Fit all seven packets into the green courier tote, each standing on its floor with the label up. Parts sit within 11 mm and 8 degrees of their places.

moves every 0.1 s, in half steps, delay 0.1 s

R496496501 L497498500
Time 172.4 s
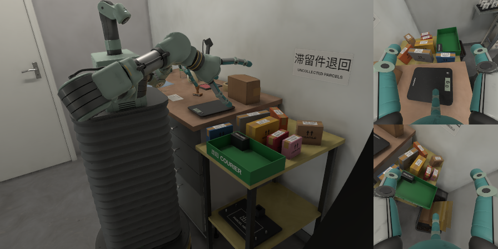C524 R532556458571555544551503414142t500418647i571541647m429541647e437540388 L508573572554548431434473430142t500582647i571459647m429459647e444596649

B500499497
B500498490
R497498500 B500496480
B501494469
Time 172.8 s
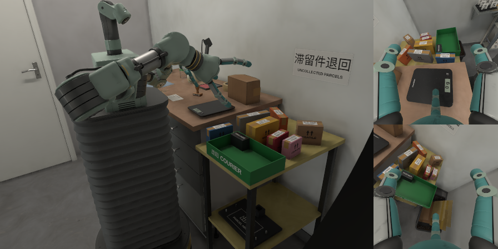C524 R530556455572555542549503413142t500418647i571541647m429541647e434540387 L510574569552547429432473432142t500582647i571459647m429459647e448596647

B501491458
L499498499 B501489449
B501488441
B501487434
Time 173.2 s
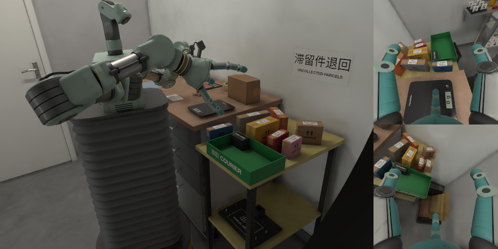C524 R521556435577555531536503407142t500418647i571541647m429541647e417540382 L517574551542548423423473442142t500582647i571459647m429459647e467596638

B501485427
B501484422
B501484419
B501483417
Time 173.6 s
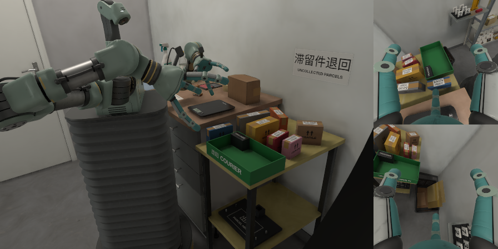C524 R502556408582555514515503401142t500418647i571541647m429541647e388540379 L523574523524548415412473460142t500582647i571459647m429459647e493596618

B501482416
B501483416
B500484418
B500484421
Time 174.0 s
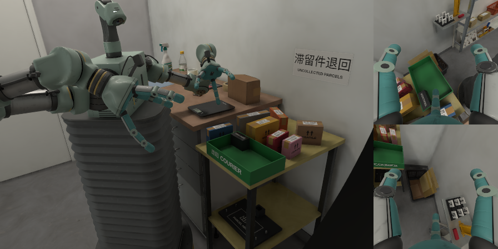C524 R475556384583555494491503400142t500418647i571541647m429541647e357541384 L522574490503548412405473482142t500582647i571459647m429459647e516596590

B501484426
B501486432
B501488439
B501489448
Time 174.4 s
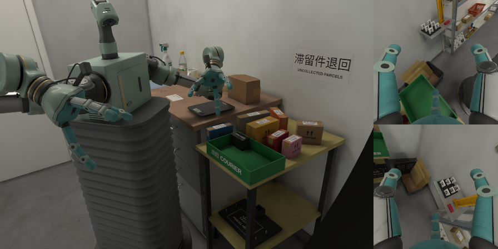C524 R448556370580555478471503404142t500418647i571541647m429541647e333540392 L516574464486548413404473501142t500582647i571459647m429459647e530596563

B501491457
B501493466
B500496476
B500498487
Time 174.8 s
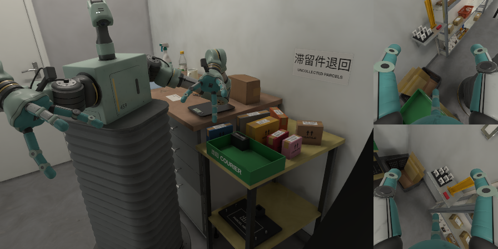C524 R433556364578555469461503408142t500418647i571541647m429541647e321540399 L510574451477548415404473511142t500582647i571459647m429459647e535596548

hold
hold
hold
hold
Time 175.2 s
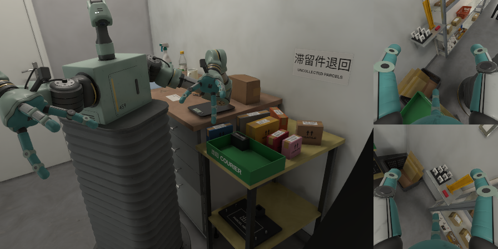C524 R432556365577555469461503408142t500418647i571541647m429541647e320540399 L510574451476548415404473512142t500582647i571459647m429459647e535596548

hold
hold
hold
hold
hold
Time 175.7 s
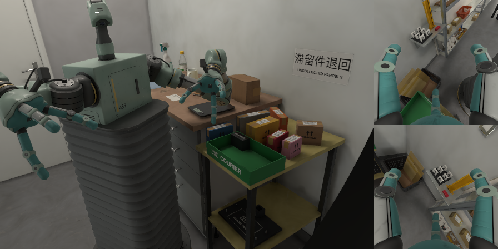C524 R432556364577555469461503408142t500418647i571541647m429541647e320540399 L510574451476548415404473512142t500582647i571459647m429459647e535596547

Lt500505498i504498498m496498498
Lt500514492i512493493m488493493
Lt500522485i520489486m480489486
Lt500522483i520488484m480488484
Lt500515488i514492488m486492488
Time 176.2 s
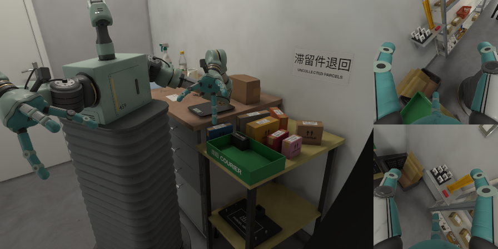C524 R432556364577555469461503408142t500418647i571541647m429541647e320540399 L510574451476548415404473512142t500600636i585451638m415451638e535596547

Lt500506494
hold
hold
L501498504t500495504i496502503m504502503
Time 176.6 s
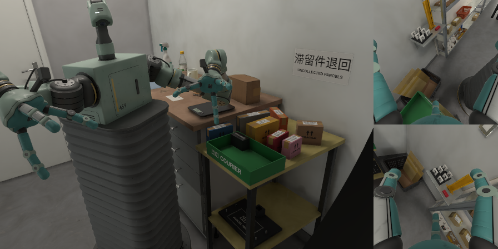C524 R432556364577555469461503408142t500418647i571541647m429541647e320540399 L510574451476548415404473512142t500609627i595445629m405445629e535596547

L516502512504498499500t500488510i489506508m511507508
L537506521506494498500i489506508m511506508
L565514534513488497500t500487510i490506508m510506508
L586520546517484495500t500487509i492505507m509505507
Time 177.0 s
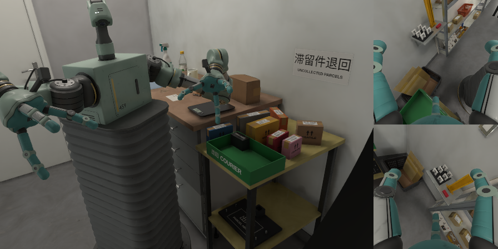C524 R432556364577555469461503408142t500418647i571541647m429541647e320540399 L515575453479551416404474508142t500597638i584451637m416451637e535594551

L601526554520482493500t500488508i488507509m512507509
L611530559520480493500t500489506i487507507m512507507
L615530558520478493500t500491503i487508505m512507505
L617530560523478493500t500492501i489506502m511506502
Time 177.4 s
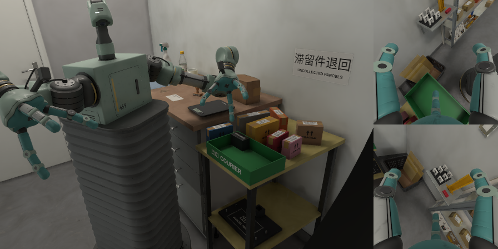C524 R432556365577555469461503408142t500418647i571541647m429541647e320540399 L534580462490561421403477495142t500582646i570459646m429459646e535588563

L617530560523478493500i489506501m510506501
L617532560522478491500t500497500i490506500m510506500
L615532558520476490500t500496500i490506500m510506500
L615532558520476490500t500490500i490506500m510505500
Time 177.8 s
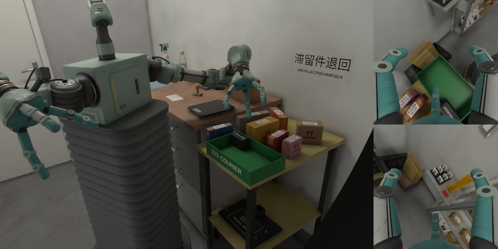C524 R432556365577555469461503408142t500418647i571541647m429541647e320540399 L554586472502571429404483480122t500575647i557467647m443467647e535582570

L615532558522476491500t500489500i490506500m510506500
L615532558522478491500t500490500i490506500m510506500
L615532558520478490500t500492500i496502500m504502500
L614532559520476490500t500492500i496502500m504502500
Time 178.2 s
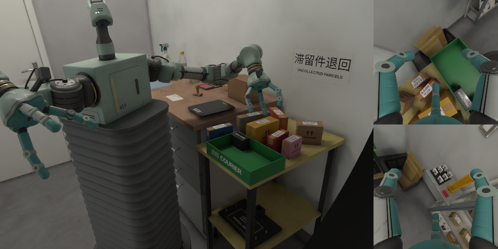C524 R432556365577555469461503408142t500418647i571541647m429541647e320540399 L574592481515578439406491466097t500562647i546473647m453473647e536577572

L614532559519476488500t500491500i497502500m503502500
L615532558519476488500t500490500m503502500
L614532557519476488500t500495500i490506499m510506499
L614532557519476488500t500501500i499500500m501501500
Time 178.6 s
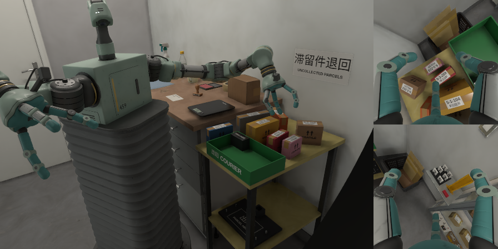C524 R432556365577555469461503408142t500418647i571541647m429541647e320540399 L594599491527583451412501453083t500551647i542476647m458476647e537574571

L614534557519476488500t500496500i496502500m504502500
L614534557519476488500t500498500i504498500m496498500
L613536555518476487500
L613538555518476487500
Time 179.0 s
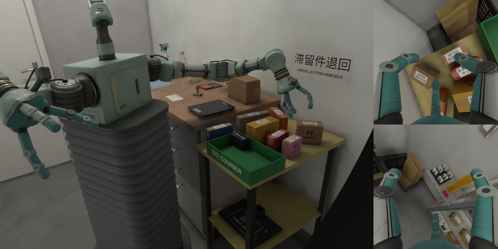C524 R432556365577555469461503408142t500418647i571541647m429541647e320540399 L614605501538586465419512442082t500550647i542476646m458476646e539572564

L609540553518476487500
L603542550515478487500
L581540540513480488500
L559536531510484491500
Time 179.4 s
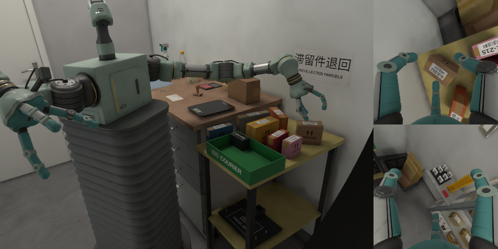C524 R432556365577555469461503408142t500418647i571541647m429541647e320540400 L632612509547586478428523434084t500550647i543475646m457475646e542571553

L533524516
hold
hold
hold
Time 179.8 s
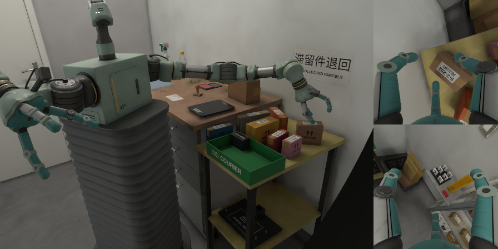C524 R432556365577555469461503408142t500418647i571541647m429541647e320541400 L637616512550585483432526432084t500550647i543475646m457475646e543571549

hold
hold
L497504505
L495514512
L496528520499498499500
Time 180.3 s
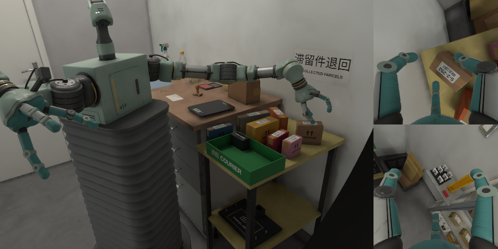C524 R432556365577555469461503408142t500418647i571541647m429541647e320540400 L637617512550585483432526432084t500550647i543475646m457475646e542572549

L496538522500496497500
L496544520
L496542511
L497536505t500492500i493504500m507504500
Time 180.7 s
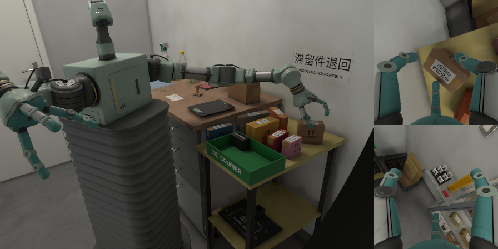C524 R432556365577555469461503408142t500418647i571541647m429541647e320540400 L637623515552584484433528431083t500550647i543475646m460472646e541575552

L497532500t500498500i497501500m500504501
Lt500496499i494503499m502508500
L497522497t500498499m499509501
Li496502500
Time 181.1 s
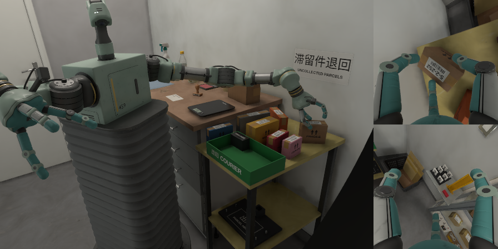C524 R432556365577555469461503408142t500418647i571541647m429541647e320540399 L637625516552584485434529431072t500545646i537478646m468471644e541576551

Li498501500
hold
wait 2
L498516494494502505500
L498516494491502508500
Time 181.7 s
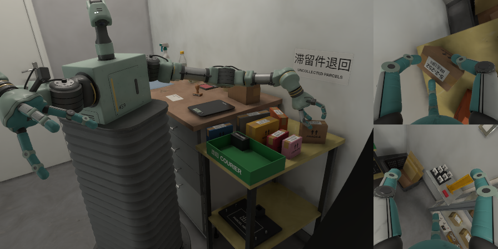C524 R432556365577555469461503408142t500418647i571541647m429541647e320540399 L637625516552584486434529431069t500544646i535479646m469471644e541576551

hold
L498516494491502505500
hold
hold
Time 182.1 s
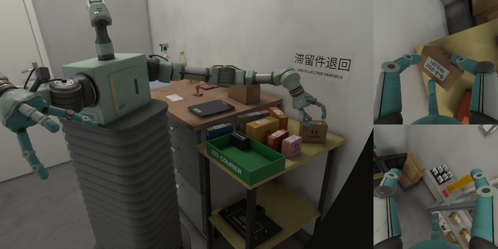C524 R432556365577555469461503408142t500418647i571541647m429541647e320540399 L637625516550585484433527431069t500544646i535479646m469470644e542576550

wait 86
Lm497507502
L497502497t500501500i501500500m496506502
L499482501496502504500t500503501i504498501m493505503
L507464505496498504500t500505501i507496501m490503503
L517454507497494503500t500505501i507496501m490502502
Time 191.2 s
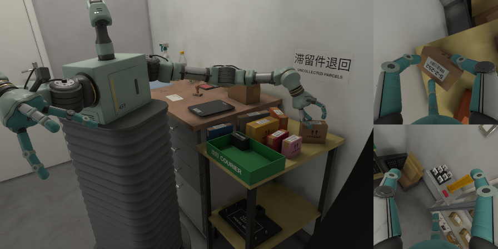C524 R432556364577555469461503408142t500418647i571541647m429541647e320540399 L637624516549585483432526431073t500546646i537478646m466471646e542574550

L525458507497488500500m492503500
L529472506497486500500t500502500m496502500
L522488504499488499500
hold
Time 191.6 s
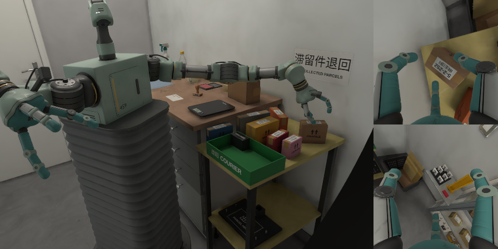C524 R432556365577555468461503408142t500418647i571541647m429541647e320540400 L642619517550586485437524426084t500550647i543475647m457475647e544567539

L503500503
hold
L496498504500500500500
hold
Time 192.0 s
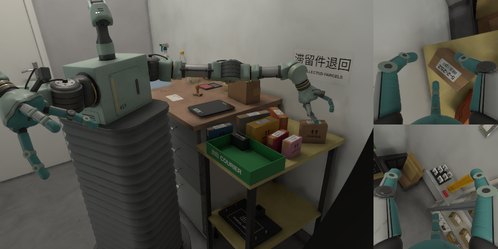C524 R432556365577555469461503408142t500418647i571541647m429541647e320540400 L643619517550585486438524425084t500550647i543475647m457475647e544566537

hold
L496502501
L494516502503498497500
L493530504
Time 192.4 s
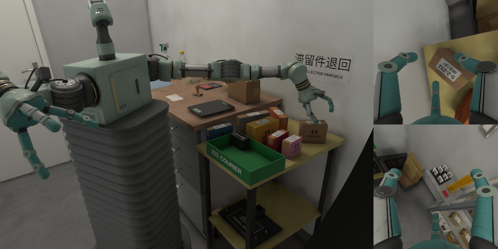C524 R432556365577555469461503408142t500418647i571541647m429541647e320540400 L643619517550586486438524425084t500550647i543475647m457475647e544566537

L491542505504498496500
L494540505t500495500i496502500m504502500
L496532501t500488500i490506500m510506500
L496520501t500499500i499501500m501501500
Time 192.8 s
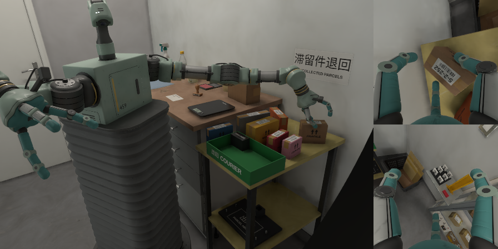C524 R432556365577555469461503408142t500418647i571541647m429541647e320541400 L642626518552585489439527425080t500547647i541476647m458476647e543572539

Lt500497499i496503499m504503499
Lt500497499i496502499m504503499
Lt500493499i493504499m507504499
Li494503499m507504499
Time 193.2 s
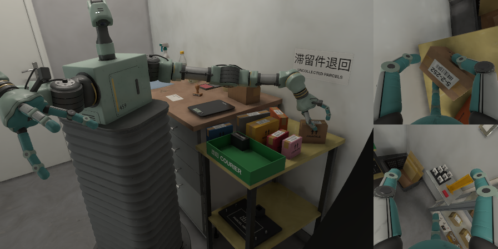C524 R432556365577555469461503408142t500418647i571541647m429541647e320540400 L642628517552585489439527425069t500544646i535480646m463478646e543572539

Lt500493499m507504499
hold
hold
L496492501
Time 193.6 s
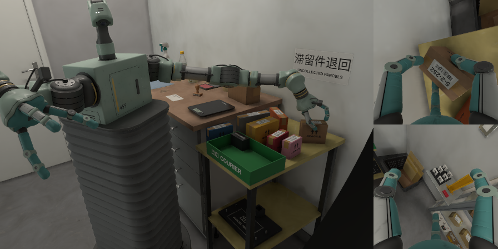C524 R432556365577555469461503408142t500418647i571541647m429541647e320540400 L642628518552585489439527425064t500543646i531482645m464478646e543572539

L496474501
L494452500
L486420496
L472400493
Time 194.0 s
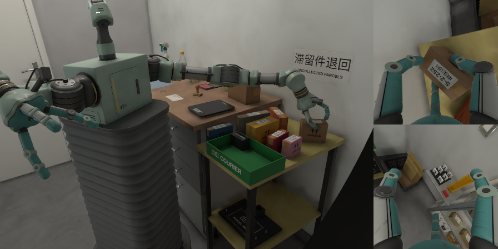C524 R432556365577555469461503408142t500418647i571541647m429541647e320541400 L642624517552585488439527425064t500542646i531482645m464478646e543571543

L453390486499506501500
L435394478499512501500
L416410468499520501500
L402426461500524500500
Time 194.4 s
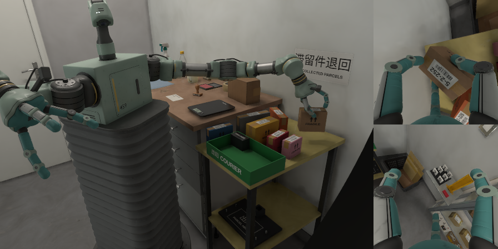C524 R432556365577555469461503408142t500418647i571541647m429541647e320541400 L635607515551585486437527427064t500542646i531482645m464478646e542566557

L393442458500528500500
L388452455500528500500
L385462452499528501500
L384470450499528501500
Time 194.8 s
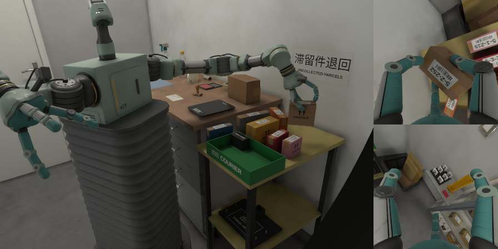C524 R432556365577555469461503408142t500418647i571541647m429541647e320541400 L618598508550584479427528438064t500542646i531482645m464478646e539565569

L383478452500530503500
L383484452501530501500
L381488450501528501500
L381492450500528500500
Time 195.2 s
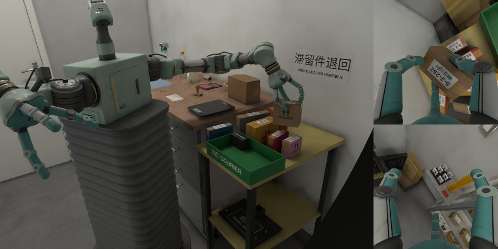C524 R432556365577555469461503408142t500418647i571541647m429541647e320540400 L598595499545584471417528451064t500542646i531482645m464478646e537564575

L383494452499528501500
L383500452499528501500
L382504455499528501500
L382512455500528500500
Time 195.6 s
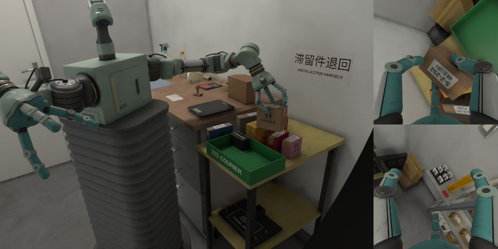C524 R432556365577555469461503408142t500418647i571541647m429541647e320540399 L578595490540584464411527464064t500542646i531482645m464478646e536565576

L385520455500528500500
L389532456501528501500
L400546460501526501500
L414558466501526501500
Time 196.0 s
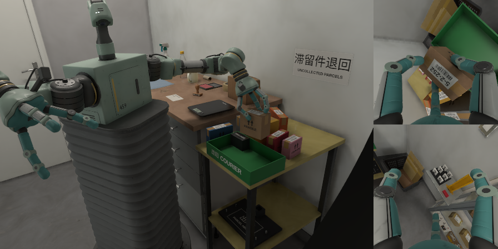C524 R432556365577555469461503408142t500418647i571541647m429541647e320540399 L559599483534584458406528479064t500542646i531482645m464478646e536568575

L435564475500522500500
L457564485500520500500
L475554493500514500500
L487540498500512500500
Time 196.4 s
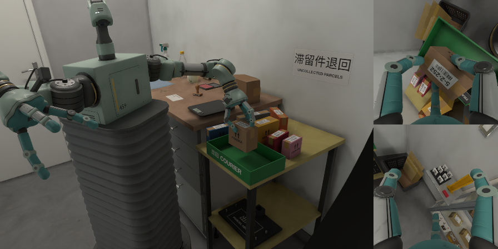C524 R432556365577555469461503408142t500418647i571541647m429541647e320540399 L549610478529584455404528491064t500542646i531482645m464478647e536574574

L494522500
hold
hold
hold
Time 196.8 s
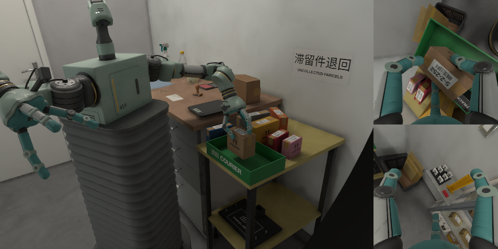C524 R432556365577555469461503408142t500418647i571541647m429541647e320540399 L548615477527584453404528495064t500542646i531482645m464478647e535576574

hold
L498504504
L501518504499498501500
L501534504
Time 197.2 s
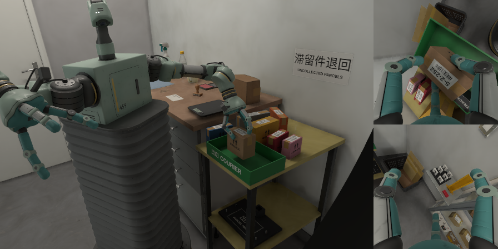C524 R432556365577555469461503408142t500418647i571541647m429541647e320540399 L548616477527584453404528495064t500542646i531482645m464478647e535576575

L501546504
L500546503500498500500
L500538503
L499522501
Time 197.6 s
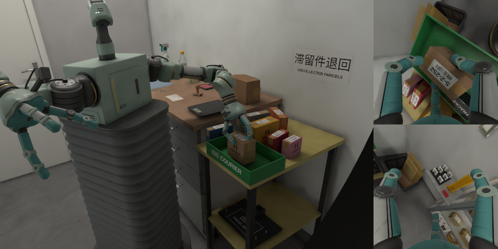C524 R432556365577555469461503408142t500418647i571541647m429541647e320540399 L548623478527584453404527494064t500542646i531482645m464478647e533581575

hold
L497500503
hold
hold
hold
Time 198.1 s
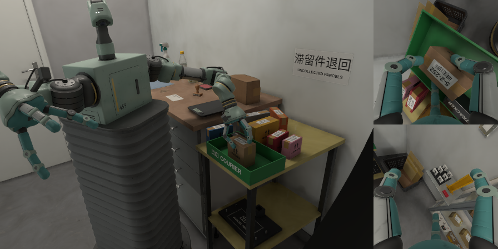C524 R432556365577555469461503408142t500418647i571541647m429541647e320540399 L548626478527584453404527494065t500542646i531482645m464477647e533581575

L499498501t500498500m503503500
Lt500501500m499500500
L499496499t500502500i502499500m498500500
Lt500503500i503498500m497499500
L499484501t500504500i504498500m497499500
L498466504t500499500i501499500m500501500
L519448507t500507500i511494501m493497500
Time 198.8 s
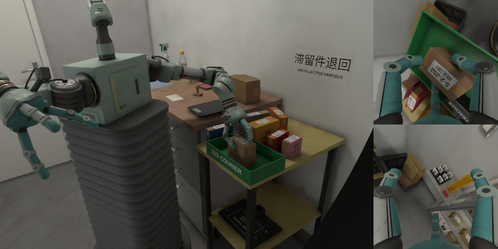C524 R432556365577555469461503408142t500418647i571541647m429541647e320540399 L548625478527584453404527494072t500546646i534481645m461475647e533580575

L552440510500498500500t500515500i518490501m486493500
L590448514501496501500t500516500i518490501
L617462517501494501500i512493500
L632480519500494500500
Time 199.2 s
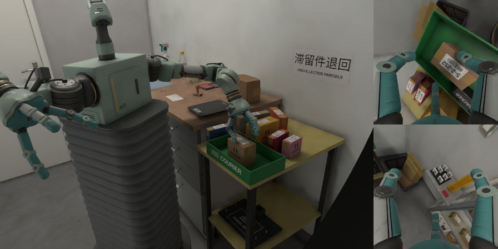C524 R432556365577555469461503408142t500418647i571541647m429541647e320540399 L558616479527585454404527493103t500560647i550471647m448469647e535575575

L638490520500494500500m498500500
L639496521500494500500
L639500521500492500500
L633508521500492500500
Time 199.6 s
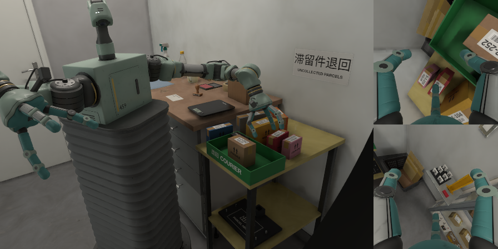C524 R432556365577555469461503408142t500418647i571541647m429541647e320540399 L581615482528585455404526490108t500562647i554469647m446469647e537573571

L630518521500492500500
L608528517
L579536513499494499500
L546532510
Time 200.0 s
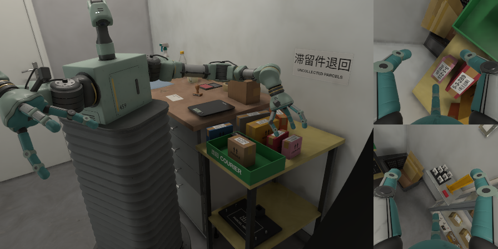C524 R432556365577555469461503408142t500418647i571541647m429541647e320540399 L602618485529585456404525486108t500562647i554469647m446469647e539574563

hold
L505506503
hold
hold
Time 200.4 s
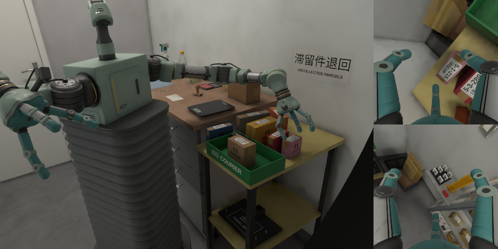C524 R432556365577555469461503408142t500418647i571541647m429541647e320540400 L606622485530585457405526484108t500562647i554469647m446469647e539575562

hold
L499508501
L499520501501500499500
L499534501
L499538501t500498500i499500500
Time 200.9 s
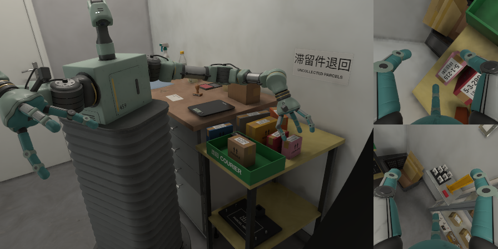C524 R432556365577555469461503408142t500418647i571541647m429541647e320540400 L606624485531585457405526484108t500562647i554469647m446469647e539577561

L499534501t500490500i492504500m507504500
L499524501t500489500i490506500m510506500
L499512501t500495500i497502500m504502500
L498504504t500501500i499501500m501501500
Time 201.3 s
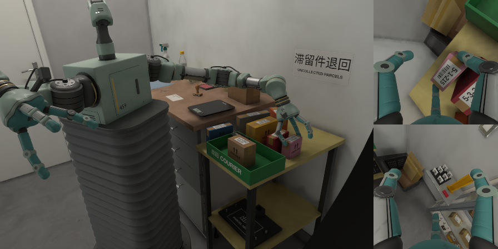C524 R432556365577555469461503408142t500418647i571541647m429541647e320540400 L606630485531585457405527485094t500555647i546473647m451471647e539579561

Lm501502500
Lt500497500i496502500m504504500
Li495503500m505504500
Lt500495500m505504500
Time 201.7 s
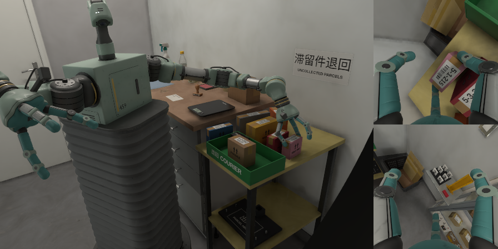C524 R432556365577555469461503408142t500418647i571541647m429541647e320540399 L606630486531585457405527485093t500555647i545474647m452471647e539579561

Lt500495500i497502500m505504500
Lt500495500i498501500
L499492501m505505500
L499474501
L499448501
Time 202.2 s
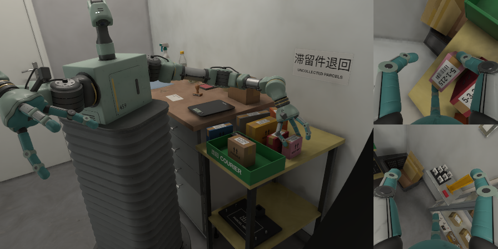C524 R432556365577555469461503408142t500418647i571541647m429541647e320540400 L606630486531585457405527485089t500554647i541476647m453471647e539579561

L496416501
L489390502
L474378504
L456380507500502500500
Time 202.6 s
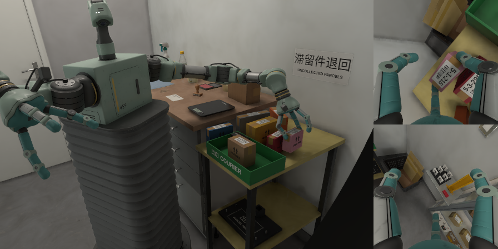C524 R432556365577555469461503408142t500418647i571541647m429541647e320540400 L606617486531585457405527484089t500554647i541476647m453471647e540571563

L431394510500504500500
L410412513500506500500
L391438516500506500500
L378460519501506501500
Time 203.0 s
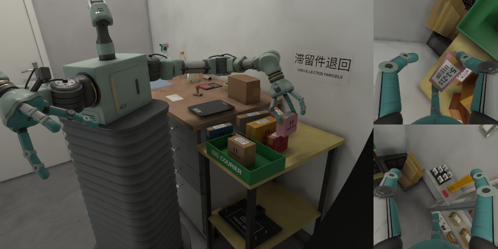C524 R432556365577555469461503408142t500418647i571541647m429541647e320540400 L594600487531585457405527487089t500554647i541476647m453471647e538564572

L371478518501506501500
L369490517501506501500
L369496517500508500500
L369500517
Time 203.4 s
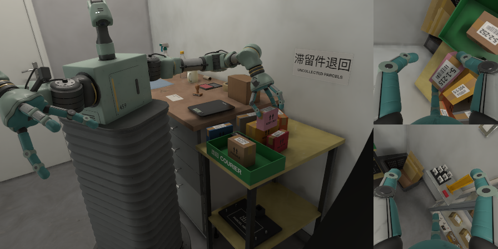C524 R432556365577555469461503408142t500418647i571541647m429541647e320540399 L573596490529585456404528490089t500554647i541476647m453471647e534563582

L371502518499508501500
L377504518
L391510516501506501500
L410512513501504501500
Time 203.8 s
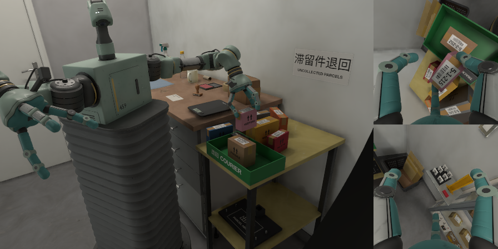C524 R432556365577555469461503408142t500418647i571541647m429541647e320540399 L552597493528585455404528493089t500554647i541476647m453471647e530562588

L436518509500504500500
L457518506
L477514504500502500500
hold
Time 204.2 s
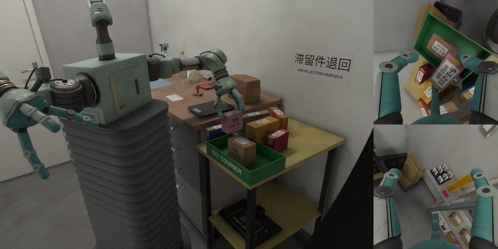C524 R432556365577555469461503408142t500418647i571541647m429541647e320540399 L541600494527585454404528495089t500554647i541476647m453471647e529563590

hold
hold
hold
L499502501
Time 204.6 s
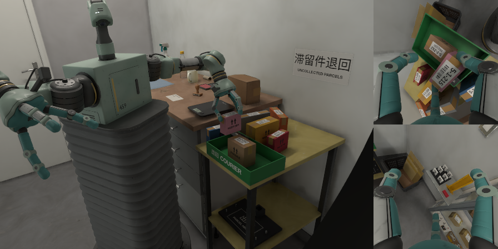C524 R432556365577555469461503408142t500418647i571541647m429541647e320540399 L540601494527585454404528495089t500554647i541476647m453471647e529564590

L499510501500502500500
L499520501
L500528503
L500536500
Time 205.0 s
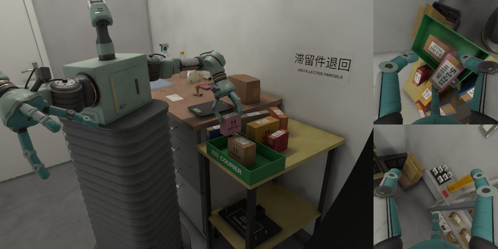C524 R432556365577555469461503408142t500418647i571541647m429541647e320540399 L540603494526585454404528496089t500554647i541476647m453471647e528565590

L500544497
L502552496
L500558497
L500560500
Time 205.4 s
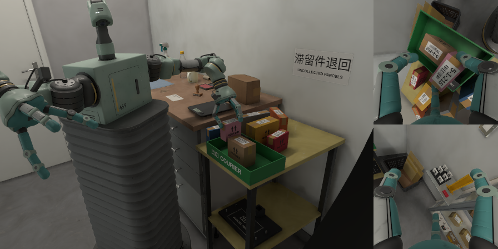C524 R432556365577555469461503408142t500418647i571541647m429541647e320540399 L541611493526585454404527496089t500554647i541476647m453471647e528569590

L500560503
L501558504
L502558506
L504548504
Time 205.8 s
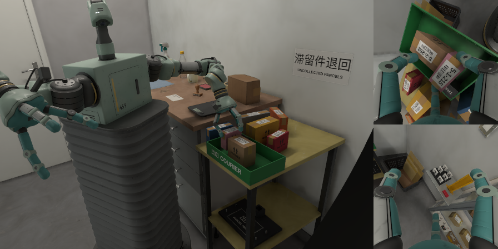C524 R432556365577555469461503408142t500418647i571541647m429541647e320540399 L541622494526585454404527496089t500554647i541476647m453471647e526573591

L504536504
L503522503
hold
L500502503
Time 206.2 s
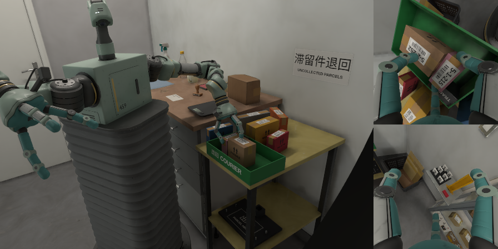C524 R432556365577555469461503408142t500418647i571541647m429541647e320540399 L542628494526585454404527496089t500554647i541476647m453471647e526575591

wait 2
Lt500497500m503503500
Lt500499500m501501500
L500498500t500501500i501499500m499500500
Lt500503500i502499500m498499500
L500492500t500504500i504498500m497499500
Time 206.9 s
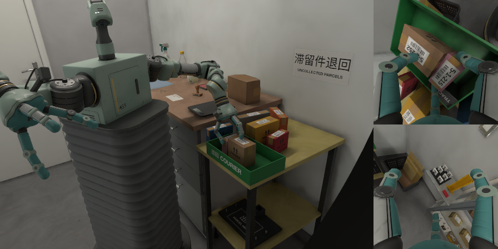C524 R432556365577555469461503408142t500418647i571541647m429541647e320540399 L542629494526585454404527496091t500555647i542476647m452470647e526576591

L499476501t500505500i505497500m496498500
L498452504i508495500m496499500
L504420507t500510500i514492500m489495500
L513402515500498500500t500518500i519489500m483492500
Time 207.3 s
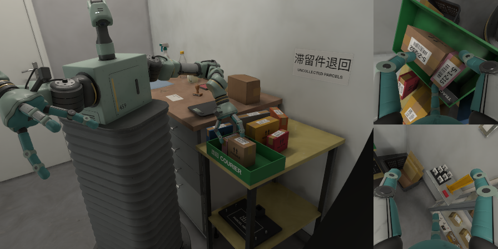C524 R432556365577555469461503408142t500418647i571541647m429541647e320540399 L542624494526585454404527496103t500560647i549472647m448468647e526573591

L545412535501488504500t500520499i522487498m478489497
L573438558505476509500t500525492i523487493m478488491
L596468575506466513500t500522489i521488488m479489487
L605484583506460513500m488493491
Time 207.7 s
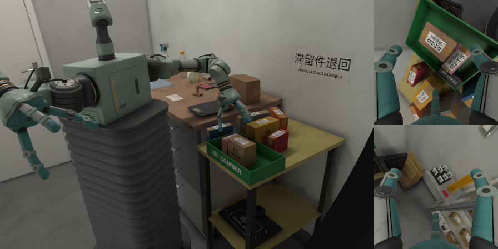C524 R432556365577555469461503408142t500418647i571541647m429541647e320540399 L550611500527586458404525489142t500588643i575456644m423455642e525566595

L607494585506456513500t500508495
L608496586506454513500t500504498
L608496583506452510500t500501499
L607496585506452510500
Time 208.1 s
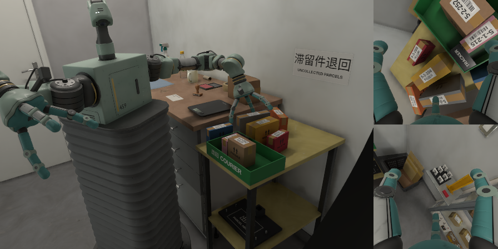C524 R432556365577555469461503408142t500418647i571541647m429541647e320540399 L569610515529590468408518466142t500601635i586450635m414450635e523564597

L607498585507452507500
L607498585507454507500
L608498583507454505500
L608498583507452505500
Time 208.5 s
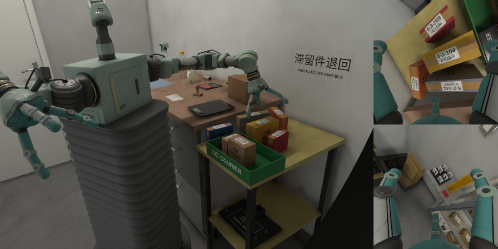C524 R432556365577555469461503408142t500418647i571541647m429541647e320540399 L588610529531593480420514442142t500600635i586450635m414450635e525564594

L607500582505452503500
L605504583507452502500
L603510580506454500500
L596516575506456498500
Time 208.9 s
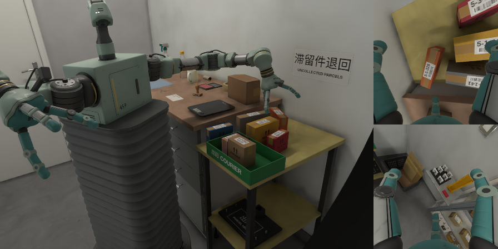C524 R432556365577555469461503408142t500418647i571541647m429541647e320540399 L606611543533594492438515423142t500600635i586450635m414450635e531563587

L574524560504462496500
L551528543503472497500
L526522523503484497500
L511510509501492499500
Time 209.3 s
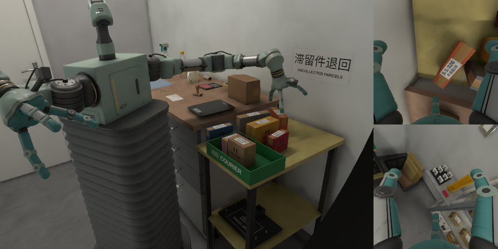C524 R432556365577555469461503408142t500418647i571541647m429541647e320540399 L619616553534594501456516412142t500600635i586450635m414450635e534565580

L501500501
hold
hold
hold
L499508499
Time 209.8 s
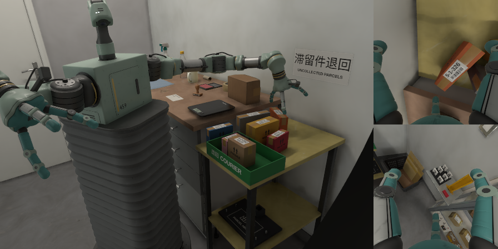C524 R432556365577555469461503408142t500418647i571541647m429541647e320540399 L620617553534594502458517411142t500600635i586450635m414450635e535565579

L500522497
L500538497500502500500
L499544499t500498501m501501501
L497538500t500490507i492505507m509505507
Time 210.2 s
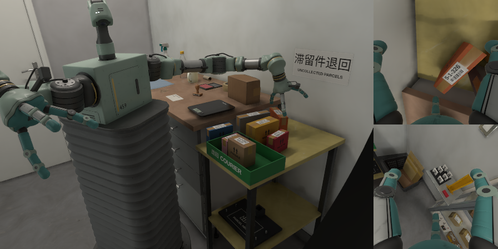C524 R432556365577555469461503408142t500418647i571541647m429541647e320540399 L620621553534594502457517411142t500600635i586450635m414450635e535567578

L499526501t500498501i498501501m503502502
L499512501t500497502i495503503m505503503
L496504501t500501499i496502503m500501500
Lt500501499i498501502m499500499
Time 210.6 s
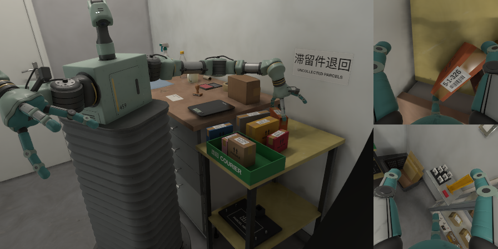C524 R432556365577555469461503408142t500418647i571541647m429541647e320540399 L620625553534594502457517411142t500596638i581453639m418452638e535569578

Li498501502
Li497502503
L499498501t500501500m498500499
Lt500499501i499501501m500501501
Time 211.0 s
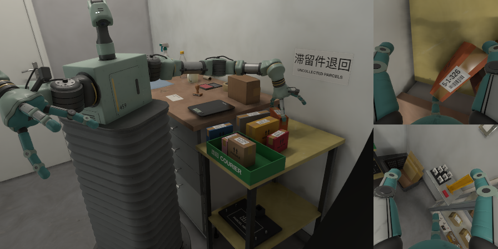C524 R432556365577555469461503408142t500418647i571541647m429541647e320540399 L620626553534594502457517411142t500597637i578455642m417452637e534569579

Lt500496503i496502502m504503503
Lt500495503i496502502m506503504
Li496502502
L499498501500498497500t500496502i497502501m505503503
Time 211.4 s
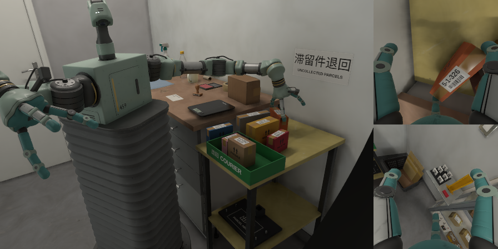C524 R432556365577555469461503408142t500418647i571541647m429541647e320540399 L620626553534594502457517411142t500595638i574457644m419452639e534569579

Lt500496502
hold
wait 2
L500486500
L500468500
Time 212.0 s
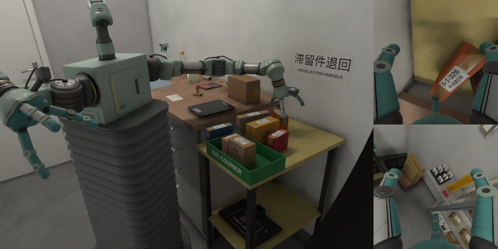C524 R432556365577555469461503408142t500418647i571541647m429541647e320540399 L620626553535594502458517411142t500594639i572459645m419452639e534569579

L500438500
L497408500t500494504i497502502m506505505
L492386497i498501501m506504504
L486378491t500496503m505503503
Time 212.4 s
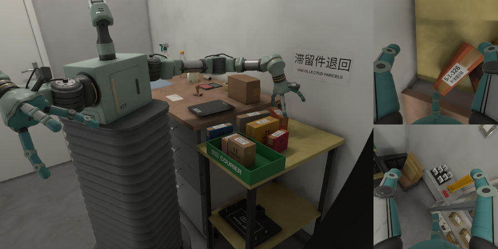C524 R432556365577555469461503408142t500418647i571541647m429541647e320540399 L620616553535594502458518411142t500589642i571459646m423456642e534563580

L497500500t500499501i506497498m500500501
hold
hold
hold
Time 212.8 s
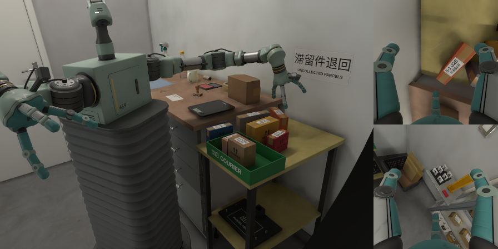C524 R432556365577555469461503408142t500418647i571541647m429541647e320540399 L619613553535594502458518411142t500587644i575457644m424456644e535563579

L499500501
hold
L497504503t500508494i507496494m493496494
L500516503t500512491i510494491m489494491
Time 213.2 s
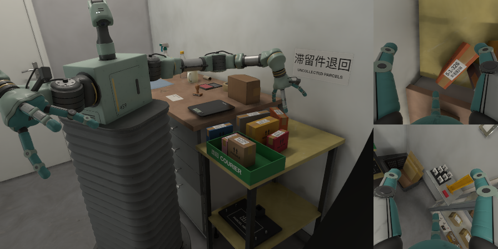C524 R432556365577555469461503408142t500418647i571541647m429541647e320540399 L620614553535594502458518411142t500588643i576456644m424456644e535563580

L500520503499500501500
hold
Lt500502499m498499498
Li501499499
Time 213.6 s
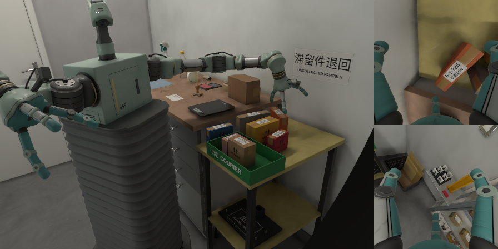C524 R432556365577555469461503408142t500418647i571541647m429541647e320540399 L620617553534594501458517411142t500599635i585451636m414451635e535565579

hold
hold
L499502501
L499518501
L499534501503500500500
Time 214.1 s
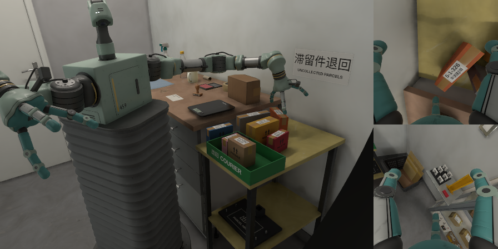C524 R432556365577555469461503408142t500418647i571541647m429541647e320540399 L620617553534594501458517411142t500600635i586450635m414450635e535565579

L499544501
L499542501t500494504i496503504m505503504
L499530501t500488508i490506508m510506508
L499518501t500489508m509505508
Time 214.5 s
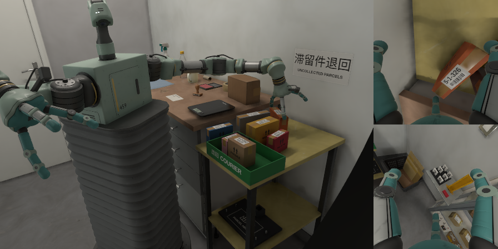C524 R432556365577555469461503408142t500418647i571541647m429541647e320540399 L620625553534594503458518411142t500595638i582453638m418453638e535568578

Lt500501499i499500500m501500500
L497504503t500499500i498501500m504503502
L499504501
Lt500494503i495503503m507505504
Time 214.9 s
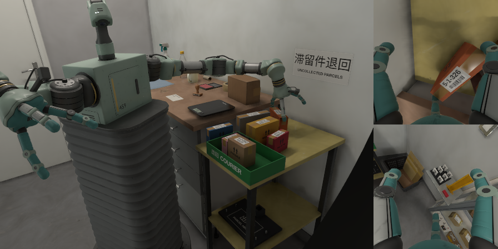C524 R432556365577555469461503408142t500418647i571541647m429541647e320540399 L620626553534594503458518411142t500594639i577455641m420452639e535569578

hold
hold
Li498501501
hold
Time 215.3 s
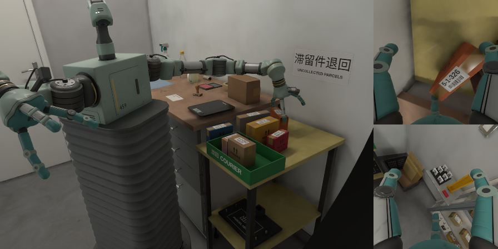C524 R432556365577555469461503408142t500418647i571541647m429541647e320540399 L620626553534594503458518411142t500593639i574457643m422451640e535569578

L499496501
L499492501
L499484501
L497476500499500499500
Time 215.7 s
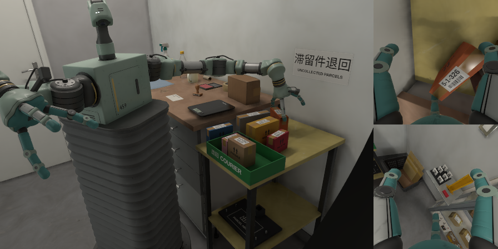C524 R432556365577555469461503408142t500418647i571541647m429541647e320540399 L620625553534594503458518411142t500592640i573458643m422451640e535568578

L497470500
L496470501
L496476501t500491505i495503503m509508506
Lt500491505
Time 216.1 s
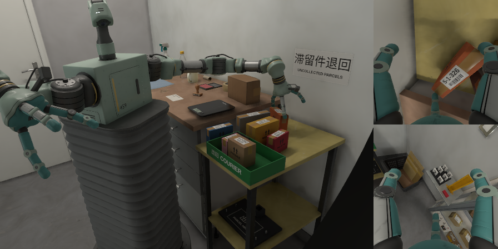C524 R432556365577555469461503408142t500418647i571541647m429541647e320540400 L620622553535594502458518411142t500591640i573458644m423454641e534567579

Lt500492504i495503503
L499496501t500491505i495503503m507506505
Lt500493504i498501502m505505504
Lt500495503i501499501m504504503
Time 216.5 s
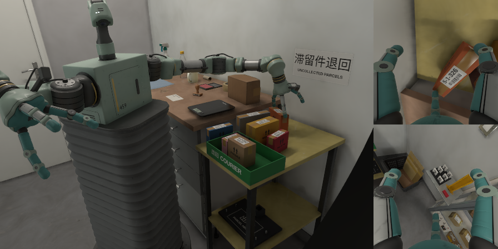C524 R432556365577555469461503408142t500418647i571541647m429541647e320540399 L620621553535594502458518411142t500586645i567462648m426456644e534566579

L497498500501500501500t500496501i503498499m503504502
L499500496504500502500t500497501i503498499
L498502491507500502500m502503502
L499504490508500501500i502499499
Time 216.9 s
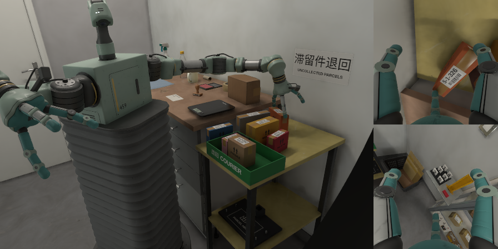C524 R432556365577555469461503408142t500418647i571541647m429541647e320540399 L620621553534594504458519411142t500586645i570459647m426456645e535566578

L499504493508500501500m502503501
L499502496
Lt500497501
hold
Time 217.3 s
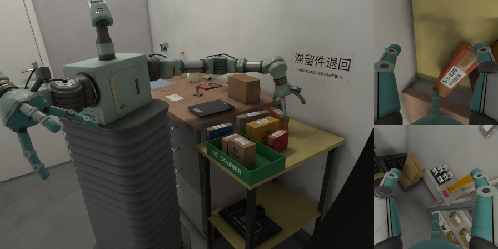C524 R432556365577555469461503408142t500418647i571541647m429541647e320540399 L620622552533594508458522412142t500586645i571459646m426456644e536566576

hold
L500498500t500498501m502502501
Lt500499500m501500500
Lt500501500i501499500m499499500
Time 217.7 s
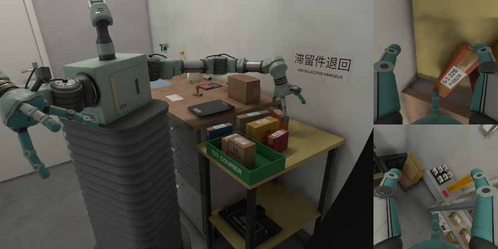C524 R432556365577555469461503408142t500418647i571541647m429541647e320540399 L620622552533594508458522412142t500586644i571459646m425455644e536566576

Lt500503499i502499499m498499499
L499496501t500504498i503498498m497498498
L499494501t500505496i506497496m495498496
L496490501t500490503i494504501m507506504
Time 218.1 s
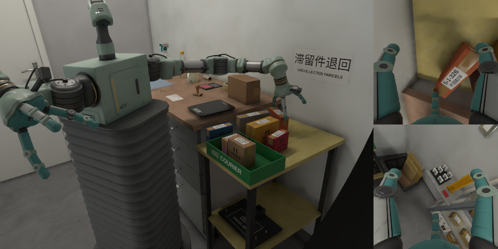C524 R432556365577555469461503408142t500418647i571541647m429541647e320540399 L620622552533594508458522412142t500590642i574457644m422453642e536566576

L496486501t500483504i490506502m511508505
L496484501t500486504i492505502
L497482503499500501500t500505499i491505501m508505502
L494484502t500511497i488506500m511507500
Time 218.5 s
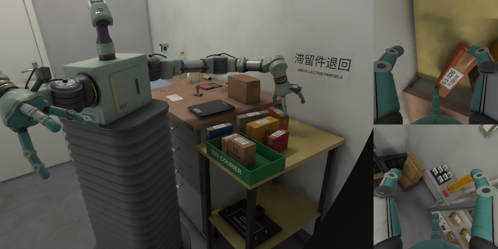C524 R432556365577555469461503408142t500418647i571541647m429541647e320540399 L620620552534594508458522412138t500577646i566462646m432461646e536566576

L490486504496500504500t500510497i489506500m511506500
L486490505494500505500i489506500m510505500
L483492505493498507500i489507500m510506500
L481494506491498505500i489507500m510506500
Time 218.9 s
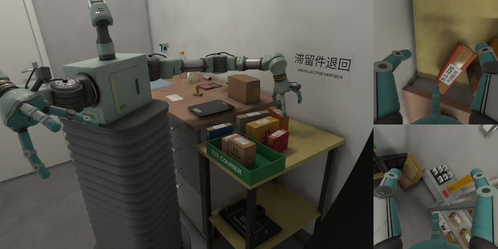C524 R432556365577555469461503408142t500418647i571541647m429541647e320540399 L618619552531595505457518411123t500588643i550471646m446469647e535564577

L480496504491498505500i489506500m510506500
L477496507491498508500i490506500m510506500
L477498507491498508500i495503500m510506500
L477498507491498508500i496502500m504502500
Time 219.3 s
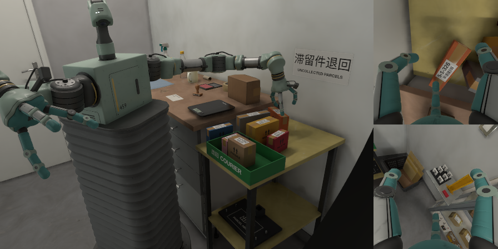C524 R432556365577555469461503408142t500418647i571541647m429541647e320540399 L615618553527596500458512410105t500588643i539478646m459476647e534564580

L477498507491498508500m504502500
L477496507491498508500t500485505i496502500m504502500
L477496507491498508500t500483504i499500500m501500500
L478498506491498508500t500479502m501501500
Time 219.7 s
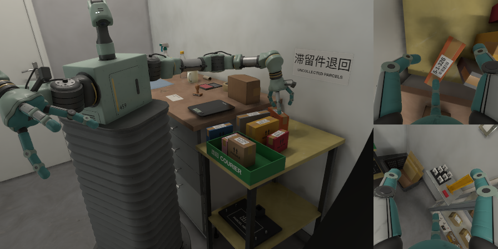C524 R432556365577555469461503408142t500418647i571541647m429541647e320540399 L611618554523597496459506409092t500577647i536479646m463478647e533564583

L481498506493498507500t500479500i501500500
L481498506493498507500t500481500
L484496506494498505500t500484500
L486498505494500505500t500487500m501500500
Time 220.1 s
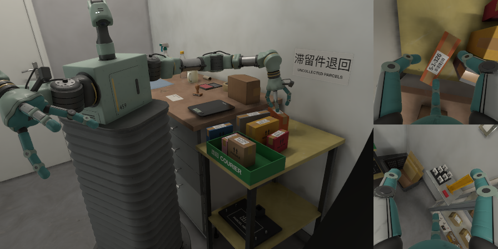C524 R432556365577555469461503408142t500418647i571541647m429541647e320540399 L608618555519598492460500409076t500552647i537479646m462479647e532564585

L487498503494500505500t500498500i499500500m502501500
L489498502t500498499i495503499m506503499
L490498504498498504500t500496500i501500500m500500499
L491500502t500495500i497502500m503502500
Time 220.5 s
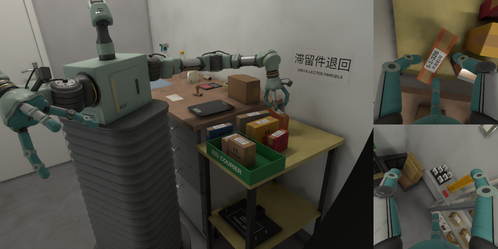C524 R432556365577555469461503408142t500418647i571541647m429541647e320540399 L607619555516598489460497409068t500546646i534480646m466480646e531564586

L494500502499500501500t500496500i503498500m497498500
L496498501499500501500i502499500
hold
hold
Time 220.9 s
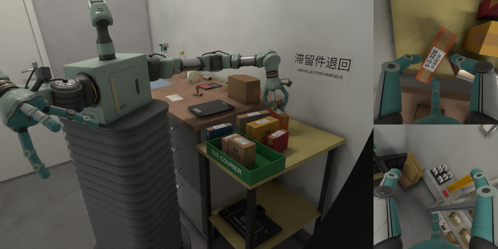C524 R432556365577555469461503408142t500418647i571541647m429541647e320540399 L606619555515598489460496408069t500543646i536479646m463479646e531564586

hold
L495494497t500506500i506496500m495497500
L485480492t500515500i513492500m488493500
L468470485500504500500t500522500i519489500m481489500
L446464475500516497500t500525500i522487500m478487500
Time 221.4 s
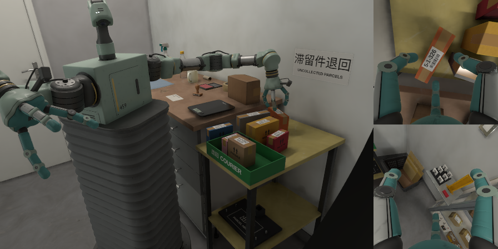C524 R432556365577555469461503408142t500418647i571541647m429541647e320540399 L604617554515598489460496409096t500557647i548472647m452472647e530563587

L426470464502530496500t500526500i520488501m480488501
L412476458502540496500t500520498i520488497m480488497
L405482453503546497500t500512497
L404486452503548497500t500507497m493496497
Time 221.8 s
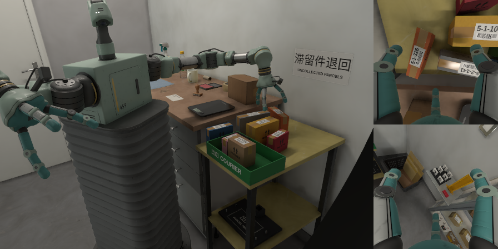C524 R432556365577555469461503408142t500418647i571541647m429541647e320540399 L593613549516598487445498416142t500583646i571459646m429459646e526562594

L405490450503548497500
L404494452503548497500
L404494452500548497500t500499500
L404496452500548497500
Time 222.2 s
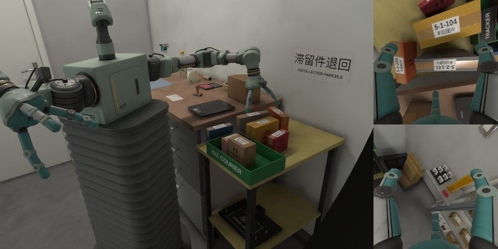C524 R432556365577555469461503408142t500418647i571541647m429541647e320540399 L575611539514598485422501438142t500588643i575456644m425456644e521561600

L404496452502546496500
L404498452502546496500
L404498452500546494500
L405498453500548494500
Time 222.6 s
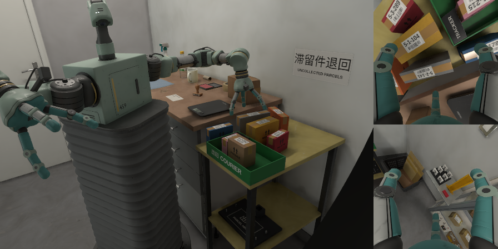C524 R432556365577555469461503408142t500418647i571541647m429541647e320540399 L559611531512598482408504461142t500587644i575456644m425456644e518560603

L404498452500548494500
L404500452500548494500
L405506453500546494500
L413520456500546494500
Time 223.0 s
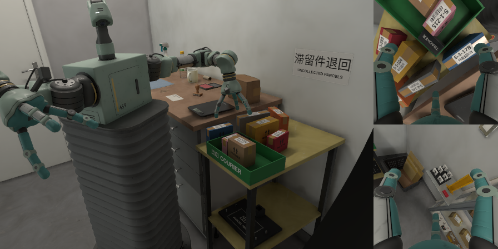C524 R432556365577555469461503408142t500418647i571541647m429541647e320540399 L543612523511597480401508488142t500587644i575456644m425456644e519561602

L426532464500542494500
L450542477500536494500
L474540488499526496500
L490528498
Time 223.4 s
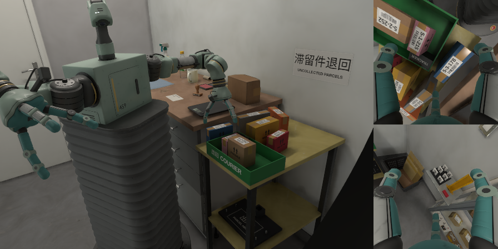C524 R432556365577555469461503408142t500418647i571541647m429541647e320540399 L534617518510597478401512508142t500587644i575456644m425456644e520563601

hold
L499502501500502500500
hold
hold
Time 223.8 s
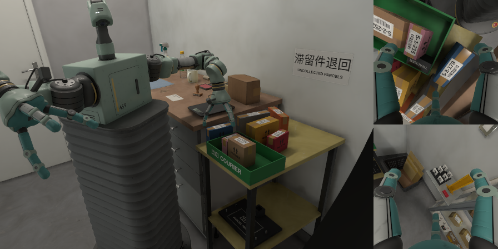C524 R432556365577555469461503408142t500418647i571541647m429541647e320540399 L533620518509597477402512512142t500587644i575456644m425456644e520564601

hold
L500508503
L500522503
L500534503
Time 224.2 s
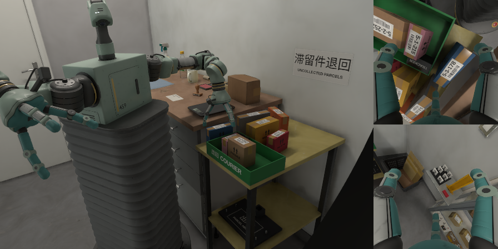C524 R432556365577555469461503408142t500418647i571541647m429541647e320540399 L533621518509597477402512513142t500587644i575456644m425456644e520564601

L500540503t500498502i498501501m501501501
L499532501t500489503i491506503m508505503
L499524501t500496502i496502502m503502502
L499512501t500495502i493504503m507504503
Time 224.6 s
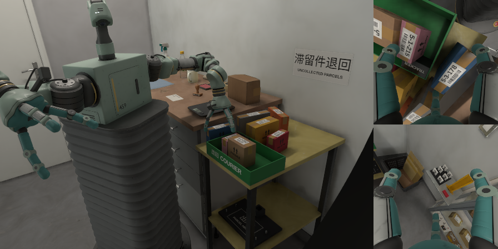C524 R432556365577555469461503408142t500418647i571541647m429541647e320540399 L533627518509597477402512513142t500581646i569460646m429459646e520566601

Lt500497502i495503503
L498500504t500494502i494504503m507505503
Lt500494502i495503502m507505504
Lt500493502i496502501m507505504
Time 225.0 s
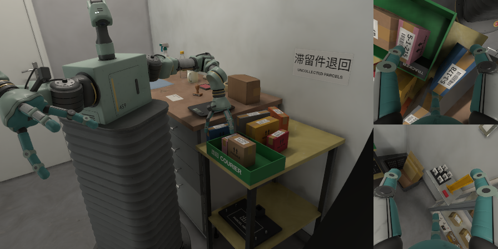C524 R432556365577555469461503408142t500418647i571541647m429541647e320540399 L533628518509597478401512512141t500580647i564463649m431458647e520566601

Lm507506503
L500500500500500500500
hold
hold
L499498501
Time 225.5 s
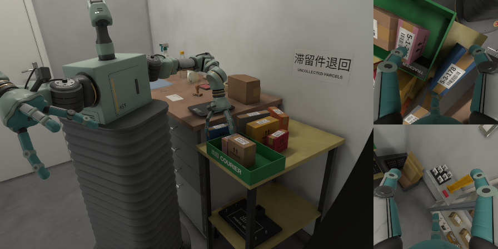C524 R432556365577555469461503408142t500418647i571541647m429541647e320540399 L533628518509597478401512512138t500579647i562464650m432458647e520566601

L499492501
L499484501
L499476501
L499470501
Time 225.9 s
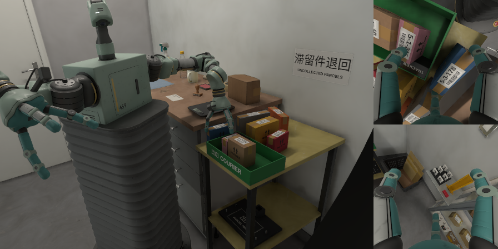C524 R432556365577555469461503408142t500418647i571541647m429541647e320540399 L533626518509597478402512513138t500579647i562464650m432458647e520566601

L499470501
L499472501
L499480501
hold
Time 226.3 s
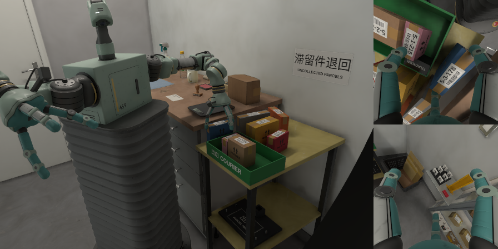C524 R432556365577555469461503408142t500418647i571541647m429541647e320540399 L533622518509597478402512512138t500579647i562464650m432458647e520565601

hold
hold
hold
L497482500
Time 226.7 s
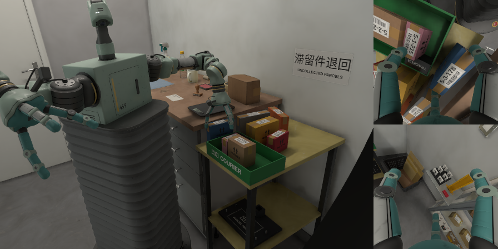C524 R432556365577555469461503408142t500418647i571541647m429541647e320540399 L533622518509597478402512512138t500579647i562464650m432458647e520564601

L497464500
L498432494
L498408486499496499500
L498400464497492497500
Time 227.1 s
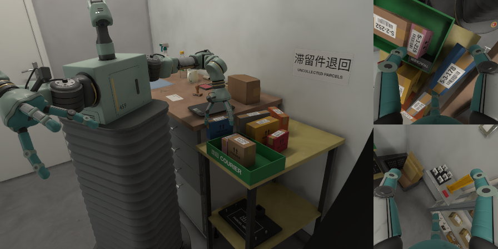C524 R432556365577555469461503408142t500418647i571541647m429541647e320540399 L533613517509597477401512512138t500579647i562464650m432458647e521562600

L497412442496488496500
L496438426493486495500
L498466422493486495500
L497486433495488497500
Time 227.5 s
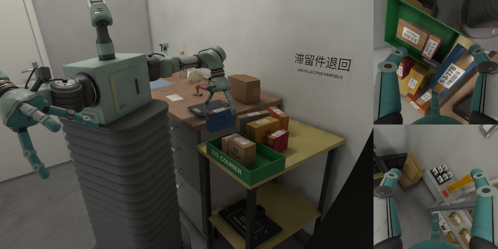C524 R432556365577555469461503408142t500418647i571541647m429541647e320540399 L533602506514596475401515504138t500579647i562464650m432458647e529561589

L496496447496490498500
L496498469
L497498484499496499500
L497498497
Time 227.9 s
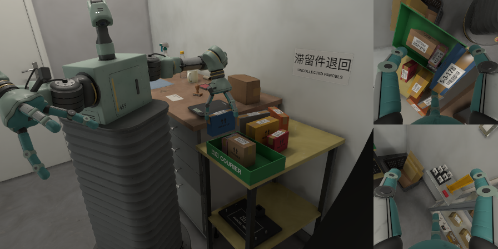C524 R432556365577555469461503408142t500418647i571541647m429541647e320540399 L533602499515595474401516499138t500579647i562464650m432458647e534562582

L499498501
hold
hold
L500500503
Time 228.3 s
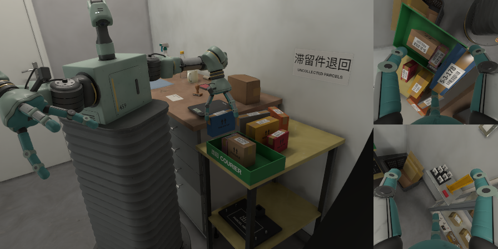C524 R432556365577555469461503408142t500418647i571541647m429541647e320540399 L533602499516595474401516499138t500579647i562464650m432458647e534562582

L500506503497500500500
L501514504
L498520504497502500500
L500522500
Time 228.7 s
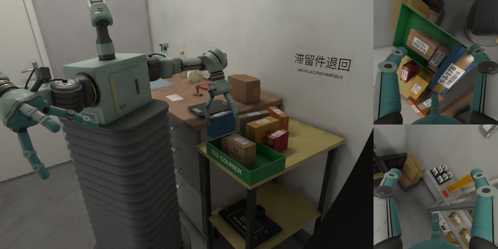C524 R432556365577555469461503408142t500418647i571541647m429541647e320540399 L533604499516595473401516499138t500579647i562464650m432458647e533563583

L502524496
L505524490
L503524492
L502522496
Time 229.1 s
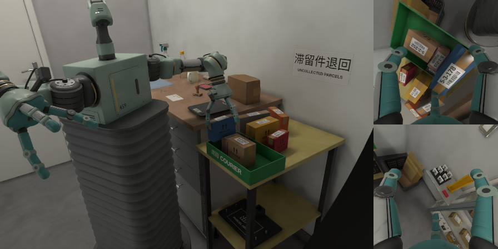C524 R432556365577555469461503408142t500418647i571541647m429541647e320540399 L534608498516595472401516500138t500579647i562464650m432458647e533565583

L500524500
L500522503
hold
hold
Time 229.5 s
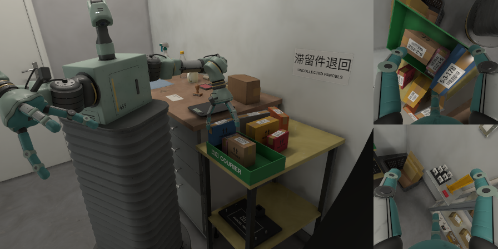C524 R432556365577555469461503408142t500418647i571541647m429541647e320540399 L534613498516595472401516500138t500579647i562464650m432458647e532568583

L499498501
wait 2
L497502503
L496516504501498501500
L496532504503498503500
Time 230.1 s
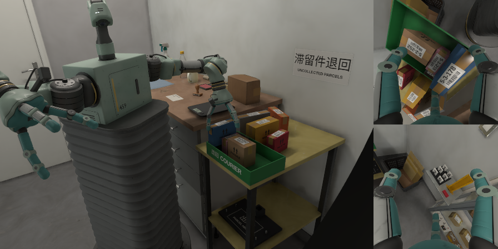C524 R432556365577555469461503408142t500418647i571541647m429541647e320540399 L534614498516595472401516499138t500579647i562464650m432458647e532568583

L499550501507498505500
L500556497508500503500
L500550497
L499536499
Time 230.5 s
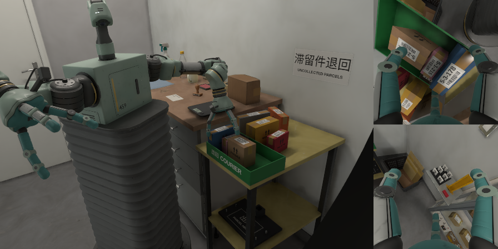C524 R432556365577555469461503408142t500418647i571541647m429541647e320540399 L534623497514596476401514500138t500579647i562464650m432458647e533572581

L497518503501500501500
L497506503
hold
hold
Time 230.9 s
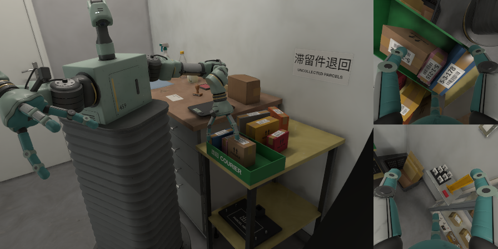C524 R432556365577555469461503408142t500418647i571541647m429541647e320540399 L534626497513596476401514500137t500579647i562464650m432458647e532573581

Lt500496501m505506502
Lt500498501m502503501
L500498500t500501500m499500500
Lt500502500i502499500m498499500
L500496500t500503500i503498500m498499499
L499482501t500503499i504498499m498499499
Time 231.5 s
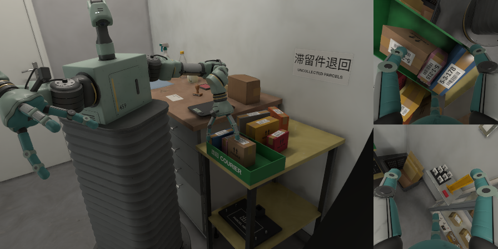C524 R432556365577555469461503408142t500418647i571541647m429541647e320540399 L534626497513596477401513500142t500582647i564463650m430456646e533573581

L498464504t500499500i505497497m499503500
L513444515500496500500t500488500i497502497m498503500
L535434530500490500500t500487500i494504498m499502500
L561438548501480501500t500489500i492505499
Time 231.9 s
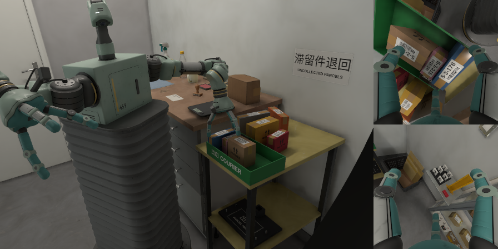C524 R432556365577555469461503408142t500418647i571541647m429541647e320540399 L536618499514596477401514498136t500573647i562464647m428458646e533569582

L577452563503468503500t500492500i491505500
L589466571502458506500t500494500i490506500
L593478572504454504500t500495500i490506500
L595484574503454503500t500496500i490506500
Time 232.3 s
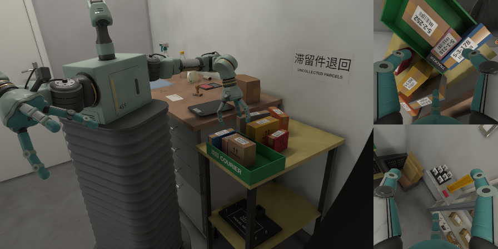C524 R432556365577555469461503408142t500418647i571541647m429541647e320540399 L550612510515597481403511477121t500564647i551471647m428458646e529564589

L595488574503454500500t500496500i490506500
L595490574501452501500t500496500i490506500
L595492574503452500500t500495500i496502500
L595494574503452500500t500495500i496502500
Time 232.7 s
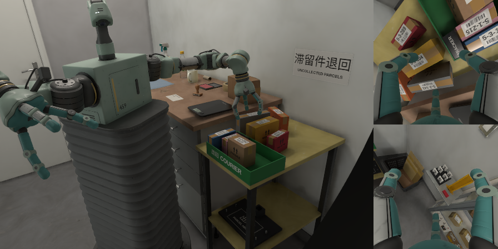C524 R432556365577555469461503408142t500418647i571541647m429541647e320540399 L567610522518597487413510452109t500559647i540477647m428458646e527563593

L593498572501452499500t500495500
L595498574501452499500t500495500
L593500572500452497500t500495500
L593502572502452496500t500496500
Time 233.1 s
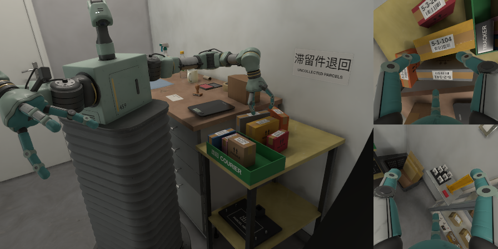C524 R432556365577555469461503408142t500418647i571541647m429541647e320540399 L583610534521598494430510430104t500552647i538478647m428458646e527562592

L593504572500454494500t500496500
L592510571500454494500
L588514569500456494500t500497500
L572522557500460494500
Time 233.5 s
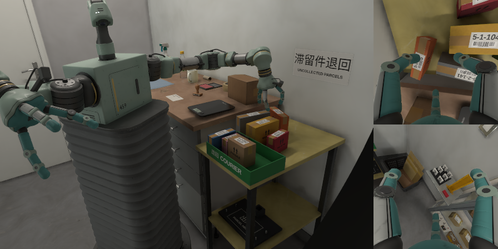C524 R432556365577555469461503408142t500418647i571541647m429541647e320540399 L599612546524597500451512413101t500548647i538478647m428458646e529563589

L551528543500468494500t500498500
L530524524502480496500t500498500
L512514511500490497500t500497500
Lt500500499i497502499m502501501
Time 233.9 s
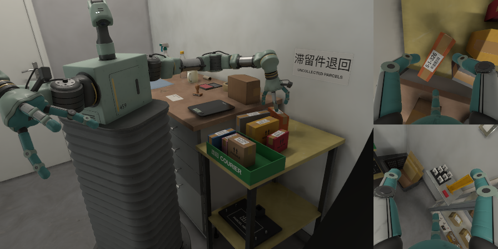C524 R432556365577555469461503408142t500418647i571541647m429541647e320540399 L607617552526597504465513407099t500546647i538478647m428458646e531564586

Lt500496499i493504498m507504503
Lt500498500i501500500m503502501
Li503499501m509505500
Lm508505499
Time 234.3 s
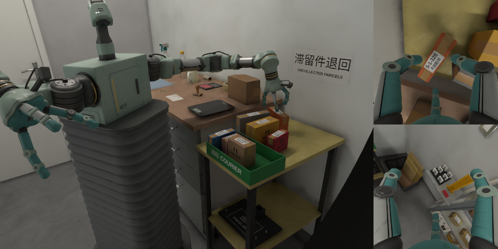C524 R432556365577555469461503408142t500418647i571541647m429541647e320540399 L606617552526597504465513407092t500543646i536479646m434462648e531565586

Li501499500m508505499
Lm509505499
Lm510505500
L499502501m510506500
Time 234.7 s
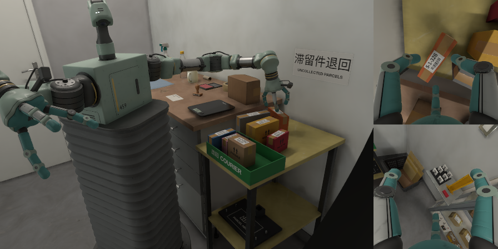C524 R432556365577555469461503408142t500418647i571541647m429541647e320540399 L606617552526597504465513407083t500543647i537479647m446469647e531565586

L499514501m510506500
L499530501m510506500
L499544499m510506500
L499552499t500497500i496502500m502501500
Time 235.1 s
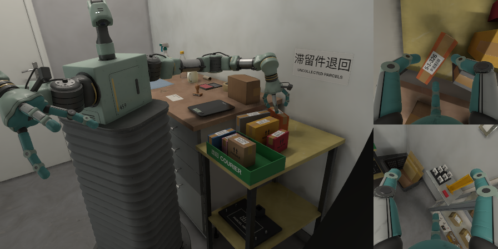C524 R432556365577555469461503408142t500418647i571541647m429541647e320540399 L607621552526597504465513407074t500543647i537478647m458476647e531567586

L499550499t500501500i501500500m501500500
L499542501t500495500i496502500m507504500
L499528501t500490500i496502500m510506500
L500516503i491505500m510506500
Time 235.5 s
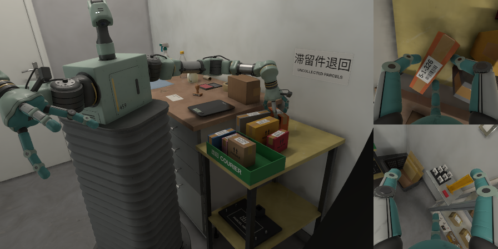C524 R432556365577555469461503408142t500418647i571541647m429541647e320540399 L607629552526597504465513407063t500538647i534480647m464479647e531570585

L501506501i496503500m505503500
Li501500500m505503500
L500502503501500501500i497502499m502501499
Lt500494498i492505498m506503498
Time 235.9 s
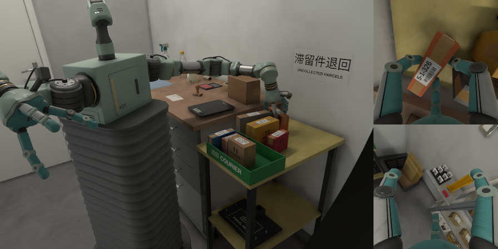C524 R432556365577555469461503408142t500418647i571541647m429541647e320540399 L607630552526597503465513407056t500534647i534480647m469483647e531570585

Lt500494498i491506498m506503498
Li491505498
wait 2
L500484503
L500462503
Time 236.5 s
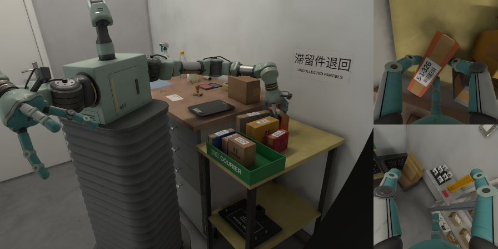C524 R432556365577555469461503408142t500418647i571541647m429541647e320540399 L607630552525597504465513407053t500533646i532481647m471485646e531570585

L499428501
L499394499
L492372494
L488364487
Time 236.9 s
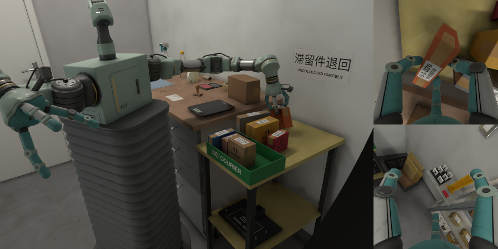C524 R432556365577555469461502408142t500418647i571541647m429541647e320540400 L607616552525597504465513407050t500532646i531480647m472486646e531564585

L472376466501498499500
L457396442501496499500
L440430417500494500500
L430458402500490500500
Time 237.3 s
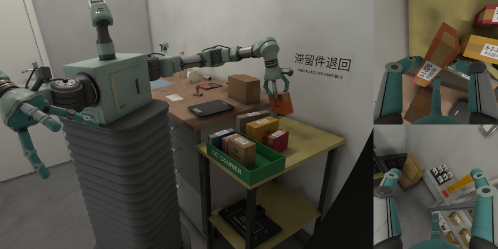C524 R432556365577555469461502408142t500418647i571541647m429541647e320540399 L601598544526597505467513407050t500532646i531480647m472486645e532556584

L422482393500488500500
L420492392500488500500
L420496392500488500500
L420496392500488500500
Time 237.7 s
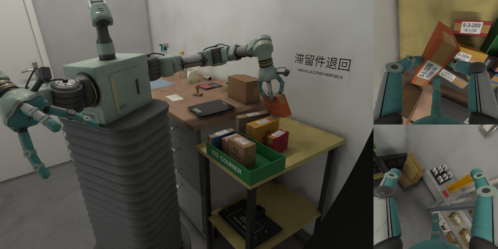C524 R432556365577555469461503408142t500418647i571541647m429541647e320540399 L589597526525597506473513405050t500532646i531480647m474486645e535555579

L420496389500488500500
L419496390499488501500
L422498390499488501500t500495499i493506498m502501500
L422500393499488501500t500503501i501500501m498498501
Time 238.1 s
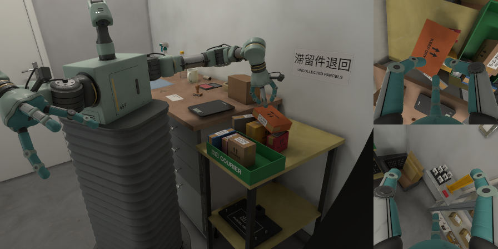C524 R432556365577555469461503408142t500418647i571541647m429541647e320540399 L575596507525596508480513403041t500528645i525485645m475486645e540555568

L504498510500500500500m497498502
hold
hold
hold
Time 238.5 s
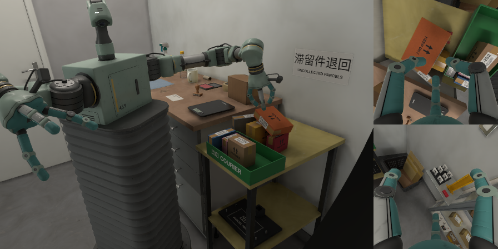C524 R432556365577555469461503408142t500418647i571541647m429541647e320540399 L576596508525597508480514403047t500532646i527484646m473484647e539554569

L501498504
Lt500503501i503498501m498499500
L499496499497496500500t500511501i511494501m490494500
L500494503493488498500t500519500i517490500m483490500
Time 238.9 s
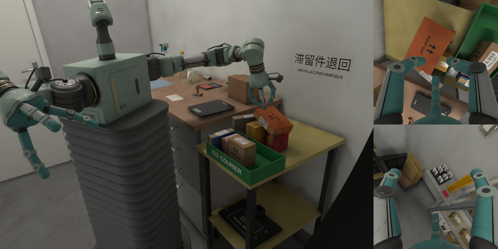C524 R432556364577555469461503408142t500418647i571541647m429541647e320540399 L576596508525597508480513403055t500536647i530482647m470482647e539554569

L499494508486478496500t500524500i522488500m479488500
L501494510482472497500t500526499i523487499m477487499
L502494511479466497500t500524499i522487499m478487499
L503494513476462497500
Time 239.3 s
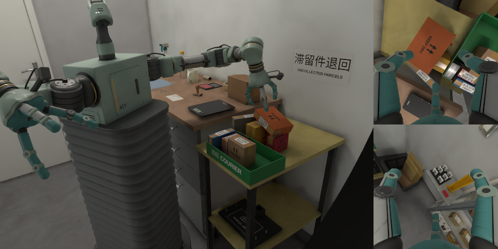C524 R432556365577555469461503408142t500418647i571541647m429541647e320540399 L576596509525597503494504400116t500567647i557467647m443467647e538556571

L503496513475460498500t500508500
L503496513475460498500
L503496513473460500500
L503496513473460500500
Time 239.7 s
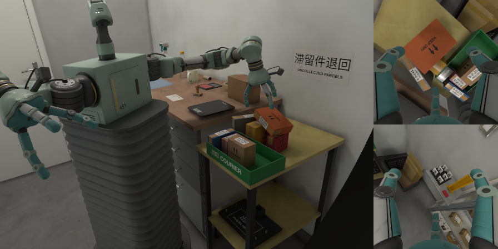C524 R432556365577555469461503408142t500418647i571541647m429541647e320540399 L577595510527596495518490402133t500575647i564463646m436463646e537560576

L503498513473460503500
L503498513473460503500
L503498513474460504500
L503496513474460504500
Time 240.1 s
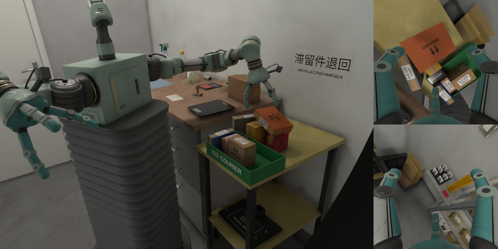C524 R432556365577555469461503408142t500418647i571541647m429541647e320540399 L578595512527595486540475412133t500575647i564463646m436463646e534564580

L503496513473460505500
L503498513473460505500
L503498513473460508500
L503498513473460508500
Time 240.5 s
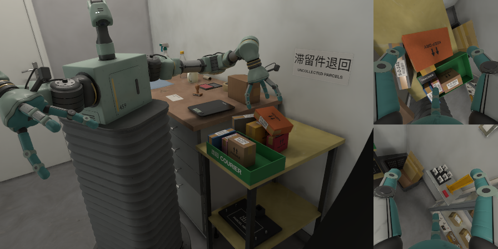C524 R432556365577555469461503408142t500418647i571541647m429541647e320540399 L579595514528593478560465429133t500575647i564463646m436463646e532567584

L503498513474460510500
L503498513472462511500
L503498513472462511500
L503498513472462511500
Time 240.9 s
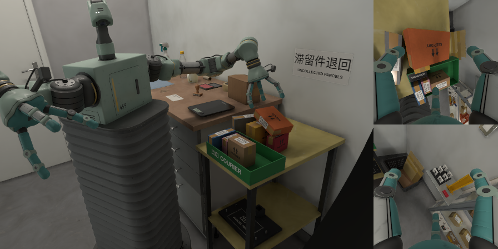C524 R432556365577555469461503408142t500418647i571541647m429541647e320540399 L580595516528591469577459451133t500575647i564463646m436463646e529571588

L503498513474462513500
L502498511472464514500
L505498512474464515500
L503498513472464517500
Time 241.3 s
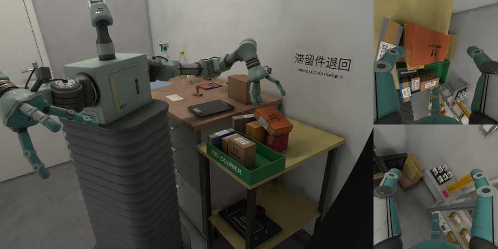C524 R432556365577555469461503408142t500418647i571541647m429541647e320540399 L581595517529588461588460475133t500575647i564463646m436463646e526574591

L503498513473464518500
L503498513473464518500
L502500511473464518500
L503500513472464520500
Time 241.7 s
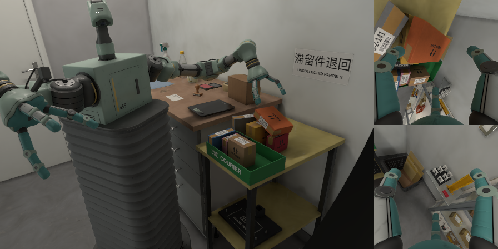C524 R432556365577555469461503408142t500418647i571541647m429541647e320540399 L582595519529584454595468501133t500575647i564463646m436463646e524577593

L502498511472466520500
L503498513473466521500
L504498510473468521500
L504500510473468524500
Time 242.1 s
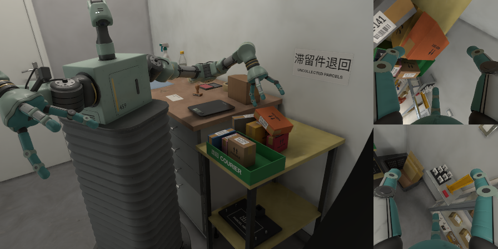C524 R432556365577555469461503408142t500418647i571541647m429541647e320540399 L583595521529580447595482524133t500575647i564463646m436463646e521580595

L505500512473468524500
L503500513472468525500
L503500513472468525500
L502500511473470527500
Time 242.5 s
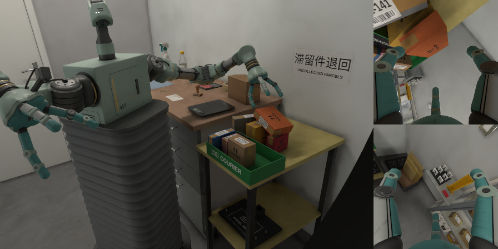C524 R432556365577555469461503408142t500418647i571541647m429541647e320540399 L584595522528574439590501543133t500575647i564463646m436463646e518584596

L504502510473470527500
L502504509473472527500
L501508507476474527500
L500508506477476526500
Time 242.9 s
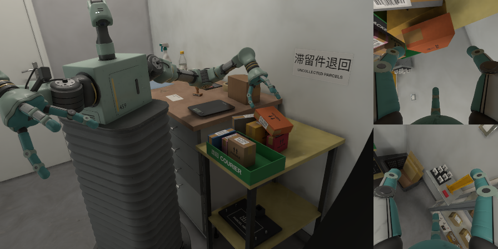C524 R432556365577555469461503408142t500418647i571541647m429541647e320540399 L584596524528569433580522556133t500575647i564463646m436463646e516589596

L499506501480478523500
L499504501482482519500
L499502501488488513500
hold
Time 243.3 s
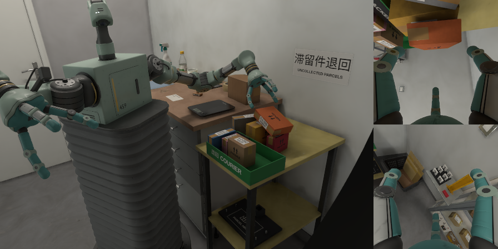C524 R432556365577555469461503408142t500418647i571541647m429541647e320540399 L584597524527564429570538561133t500575647i564463646m436463646e515593595

hold
hold
L497502500
L499514499499500501500
L500528494494500502500
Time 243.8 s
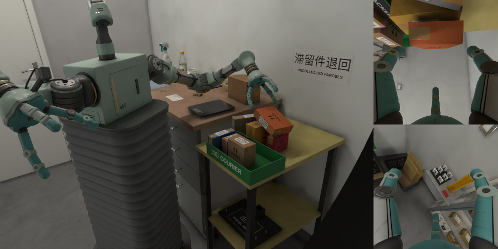C524 R432556365577555469461503408142t500418647i571541647m429541647e320540399 L584598524527564428569539561133t500575647i564463646m436463646e515594595

L503540492
L504544489494498502500
L502542487
L501532489t500492500i493504500m506504500
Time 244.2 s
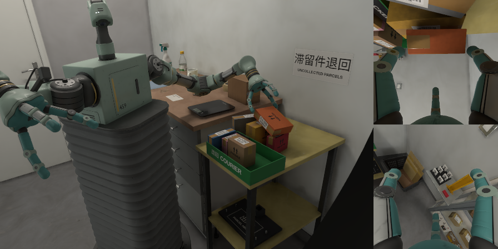C524 R432556365577555469461503408142t500418647i571541647m429541647e320540399 L585605522526562426568542560133t500575647i564463646m436463646e513599593

L501522492t500487500i489507500m511506500
Li489507500m511506500
L499504499t500500501i495503500m505503500
Lt500505500
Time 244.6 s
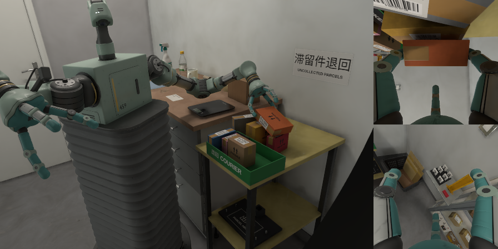C524 R432556365577555469461503408142t500418647i571541647m429541647e320540399 L586608521526562426568542560113t500566647i556466646m446468646e513601592

Lt500500501i494505501m504503501
Lt500494501i489508501m509506501
Lm509506501
Lt500489500i487510500m510506499
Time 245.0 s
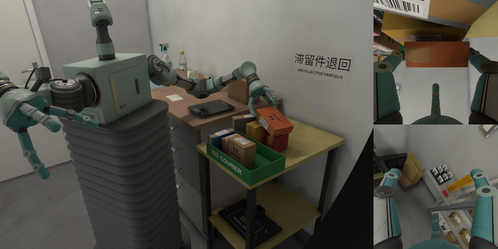C524 R432556365577555469461503408142t500418647i571541647m429541647e320540399 L585609521526562426568543560108t500568647i553467646m452472647e513601592

Lm507504499
Li488511500
L500492500503500500500t500494500i491509500m499499500
L502484493507500502500t500496501i493508501m496497501
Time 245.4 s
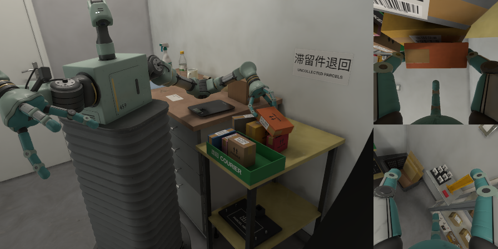C524 R432556365577555469461503408142t500418647i571541647m429541647e320540399 L585609521526562426568543560100t500566647i551467646m460477646e513601592

L504472486514500504500t500497501i495507501m494496501
L507460478519500507500t500497500i496506500m495497500
L509454474525500510500t500497500i496506500m496498499
L510452469528500510500t500498500i497505500m497498499
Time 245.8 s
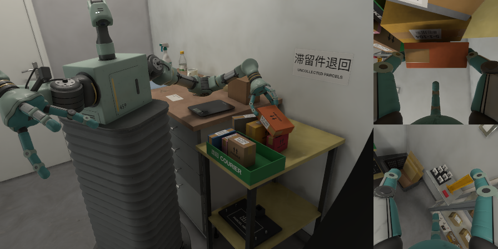C524 R432556365577555468461503408142t500418647i571541647m429541647e320540399 L587605518524569431567540563106t500568646i552467646m454473647e519594590

L511456467528500510500m497498500
L512458462526500509500
L514464458526500509500t500496501i495505500m500500501
L516466454528500510500t500492501i490507500m505503500
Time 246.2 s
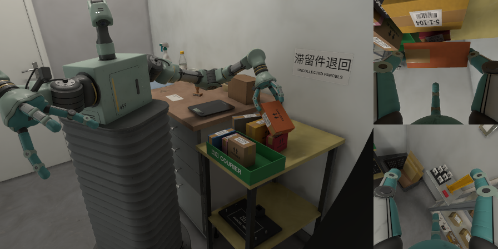C524 R432556365577555469461503408142t500418647i571541647m429541647e320540399 L589599512520580443565533569109t500568646i553468646m451471647e529583582

L516468451528500510500t500490501i487509500m509505499
L516468451528498510500t500490501m508505499
L514464458526500509500t500492501i490509500m503502500
L509460468526500509500t500494501i494507500m498499500
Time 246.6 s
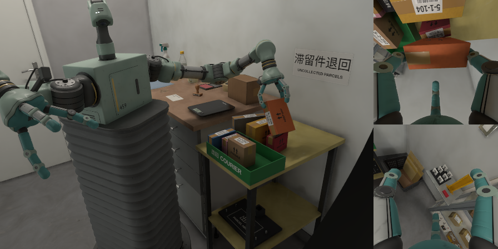C524 R432556365577555469461503408142t500418647i571541647m429541647e320540399 L592595504514589457563526574101t500567646i550467646m459476646e537573570

L506456479525500507500t500495501i496507501m495497501
L502458487522500507500t500496501i497506501m495497501
L500464494517500507500i497505500m495497500
Lt500497501i497505500
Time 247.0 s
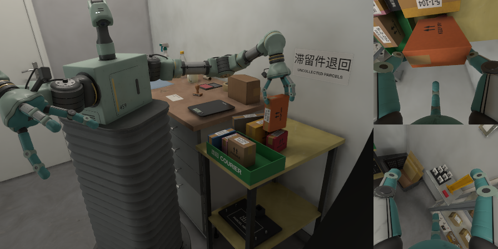C524 R432556365577555469461503408142t500418647i571541647m429541647e320540400 L593589501510595470562518577106t500568646i552467647m454474647e541563561

L497488500504500502500i497504500
L499494501
Lt500494500i493506500m502501500
Lt500490501i488509500m507504500
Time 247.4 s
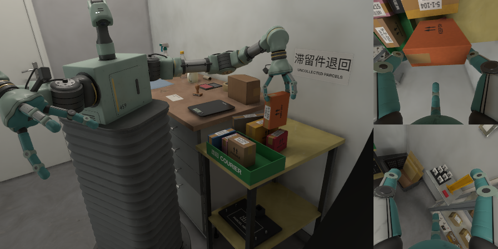C524 R432556365577555469461503408142t500418647i571541647m429541647e320540400 L593587501509596473561516577108t500569647i552468647m452472647e542561560

Lt500489501i487510500m508505500
L497484503t500491501i490509500m505503500
L498470507t500494500i495509500m499500500
L500460521500504500500t500495500i497508500m496498500
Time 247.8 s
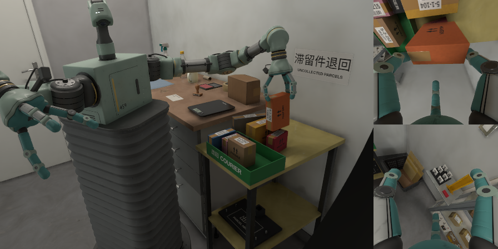C524 R432556365577555469461503408142t500418647i571541647m429541647e320540400 L593587501509596473562516577101t500568647i549467647m459476647e542560560

L502458536500510500500t500496500i498507500m495497500
L503464551500518500500t500496501i499506500m495497500
L502472560501526501500t500496501i498505500
L502480565501530501500t500497501i498504500m497498500
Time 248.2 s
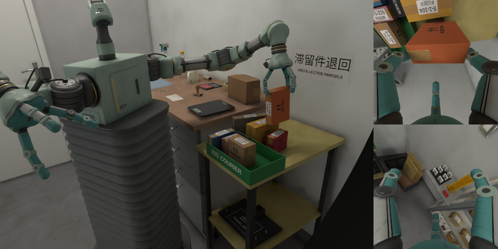C524 R432556365577555469461503408142t500418647i571541647m429541647e320541400 L594581506507596472566517573107t500569646i552468646m453473647e541555564

L503486567501532501500
L504490568500532500500m498499500
L503494570500532500500t500494501i494505501m502501500
L501496568501532501500t500490501i489507501m507504500
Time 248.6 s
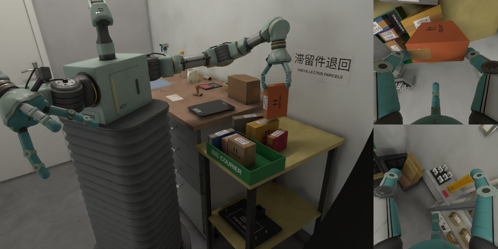C524 R432556365577555469461503408142t500418647i571541647m429541647e320540400 L595579517501596471579517559107t500568647i552470646m451472647e539551569

L503500570501532501500t500494500i501499500m497498500
L504500568501532501500
L497496484499492499500
Lt500499500
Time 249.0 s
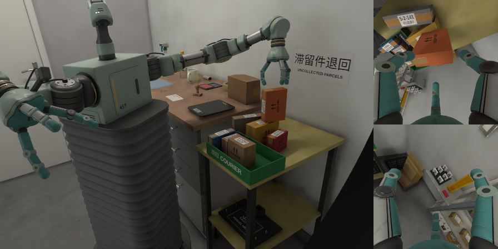C524 R432556365577555469461503408142t500418647i571541647m429541647e320540399 L595579529495596472588517544101t500560647i550471647m450471647e538548571

hold
hold
L497498500500498500500
hold
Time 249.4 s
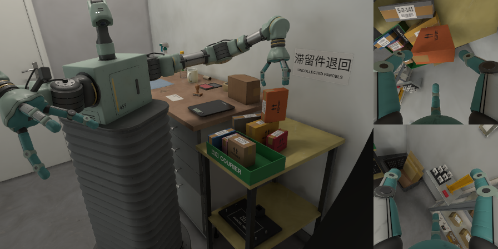C524 R432556364577555469461503408142t500418647i571541647m429541647e320540399 L595579522499596471583517553103t500559647i551470646m449470647e539550570

L499498501500500500500t500496500i497502500m502501500
L499496501502506496500t500488500i490506500m510505500
L497492500503514492500t500488500i489506500m510506500
L497490500504524486500i495503500m509505499
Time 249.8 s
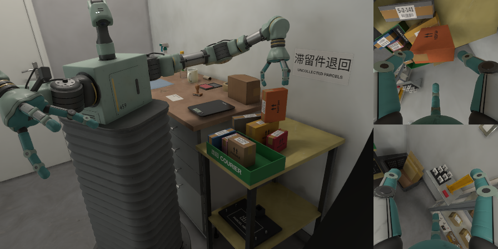C524 R432556365577555469461503408142t500418647i571541647m429541647e320540399 L595579522499596472584516552089t500552647i546474646m454473647e539550570

L496488501504530483500i496502500
L493490501505534482500t500502500i494504500m506504500
L492492499507538481500t500499499i498501500m501501500
L487496498508540479500
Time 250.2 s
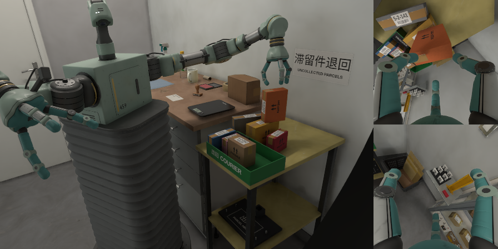C524 R432556365577555469461503408142t500418647i571541647m429541647e320540399 L595577522504597474593506537076t500548647i539477647m461478646e538549572

L486498496508542479500m498499500
L486500496508542479500
L486502496510542481500
L486502496511544479500
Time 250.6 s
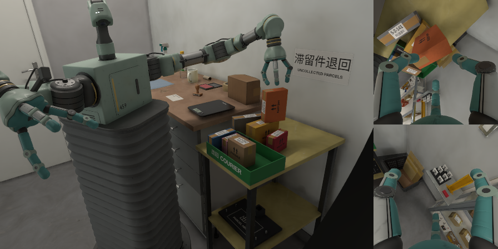C524 R432556365577555469461503408142t500418647i571541647m429541647e320540399 L593578522510597477599493513076t500546646i540477646m460477646e537549575

L485500498511544479500
L486500499513542481500
L486500499513542481500
L486502496514542482500
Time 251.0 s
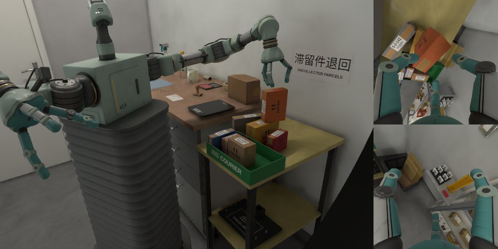C524 R432556365577555469461503408142t500418647i571541647m429541647e320540399 L591578521516597481597482487076t500546646i540477646m460477646e535549578

L486500496514542482500
L486502496514542482500
L486502499515542481500
L487502498517542483500
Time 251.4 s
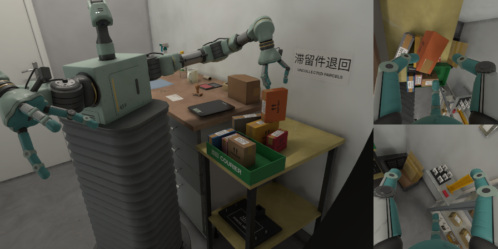C524 R432556365577555469461503408142t500418647i571541647m429541647e320540399 L589579521522596484589474462076t500546646i540477646m460477646e534549580

L485500498518542484500
L486500496518542484500
L486500496518540484500
L487502498519540486500
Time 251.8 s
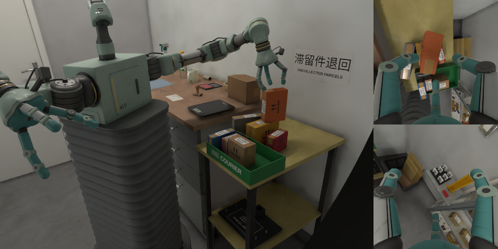C524 R432556365577555469461503408142t500418647i571541647m429541647e320540399 L587579520528595488574471439076t500546646i540477646m460477646e534548581

L487502498519540486500
L486502499521542487500
L486502496522542486500
L486502496522540486500
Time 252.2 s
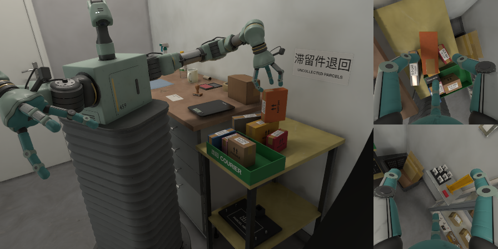C524 R432556365577555469461503408142t500418647i571541647m429541647e320540399 L586580520534594492554474420076t500546646i540477646m460477646e533547582

L486502496522540486500
L485502498523540487500
L486502499525540489500
L487502498525540489500
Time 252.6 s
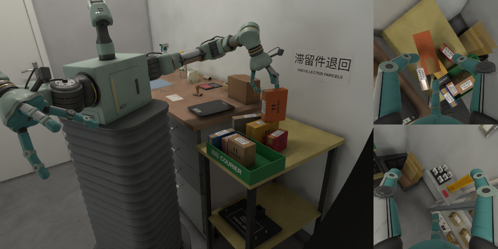C524 R432556365577555469461503408142t500418647i571541647m429541647e320540399 L584581519540592496532482407076t500546646i540477646m460477646e532546583

L487502498525538489500
L486502496526538490500
L486502496526538490500
L487502498526538490500
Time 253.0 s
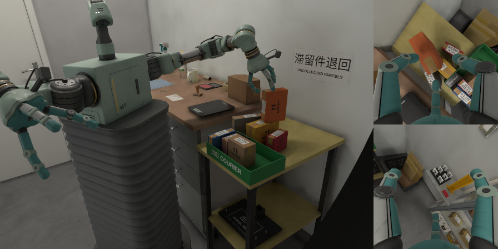C524 R432556365577555469461503408142t500418647i571541647m429541647e320540399 L582581518545589500509495401076t500546646i540477646m460477646e532545583

L487502498527538492500
L487500498529538490500
L485502498530538492500
L485502498530538492500
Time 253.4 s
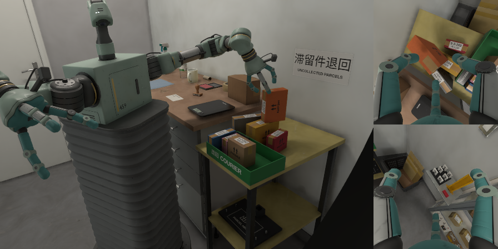C524 R432556365577555469461503408142t500418647i571541647m429541647e320540399 L580582518550586504487512402076t500546646i540477646m460477646e532543583

L487502498530536492500
L487502498530536492500
L487502498532536493500
L487504498532534493500
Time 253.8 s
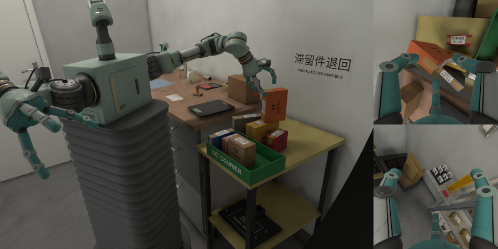C524 R432556365577555469461503408142t500418647i571541647m429541647e320540399 L578583517556583507467530410076t500546646i540477646m460477646e532541582

L487502498533534495500
L487504498530532495500
L487502498529530496500
L489502499524526497500
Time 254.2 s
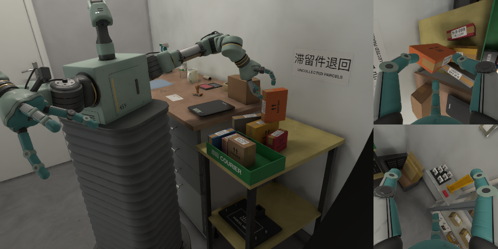C524 R432556365577555469461503408142t500418647i571541647m429541647e320540399 L577583517560579511454545424076t500546646i540477646m460477646e533539580

L492502499521522497500
L496500501514514498500
hold
L499498501503502500500
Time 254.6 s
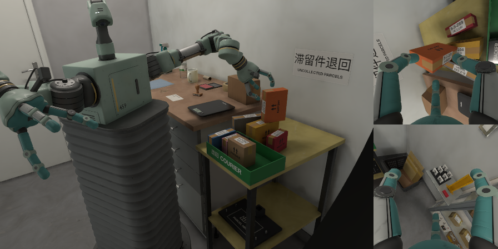C524 R432556365577555469461503408142t500418647i571541647m429541647e320540399 L575584516563577513445556438076t500546646i540477646m460477646e533537579

hold
hold
L500500503
L510512505
L521526508
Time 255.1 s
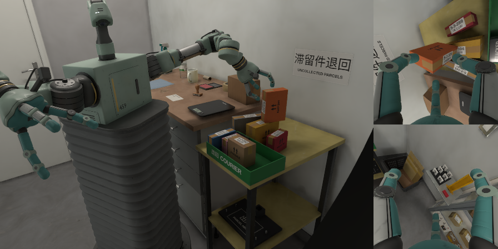C524 R432556365577555469461503408142t500418647i571541647m429541647e320540399 L576584516563577513444556438076t500546646i540477646m460477646e533537579

L532542512
L540550515
L543554515
L544554514
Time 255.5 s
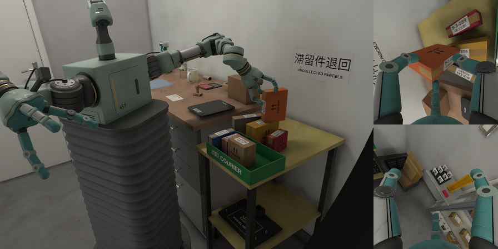C524 R432556365577555469461503408142t500418647i571541647m429541647e320540399 L582592518563577513444556438076t500546646i540477646m460477646e534542580

L542550511
L538544509t500497500i497502500m503502500
L526532509t500488500i490506500m510506500
L514518509i490506500m510506500
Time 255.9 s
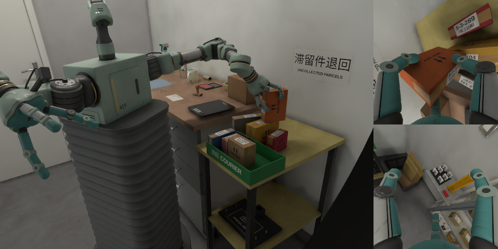C524 R432556365577555469461503408142t500418647i571541647m429541647e320540399 L589601520563577513444556438068t500542646i537479647m463479646e534547580

L504508507t500489500i490506500m510506500
L500500506t500499500i498501500m502501500
Lt500497499i495503498m506503498
Lt500494498i491505497m510506497
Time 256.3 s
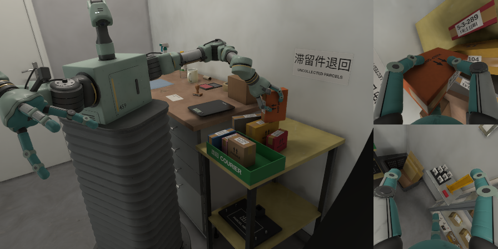C524 R432556365577555469461503408142t500418647i571541647m429541647e320540399 L589602520563577513444556438055t500535646i531483647m469481647e534548580

hold
Lt500492498i490504497m511507497
hold
hold
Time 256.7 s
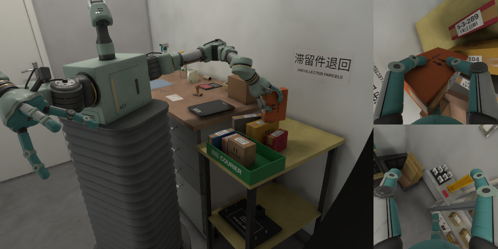C524 R432556365577555469461503408142t500418647i571541647m429541647e320540399 L590602521563577513444556438050t500532646i527487645m470481646e534548580

L499496501497498500500i492502498m511508497
L500490503493494498500
L500484503488490495500
L500476503482482495500i492500499
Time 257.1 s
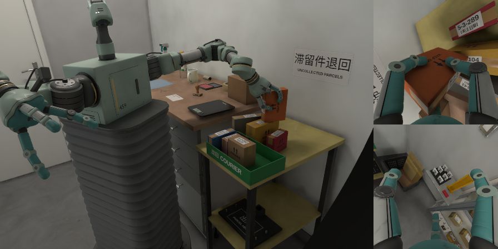C524 R432556365577555469461503408142t500418647i571541647m429541647e320540399 L590601521563577512446554435048t500531645i527489645m469482646e534548581

L503470503475478493500
L507466507471472491500i494498499m513505496
L512468513468470491500
L519476518466468492500
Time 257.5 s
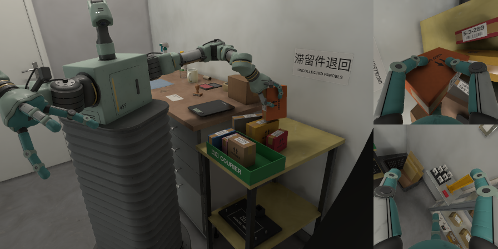C524 R432556365577555469461503408142t500418647i571541647m429541647e320540399 L591597522564576510459545420048t500531645i526488645m468482647e533548583

L523486523466468492500
L527496524466468492500
L527500524466470492500
L525504526466470492500t500496499i493498498
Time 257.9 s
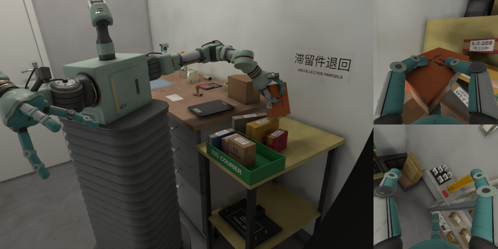C524 R432556365577555469461503408142t500418647i571541647m429541647e320540399 L596596525566575507477529407048t500530645i526488645m468482647e531551587

L524504524468470494500
L523506523466470495500m514505496
L524508524466468495500
L523508525465468494500
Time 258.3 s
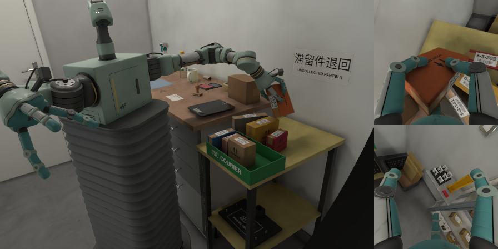C524 R432556365577555469461503408142t500418647i571541647m429541647e320540399 L600598529567574504495510401048t500530645i526487645m468481647e529554590

L521510524465470494500i493499498
L521510524465470494500
L521510524465470496500
L523510525465470496500t500498500
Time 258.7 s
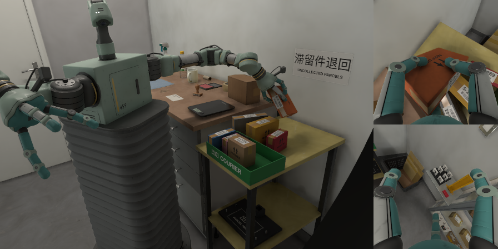C524 R432556365577555469461503408142t500418647i571541647m429541647e320540399 L604600533568573501513490401048t500529645i526487645m468481647e527557592

L523510525465470496500
L521512524465470496500
L521510524465470496500
L521510524465470496500
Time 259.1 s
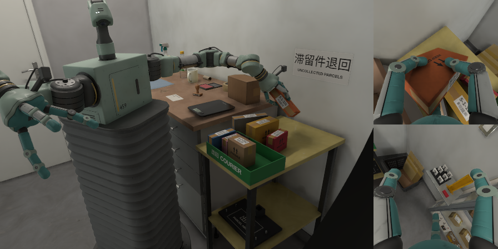C524 R432556365577555469461503408142t500418647i571541647m429541647e320540399 L609603537569572498530469409048t500530646i526487645m468481647e526560594

L521512524465470496500
L521512524463470498500i492499498m514506496
L520512525463470498500
L520512525465472499500
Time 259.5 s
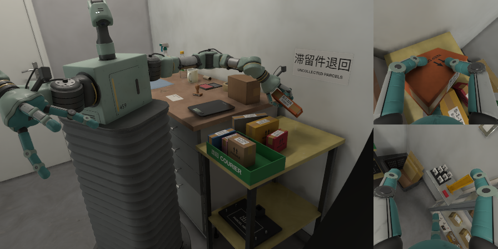C524 R432556365577555469461503408142t500418647i571541647m429541647e320540399 L613606541571571496544451425048t500529646i526487645m469480647e524562596

L520512525465472499500
L521512524465472499500
L518514524463472501500m514506496
L518516524462472499500
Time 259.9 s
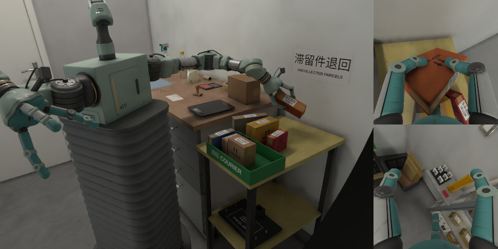C524 R432556365577555469461503408142t500418647i571541647m429541647e320540399 L617609545571570493555438444048t500529646i526487645m469480647e523564597

L517516522462472499500i492499498
L517518522463472501500
L517518522463470501500t499499499
L516520521463472501500
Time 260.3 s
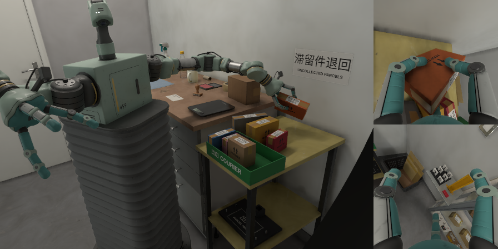C524 R432556365577555469461503408142t500418647i571541647m429541647e320540399 L620612548572568489563429469048t500529646i526486646m469479647e522566598

L514522519463472501500
L512524519464472502500
L512526519463472503500i491499498
L510526518463472503500
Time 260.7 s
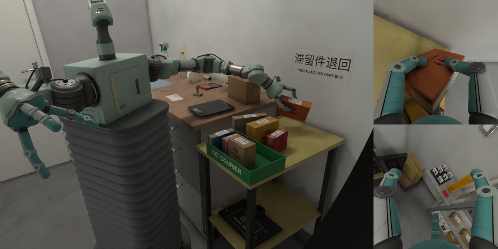C524 R432556365577555469461503408142t500418647i571541647m429541647e320540399 L623617552573567487567426496048t500529645i526486646m469479647e522569598

L509528513462474502500
L505530512462474502500
L504530510464474502500m513508496
L501526507467476502500
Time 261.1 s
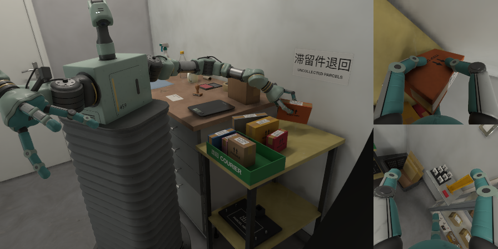C524 R432556365577555469461503408142t500418647i571541647m429541647e320540399 L625623554574565484567429522048t500529645i526486646m469479647e521572598

L500520506473480503500
L497514503479486503500
L496508501486490502500
hold
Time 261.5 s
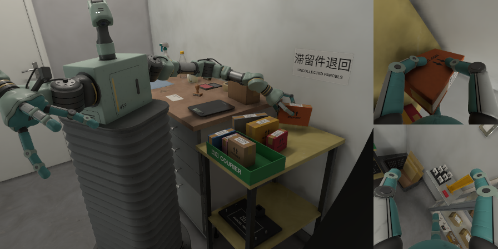C524 R432556365577555469461503408142t500418647i571541647m429541647e320540399 L625627554575564482565435538048t500529645i526486646m469479647e521574598

hold
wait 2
L497500500500500497500t500497499i493503497m511510496
L499510499499500493500
L499522496498500489500
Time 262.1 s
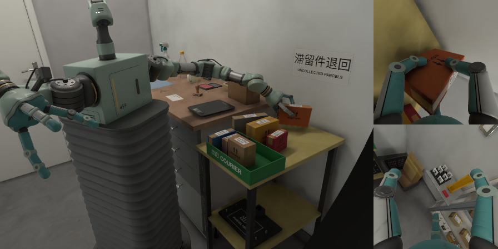C524 R432556365577555469461503408142t500418647i571541647m429541647e320540399 L625627554575564483565435540048t500529645i526487645m469480647e520575598

L499532493497500484500
L498534491497500484500
L498530491
L499520496
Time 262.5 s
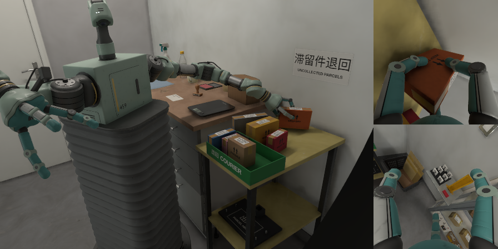C524 R432556365577555469461503408142t500418647i571541647m429541647e320540399 L626633553580557482559431541047t500529645i526488645m469480646e519580597

hold
L499502499
hold
hold
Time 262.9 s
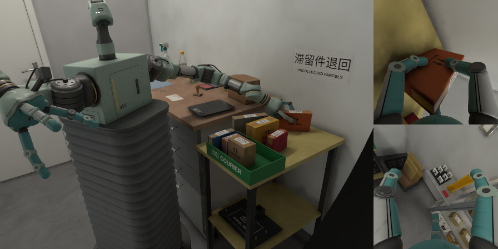C524 R432556365577555469461503408142t500418647i571541647m429541647e320540399 L626636553581556482558430541047t500529645i526488645m469480646e520581597

hold
L497496500i495501499m509507497
Lt500499500i498500500m504503500
Lt500501500i501500500m499500500
Lt500502500i501499500m498499500
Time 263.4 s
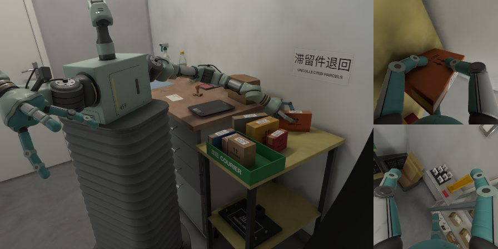C524 R432556365577555469461503408142t500418647i571541647m429541647e320540399 L626636553581556482558430541048t500530645i527488645m469480647e520581597

Lt500504500i502498500m497499500
Lt500505500i503497500m497499500
Lt500511501i509492501m494498500
Lt500510501i509492501m496499500
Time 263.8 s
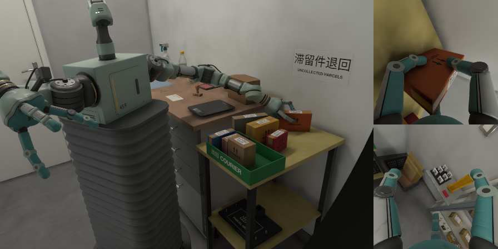C524 R432556365577555469461503408142t500418647i571541647m429541647e320540399 L626635553581556481558430541056t500535645i530486645m465478647e520581597

Li506494501m498500500
hold
hold
Lm500501500
L497494500
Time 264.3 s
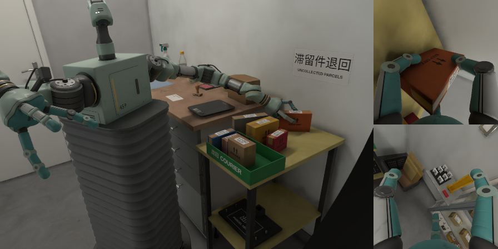C524 R432556365577555469461503408142t500418647i571541647m429541647e320540399 L626636553581556482558430541070t500543646i537479646m462478647e520581596

L497480500
L499460501
L499428501t500496500i495503500m505503499
L499404501t500499500i500500501m501501500
L499400499496496504500i501500500
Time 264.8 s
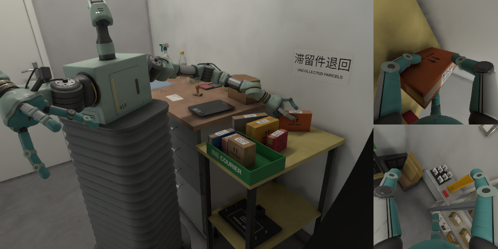C524 R432556365577555469461503408142t500418647i571541647m429541647e320540399 L626629553581556482558430541066t500542646i535480646m464480646e519577599

L500412497491492511500i502499500m499499500
L502440493483486517500
L505464490480482523500
L508484488477478526500
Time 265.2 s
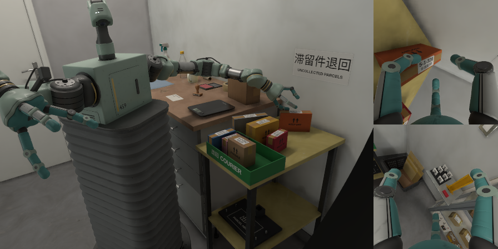C524 R432556365577555469461503408142t500418647i571541647m429541647e320540399 L626615552578560482560436548068t500542646i536479647m464479647e521572598

L509492489477476528500
L509494489477474528500
L508494491478472530500
L508494491478470530500
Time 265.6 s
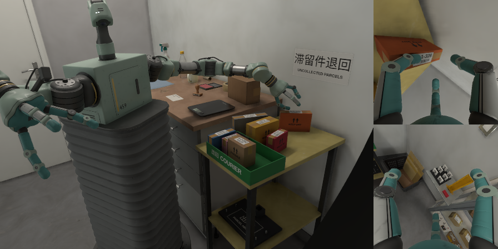C524 R432556365577555469461503408142t500418647i571541647m429541647e320540399 L628614550570570484561454564068t500542646i536479647m464479647e525572592

L508494491480470529500
L508496488481470527500
L508496488481468527500
L509496489484468527500
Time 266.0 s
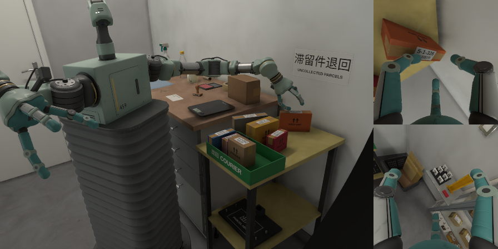C524 R432556365577555469461503408142t500418647i571541647m429541647e320540399 L629614549559579486555472579068t500542646i536479647m464479647e531571584

L508496491484466527500
L508500491486466526500
L506502492486466526500
L505504493489468523500
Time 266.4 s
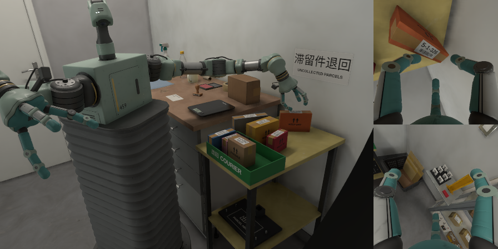C524 R432556365577555469461503408142t500418647i571541647m429541647e320540399 L631615547548587489542488590068t500542646i536479647m464479647e536569574

L503504495490470522500
L502504496493474519500
L500502497493478517500
L500500500496484511500
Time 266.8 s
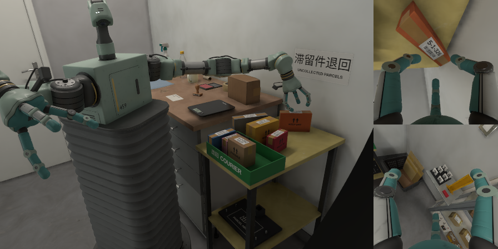C524 R432556365577555469461503408142t500418647i571541647m429541647e320540400 L631616546538592491527498596068t500542646i536479647m464479647e540566564

L499498501
L497498503
hold
hold
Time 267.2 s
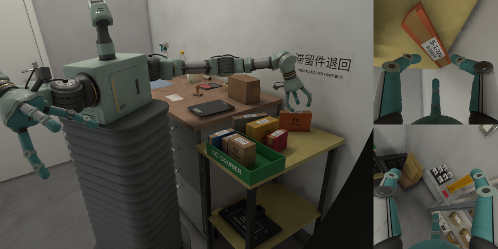C524 R432556365577555469461503408142t500418647i571541647m429541647e320540400 L631617546535593492521500598068t500542646i536479647m464479647e541565562

L497506500
L497520500
L497538500500502500500
L499550501
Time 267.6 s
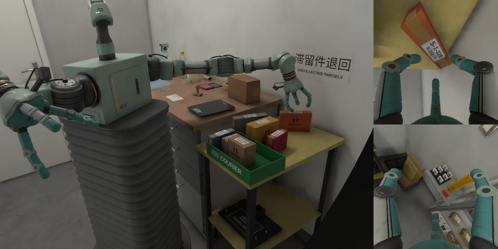C524 R432556365577555469461503408142t500418647i571541647m429541647e320540400 L631619546535593492521500598068t500542646i536479647m464479647e541567561

L499556501
L499552501
L497544503t500493500i493504500m506504500
L497528503t500488500i490506500m510506500
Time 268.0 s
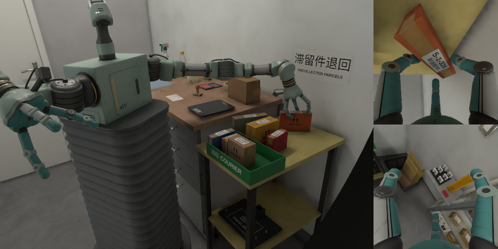C524 R432556365577555469461503408142t500418647i571541647m429541647e320540400 L632628546535593492522500597068t500542646i536479647m464479647e541571559

L497516503t500498500i498501500m501501500
Lt500498499i496502499m504502499
L497502503t500494498i493505497m507505497
Lt500492498i491506497m509506497
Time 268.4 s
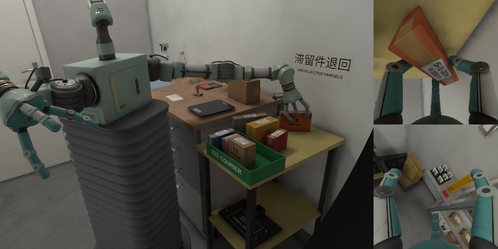C524 R432556365577555469461503408142t500418647i571541647m429541647e320540400 L632631546535593492522500597055t500537646i530482646m470482646e541572558

Lt500491498i491506497m509506497
Li492506498m508506498
hold
hold
hold
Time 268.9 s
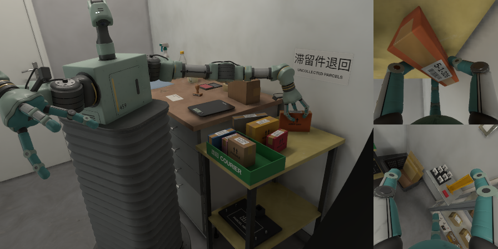C524 R432556365577555469461503408142t500418647i571541647m429541647e320540400 L632632546535593492522500597048t500536646i524483645m475483645e541572558

L496492501
L496484501
L496472501
L497462500
L497458500
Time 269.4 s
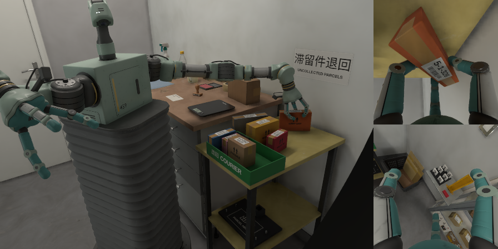C524 R432556365577555469461503408142t500418647i571541647m429541647e320540400 L632629547535593492522500598046t500536646i523484645m477483645e541571560

L496462498
L496470501
hold
hold
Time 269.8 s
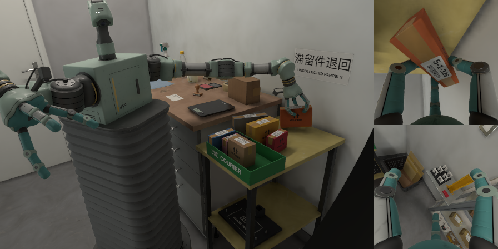C524 R432556365577555469461503408142t500418647i571541647m429541647e320540400 L632624547535593492522500597046t500536646i523484645m477483645e541569561

hold
L496492498
L496476498
L494454500
L492422497
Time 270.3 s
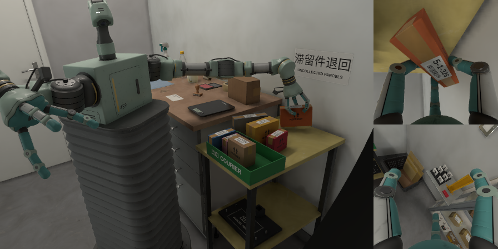C524 R432556365577555469461503408142t500418647i571541647m429541647e320540400 L632622546535593492522500597046t500536646i523484645m477483645e541567561

L486398491
L473386476500502500500
L458386465500504500500
L441400448501510501500
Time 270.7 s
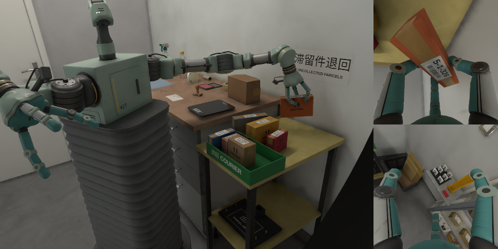C524 R432556365577555469461503408142t500418647i571541647m429541647e320540400 L629605543535593492523500597046t500536646i523484645m477483645e540560566

L429414435501516501500
L418432423503522503500
L412448415503526503500
L408462414503526503500
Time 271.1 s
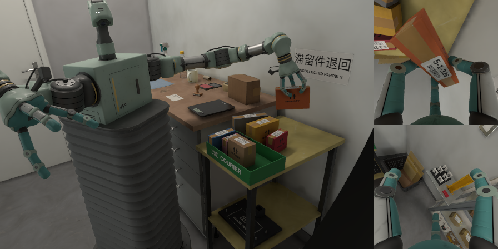C524 R432556365577555469461503408142t500418647i571541647m429541647e320540400 L616593531534594489533499594046t500536646i523484645m477483645e538556573

L405470411501526504500
L405478411501524504500
L404484409501524504500
L404490409500524503500
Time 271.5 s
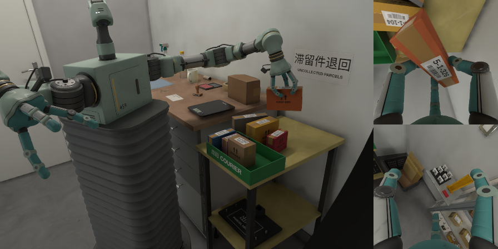C524 R432556365577555469461503408142t500418647i571541647m429541647e320540400 L601589516530594486547498589046t500536646i523484645m477483645e537555574

L404494409500526503500
L405496411501526504500
L405496411501524504500
L405496411501524504500
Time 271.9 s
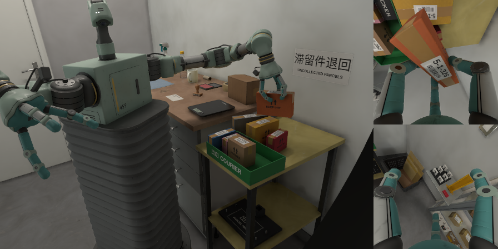C524 R432556365577555469461503408142t500418647i571541647m429541647e320540400 L585589501526595482559499581046t500536646i523484645m477483645e539556571

L405496411500524503500
L406498412500524503500
L405498413501524504500
L405500413501526504500
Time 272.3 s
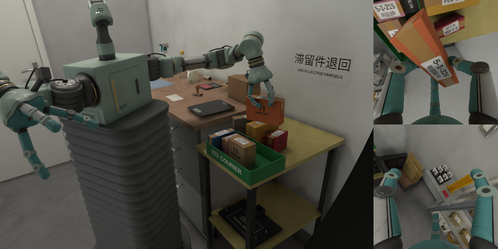C524 R432556365577555469461503408142t500418647i571541647m429541647e320540400 L569589485522595479570500572046t500536646i523484645m477483645e541556563

L403504412503526503500
L406508412501526501500
L408514414500524503500
L412522418501524504500
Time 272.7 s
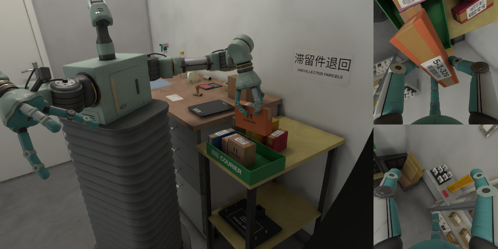C524 R432556365577555469461503408142t500418647i571541647m429541647e320540400 L553591470518596477579500561046t500536646i523484645m477483645e544557550

L417532424501522504500
L437538444500518503500
L458538465500514503500
L480526486
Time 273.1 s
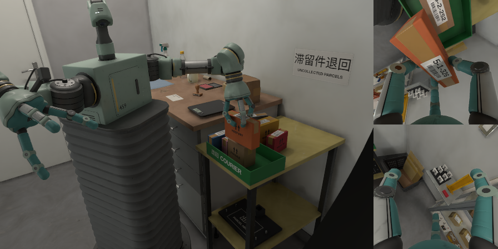C524 R432556364577555469461503408142t500418647i571541647m429541647e320540400 L541598459513596476586501551046t500536646i523484645m477483645e544561540

hold
L497500503
hold
hold
L500498503
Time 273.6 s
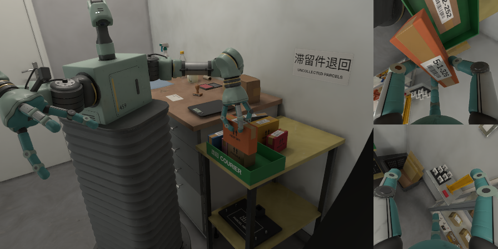C524 R432556365577555469461503408142t500418647i571541647m429541647e320540400 L540600458512596476587502550046t500536646i523484645m477483645e544563539

L501504501
L503514500499502501500
L503524500
L503532503
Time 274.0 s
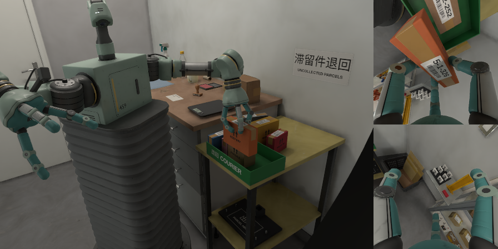C524 R432556364577555469461503408142t500418647i571541647m429541647e320540400 L540602458511596475587503549046t500536646i523484645m477483645e544565539

L504538504
L505546506
L505552506
L502558506
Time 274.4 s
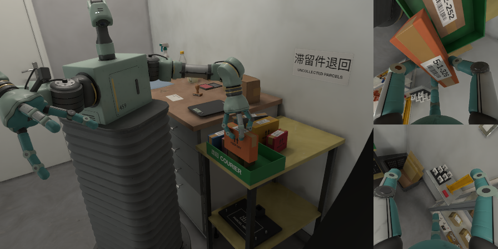C524 R432556364577555469461503408142t500418647i571541647m429541647e320540400 L541610458511596475587503549046t500536646i523484645m477483645e543570541

L501560504
L499562501
L499560499
L497558497
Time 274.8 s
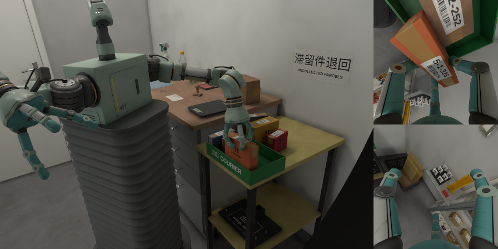C524 R432556364577555469461503408142t500418647i571541647m429541647e320540400 L541621458511596475587503549046t500536646i523484645m477483645e542577542

L499548496
L497536497
L499520499
hold
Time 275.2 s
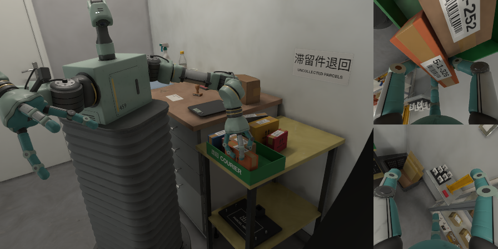C524 R432556364577555469461503408142t500418647i571541647m429541647e320540400 L541629457511596475587503549046t500536646i523484645m477483645e541582541

L500498503
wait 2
L500500503t500495499i498503499m502503499
Lt500499500i500501500m500501500
Lt500501500i501499500m499499500
Lt500503500i503499500m497499500
Lt500504500i504498500m496499500
Lt500507500i511495501m490496501
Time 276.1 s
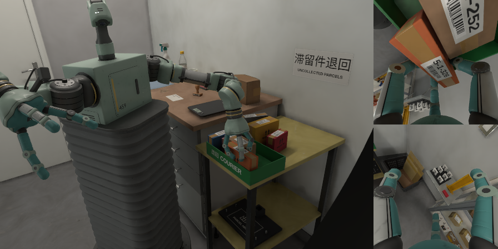C524 R432556364577555469461503408142t500418647i571541647m429541647e320540399 L541629457511596475587503549050t500539646i524483645m475482645e541582541

Lt500504500i512496501m489496501
Lt500501500m492498501
Lm495499501
hold
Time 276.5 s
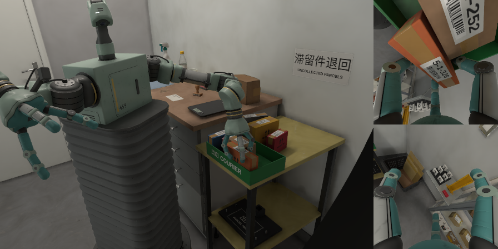C524 R432556364577555469461503408142t500418647i571541647m429541647e320540399 L541629457511596475587503549068t500543647i535479646m465479646e541582541

hold
Li501500501m499500500
L500496503
hold
L500486503
L499470501
L499456501504496502500t500508500i507497500m493497500
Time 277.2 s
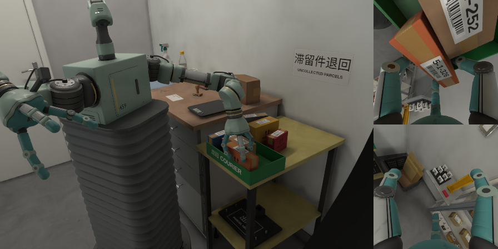C524 R432556364577555469461503408142t500418647i571541647m429541647e320540400 L541628457511596475587503549070t500543647i537478647m463478647e541581541

L500456500512488508500t500516500i514492500m486492500
L501462499520480514500t500515500i514492500m487492500
L506470498524474519500
L510474494527472519500
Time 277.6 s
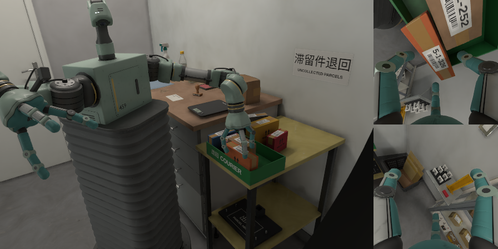C524 R432556364577555469461503408142t500418647i571541647m429541647e320540400 L542621457507599485582503558101t500558647i551471647m450471647e542574535

L515480492530472519500
L519484488530472516500t500501500m499500500
L522488489532470515500
L521492487532470515500
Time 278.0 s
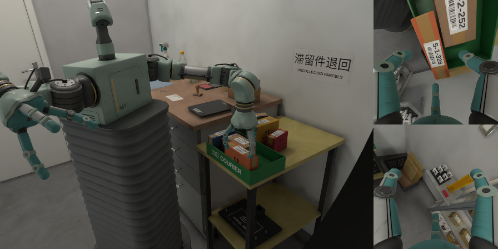C524 R432556364577555469461503408142t500418647i571541647m429541647e320540400 L544619455497600503571500571103t500560647i552470647m449470647e542567524

L521496487532470512500
L518502490531474510500
L513512494528478507500
L506518500520484504500
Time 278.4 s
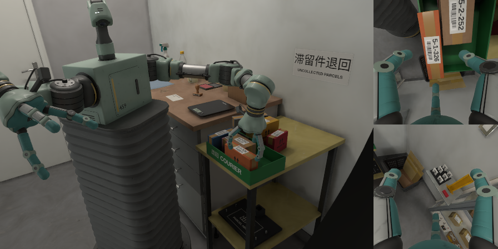C524 R432556364577555469461503408142t500418647i571541647m429541647e320540400 L547619454489597520559490580103t500560647i552470647m449470647e540562511

L498524507510490502500
L492522515
L489516523
L485508529500500500500
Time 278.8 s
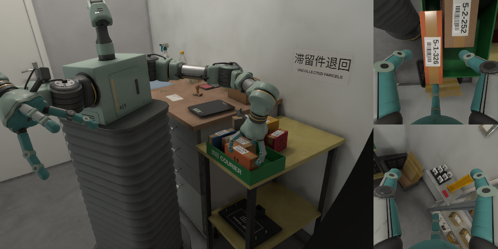C524 R432556364577555469461503408142t500418647i571541647m429541647e320540400 L547623455487596524556487582103t500560647i552470647m449470647e539564510

L484502530
L482498532
L481498533
L482498534m503502500
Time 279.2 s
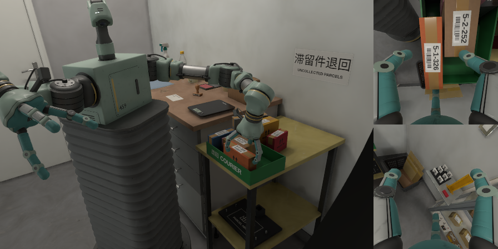C524 R432556364577555469461503408142t500418647i571541647m429541647e320540400 L544624460487596524556487582106t500560647i552470647m446469646e541566515

L482498534m504502500
L484498533
L482498532m504502501
L486498526m504502501
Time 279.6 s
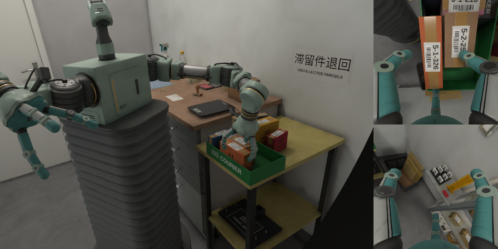C524 R432556364577555469461503408142t500418647i571541647m429541647e320540400 L542624465487596524555487582105t500560647i552470647m447470646e542566521

hold
hold
L498498504m503502500
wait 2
L497498505m503501500
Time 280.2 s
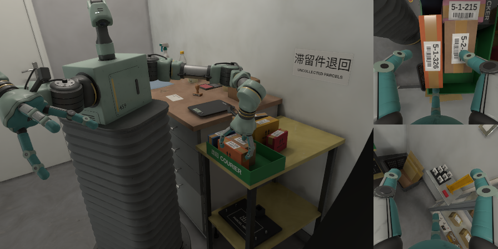C524 R432556364577555469461503408142t500418647i571541647m429541647e320540400 L541624467487596524556487582103t500560647i552470647m449471647e542567523

L494498511
L490498516
L489498523
L486498526
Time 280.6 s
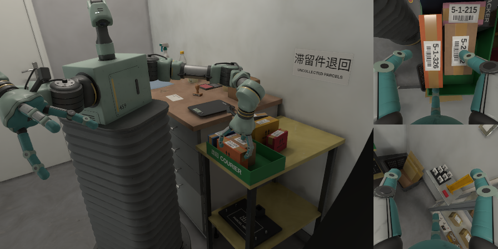C524 R432556364577555469461503408142t500418647i571541647m429541647e320540400 L539624468487596524556487582103t500560647i552470647m449470647e542567525

L485498529
L484498527
L486498526m502501501
L489496521
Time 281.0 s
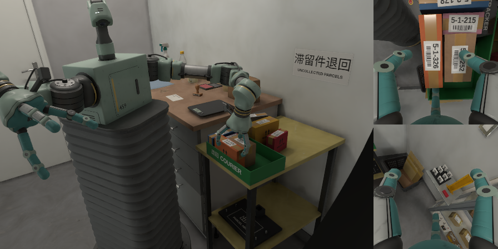C524 R432556364577555469461503408142t500418647i571541647m429541647e320540400 L537624472487596524556487582103t500560647i552470647m449470647e543568529

L494496511m501501501
L498496504m502501500
hold
hold
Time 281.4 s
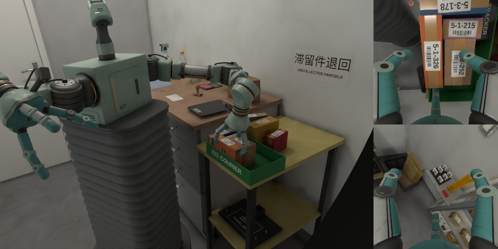C524 R432556364577555469461503408142t500418647i571541647m429541647e320540400 L537624473487596524556487582104t500560647i552470647m449470647e543568530

hold
L500494503t500504500i503498500m498499500
L504478504t500512500i510494500m489494500
L512462508t500512500i512493499m484491499
L543454518496496496500t500511499i509495499m489494499
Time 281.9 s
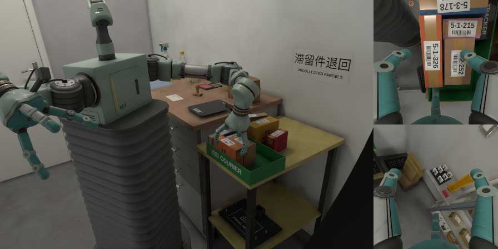C524 R432556364577555469461503408142t500418647i571541647m429541647e320540400 L537622474487596524556487582118t500568647i558466647m443467647e543566530

L579460532491494492500t500506500
L609472545484490488500t500503500i502499500
L626484552480488486500t500500501
L631492555478488484500t500499500
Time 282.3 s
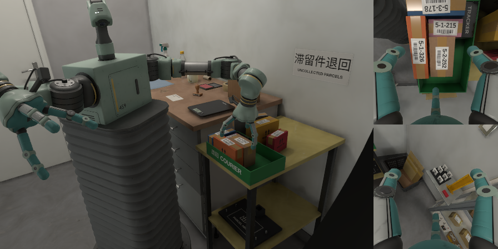C524 R432556364577555469461503408142t500418647i571541647m429541647e320540400 L550616478490598518552489585135t500576647i565463646m435462646e544561539

L633496554478488484500
L633498554478488484500
L631502552477486483500
L629508552478486484500
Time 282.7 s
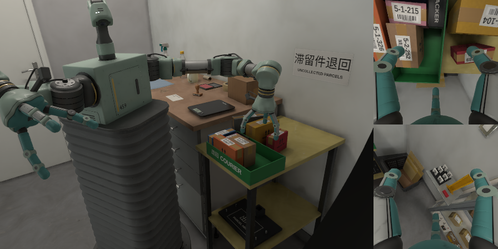C524 R432556365577555469461503408142t500418647i571541647m429541647e320540400 L573616486497600505545496589134t500575647i565462646m435462646e544562547

L622516550478486484500
L598526541482490486500
L569534530485492489500
L536528516
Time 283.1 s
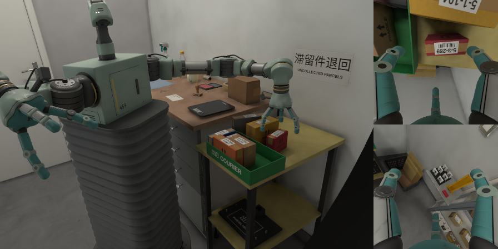C524 R432556365577555469461503408142t500418647i571541647m429541647e320540400 L591618493504600495539503592134t500575647i565462646m435462646e543564550

L515516508
hold
L499500501499498499500
hold
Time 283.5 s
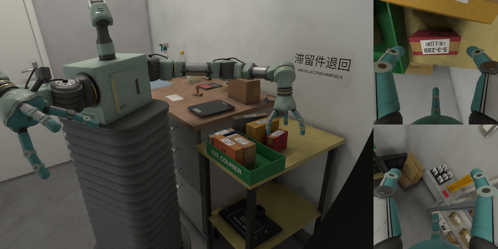C524 R432556365577555469461503408142t500418647i571541647m429541647e320540400 L596622495507599491537506593134t500575647i565463646m435462646e543567550

hold
hold
L498504504
L498520504
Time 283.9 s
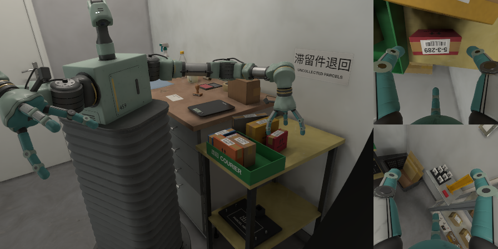C524 R432556365577555469461503408142t500418647i571541647m429541647e320540400 L596623495508599491536506593134t500575647i565463646m435462646e543568551

L498536504
L499544501
L499540501t500493500i493504500m507504500
L499530501t500492501i498501501m502501501
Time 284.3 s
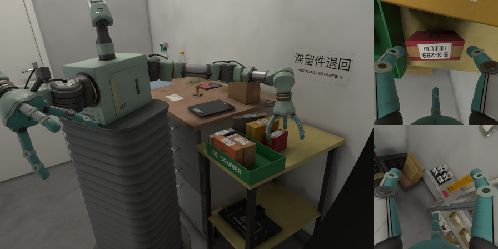C524 R432556365577555469461503408142t500418647i571541647m429541647e320540400 L596629495507599491536506593130t500573647i563463647m437463646e542571551

L499516501t500496501i494504502m506504502
Lt500498500i500501500m504503500
Lt500495499i502499499m503502499
Lt500501499m502501499
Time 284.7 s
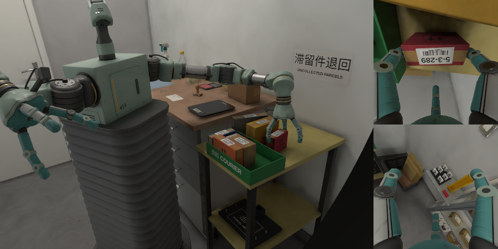C524 R432556365577555469461503408142t500418647i571541647m429541647e320540400 L596632495508599491536506593121t500567647i561464647m442467647e542573550

L497498503t500505500m503502500
Lt500500501i494503502m504502501
Lt500494501i490506502m507504501
Lt500497500i498501500m501500500
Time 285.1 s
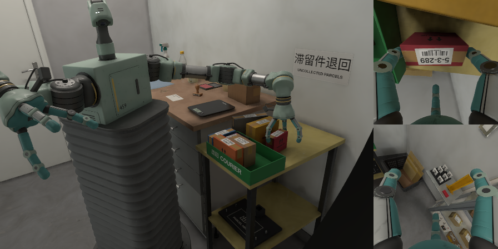C524 R432556365577555469461503408142t500418647i571541647m429541647e320540400 L596632495508599491536506593117t500568647i560465647m446469647e542573551

L500496503i501500499
L499480501t500496500i498503501m503501500
L499458501t500495500i494505501m506503500
L495428497t500494500i492506501m507504500
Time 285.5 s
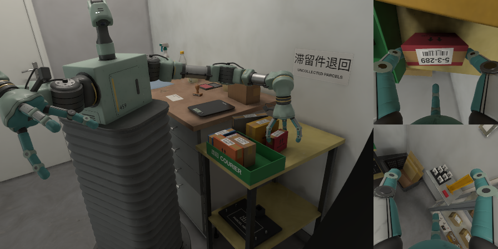C524 R432556365577555469461503408142t500418647i571541647m429541647e320540400 L596630495508599490536506593114t500566647i560465647m449471647e542572551

L489404491t500494500i492506501m505503500
L476390479500502500500t500493501m503502500
L462390467500506500500i494507501
L446402449500508500500
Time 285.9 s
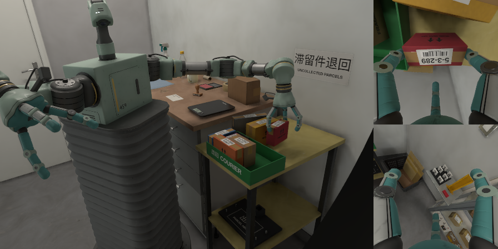C524 R432556365577555469461503408142t500418647i571541647m429541647e320540400 L593614492508599490537506593108t500565647i558464647m454473647e543563551

L435418435501510501500t500495500i496507501
L424438423501510501500t500496500i497506501m498499500
L419456417501510501500t500497500i499505500m497498500
L413474414500510500500t500498500i499504500m496498500
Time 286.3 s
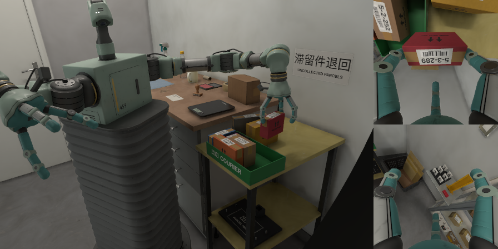C524 R432556365577555469461503408142t500418647i571541647m429541647e320540400 L582602480507599490542506590110t500566647i559465647m453473647e544557546

L412484412500510500500i499503500
L413492414500510500500m497499499
L416496417501510501500t500496501i495505501m501500500
L425498427500508500500t500494501i492506502m504502500
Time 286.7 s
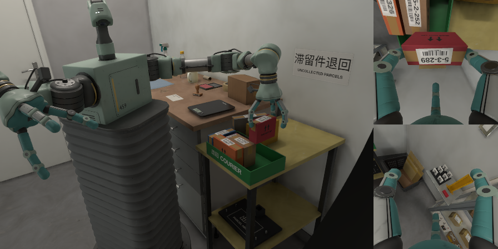C524 R432556365577555469461503408142t500418647i571541647m429541647e320540400 L567600465507599490548505588113t500566647i560465646m450471647e544556537

L436500437500508500500i491507501
L450500453t500492500i491507501m505503500
L464500468499504501500i493508501m503502500
L477500483t500494500i496507501m500501500
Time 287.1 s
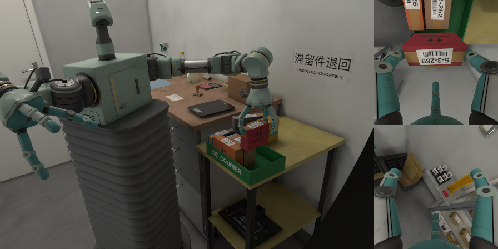C524 R432556364577555469461503408142t500418647i571541647m429541647e320540400 L558601455507599490551505586107t500565647i557464647m455474647e544557529

L489498494t500496501i497506501m498499500
Li498506501m497498500
Lt500497500i498505500m496498500
Li498504500m497498500
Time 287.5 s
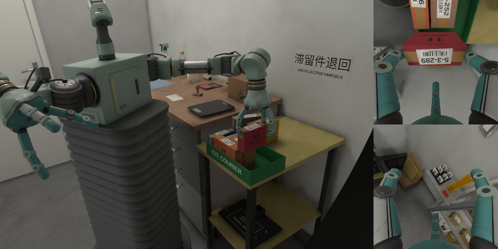C524 R432556365577555469461503408142t500418647i571541647m429541647e320540400 L557601454506599490551506586110t500565647i559465647m453473647e544557529

Lt500497500
L498502504i497503501m498499500
L500514506496500498500
L498532510495500497500
L496548511t500494501i493505501m503502500
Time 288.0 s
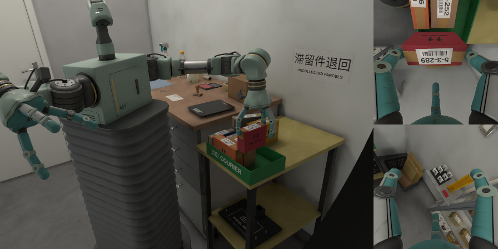C524 R432556364577555469461503408142t500418647i571541647m429541647e320540400 L557603454507599489551506586112t500565646i560464646m450472647e544560530

L495558512t500493501i491507502m506503500
L495562510t500493501
L495562507i492507501m503501500
L496564504t500495500i495506501m499499500
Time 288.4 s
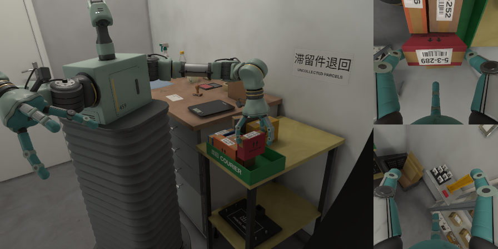C524 R432556365577555469461503408142t500418647i571541647m429541647e320540400 L556613456507599487551507586107t500565647i558464647m455474647e543567532

L496562501t500496500i496505501m497498500
L493562501t500497500i498505501m496498500
L494554500i498504500
L493544501t500497500i498504500
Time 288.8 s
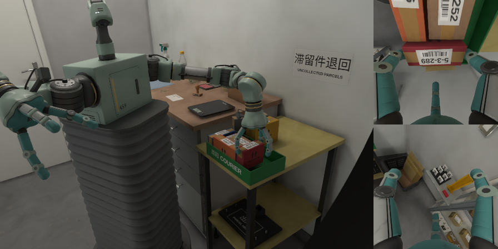C524 R432556364577555469461503408142t500418647i571541647m429541647e320540400 L555624455507599487551507586110t500565647i558464647m452472647e542574532

L494528500t500498500i498504500m498499499
hold
Lm498499500
hold
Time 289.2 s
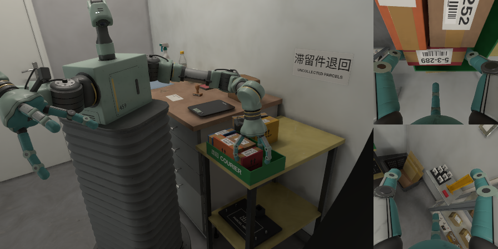C524 R432556364577555469461503408142t500418647i571541647m429541647e320540400 L555629455507599487551507586112t500566646i559464646m451471646e542577532

hold
Lt500495501i496504501m502501500
L500498503i495504501m503502500
Lt500498500i498502500m501501500
L500498500t500501500i501500500m498499500
Lt500503500i502499500m496498500
L500494500t500504500i503499500m495497500
L498478504t500504500i504498500m495497500
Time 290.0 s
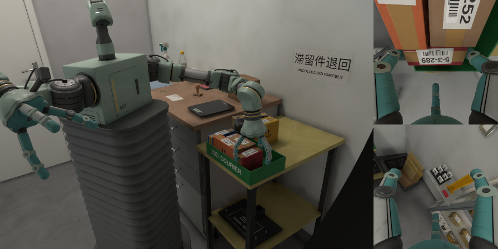C524 R432556364577555469461503408142t500418647i571541647m429541647e320540400 L555629455507599487551507586117t500569646i560463646m448470647e542577532

L499460508t500497501i496504501m503501500
L501440523499502499500t500483500i489508500m510505499
L505430541500508500500t500485500m510506500
L505438554501520499500i503499500m510506500
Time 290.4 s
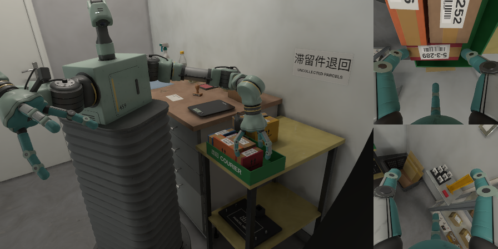C524 R432556364577555469461503408142t500418647i571541647m429541647e320540400 L555621457508599487552507585098t500557647i553469646m454473646e543572535

L508454560503534497500t500497500m509506500
L508472557504544496500t500497500m504503500
L508482554506546498500t500494500m504503500
L508486554507548496500t500492500
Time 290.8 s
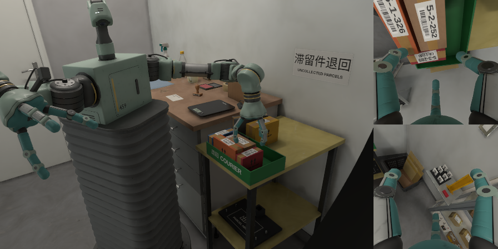C524 R432556365577555469461503408142t500418647i571541647m429541647e320540400 L557615467507599488570504572095t500552647i560465647m461478647e544566543

L506488556506548498500t500492500m502501500
L506488558504548496500t500499500i496502501m503501500
L506488558504546496500t500497500i490506501m508504499
L509490559504546496500t500496500i495503500m501500500
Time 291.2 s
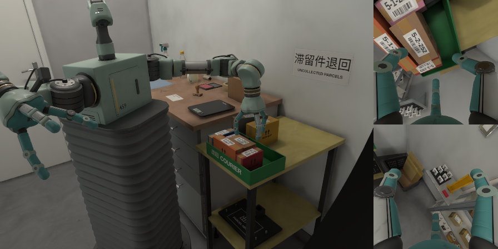C524 R432556364577555469461503408142t500418647i571541647m429541647e320540400 L558613476506599489587501550085t500547647i556467647m465480647e543562552

L508492557506546498500i492505499m498499500
L508494557506548498500i492505499
L508496557506548498500i491505500
L508496557506548498500i490506500
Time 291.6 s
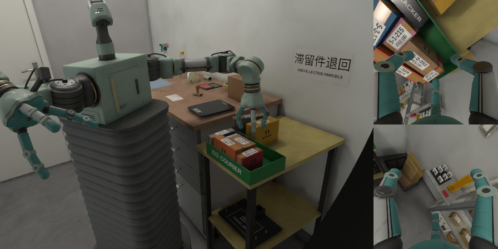C524 R432556365577555469461503408142t500418647i571541647m429541647e320540400 L559613485505599491597497524076t500542647i546473647m464479646e542560559

L508494557504548496500t500499500i499501500m501501500
L508496557503548497500t500495499i496502500m506503499
L508494557504548499500t500500499i496502500m499500500
L506496558504546499500t500502500m498499500
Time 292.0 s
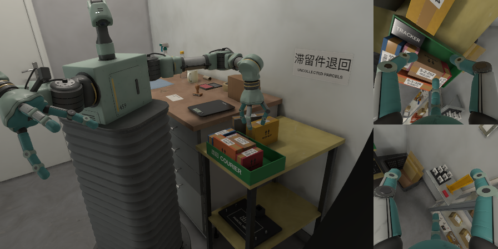C524 R432556365577555469461503408142t500418647i571541647m429541647e320540399 L561612495504600492600496496068t500540646i541476647m466481646e540557567

L506496558504546499500i496503500
L508498557504546499500i497502500
L508498557504548499500
L506498556504548499500
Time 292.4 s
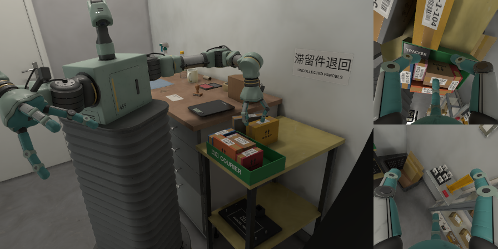C524 R432556365577555469461503408142t500418647i571541647m429541647e320540399 L563612504503600494595495469069t500542647i537479647m464479646e537555574

L506498556504548499500
L508498557503548497500
L508500557503548497500
L508500557504548499500
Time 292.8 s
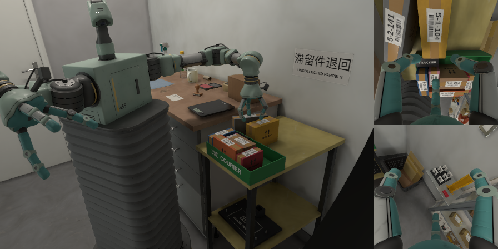C524 R432556365577555469461503408142t500418647i571541647m429541647e320540399 L564612513502600495583495444069t500542647i537479647m464479646e534554581

L506500556503548500500
L506500556503548500500
L508500557503548500500
L508500557504548499500
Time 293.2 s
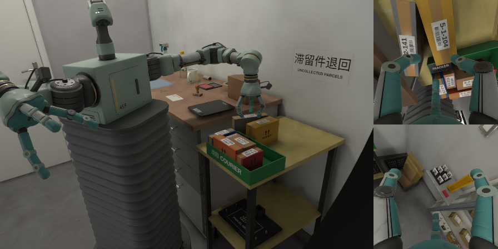C524 R432556365577555469461503408142t500418647i571541647m429541647e320540399 L566613523501600496564496423069t500542647i537479647m464479646e531553587

L508502557503546500500
L506504556503546500500
L506506556503548500500
L505508554503548500500
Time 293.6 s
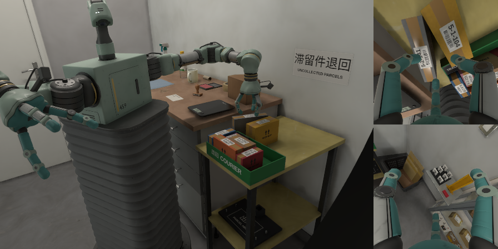C524 R432556365577555469461503408142t500418647i571541647m429541647e320540399 L567614532500600498540498409069t500542647i537479647m464479646e527553592

L505510551503546500500
L505512541503538500500
L504514529503530500500
L500510516
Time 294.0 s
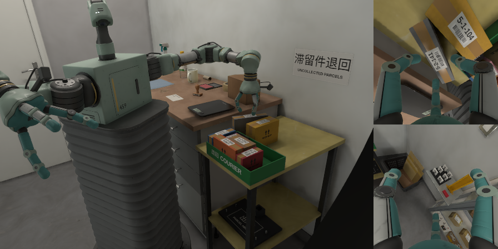C524 R432556365577555469461503408142t500418647i571541647m429541647e320540399 L568616539500600499518499402069t500542647i537479647m464479646e525553595

L498506507500508500500
hold
hold
hold
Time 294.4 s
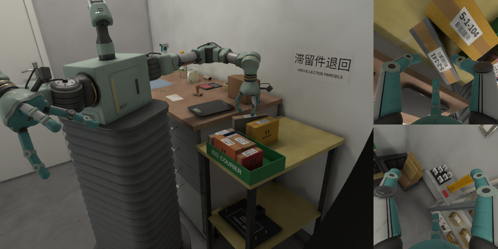C524 R432556365577555469461503408142t500418647i571541647m429541647e320540399 L568617540500600499514499401069t500542647i537479647m464479646e525554596

L500504500
L500516500
L500530497501502499500
L499536499
L499534499t500493500i493504500m506503500
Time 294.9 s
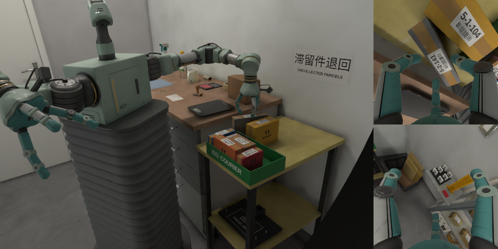C524 R432556365577555469461503408142t500418647i571541647m429541647e320540399 L568620540500600500514500401069t500542647i537479647m464479646e525555595

L499524499500500500500t500488500i489506500m510506500
L499514499t500499500i498501499m502501500
Lt500497499i496502498m504502499
Lt500494498i493505497m507505498
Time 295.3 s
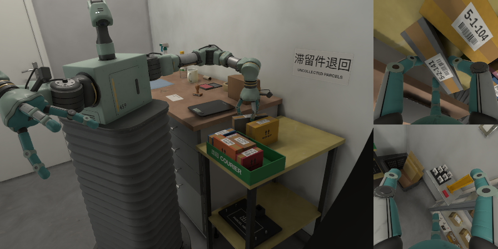C524 R432556365577555469461503408142t500418647i571541647m429541647e320540399 L569624540500600500513500401057t500537647i530481646m469482646e526556595

Lt500492498i491506497m509506497
Lt500491498i490507497m510507497
Lt500490498
Li493506498m507506498
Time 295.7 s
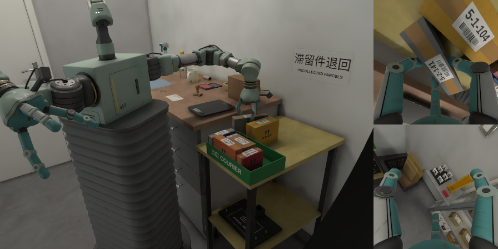C524 R432556365577555469461503408142t500418647i571541647m429541647e320540399 L569625540500600500513500401049t500536646i525483645m474483645e526556595

hold
hold
L497494503
L496486504
L496474504
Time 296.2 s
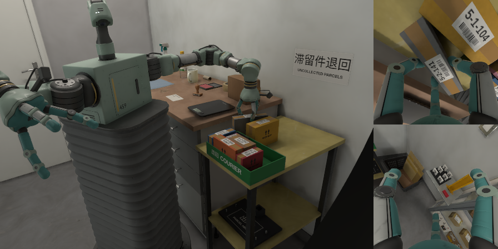C524 R432556365577555469461503408142t500418647i571541647m429541647e320540399 L568625540500600500513500401047t500535646i524483645m476483645e525556595

L497462505
L496456504
L496458504
L496468501
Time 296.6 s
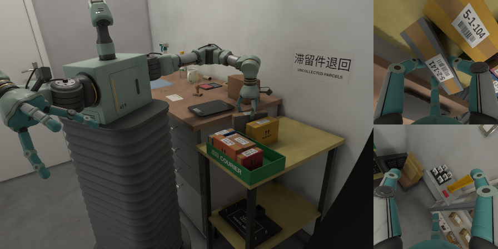C524 R432556365577555469461503408142t500418647i571541647m429541647e320540399 L568620541500600500513500401047t500536647i524483645m476483645e525554596

L499480501
hold
hold
hold
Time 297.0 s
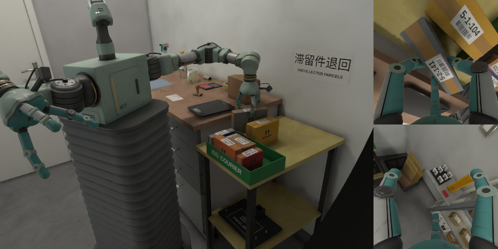C524 R432556365577555469461503408142t500418647i571541647m429541647e320540399 L568617541500600500513500401046t500536647i524483645m476483645e524554596

L497492500
L497478500
L497456500
L497426500
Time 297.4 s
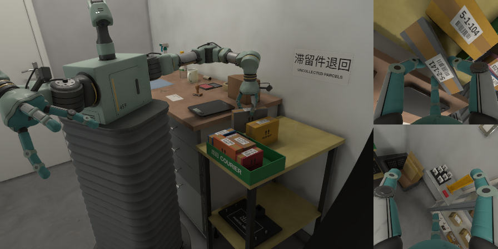C524 R432556365577555469461503408142t500418647i571541647m429541647e320540399 L568615541500600500513500401046t500536647i523483645m476483645e524553596

L497402500
L497384497
L497380487
L495400459500496500500
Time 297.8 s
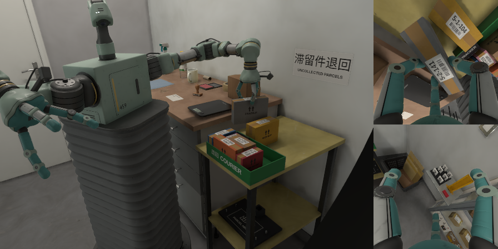C524 R432556365577555469461503408142t500418647i571541647m429541647e320540399 L568598540500600500513500401046t500536647i523483645m476484645e525547595

L495430425500492500500
L494462396501488501500
L492482382500486500500
L491492378500484500500
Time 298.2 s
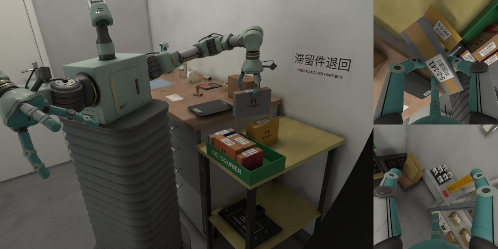C524 R432556365577555469461503408142t500418647i571541647m429541647e320540399 L567589525500600500519500402046t500536647i523483645m476483645e531542584

L489494376500484500500
L491494378500484500500
L492496376500486500500
L492496376499486499500
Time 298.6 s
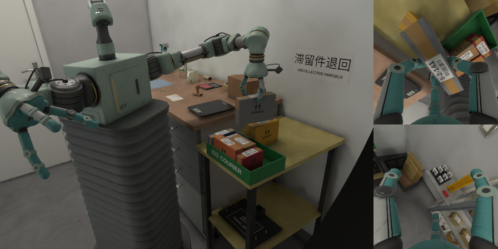C524 R432556365577555469461503408142t500418647i571541647m429541647e320540399 L566589504499600501528501404046t500536647i523483645m476484645e538541568

L492496376497486500500
L492496376497484500500
L493498378499484499500
L492502379500484500500
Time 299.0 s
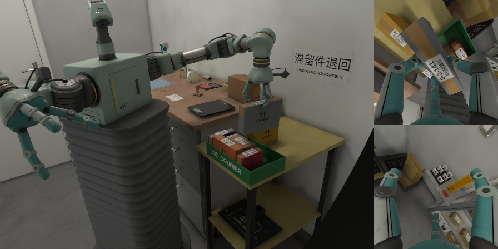C524 R432556365577555469461503408142t500418647i571541647m429541647e320540400 L565589483499600500536500407046t500536647i523483645m476484645e542541549

L492506379499484499500
L492514385499486499500
L492524395499486499500
L494532420499488499500
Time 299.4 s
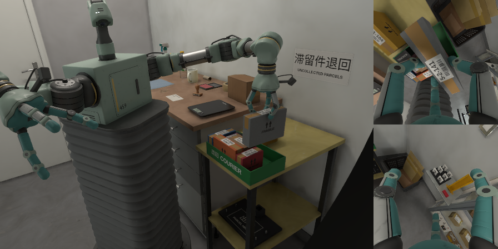C524 R432556364577555469461503408142t500418647i571541647m429541647e320540400 L564592463499600500544501410046t500536647i523483645m476484645e543542530

L496534450
L497526479
L499512496497498500500
L499500501
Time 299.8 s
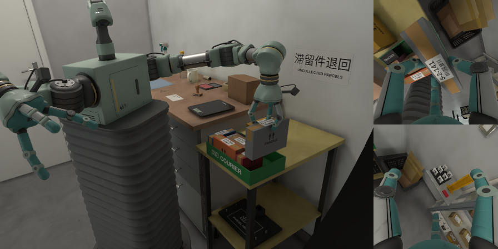C524 R432556364577555469461503408142t500418647i571541647m429541647e320540400 L563597456500600500548500412046t500536647i523483645m476484645e542545523

hold
L499494501500500500500
hold
hold
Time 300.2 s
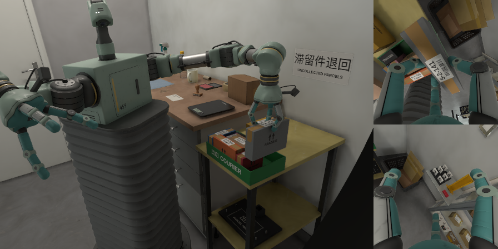C524 R432556364577555469461503408142t500418647i571541647m429541647e320541400 L563598456499600500548500412046t500536647i523483645m476484645e542546523

L498500504
L500508506504500502500
L500518506
L500524506504500502500
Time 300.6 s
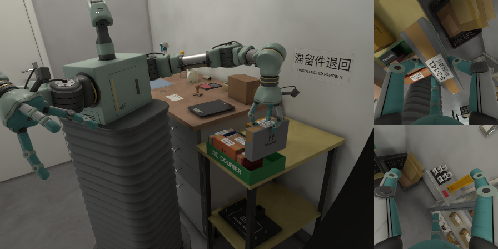C524 R432556365577555469461503408142t500418647i571541647m429541647e320540400 L563599456499600502548502412046t500536647i523483645m476484645e542546522

L498526504
L497524508
L495520510
L496518511
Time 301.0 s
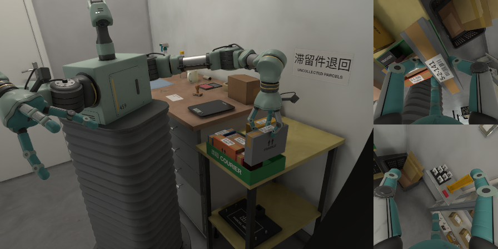C524 R432556364577555469461503408142t500418647i571541647m429541647e320540400 L563604457498600502548503412046t500536647i523483645m476484645e543549523

L497518508
L497518505
L497518503
L497520503
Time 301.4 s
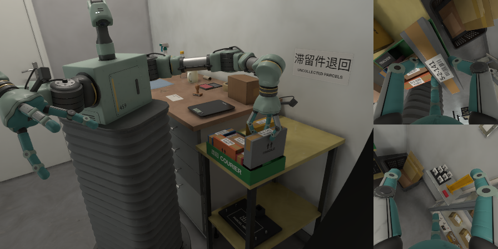C524 R432556364577555469461503408142t500418647i571541647m429541647e320541400 L563608457498600502548503412046t500536647i523483645m476484645e543552524

L498516504
L498510504
hold
hold
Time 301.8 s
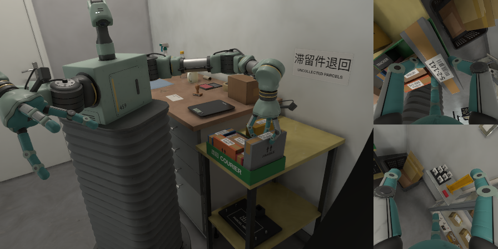C524 R432556364577555469461503408142t500418647i571541647m429541647e320541400 L563611457498600502548503412046t500536647i523483645m476484645e543553524

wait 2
L499508501499500499500
L499524501497500497500
L497544505495500497500
L495552510492500497500
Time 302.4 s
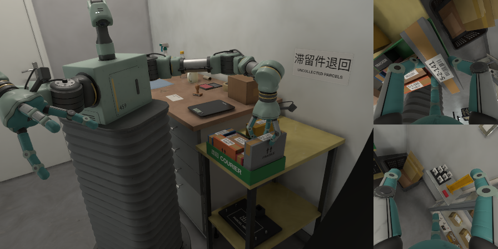C524 R432556364577555469461503408142t500418647i571541647m429541647e320540400 L563614457499600502548502412046t500536647i523483645m476484645e543556525

L496550511492498497500
L498538507
L498520504
L499508501
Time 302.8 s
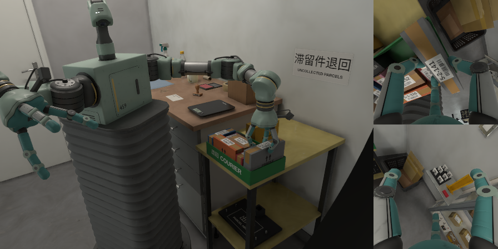C524 R432556365577555469461503408142t500418647i571541647m429541647e320541400 L562622458501600498549498413046t500536647i523483645m476484645e543562528

L499498501
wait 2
L500498503t500492498i496505499m504504499
Lt500497499i499502499m501502499
L500500503t500501500i501500500m499500500
Lt500502500i502499500m498499500
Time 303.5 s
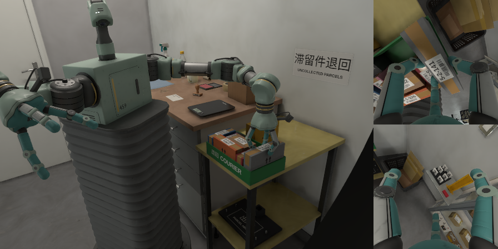C524 R432556365577555469461503408142t500418647i571541647m429541647e320540400 L562623458501600498549498413049t500537647i524482645m476482645e543562528

L500496503t500503500i503499500m497499500
L500480503t500504500i503498500m496499500
L500460506t500503500i503499500m497499500
L505446530t500510500i513495501m486494501
L512442562501500499500t500517500i520491501m475489500
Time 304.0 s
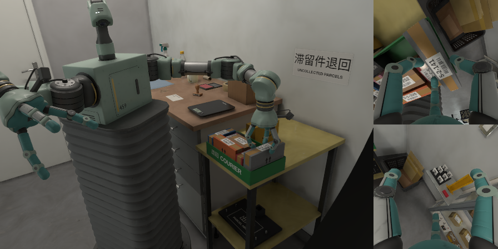C524 R432556364577555469461503408142t500418647i571541647m429541647e320540400 L563618459501600498548498413061t500543647i530480645m470480646e544559529

L520454595503500497500t500514500i519492501m480491501
L524468618m489495500
L529482629503502497500m498499500
L529490632504500496500
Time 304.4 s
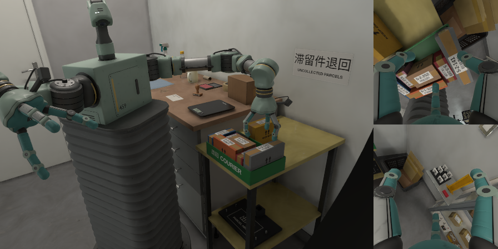C524 R432556365577555469461503408142t500418647i571541647m429541647e320540400 L567612476502600499548498412097t500557647i548472646m451471646e544555544

L530492631
L529496632504500496500
L529498632504500496500
L529500632504502496500
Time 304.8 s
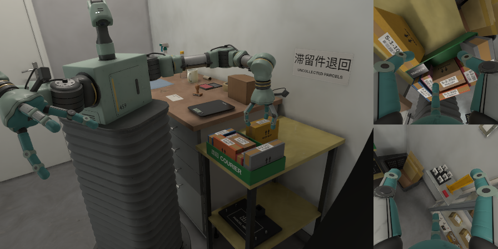C524 R432556365577555469461503408142t500418647i571541647m429541647e320541400 L572612498505600501548499412097t500557647i548472646m451471646e541553562

L529504626504500496500
L527510621504500496500
L521518599
L514524573
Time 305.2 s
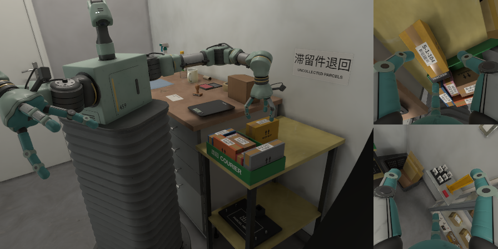C524 R432556365577555469461503408142t500418647i571541647m429541647e320540399 L577613518507600503548500412097t500557647i548472646m451471646e536553577

L507520542501500499500
L503510519
hold
hold
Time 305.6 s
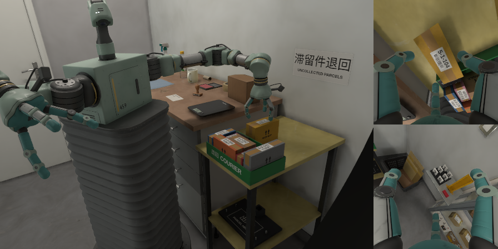C524 R432556365577555469461503408142t500418647i571541647m429541647e320540399 L578616523508600504548500412097t500557647i548472646m451471646e535554580

hold
L499500501
L499512501
L496530501
L496542501
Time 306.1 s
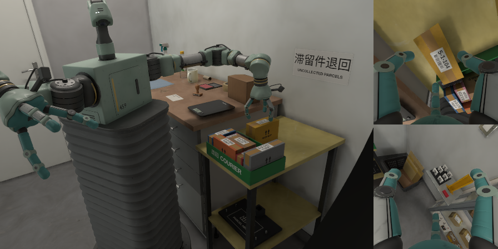C524 R432556365577555469461503408142t500418647i571541647m429541647e320540399 L578618523508600504548500412097t500557647i548472646m451471646e535555580

L496546501t500496500i497502500m503502500
L499536499t500488500i490506500m510506500
L500524497t500496500i495503500m504503500
L499512499t500495500i493504500m507504500
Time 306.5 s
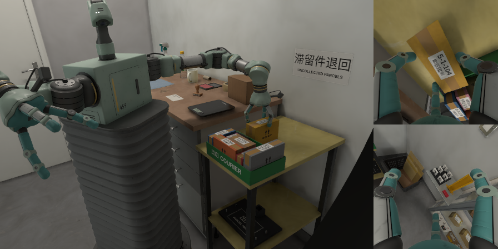C524 R432556365577555469461503408142t500418647i571541647m429541647e320540399 L578625523508600504548500412084t500551647i543475646m457475646e535559579

Lt500492499i490506499m510506499
Li490507499
Lt500487498i487509498m513509498
Lt500486499i488509498
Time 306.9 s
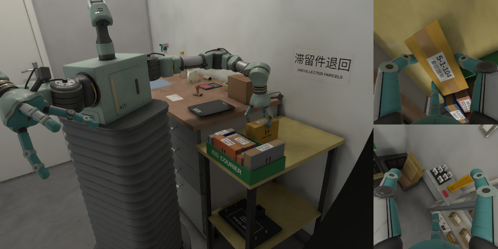C524 R432556365577555469461503408142t500418647i571541647m429541647e320540399 L578626523508600504548500412077t500549646i538476646m462475646e535559579

L500498500m511509498
hold
Lm509509498
L500496500t500489498i493509498m507509498
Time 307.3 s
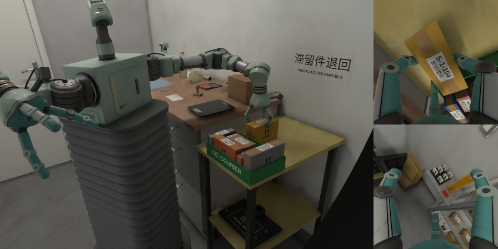C524 R432556365577555469461503408142t500418647i571541647m429541647e320540399 L578626523508600504548500412074t500548647i535475646m464475646e535559579

L500490500t500490499i494508499m506508499
L500482500t500491499m505508499
L500470500i495508499
L499460501
L496456501
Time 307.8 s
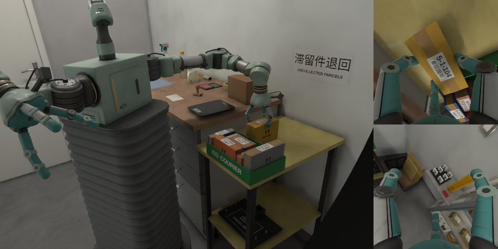C524 R433556365577555469461503408142t500418647i571541647m429541647e320540399 L579624523508600504548500412073t500549647i535475646m465476646e535558579

L496464501
L497472500
L497482500
hold
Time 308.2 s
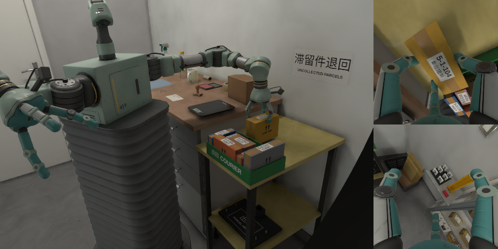C524 R432556365577555469461503408142t500418647i571541647m429541647e320540400 L578619523508600504548500412073t500549647i535475646m465476646e535556579

hold
hold
L497490500
L497474500
L497454500
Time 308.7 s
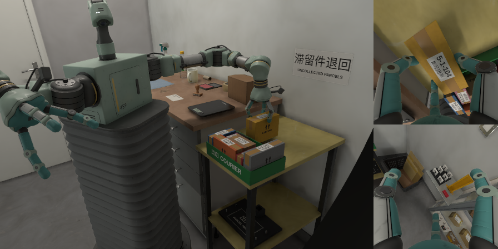C524 R432556365577555469461503408142t500418647i571541647m429541647e320540400 L578618523508600504548500412073t500549647i535475646m465476646e535555579

L496422496
L494402490500498500500
L491404484500488500500
L488422481499476501500
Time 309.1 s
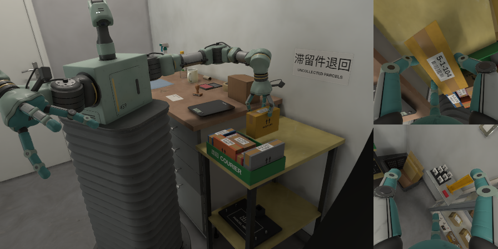C524 R432556365577555469461503408142t500418647i571541647m429541647e320540400 L578607522508600504548500413073t500549647i535475646m465476646e535549578

L486444481499464501500
L487454479499458501500
L486460478499456501500
L486462475499456501500
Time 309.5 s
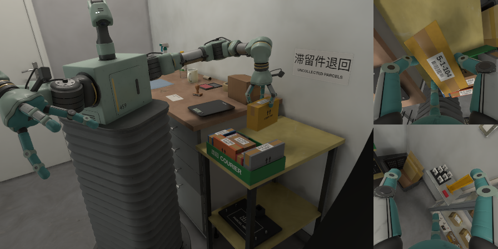C524 R432556365577555469461503408142t500418647i571541647m429541647e320540400 L576598519506600505565500424073t500549647i535475646m465476646e536546575

L483466472499456501500
L482466468499456501500
L482470465500456503500
L482474465500458503500
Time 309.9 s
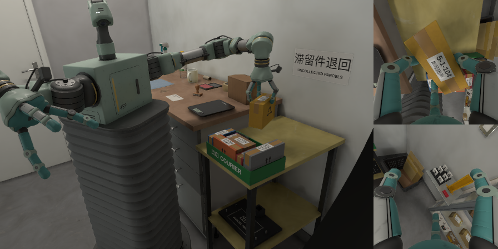C524 R432556365577555469461503408142t500418647i571541647m429541647e320540400 L574593514503600506582501443073t500549647i535475646m465476646e538544571

L482478462500458503500
L482482462499458501500
L481484461499456501500
L481486461499456501500
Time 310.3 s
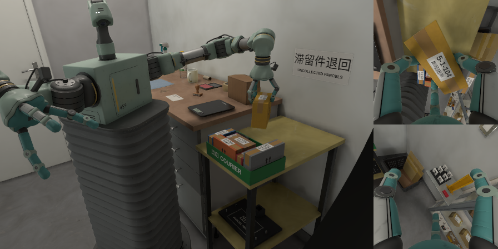C524 R432556365577555469461503408142t500418647i571541647m429541647e320540400 L571591507500600506594502465073t500549647i535475646m465476646e540543565

L481488461500456503500
L483490459500456503500
L484492461500456503500
L483492459500458503500
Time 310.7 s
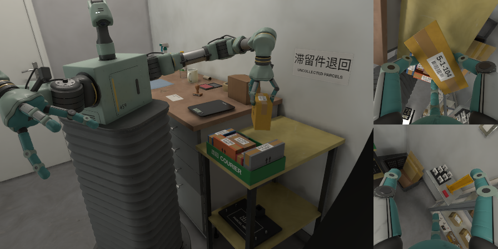C524 R432556365577555469461503408142t500418647i571541647m429541647e320540400 L568590500497600506599504491073t500549647i535475646m465476646e541544559

L484492461500458503500
L483494459500458503500
L484494461500456503500
L484494461501456501500
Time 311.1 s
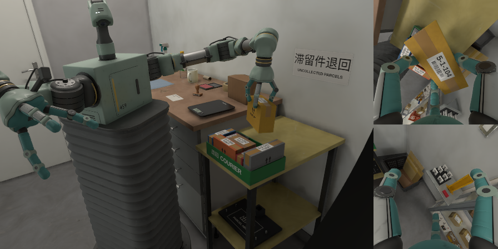C524 R432556365577555469461503408142t500418647i571541647m429541647e320540400 L566590493493600505599506516073t500549647i535475646m465476646e543546553

L485494462501458501500
L485496465501460501500
L488494471500466503500
L490494480500474503500
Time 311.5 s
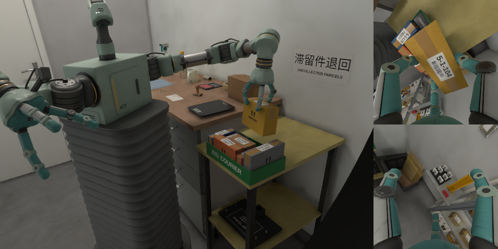C524 R432556365577555469461503408142t500418647i571541647m429541647e320541400 L564590487491600503592507539073t500549647i535475646m465476646e543547548

L494494490
L496496496
hold
hold
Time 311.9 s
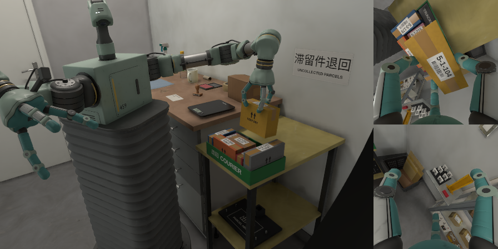C524 R432556365577555469461503408142t500418647i571541647m429541647e320541400 L563590484489599503588508547073t500549647i535475646m465476646e544548547

hold
hold
L496500504500498497500
L496510504500498494500
L497522503502498493500
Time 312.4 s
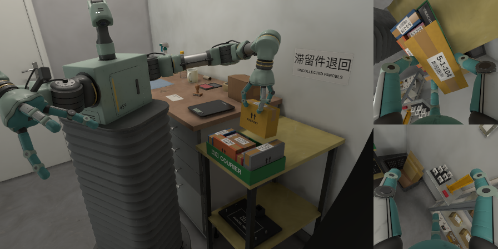C524 R432556365577555469461503408142t500418647i571541647m429541647e320541400 L562591484490599503588507548073t500549647i535475646m465476646e544549547

L500530497500500494500
L503534495
L503538495
L501536499
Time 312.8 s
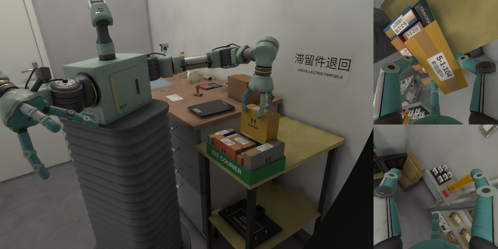C524 R432556365577555469461503408142t500418647i571541647m429541647e320541400 L563598483492600503588505548073t500549647i535475646m465476646e544553547

L499534501
L497528503
L496524501
L496514501
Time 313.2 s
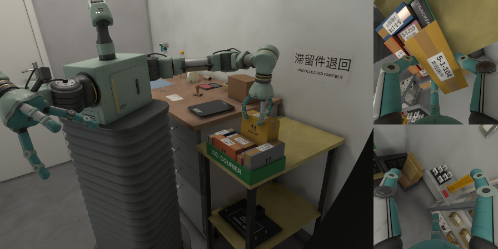C524 R432556365577555469461503408142t500418647i571541647m429541647e320541400 L563604483492600503588505548073t500549647i535475646m465476646e544557547

hold
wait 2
L497494503
L493500501
L492508499
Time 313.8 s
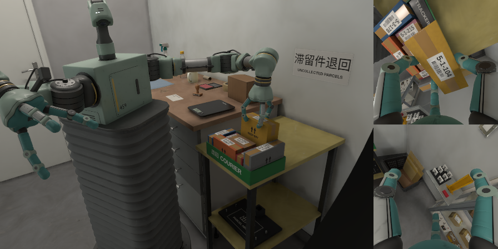C524 R432556365577555469461503408142t500418647i571541647m429541647e320541400 L563605483492600503588505548073t500549647i535475646m465476646e544558547

L492514499
L494516500
L496516501
L499516501
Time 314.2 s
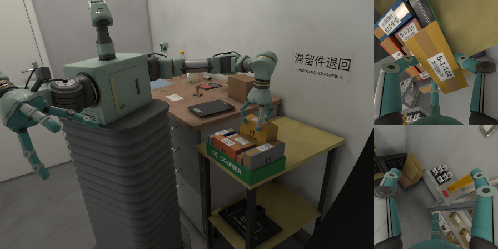C524 R432556365577555469461503408142t500418647i571541647m429541647e320541400 L562608483492600503588505548073t500549647i535475646m465476646e544561547

L499512501
hold
hold
hold
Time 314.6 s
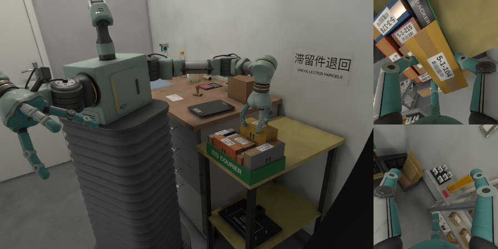C524 R432556365577555469461503408142t500418647i571541647m429541647e320541400 L562611483492600503588505548073t500549647i535475646m465476646e544562547

L497494503
L497506503500502497500
L498524504
L494542502503502495500
L493552501505500493500
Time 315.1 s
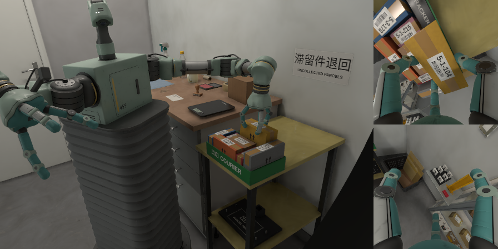C524 R432556365577555469461503408142t500418647i571541647m429541647e320541400 L562614483493600503588505547073t500549647i535475646m465476646e544565548

L492546499505500493500
L494536500
L496518501500500497500
hold
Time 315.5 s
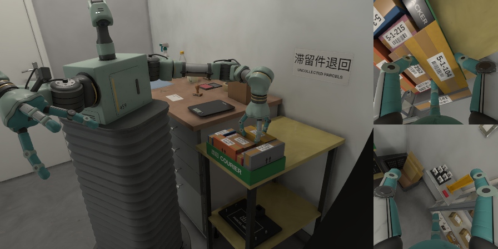C524 R432556365577555469461503408142t500418647i571541647m429541647e320540400 L561622483496600505588501547073t500549647i535475646m466476646e543569547

Li496507499m503506500
hold
hold
L499498501501500501500
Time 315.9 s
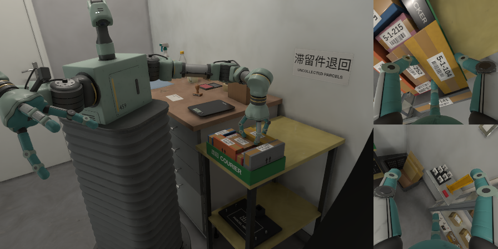C524 R432556365577555469461503408142t500418647i571541647m429541647e320540400 L561623483497600504588501547073t500549647i535475646m466476646e543569548

L500500503500500503500
L500504503498500504500t500495500i498504500m502503500
Lt500499500i500501500m500501500
Lt500501500i501499500m498499500
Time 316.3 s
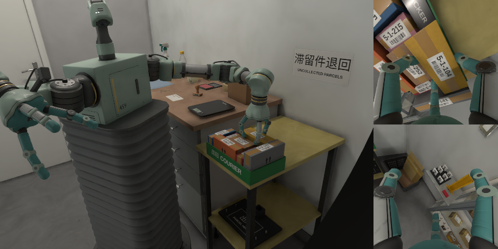C524 R432556365577555469461503408142t500418647i571541647m429541647e320540400 L561623482494600503588504547074t500550647i535475647m466476646e543570548

Lt500502500i502499500m497499500
Lt500503500i504499500m496498500
Lt500506500i510497500m490496500
L500498503t500504500i512498500m488497501
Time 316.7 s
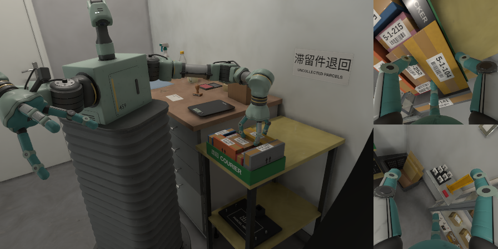C524 R432556364577555469461503408142t500418647i571541647m429541647e320540400 L561624482494600503588503547082t500554647i538472646m462473646e543570548

Lt500500499i512498500m488499501
Li509501499m496501500
Li502502500
Li498502500
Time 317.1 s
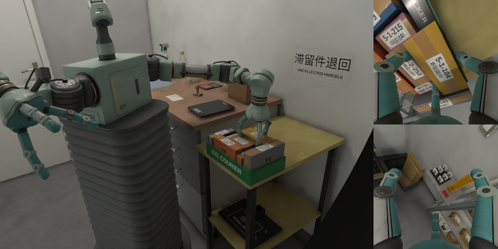C524 R432556365577555469461503408142t500418647i571541647m429541647e320540400 L561624483494600504588503547095t500554646i549471646m452472647e543570547

Lm501501500
L500488503i497502500
L500474503
L500452503i497502500
L498430504
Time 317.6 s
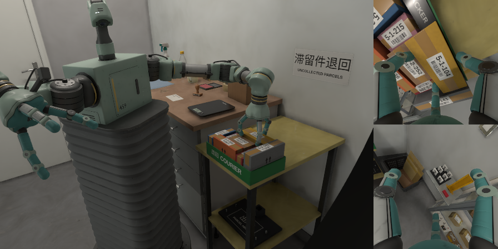C524 R432556364577555469461503408142t500418647i571541647m429541647e320540400 L561620482494600504588503547092t500554646i546473646m453472646e543568547

L493414507m501502500
L482408510i501500500m501501500
L466414516
L450430525
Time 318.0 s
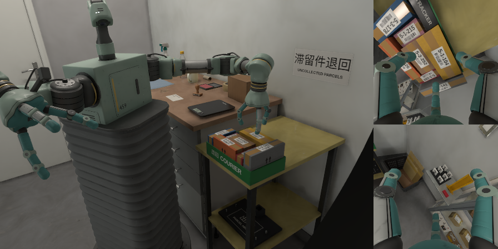C524 R432556365577555469461503408142t500418647i571541647m429541647e320540400 L559606484495600503588503547091t500554646i546474646m454474646e544559549

L446446529
L452462527
L465474520
hold
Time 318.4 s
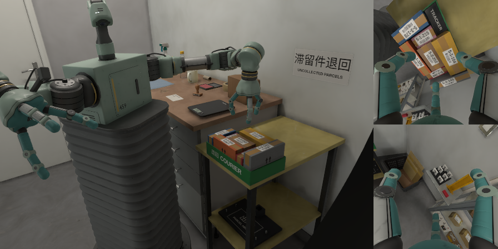C524 R432556365577555469461503408142t500418647i571541647m429541647e320540400 L551599488495600503588503547091t500554646i546474646m454474646e543556553

hold
hold
hold
hold
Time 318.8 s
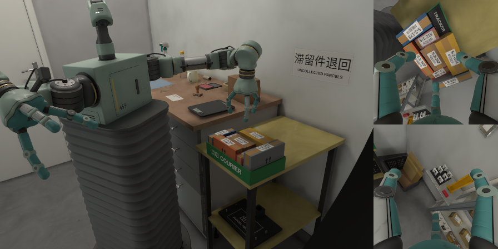C524 R432556364577555469461503408142t500418647i571541647m429541647e320540399 L550598488494600504588503547091t500554646i546474646m454474646e543555554

hold
hold
hold
hold
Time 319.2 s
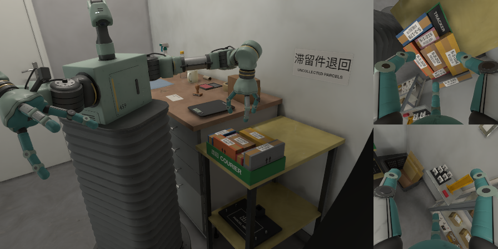C524 R432556365577555469461503408142t500418647i571541647m429541647e320540400 L550598488494600504588503547091t500554646i546474646m454474646e543555554

hold
hold
hold
hold
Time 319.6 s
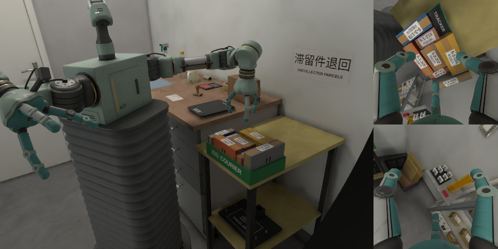C524 R432556365577555469461503408142t500418647i571541647m429541647e320540400 L550598488494600504588503547091t500554646i546474646m454474646e543555554

done
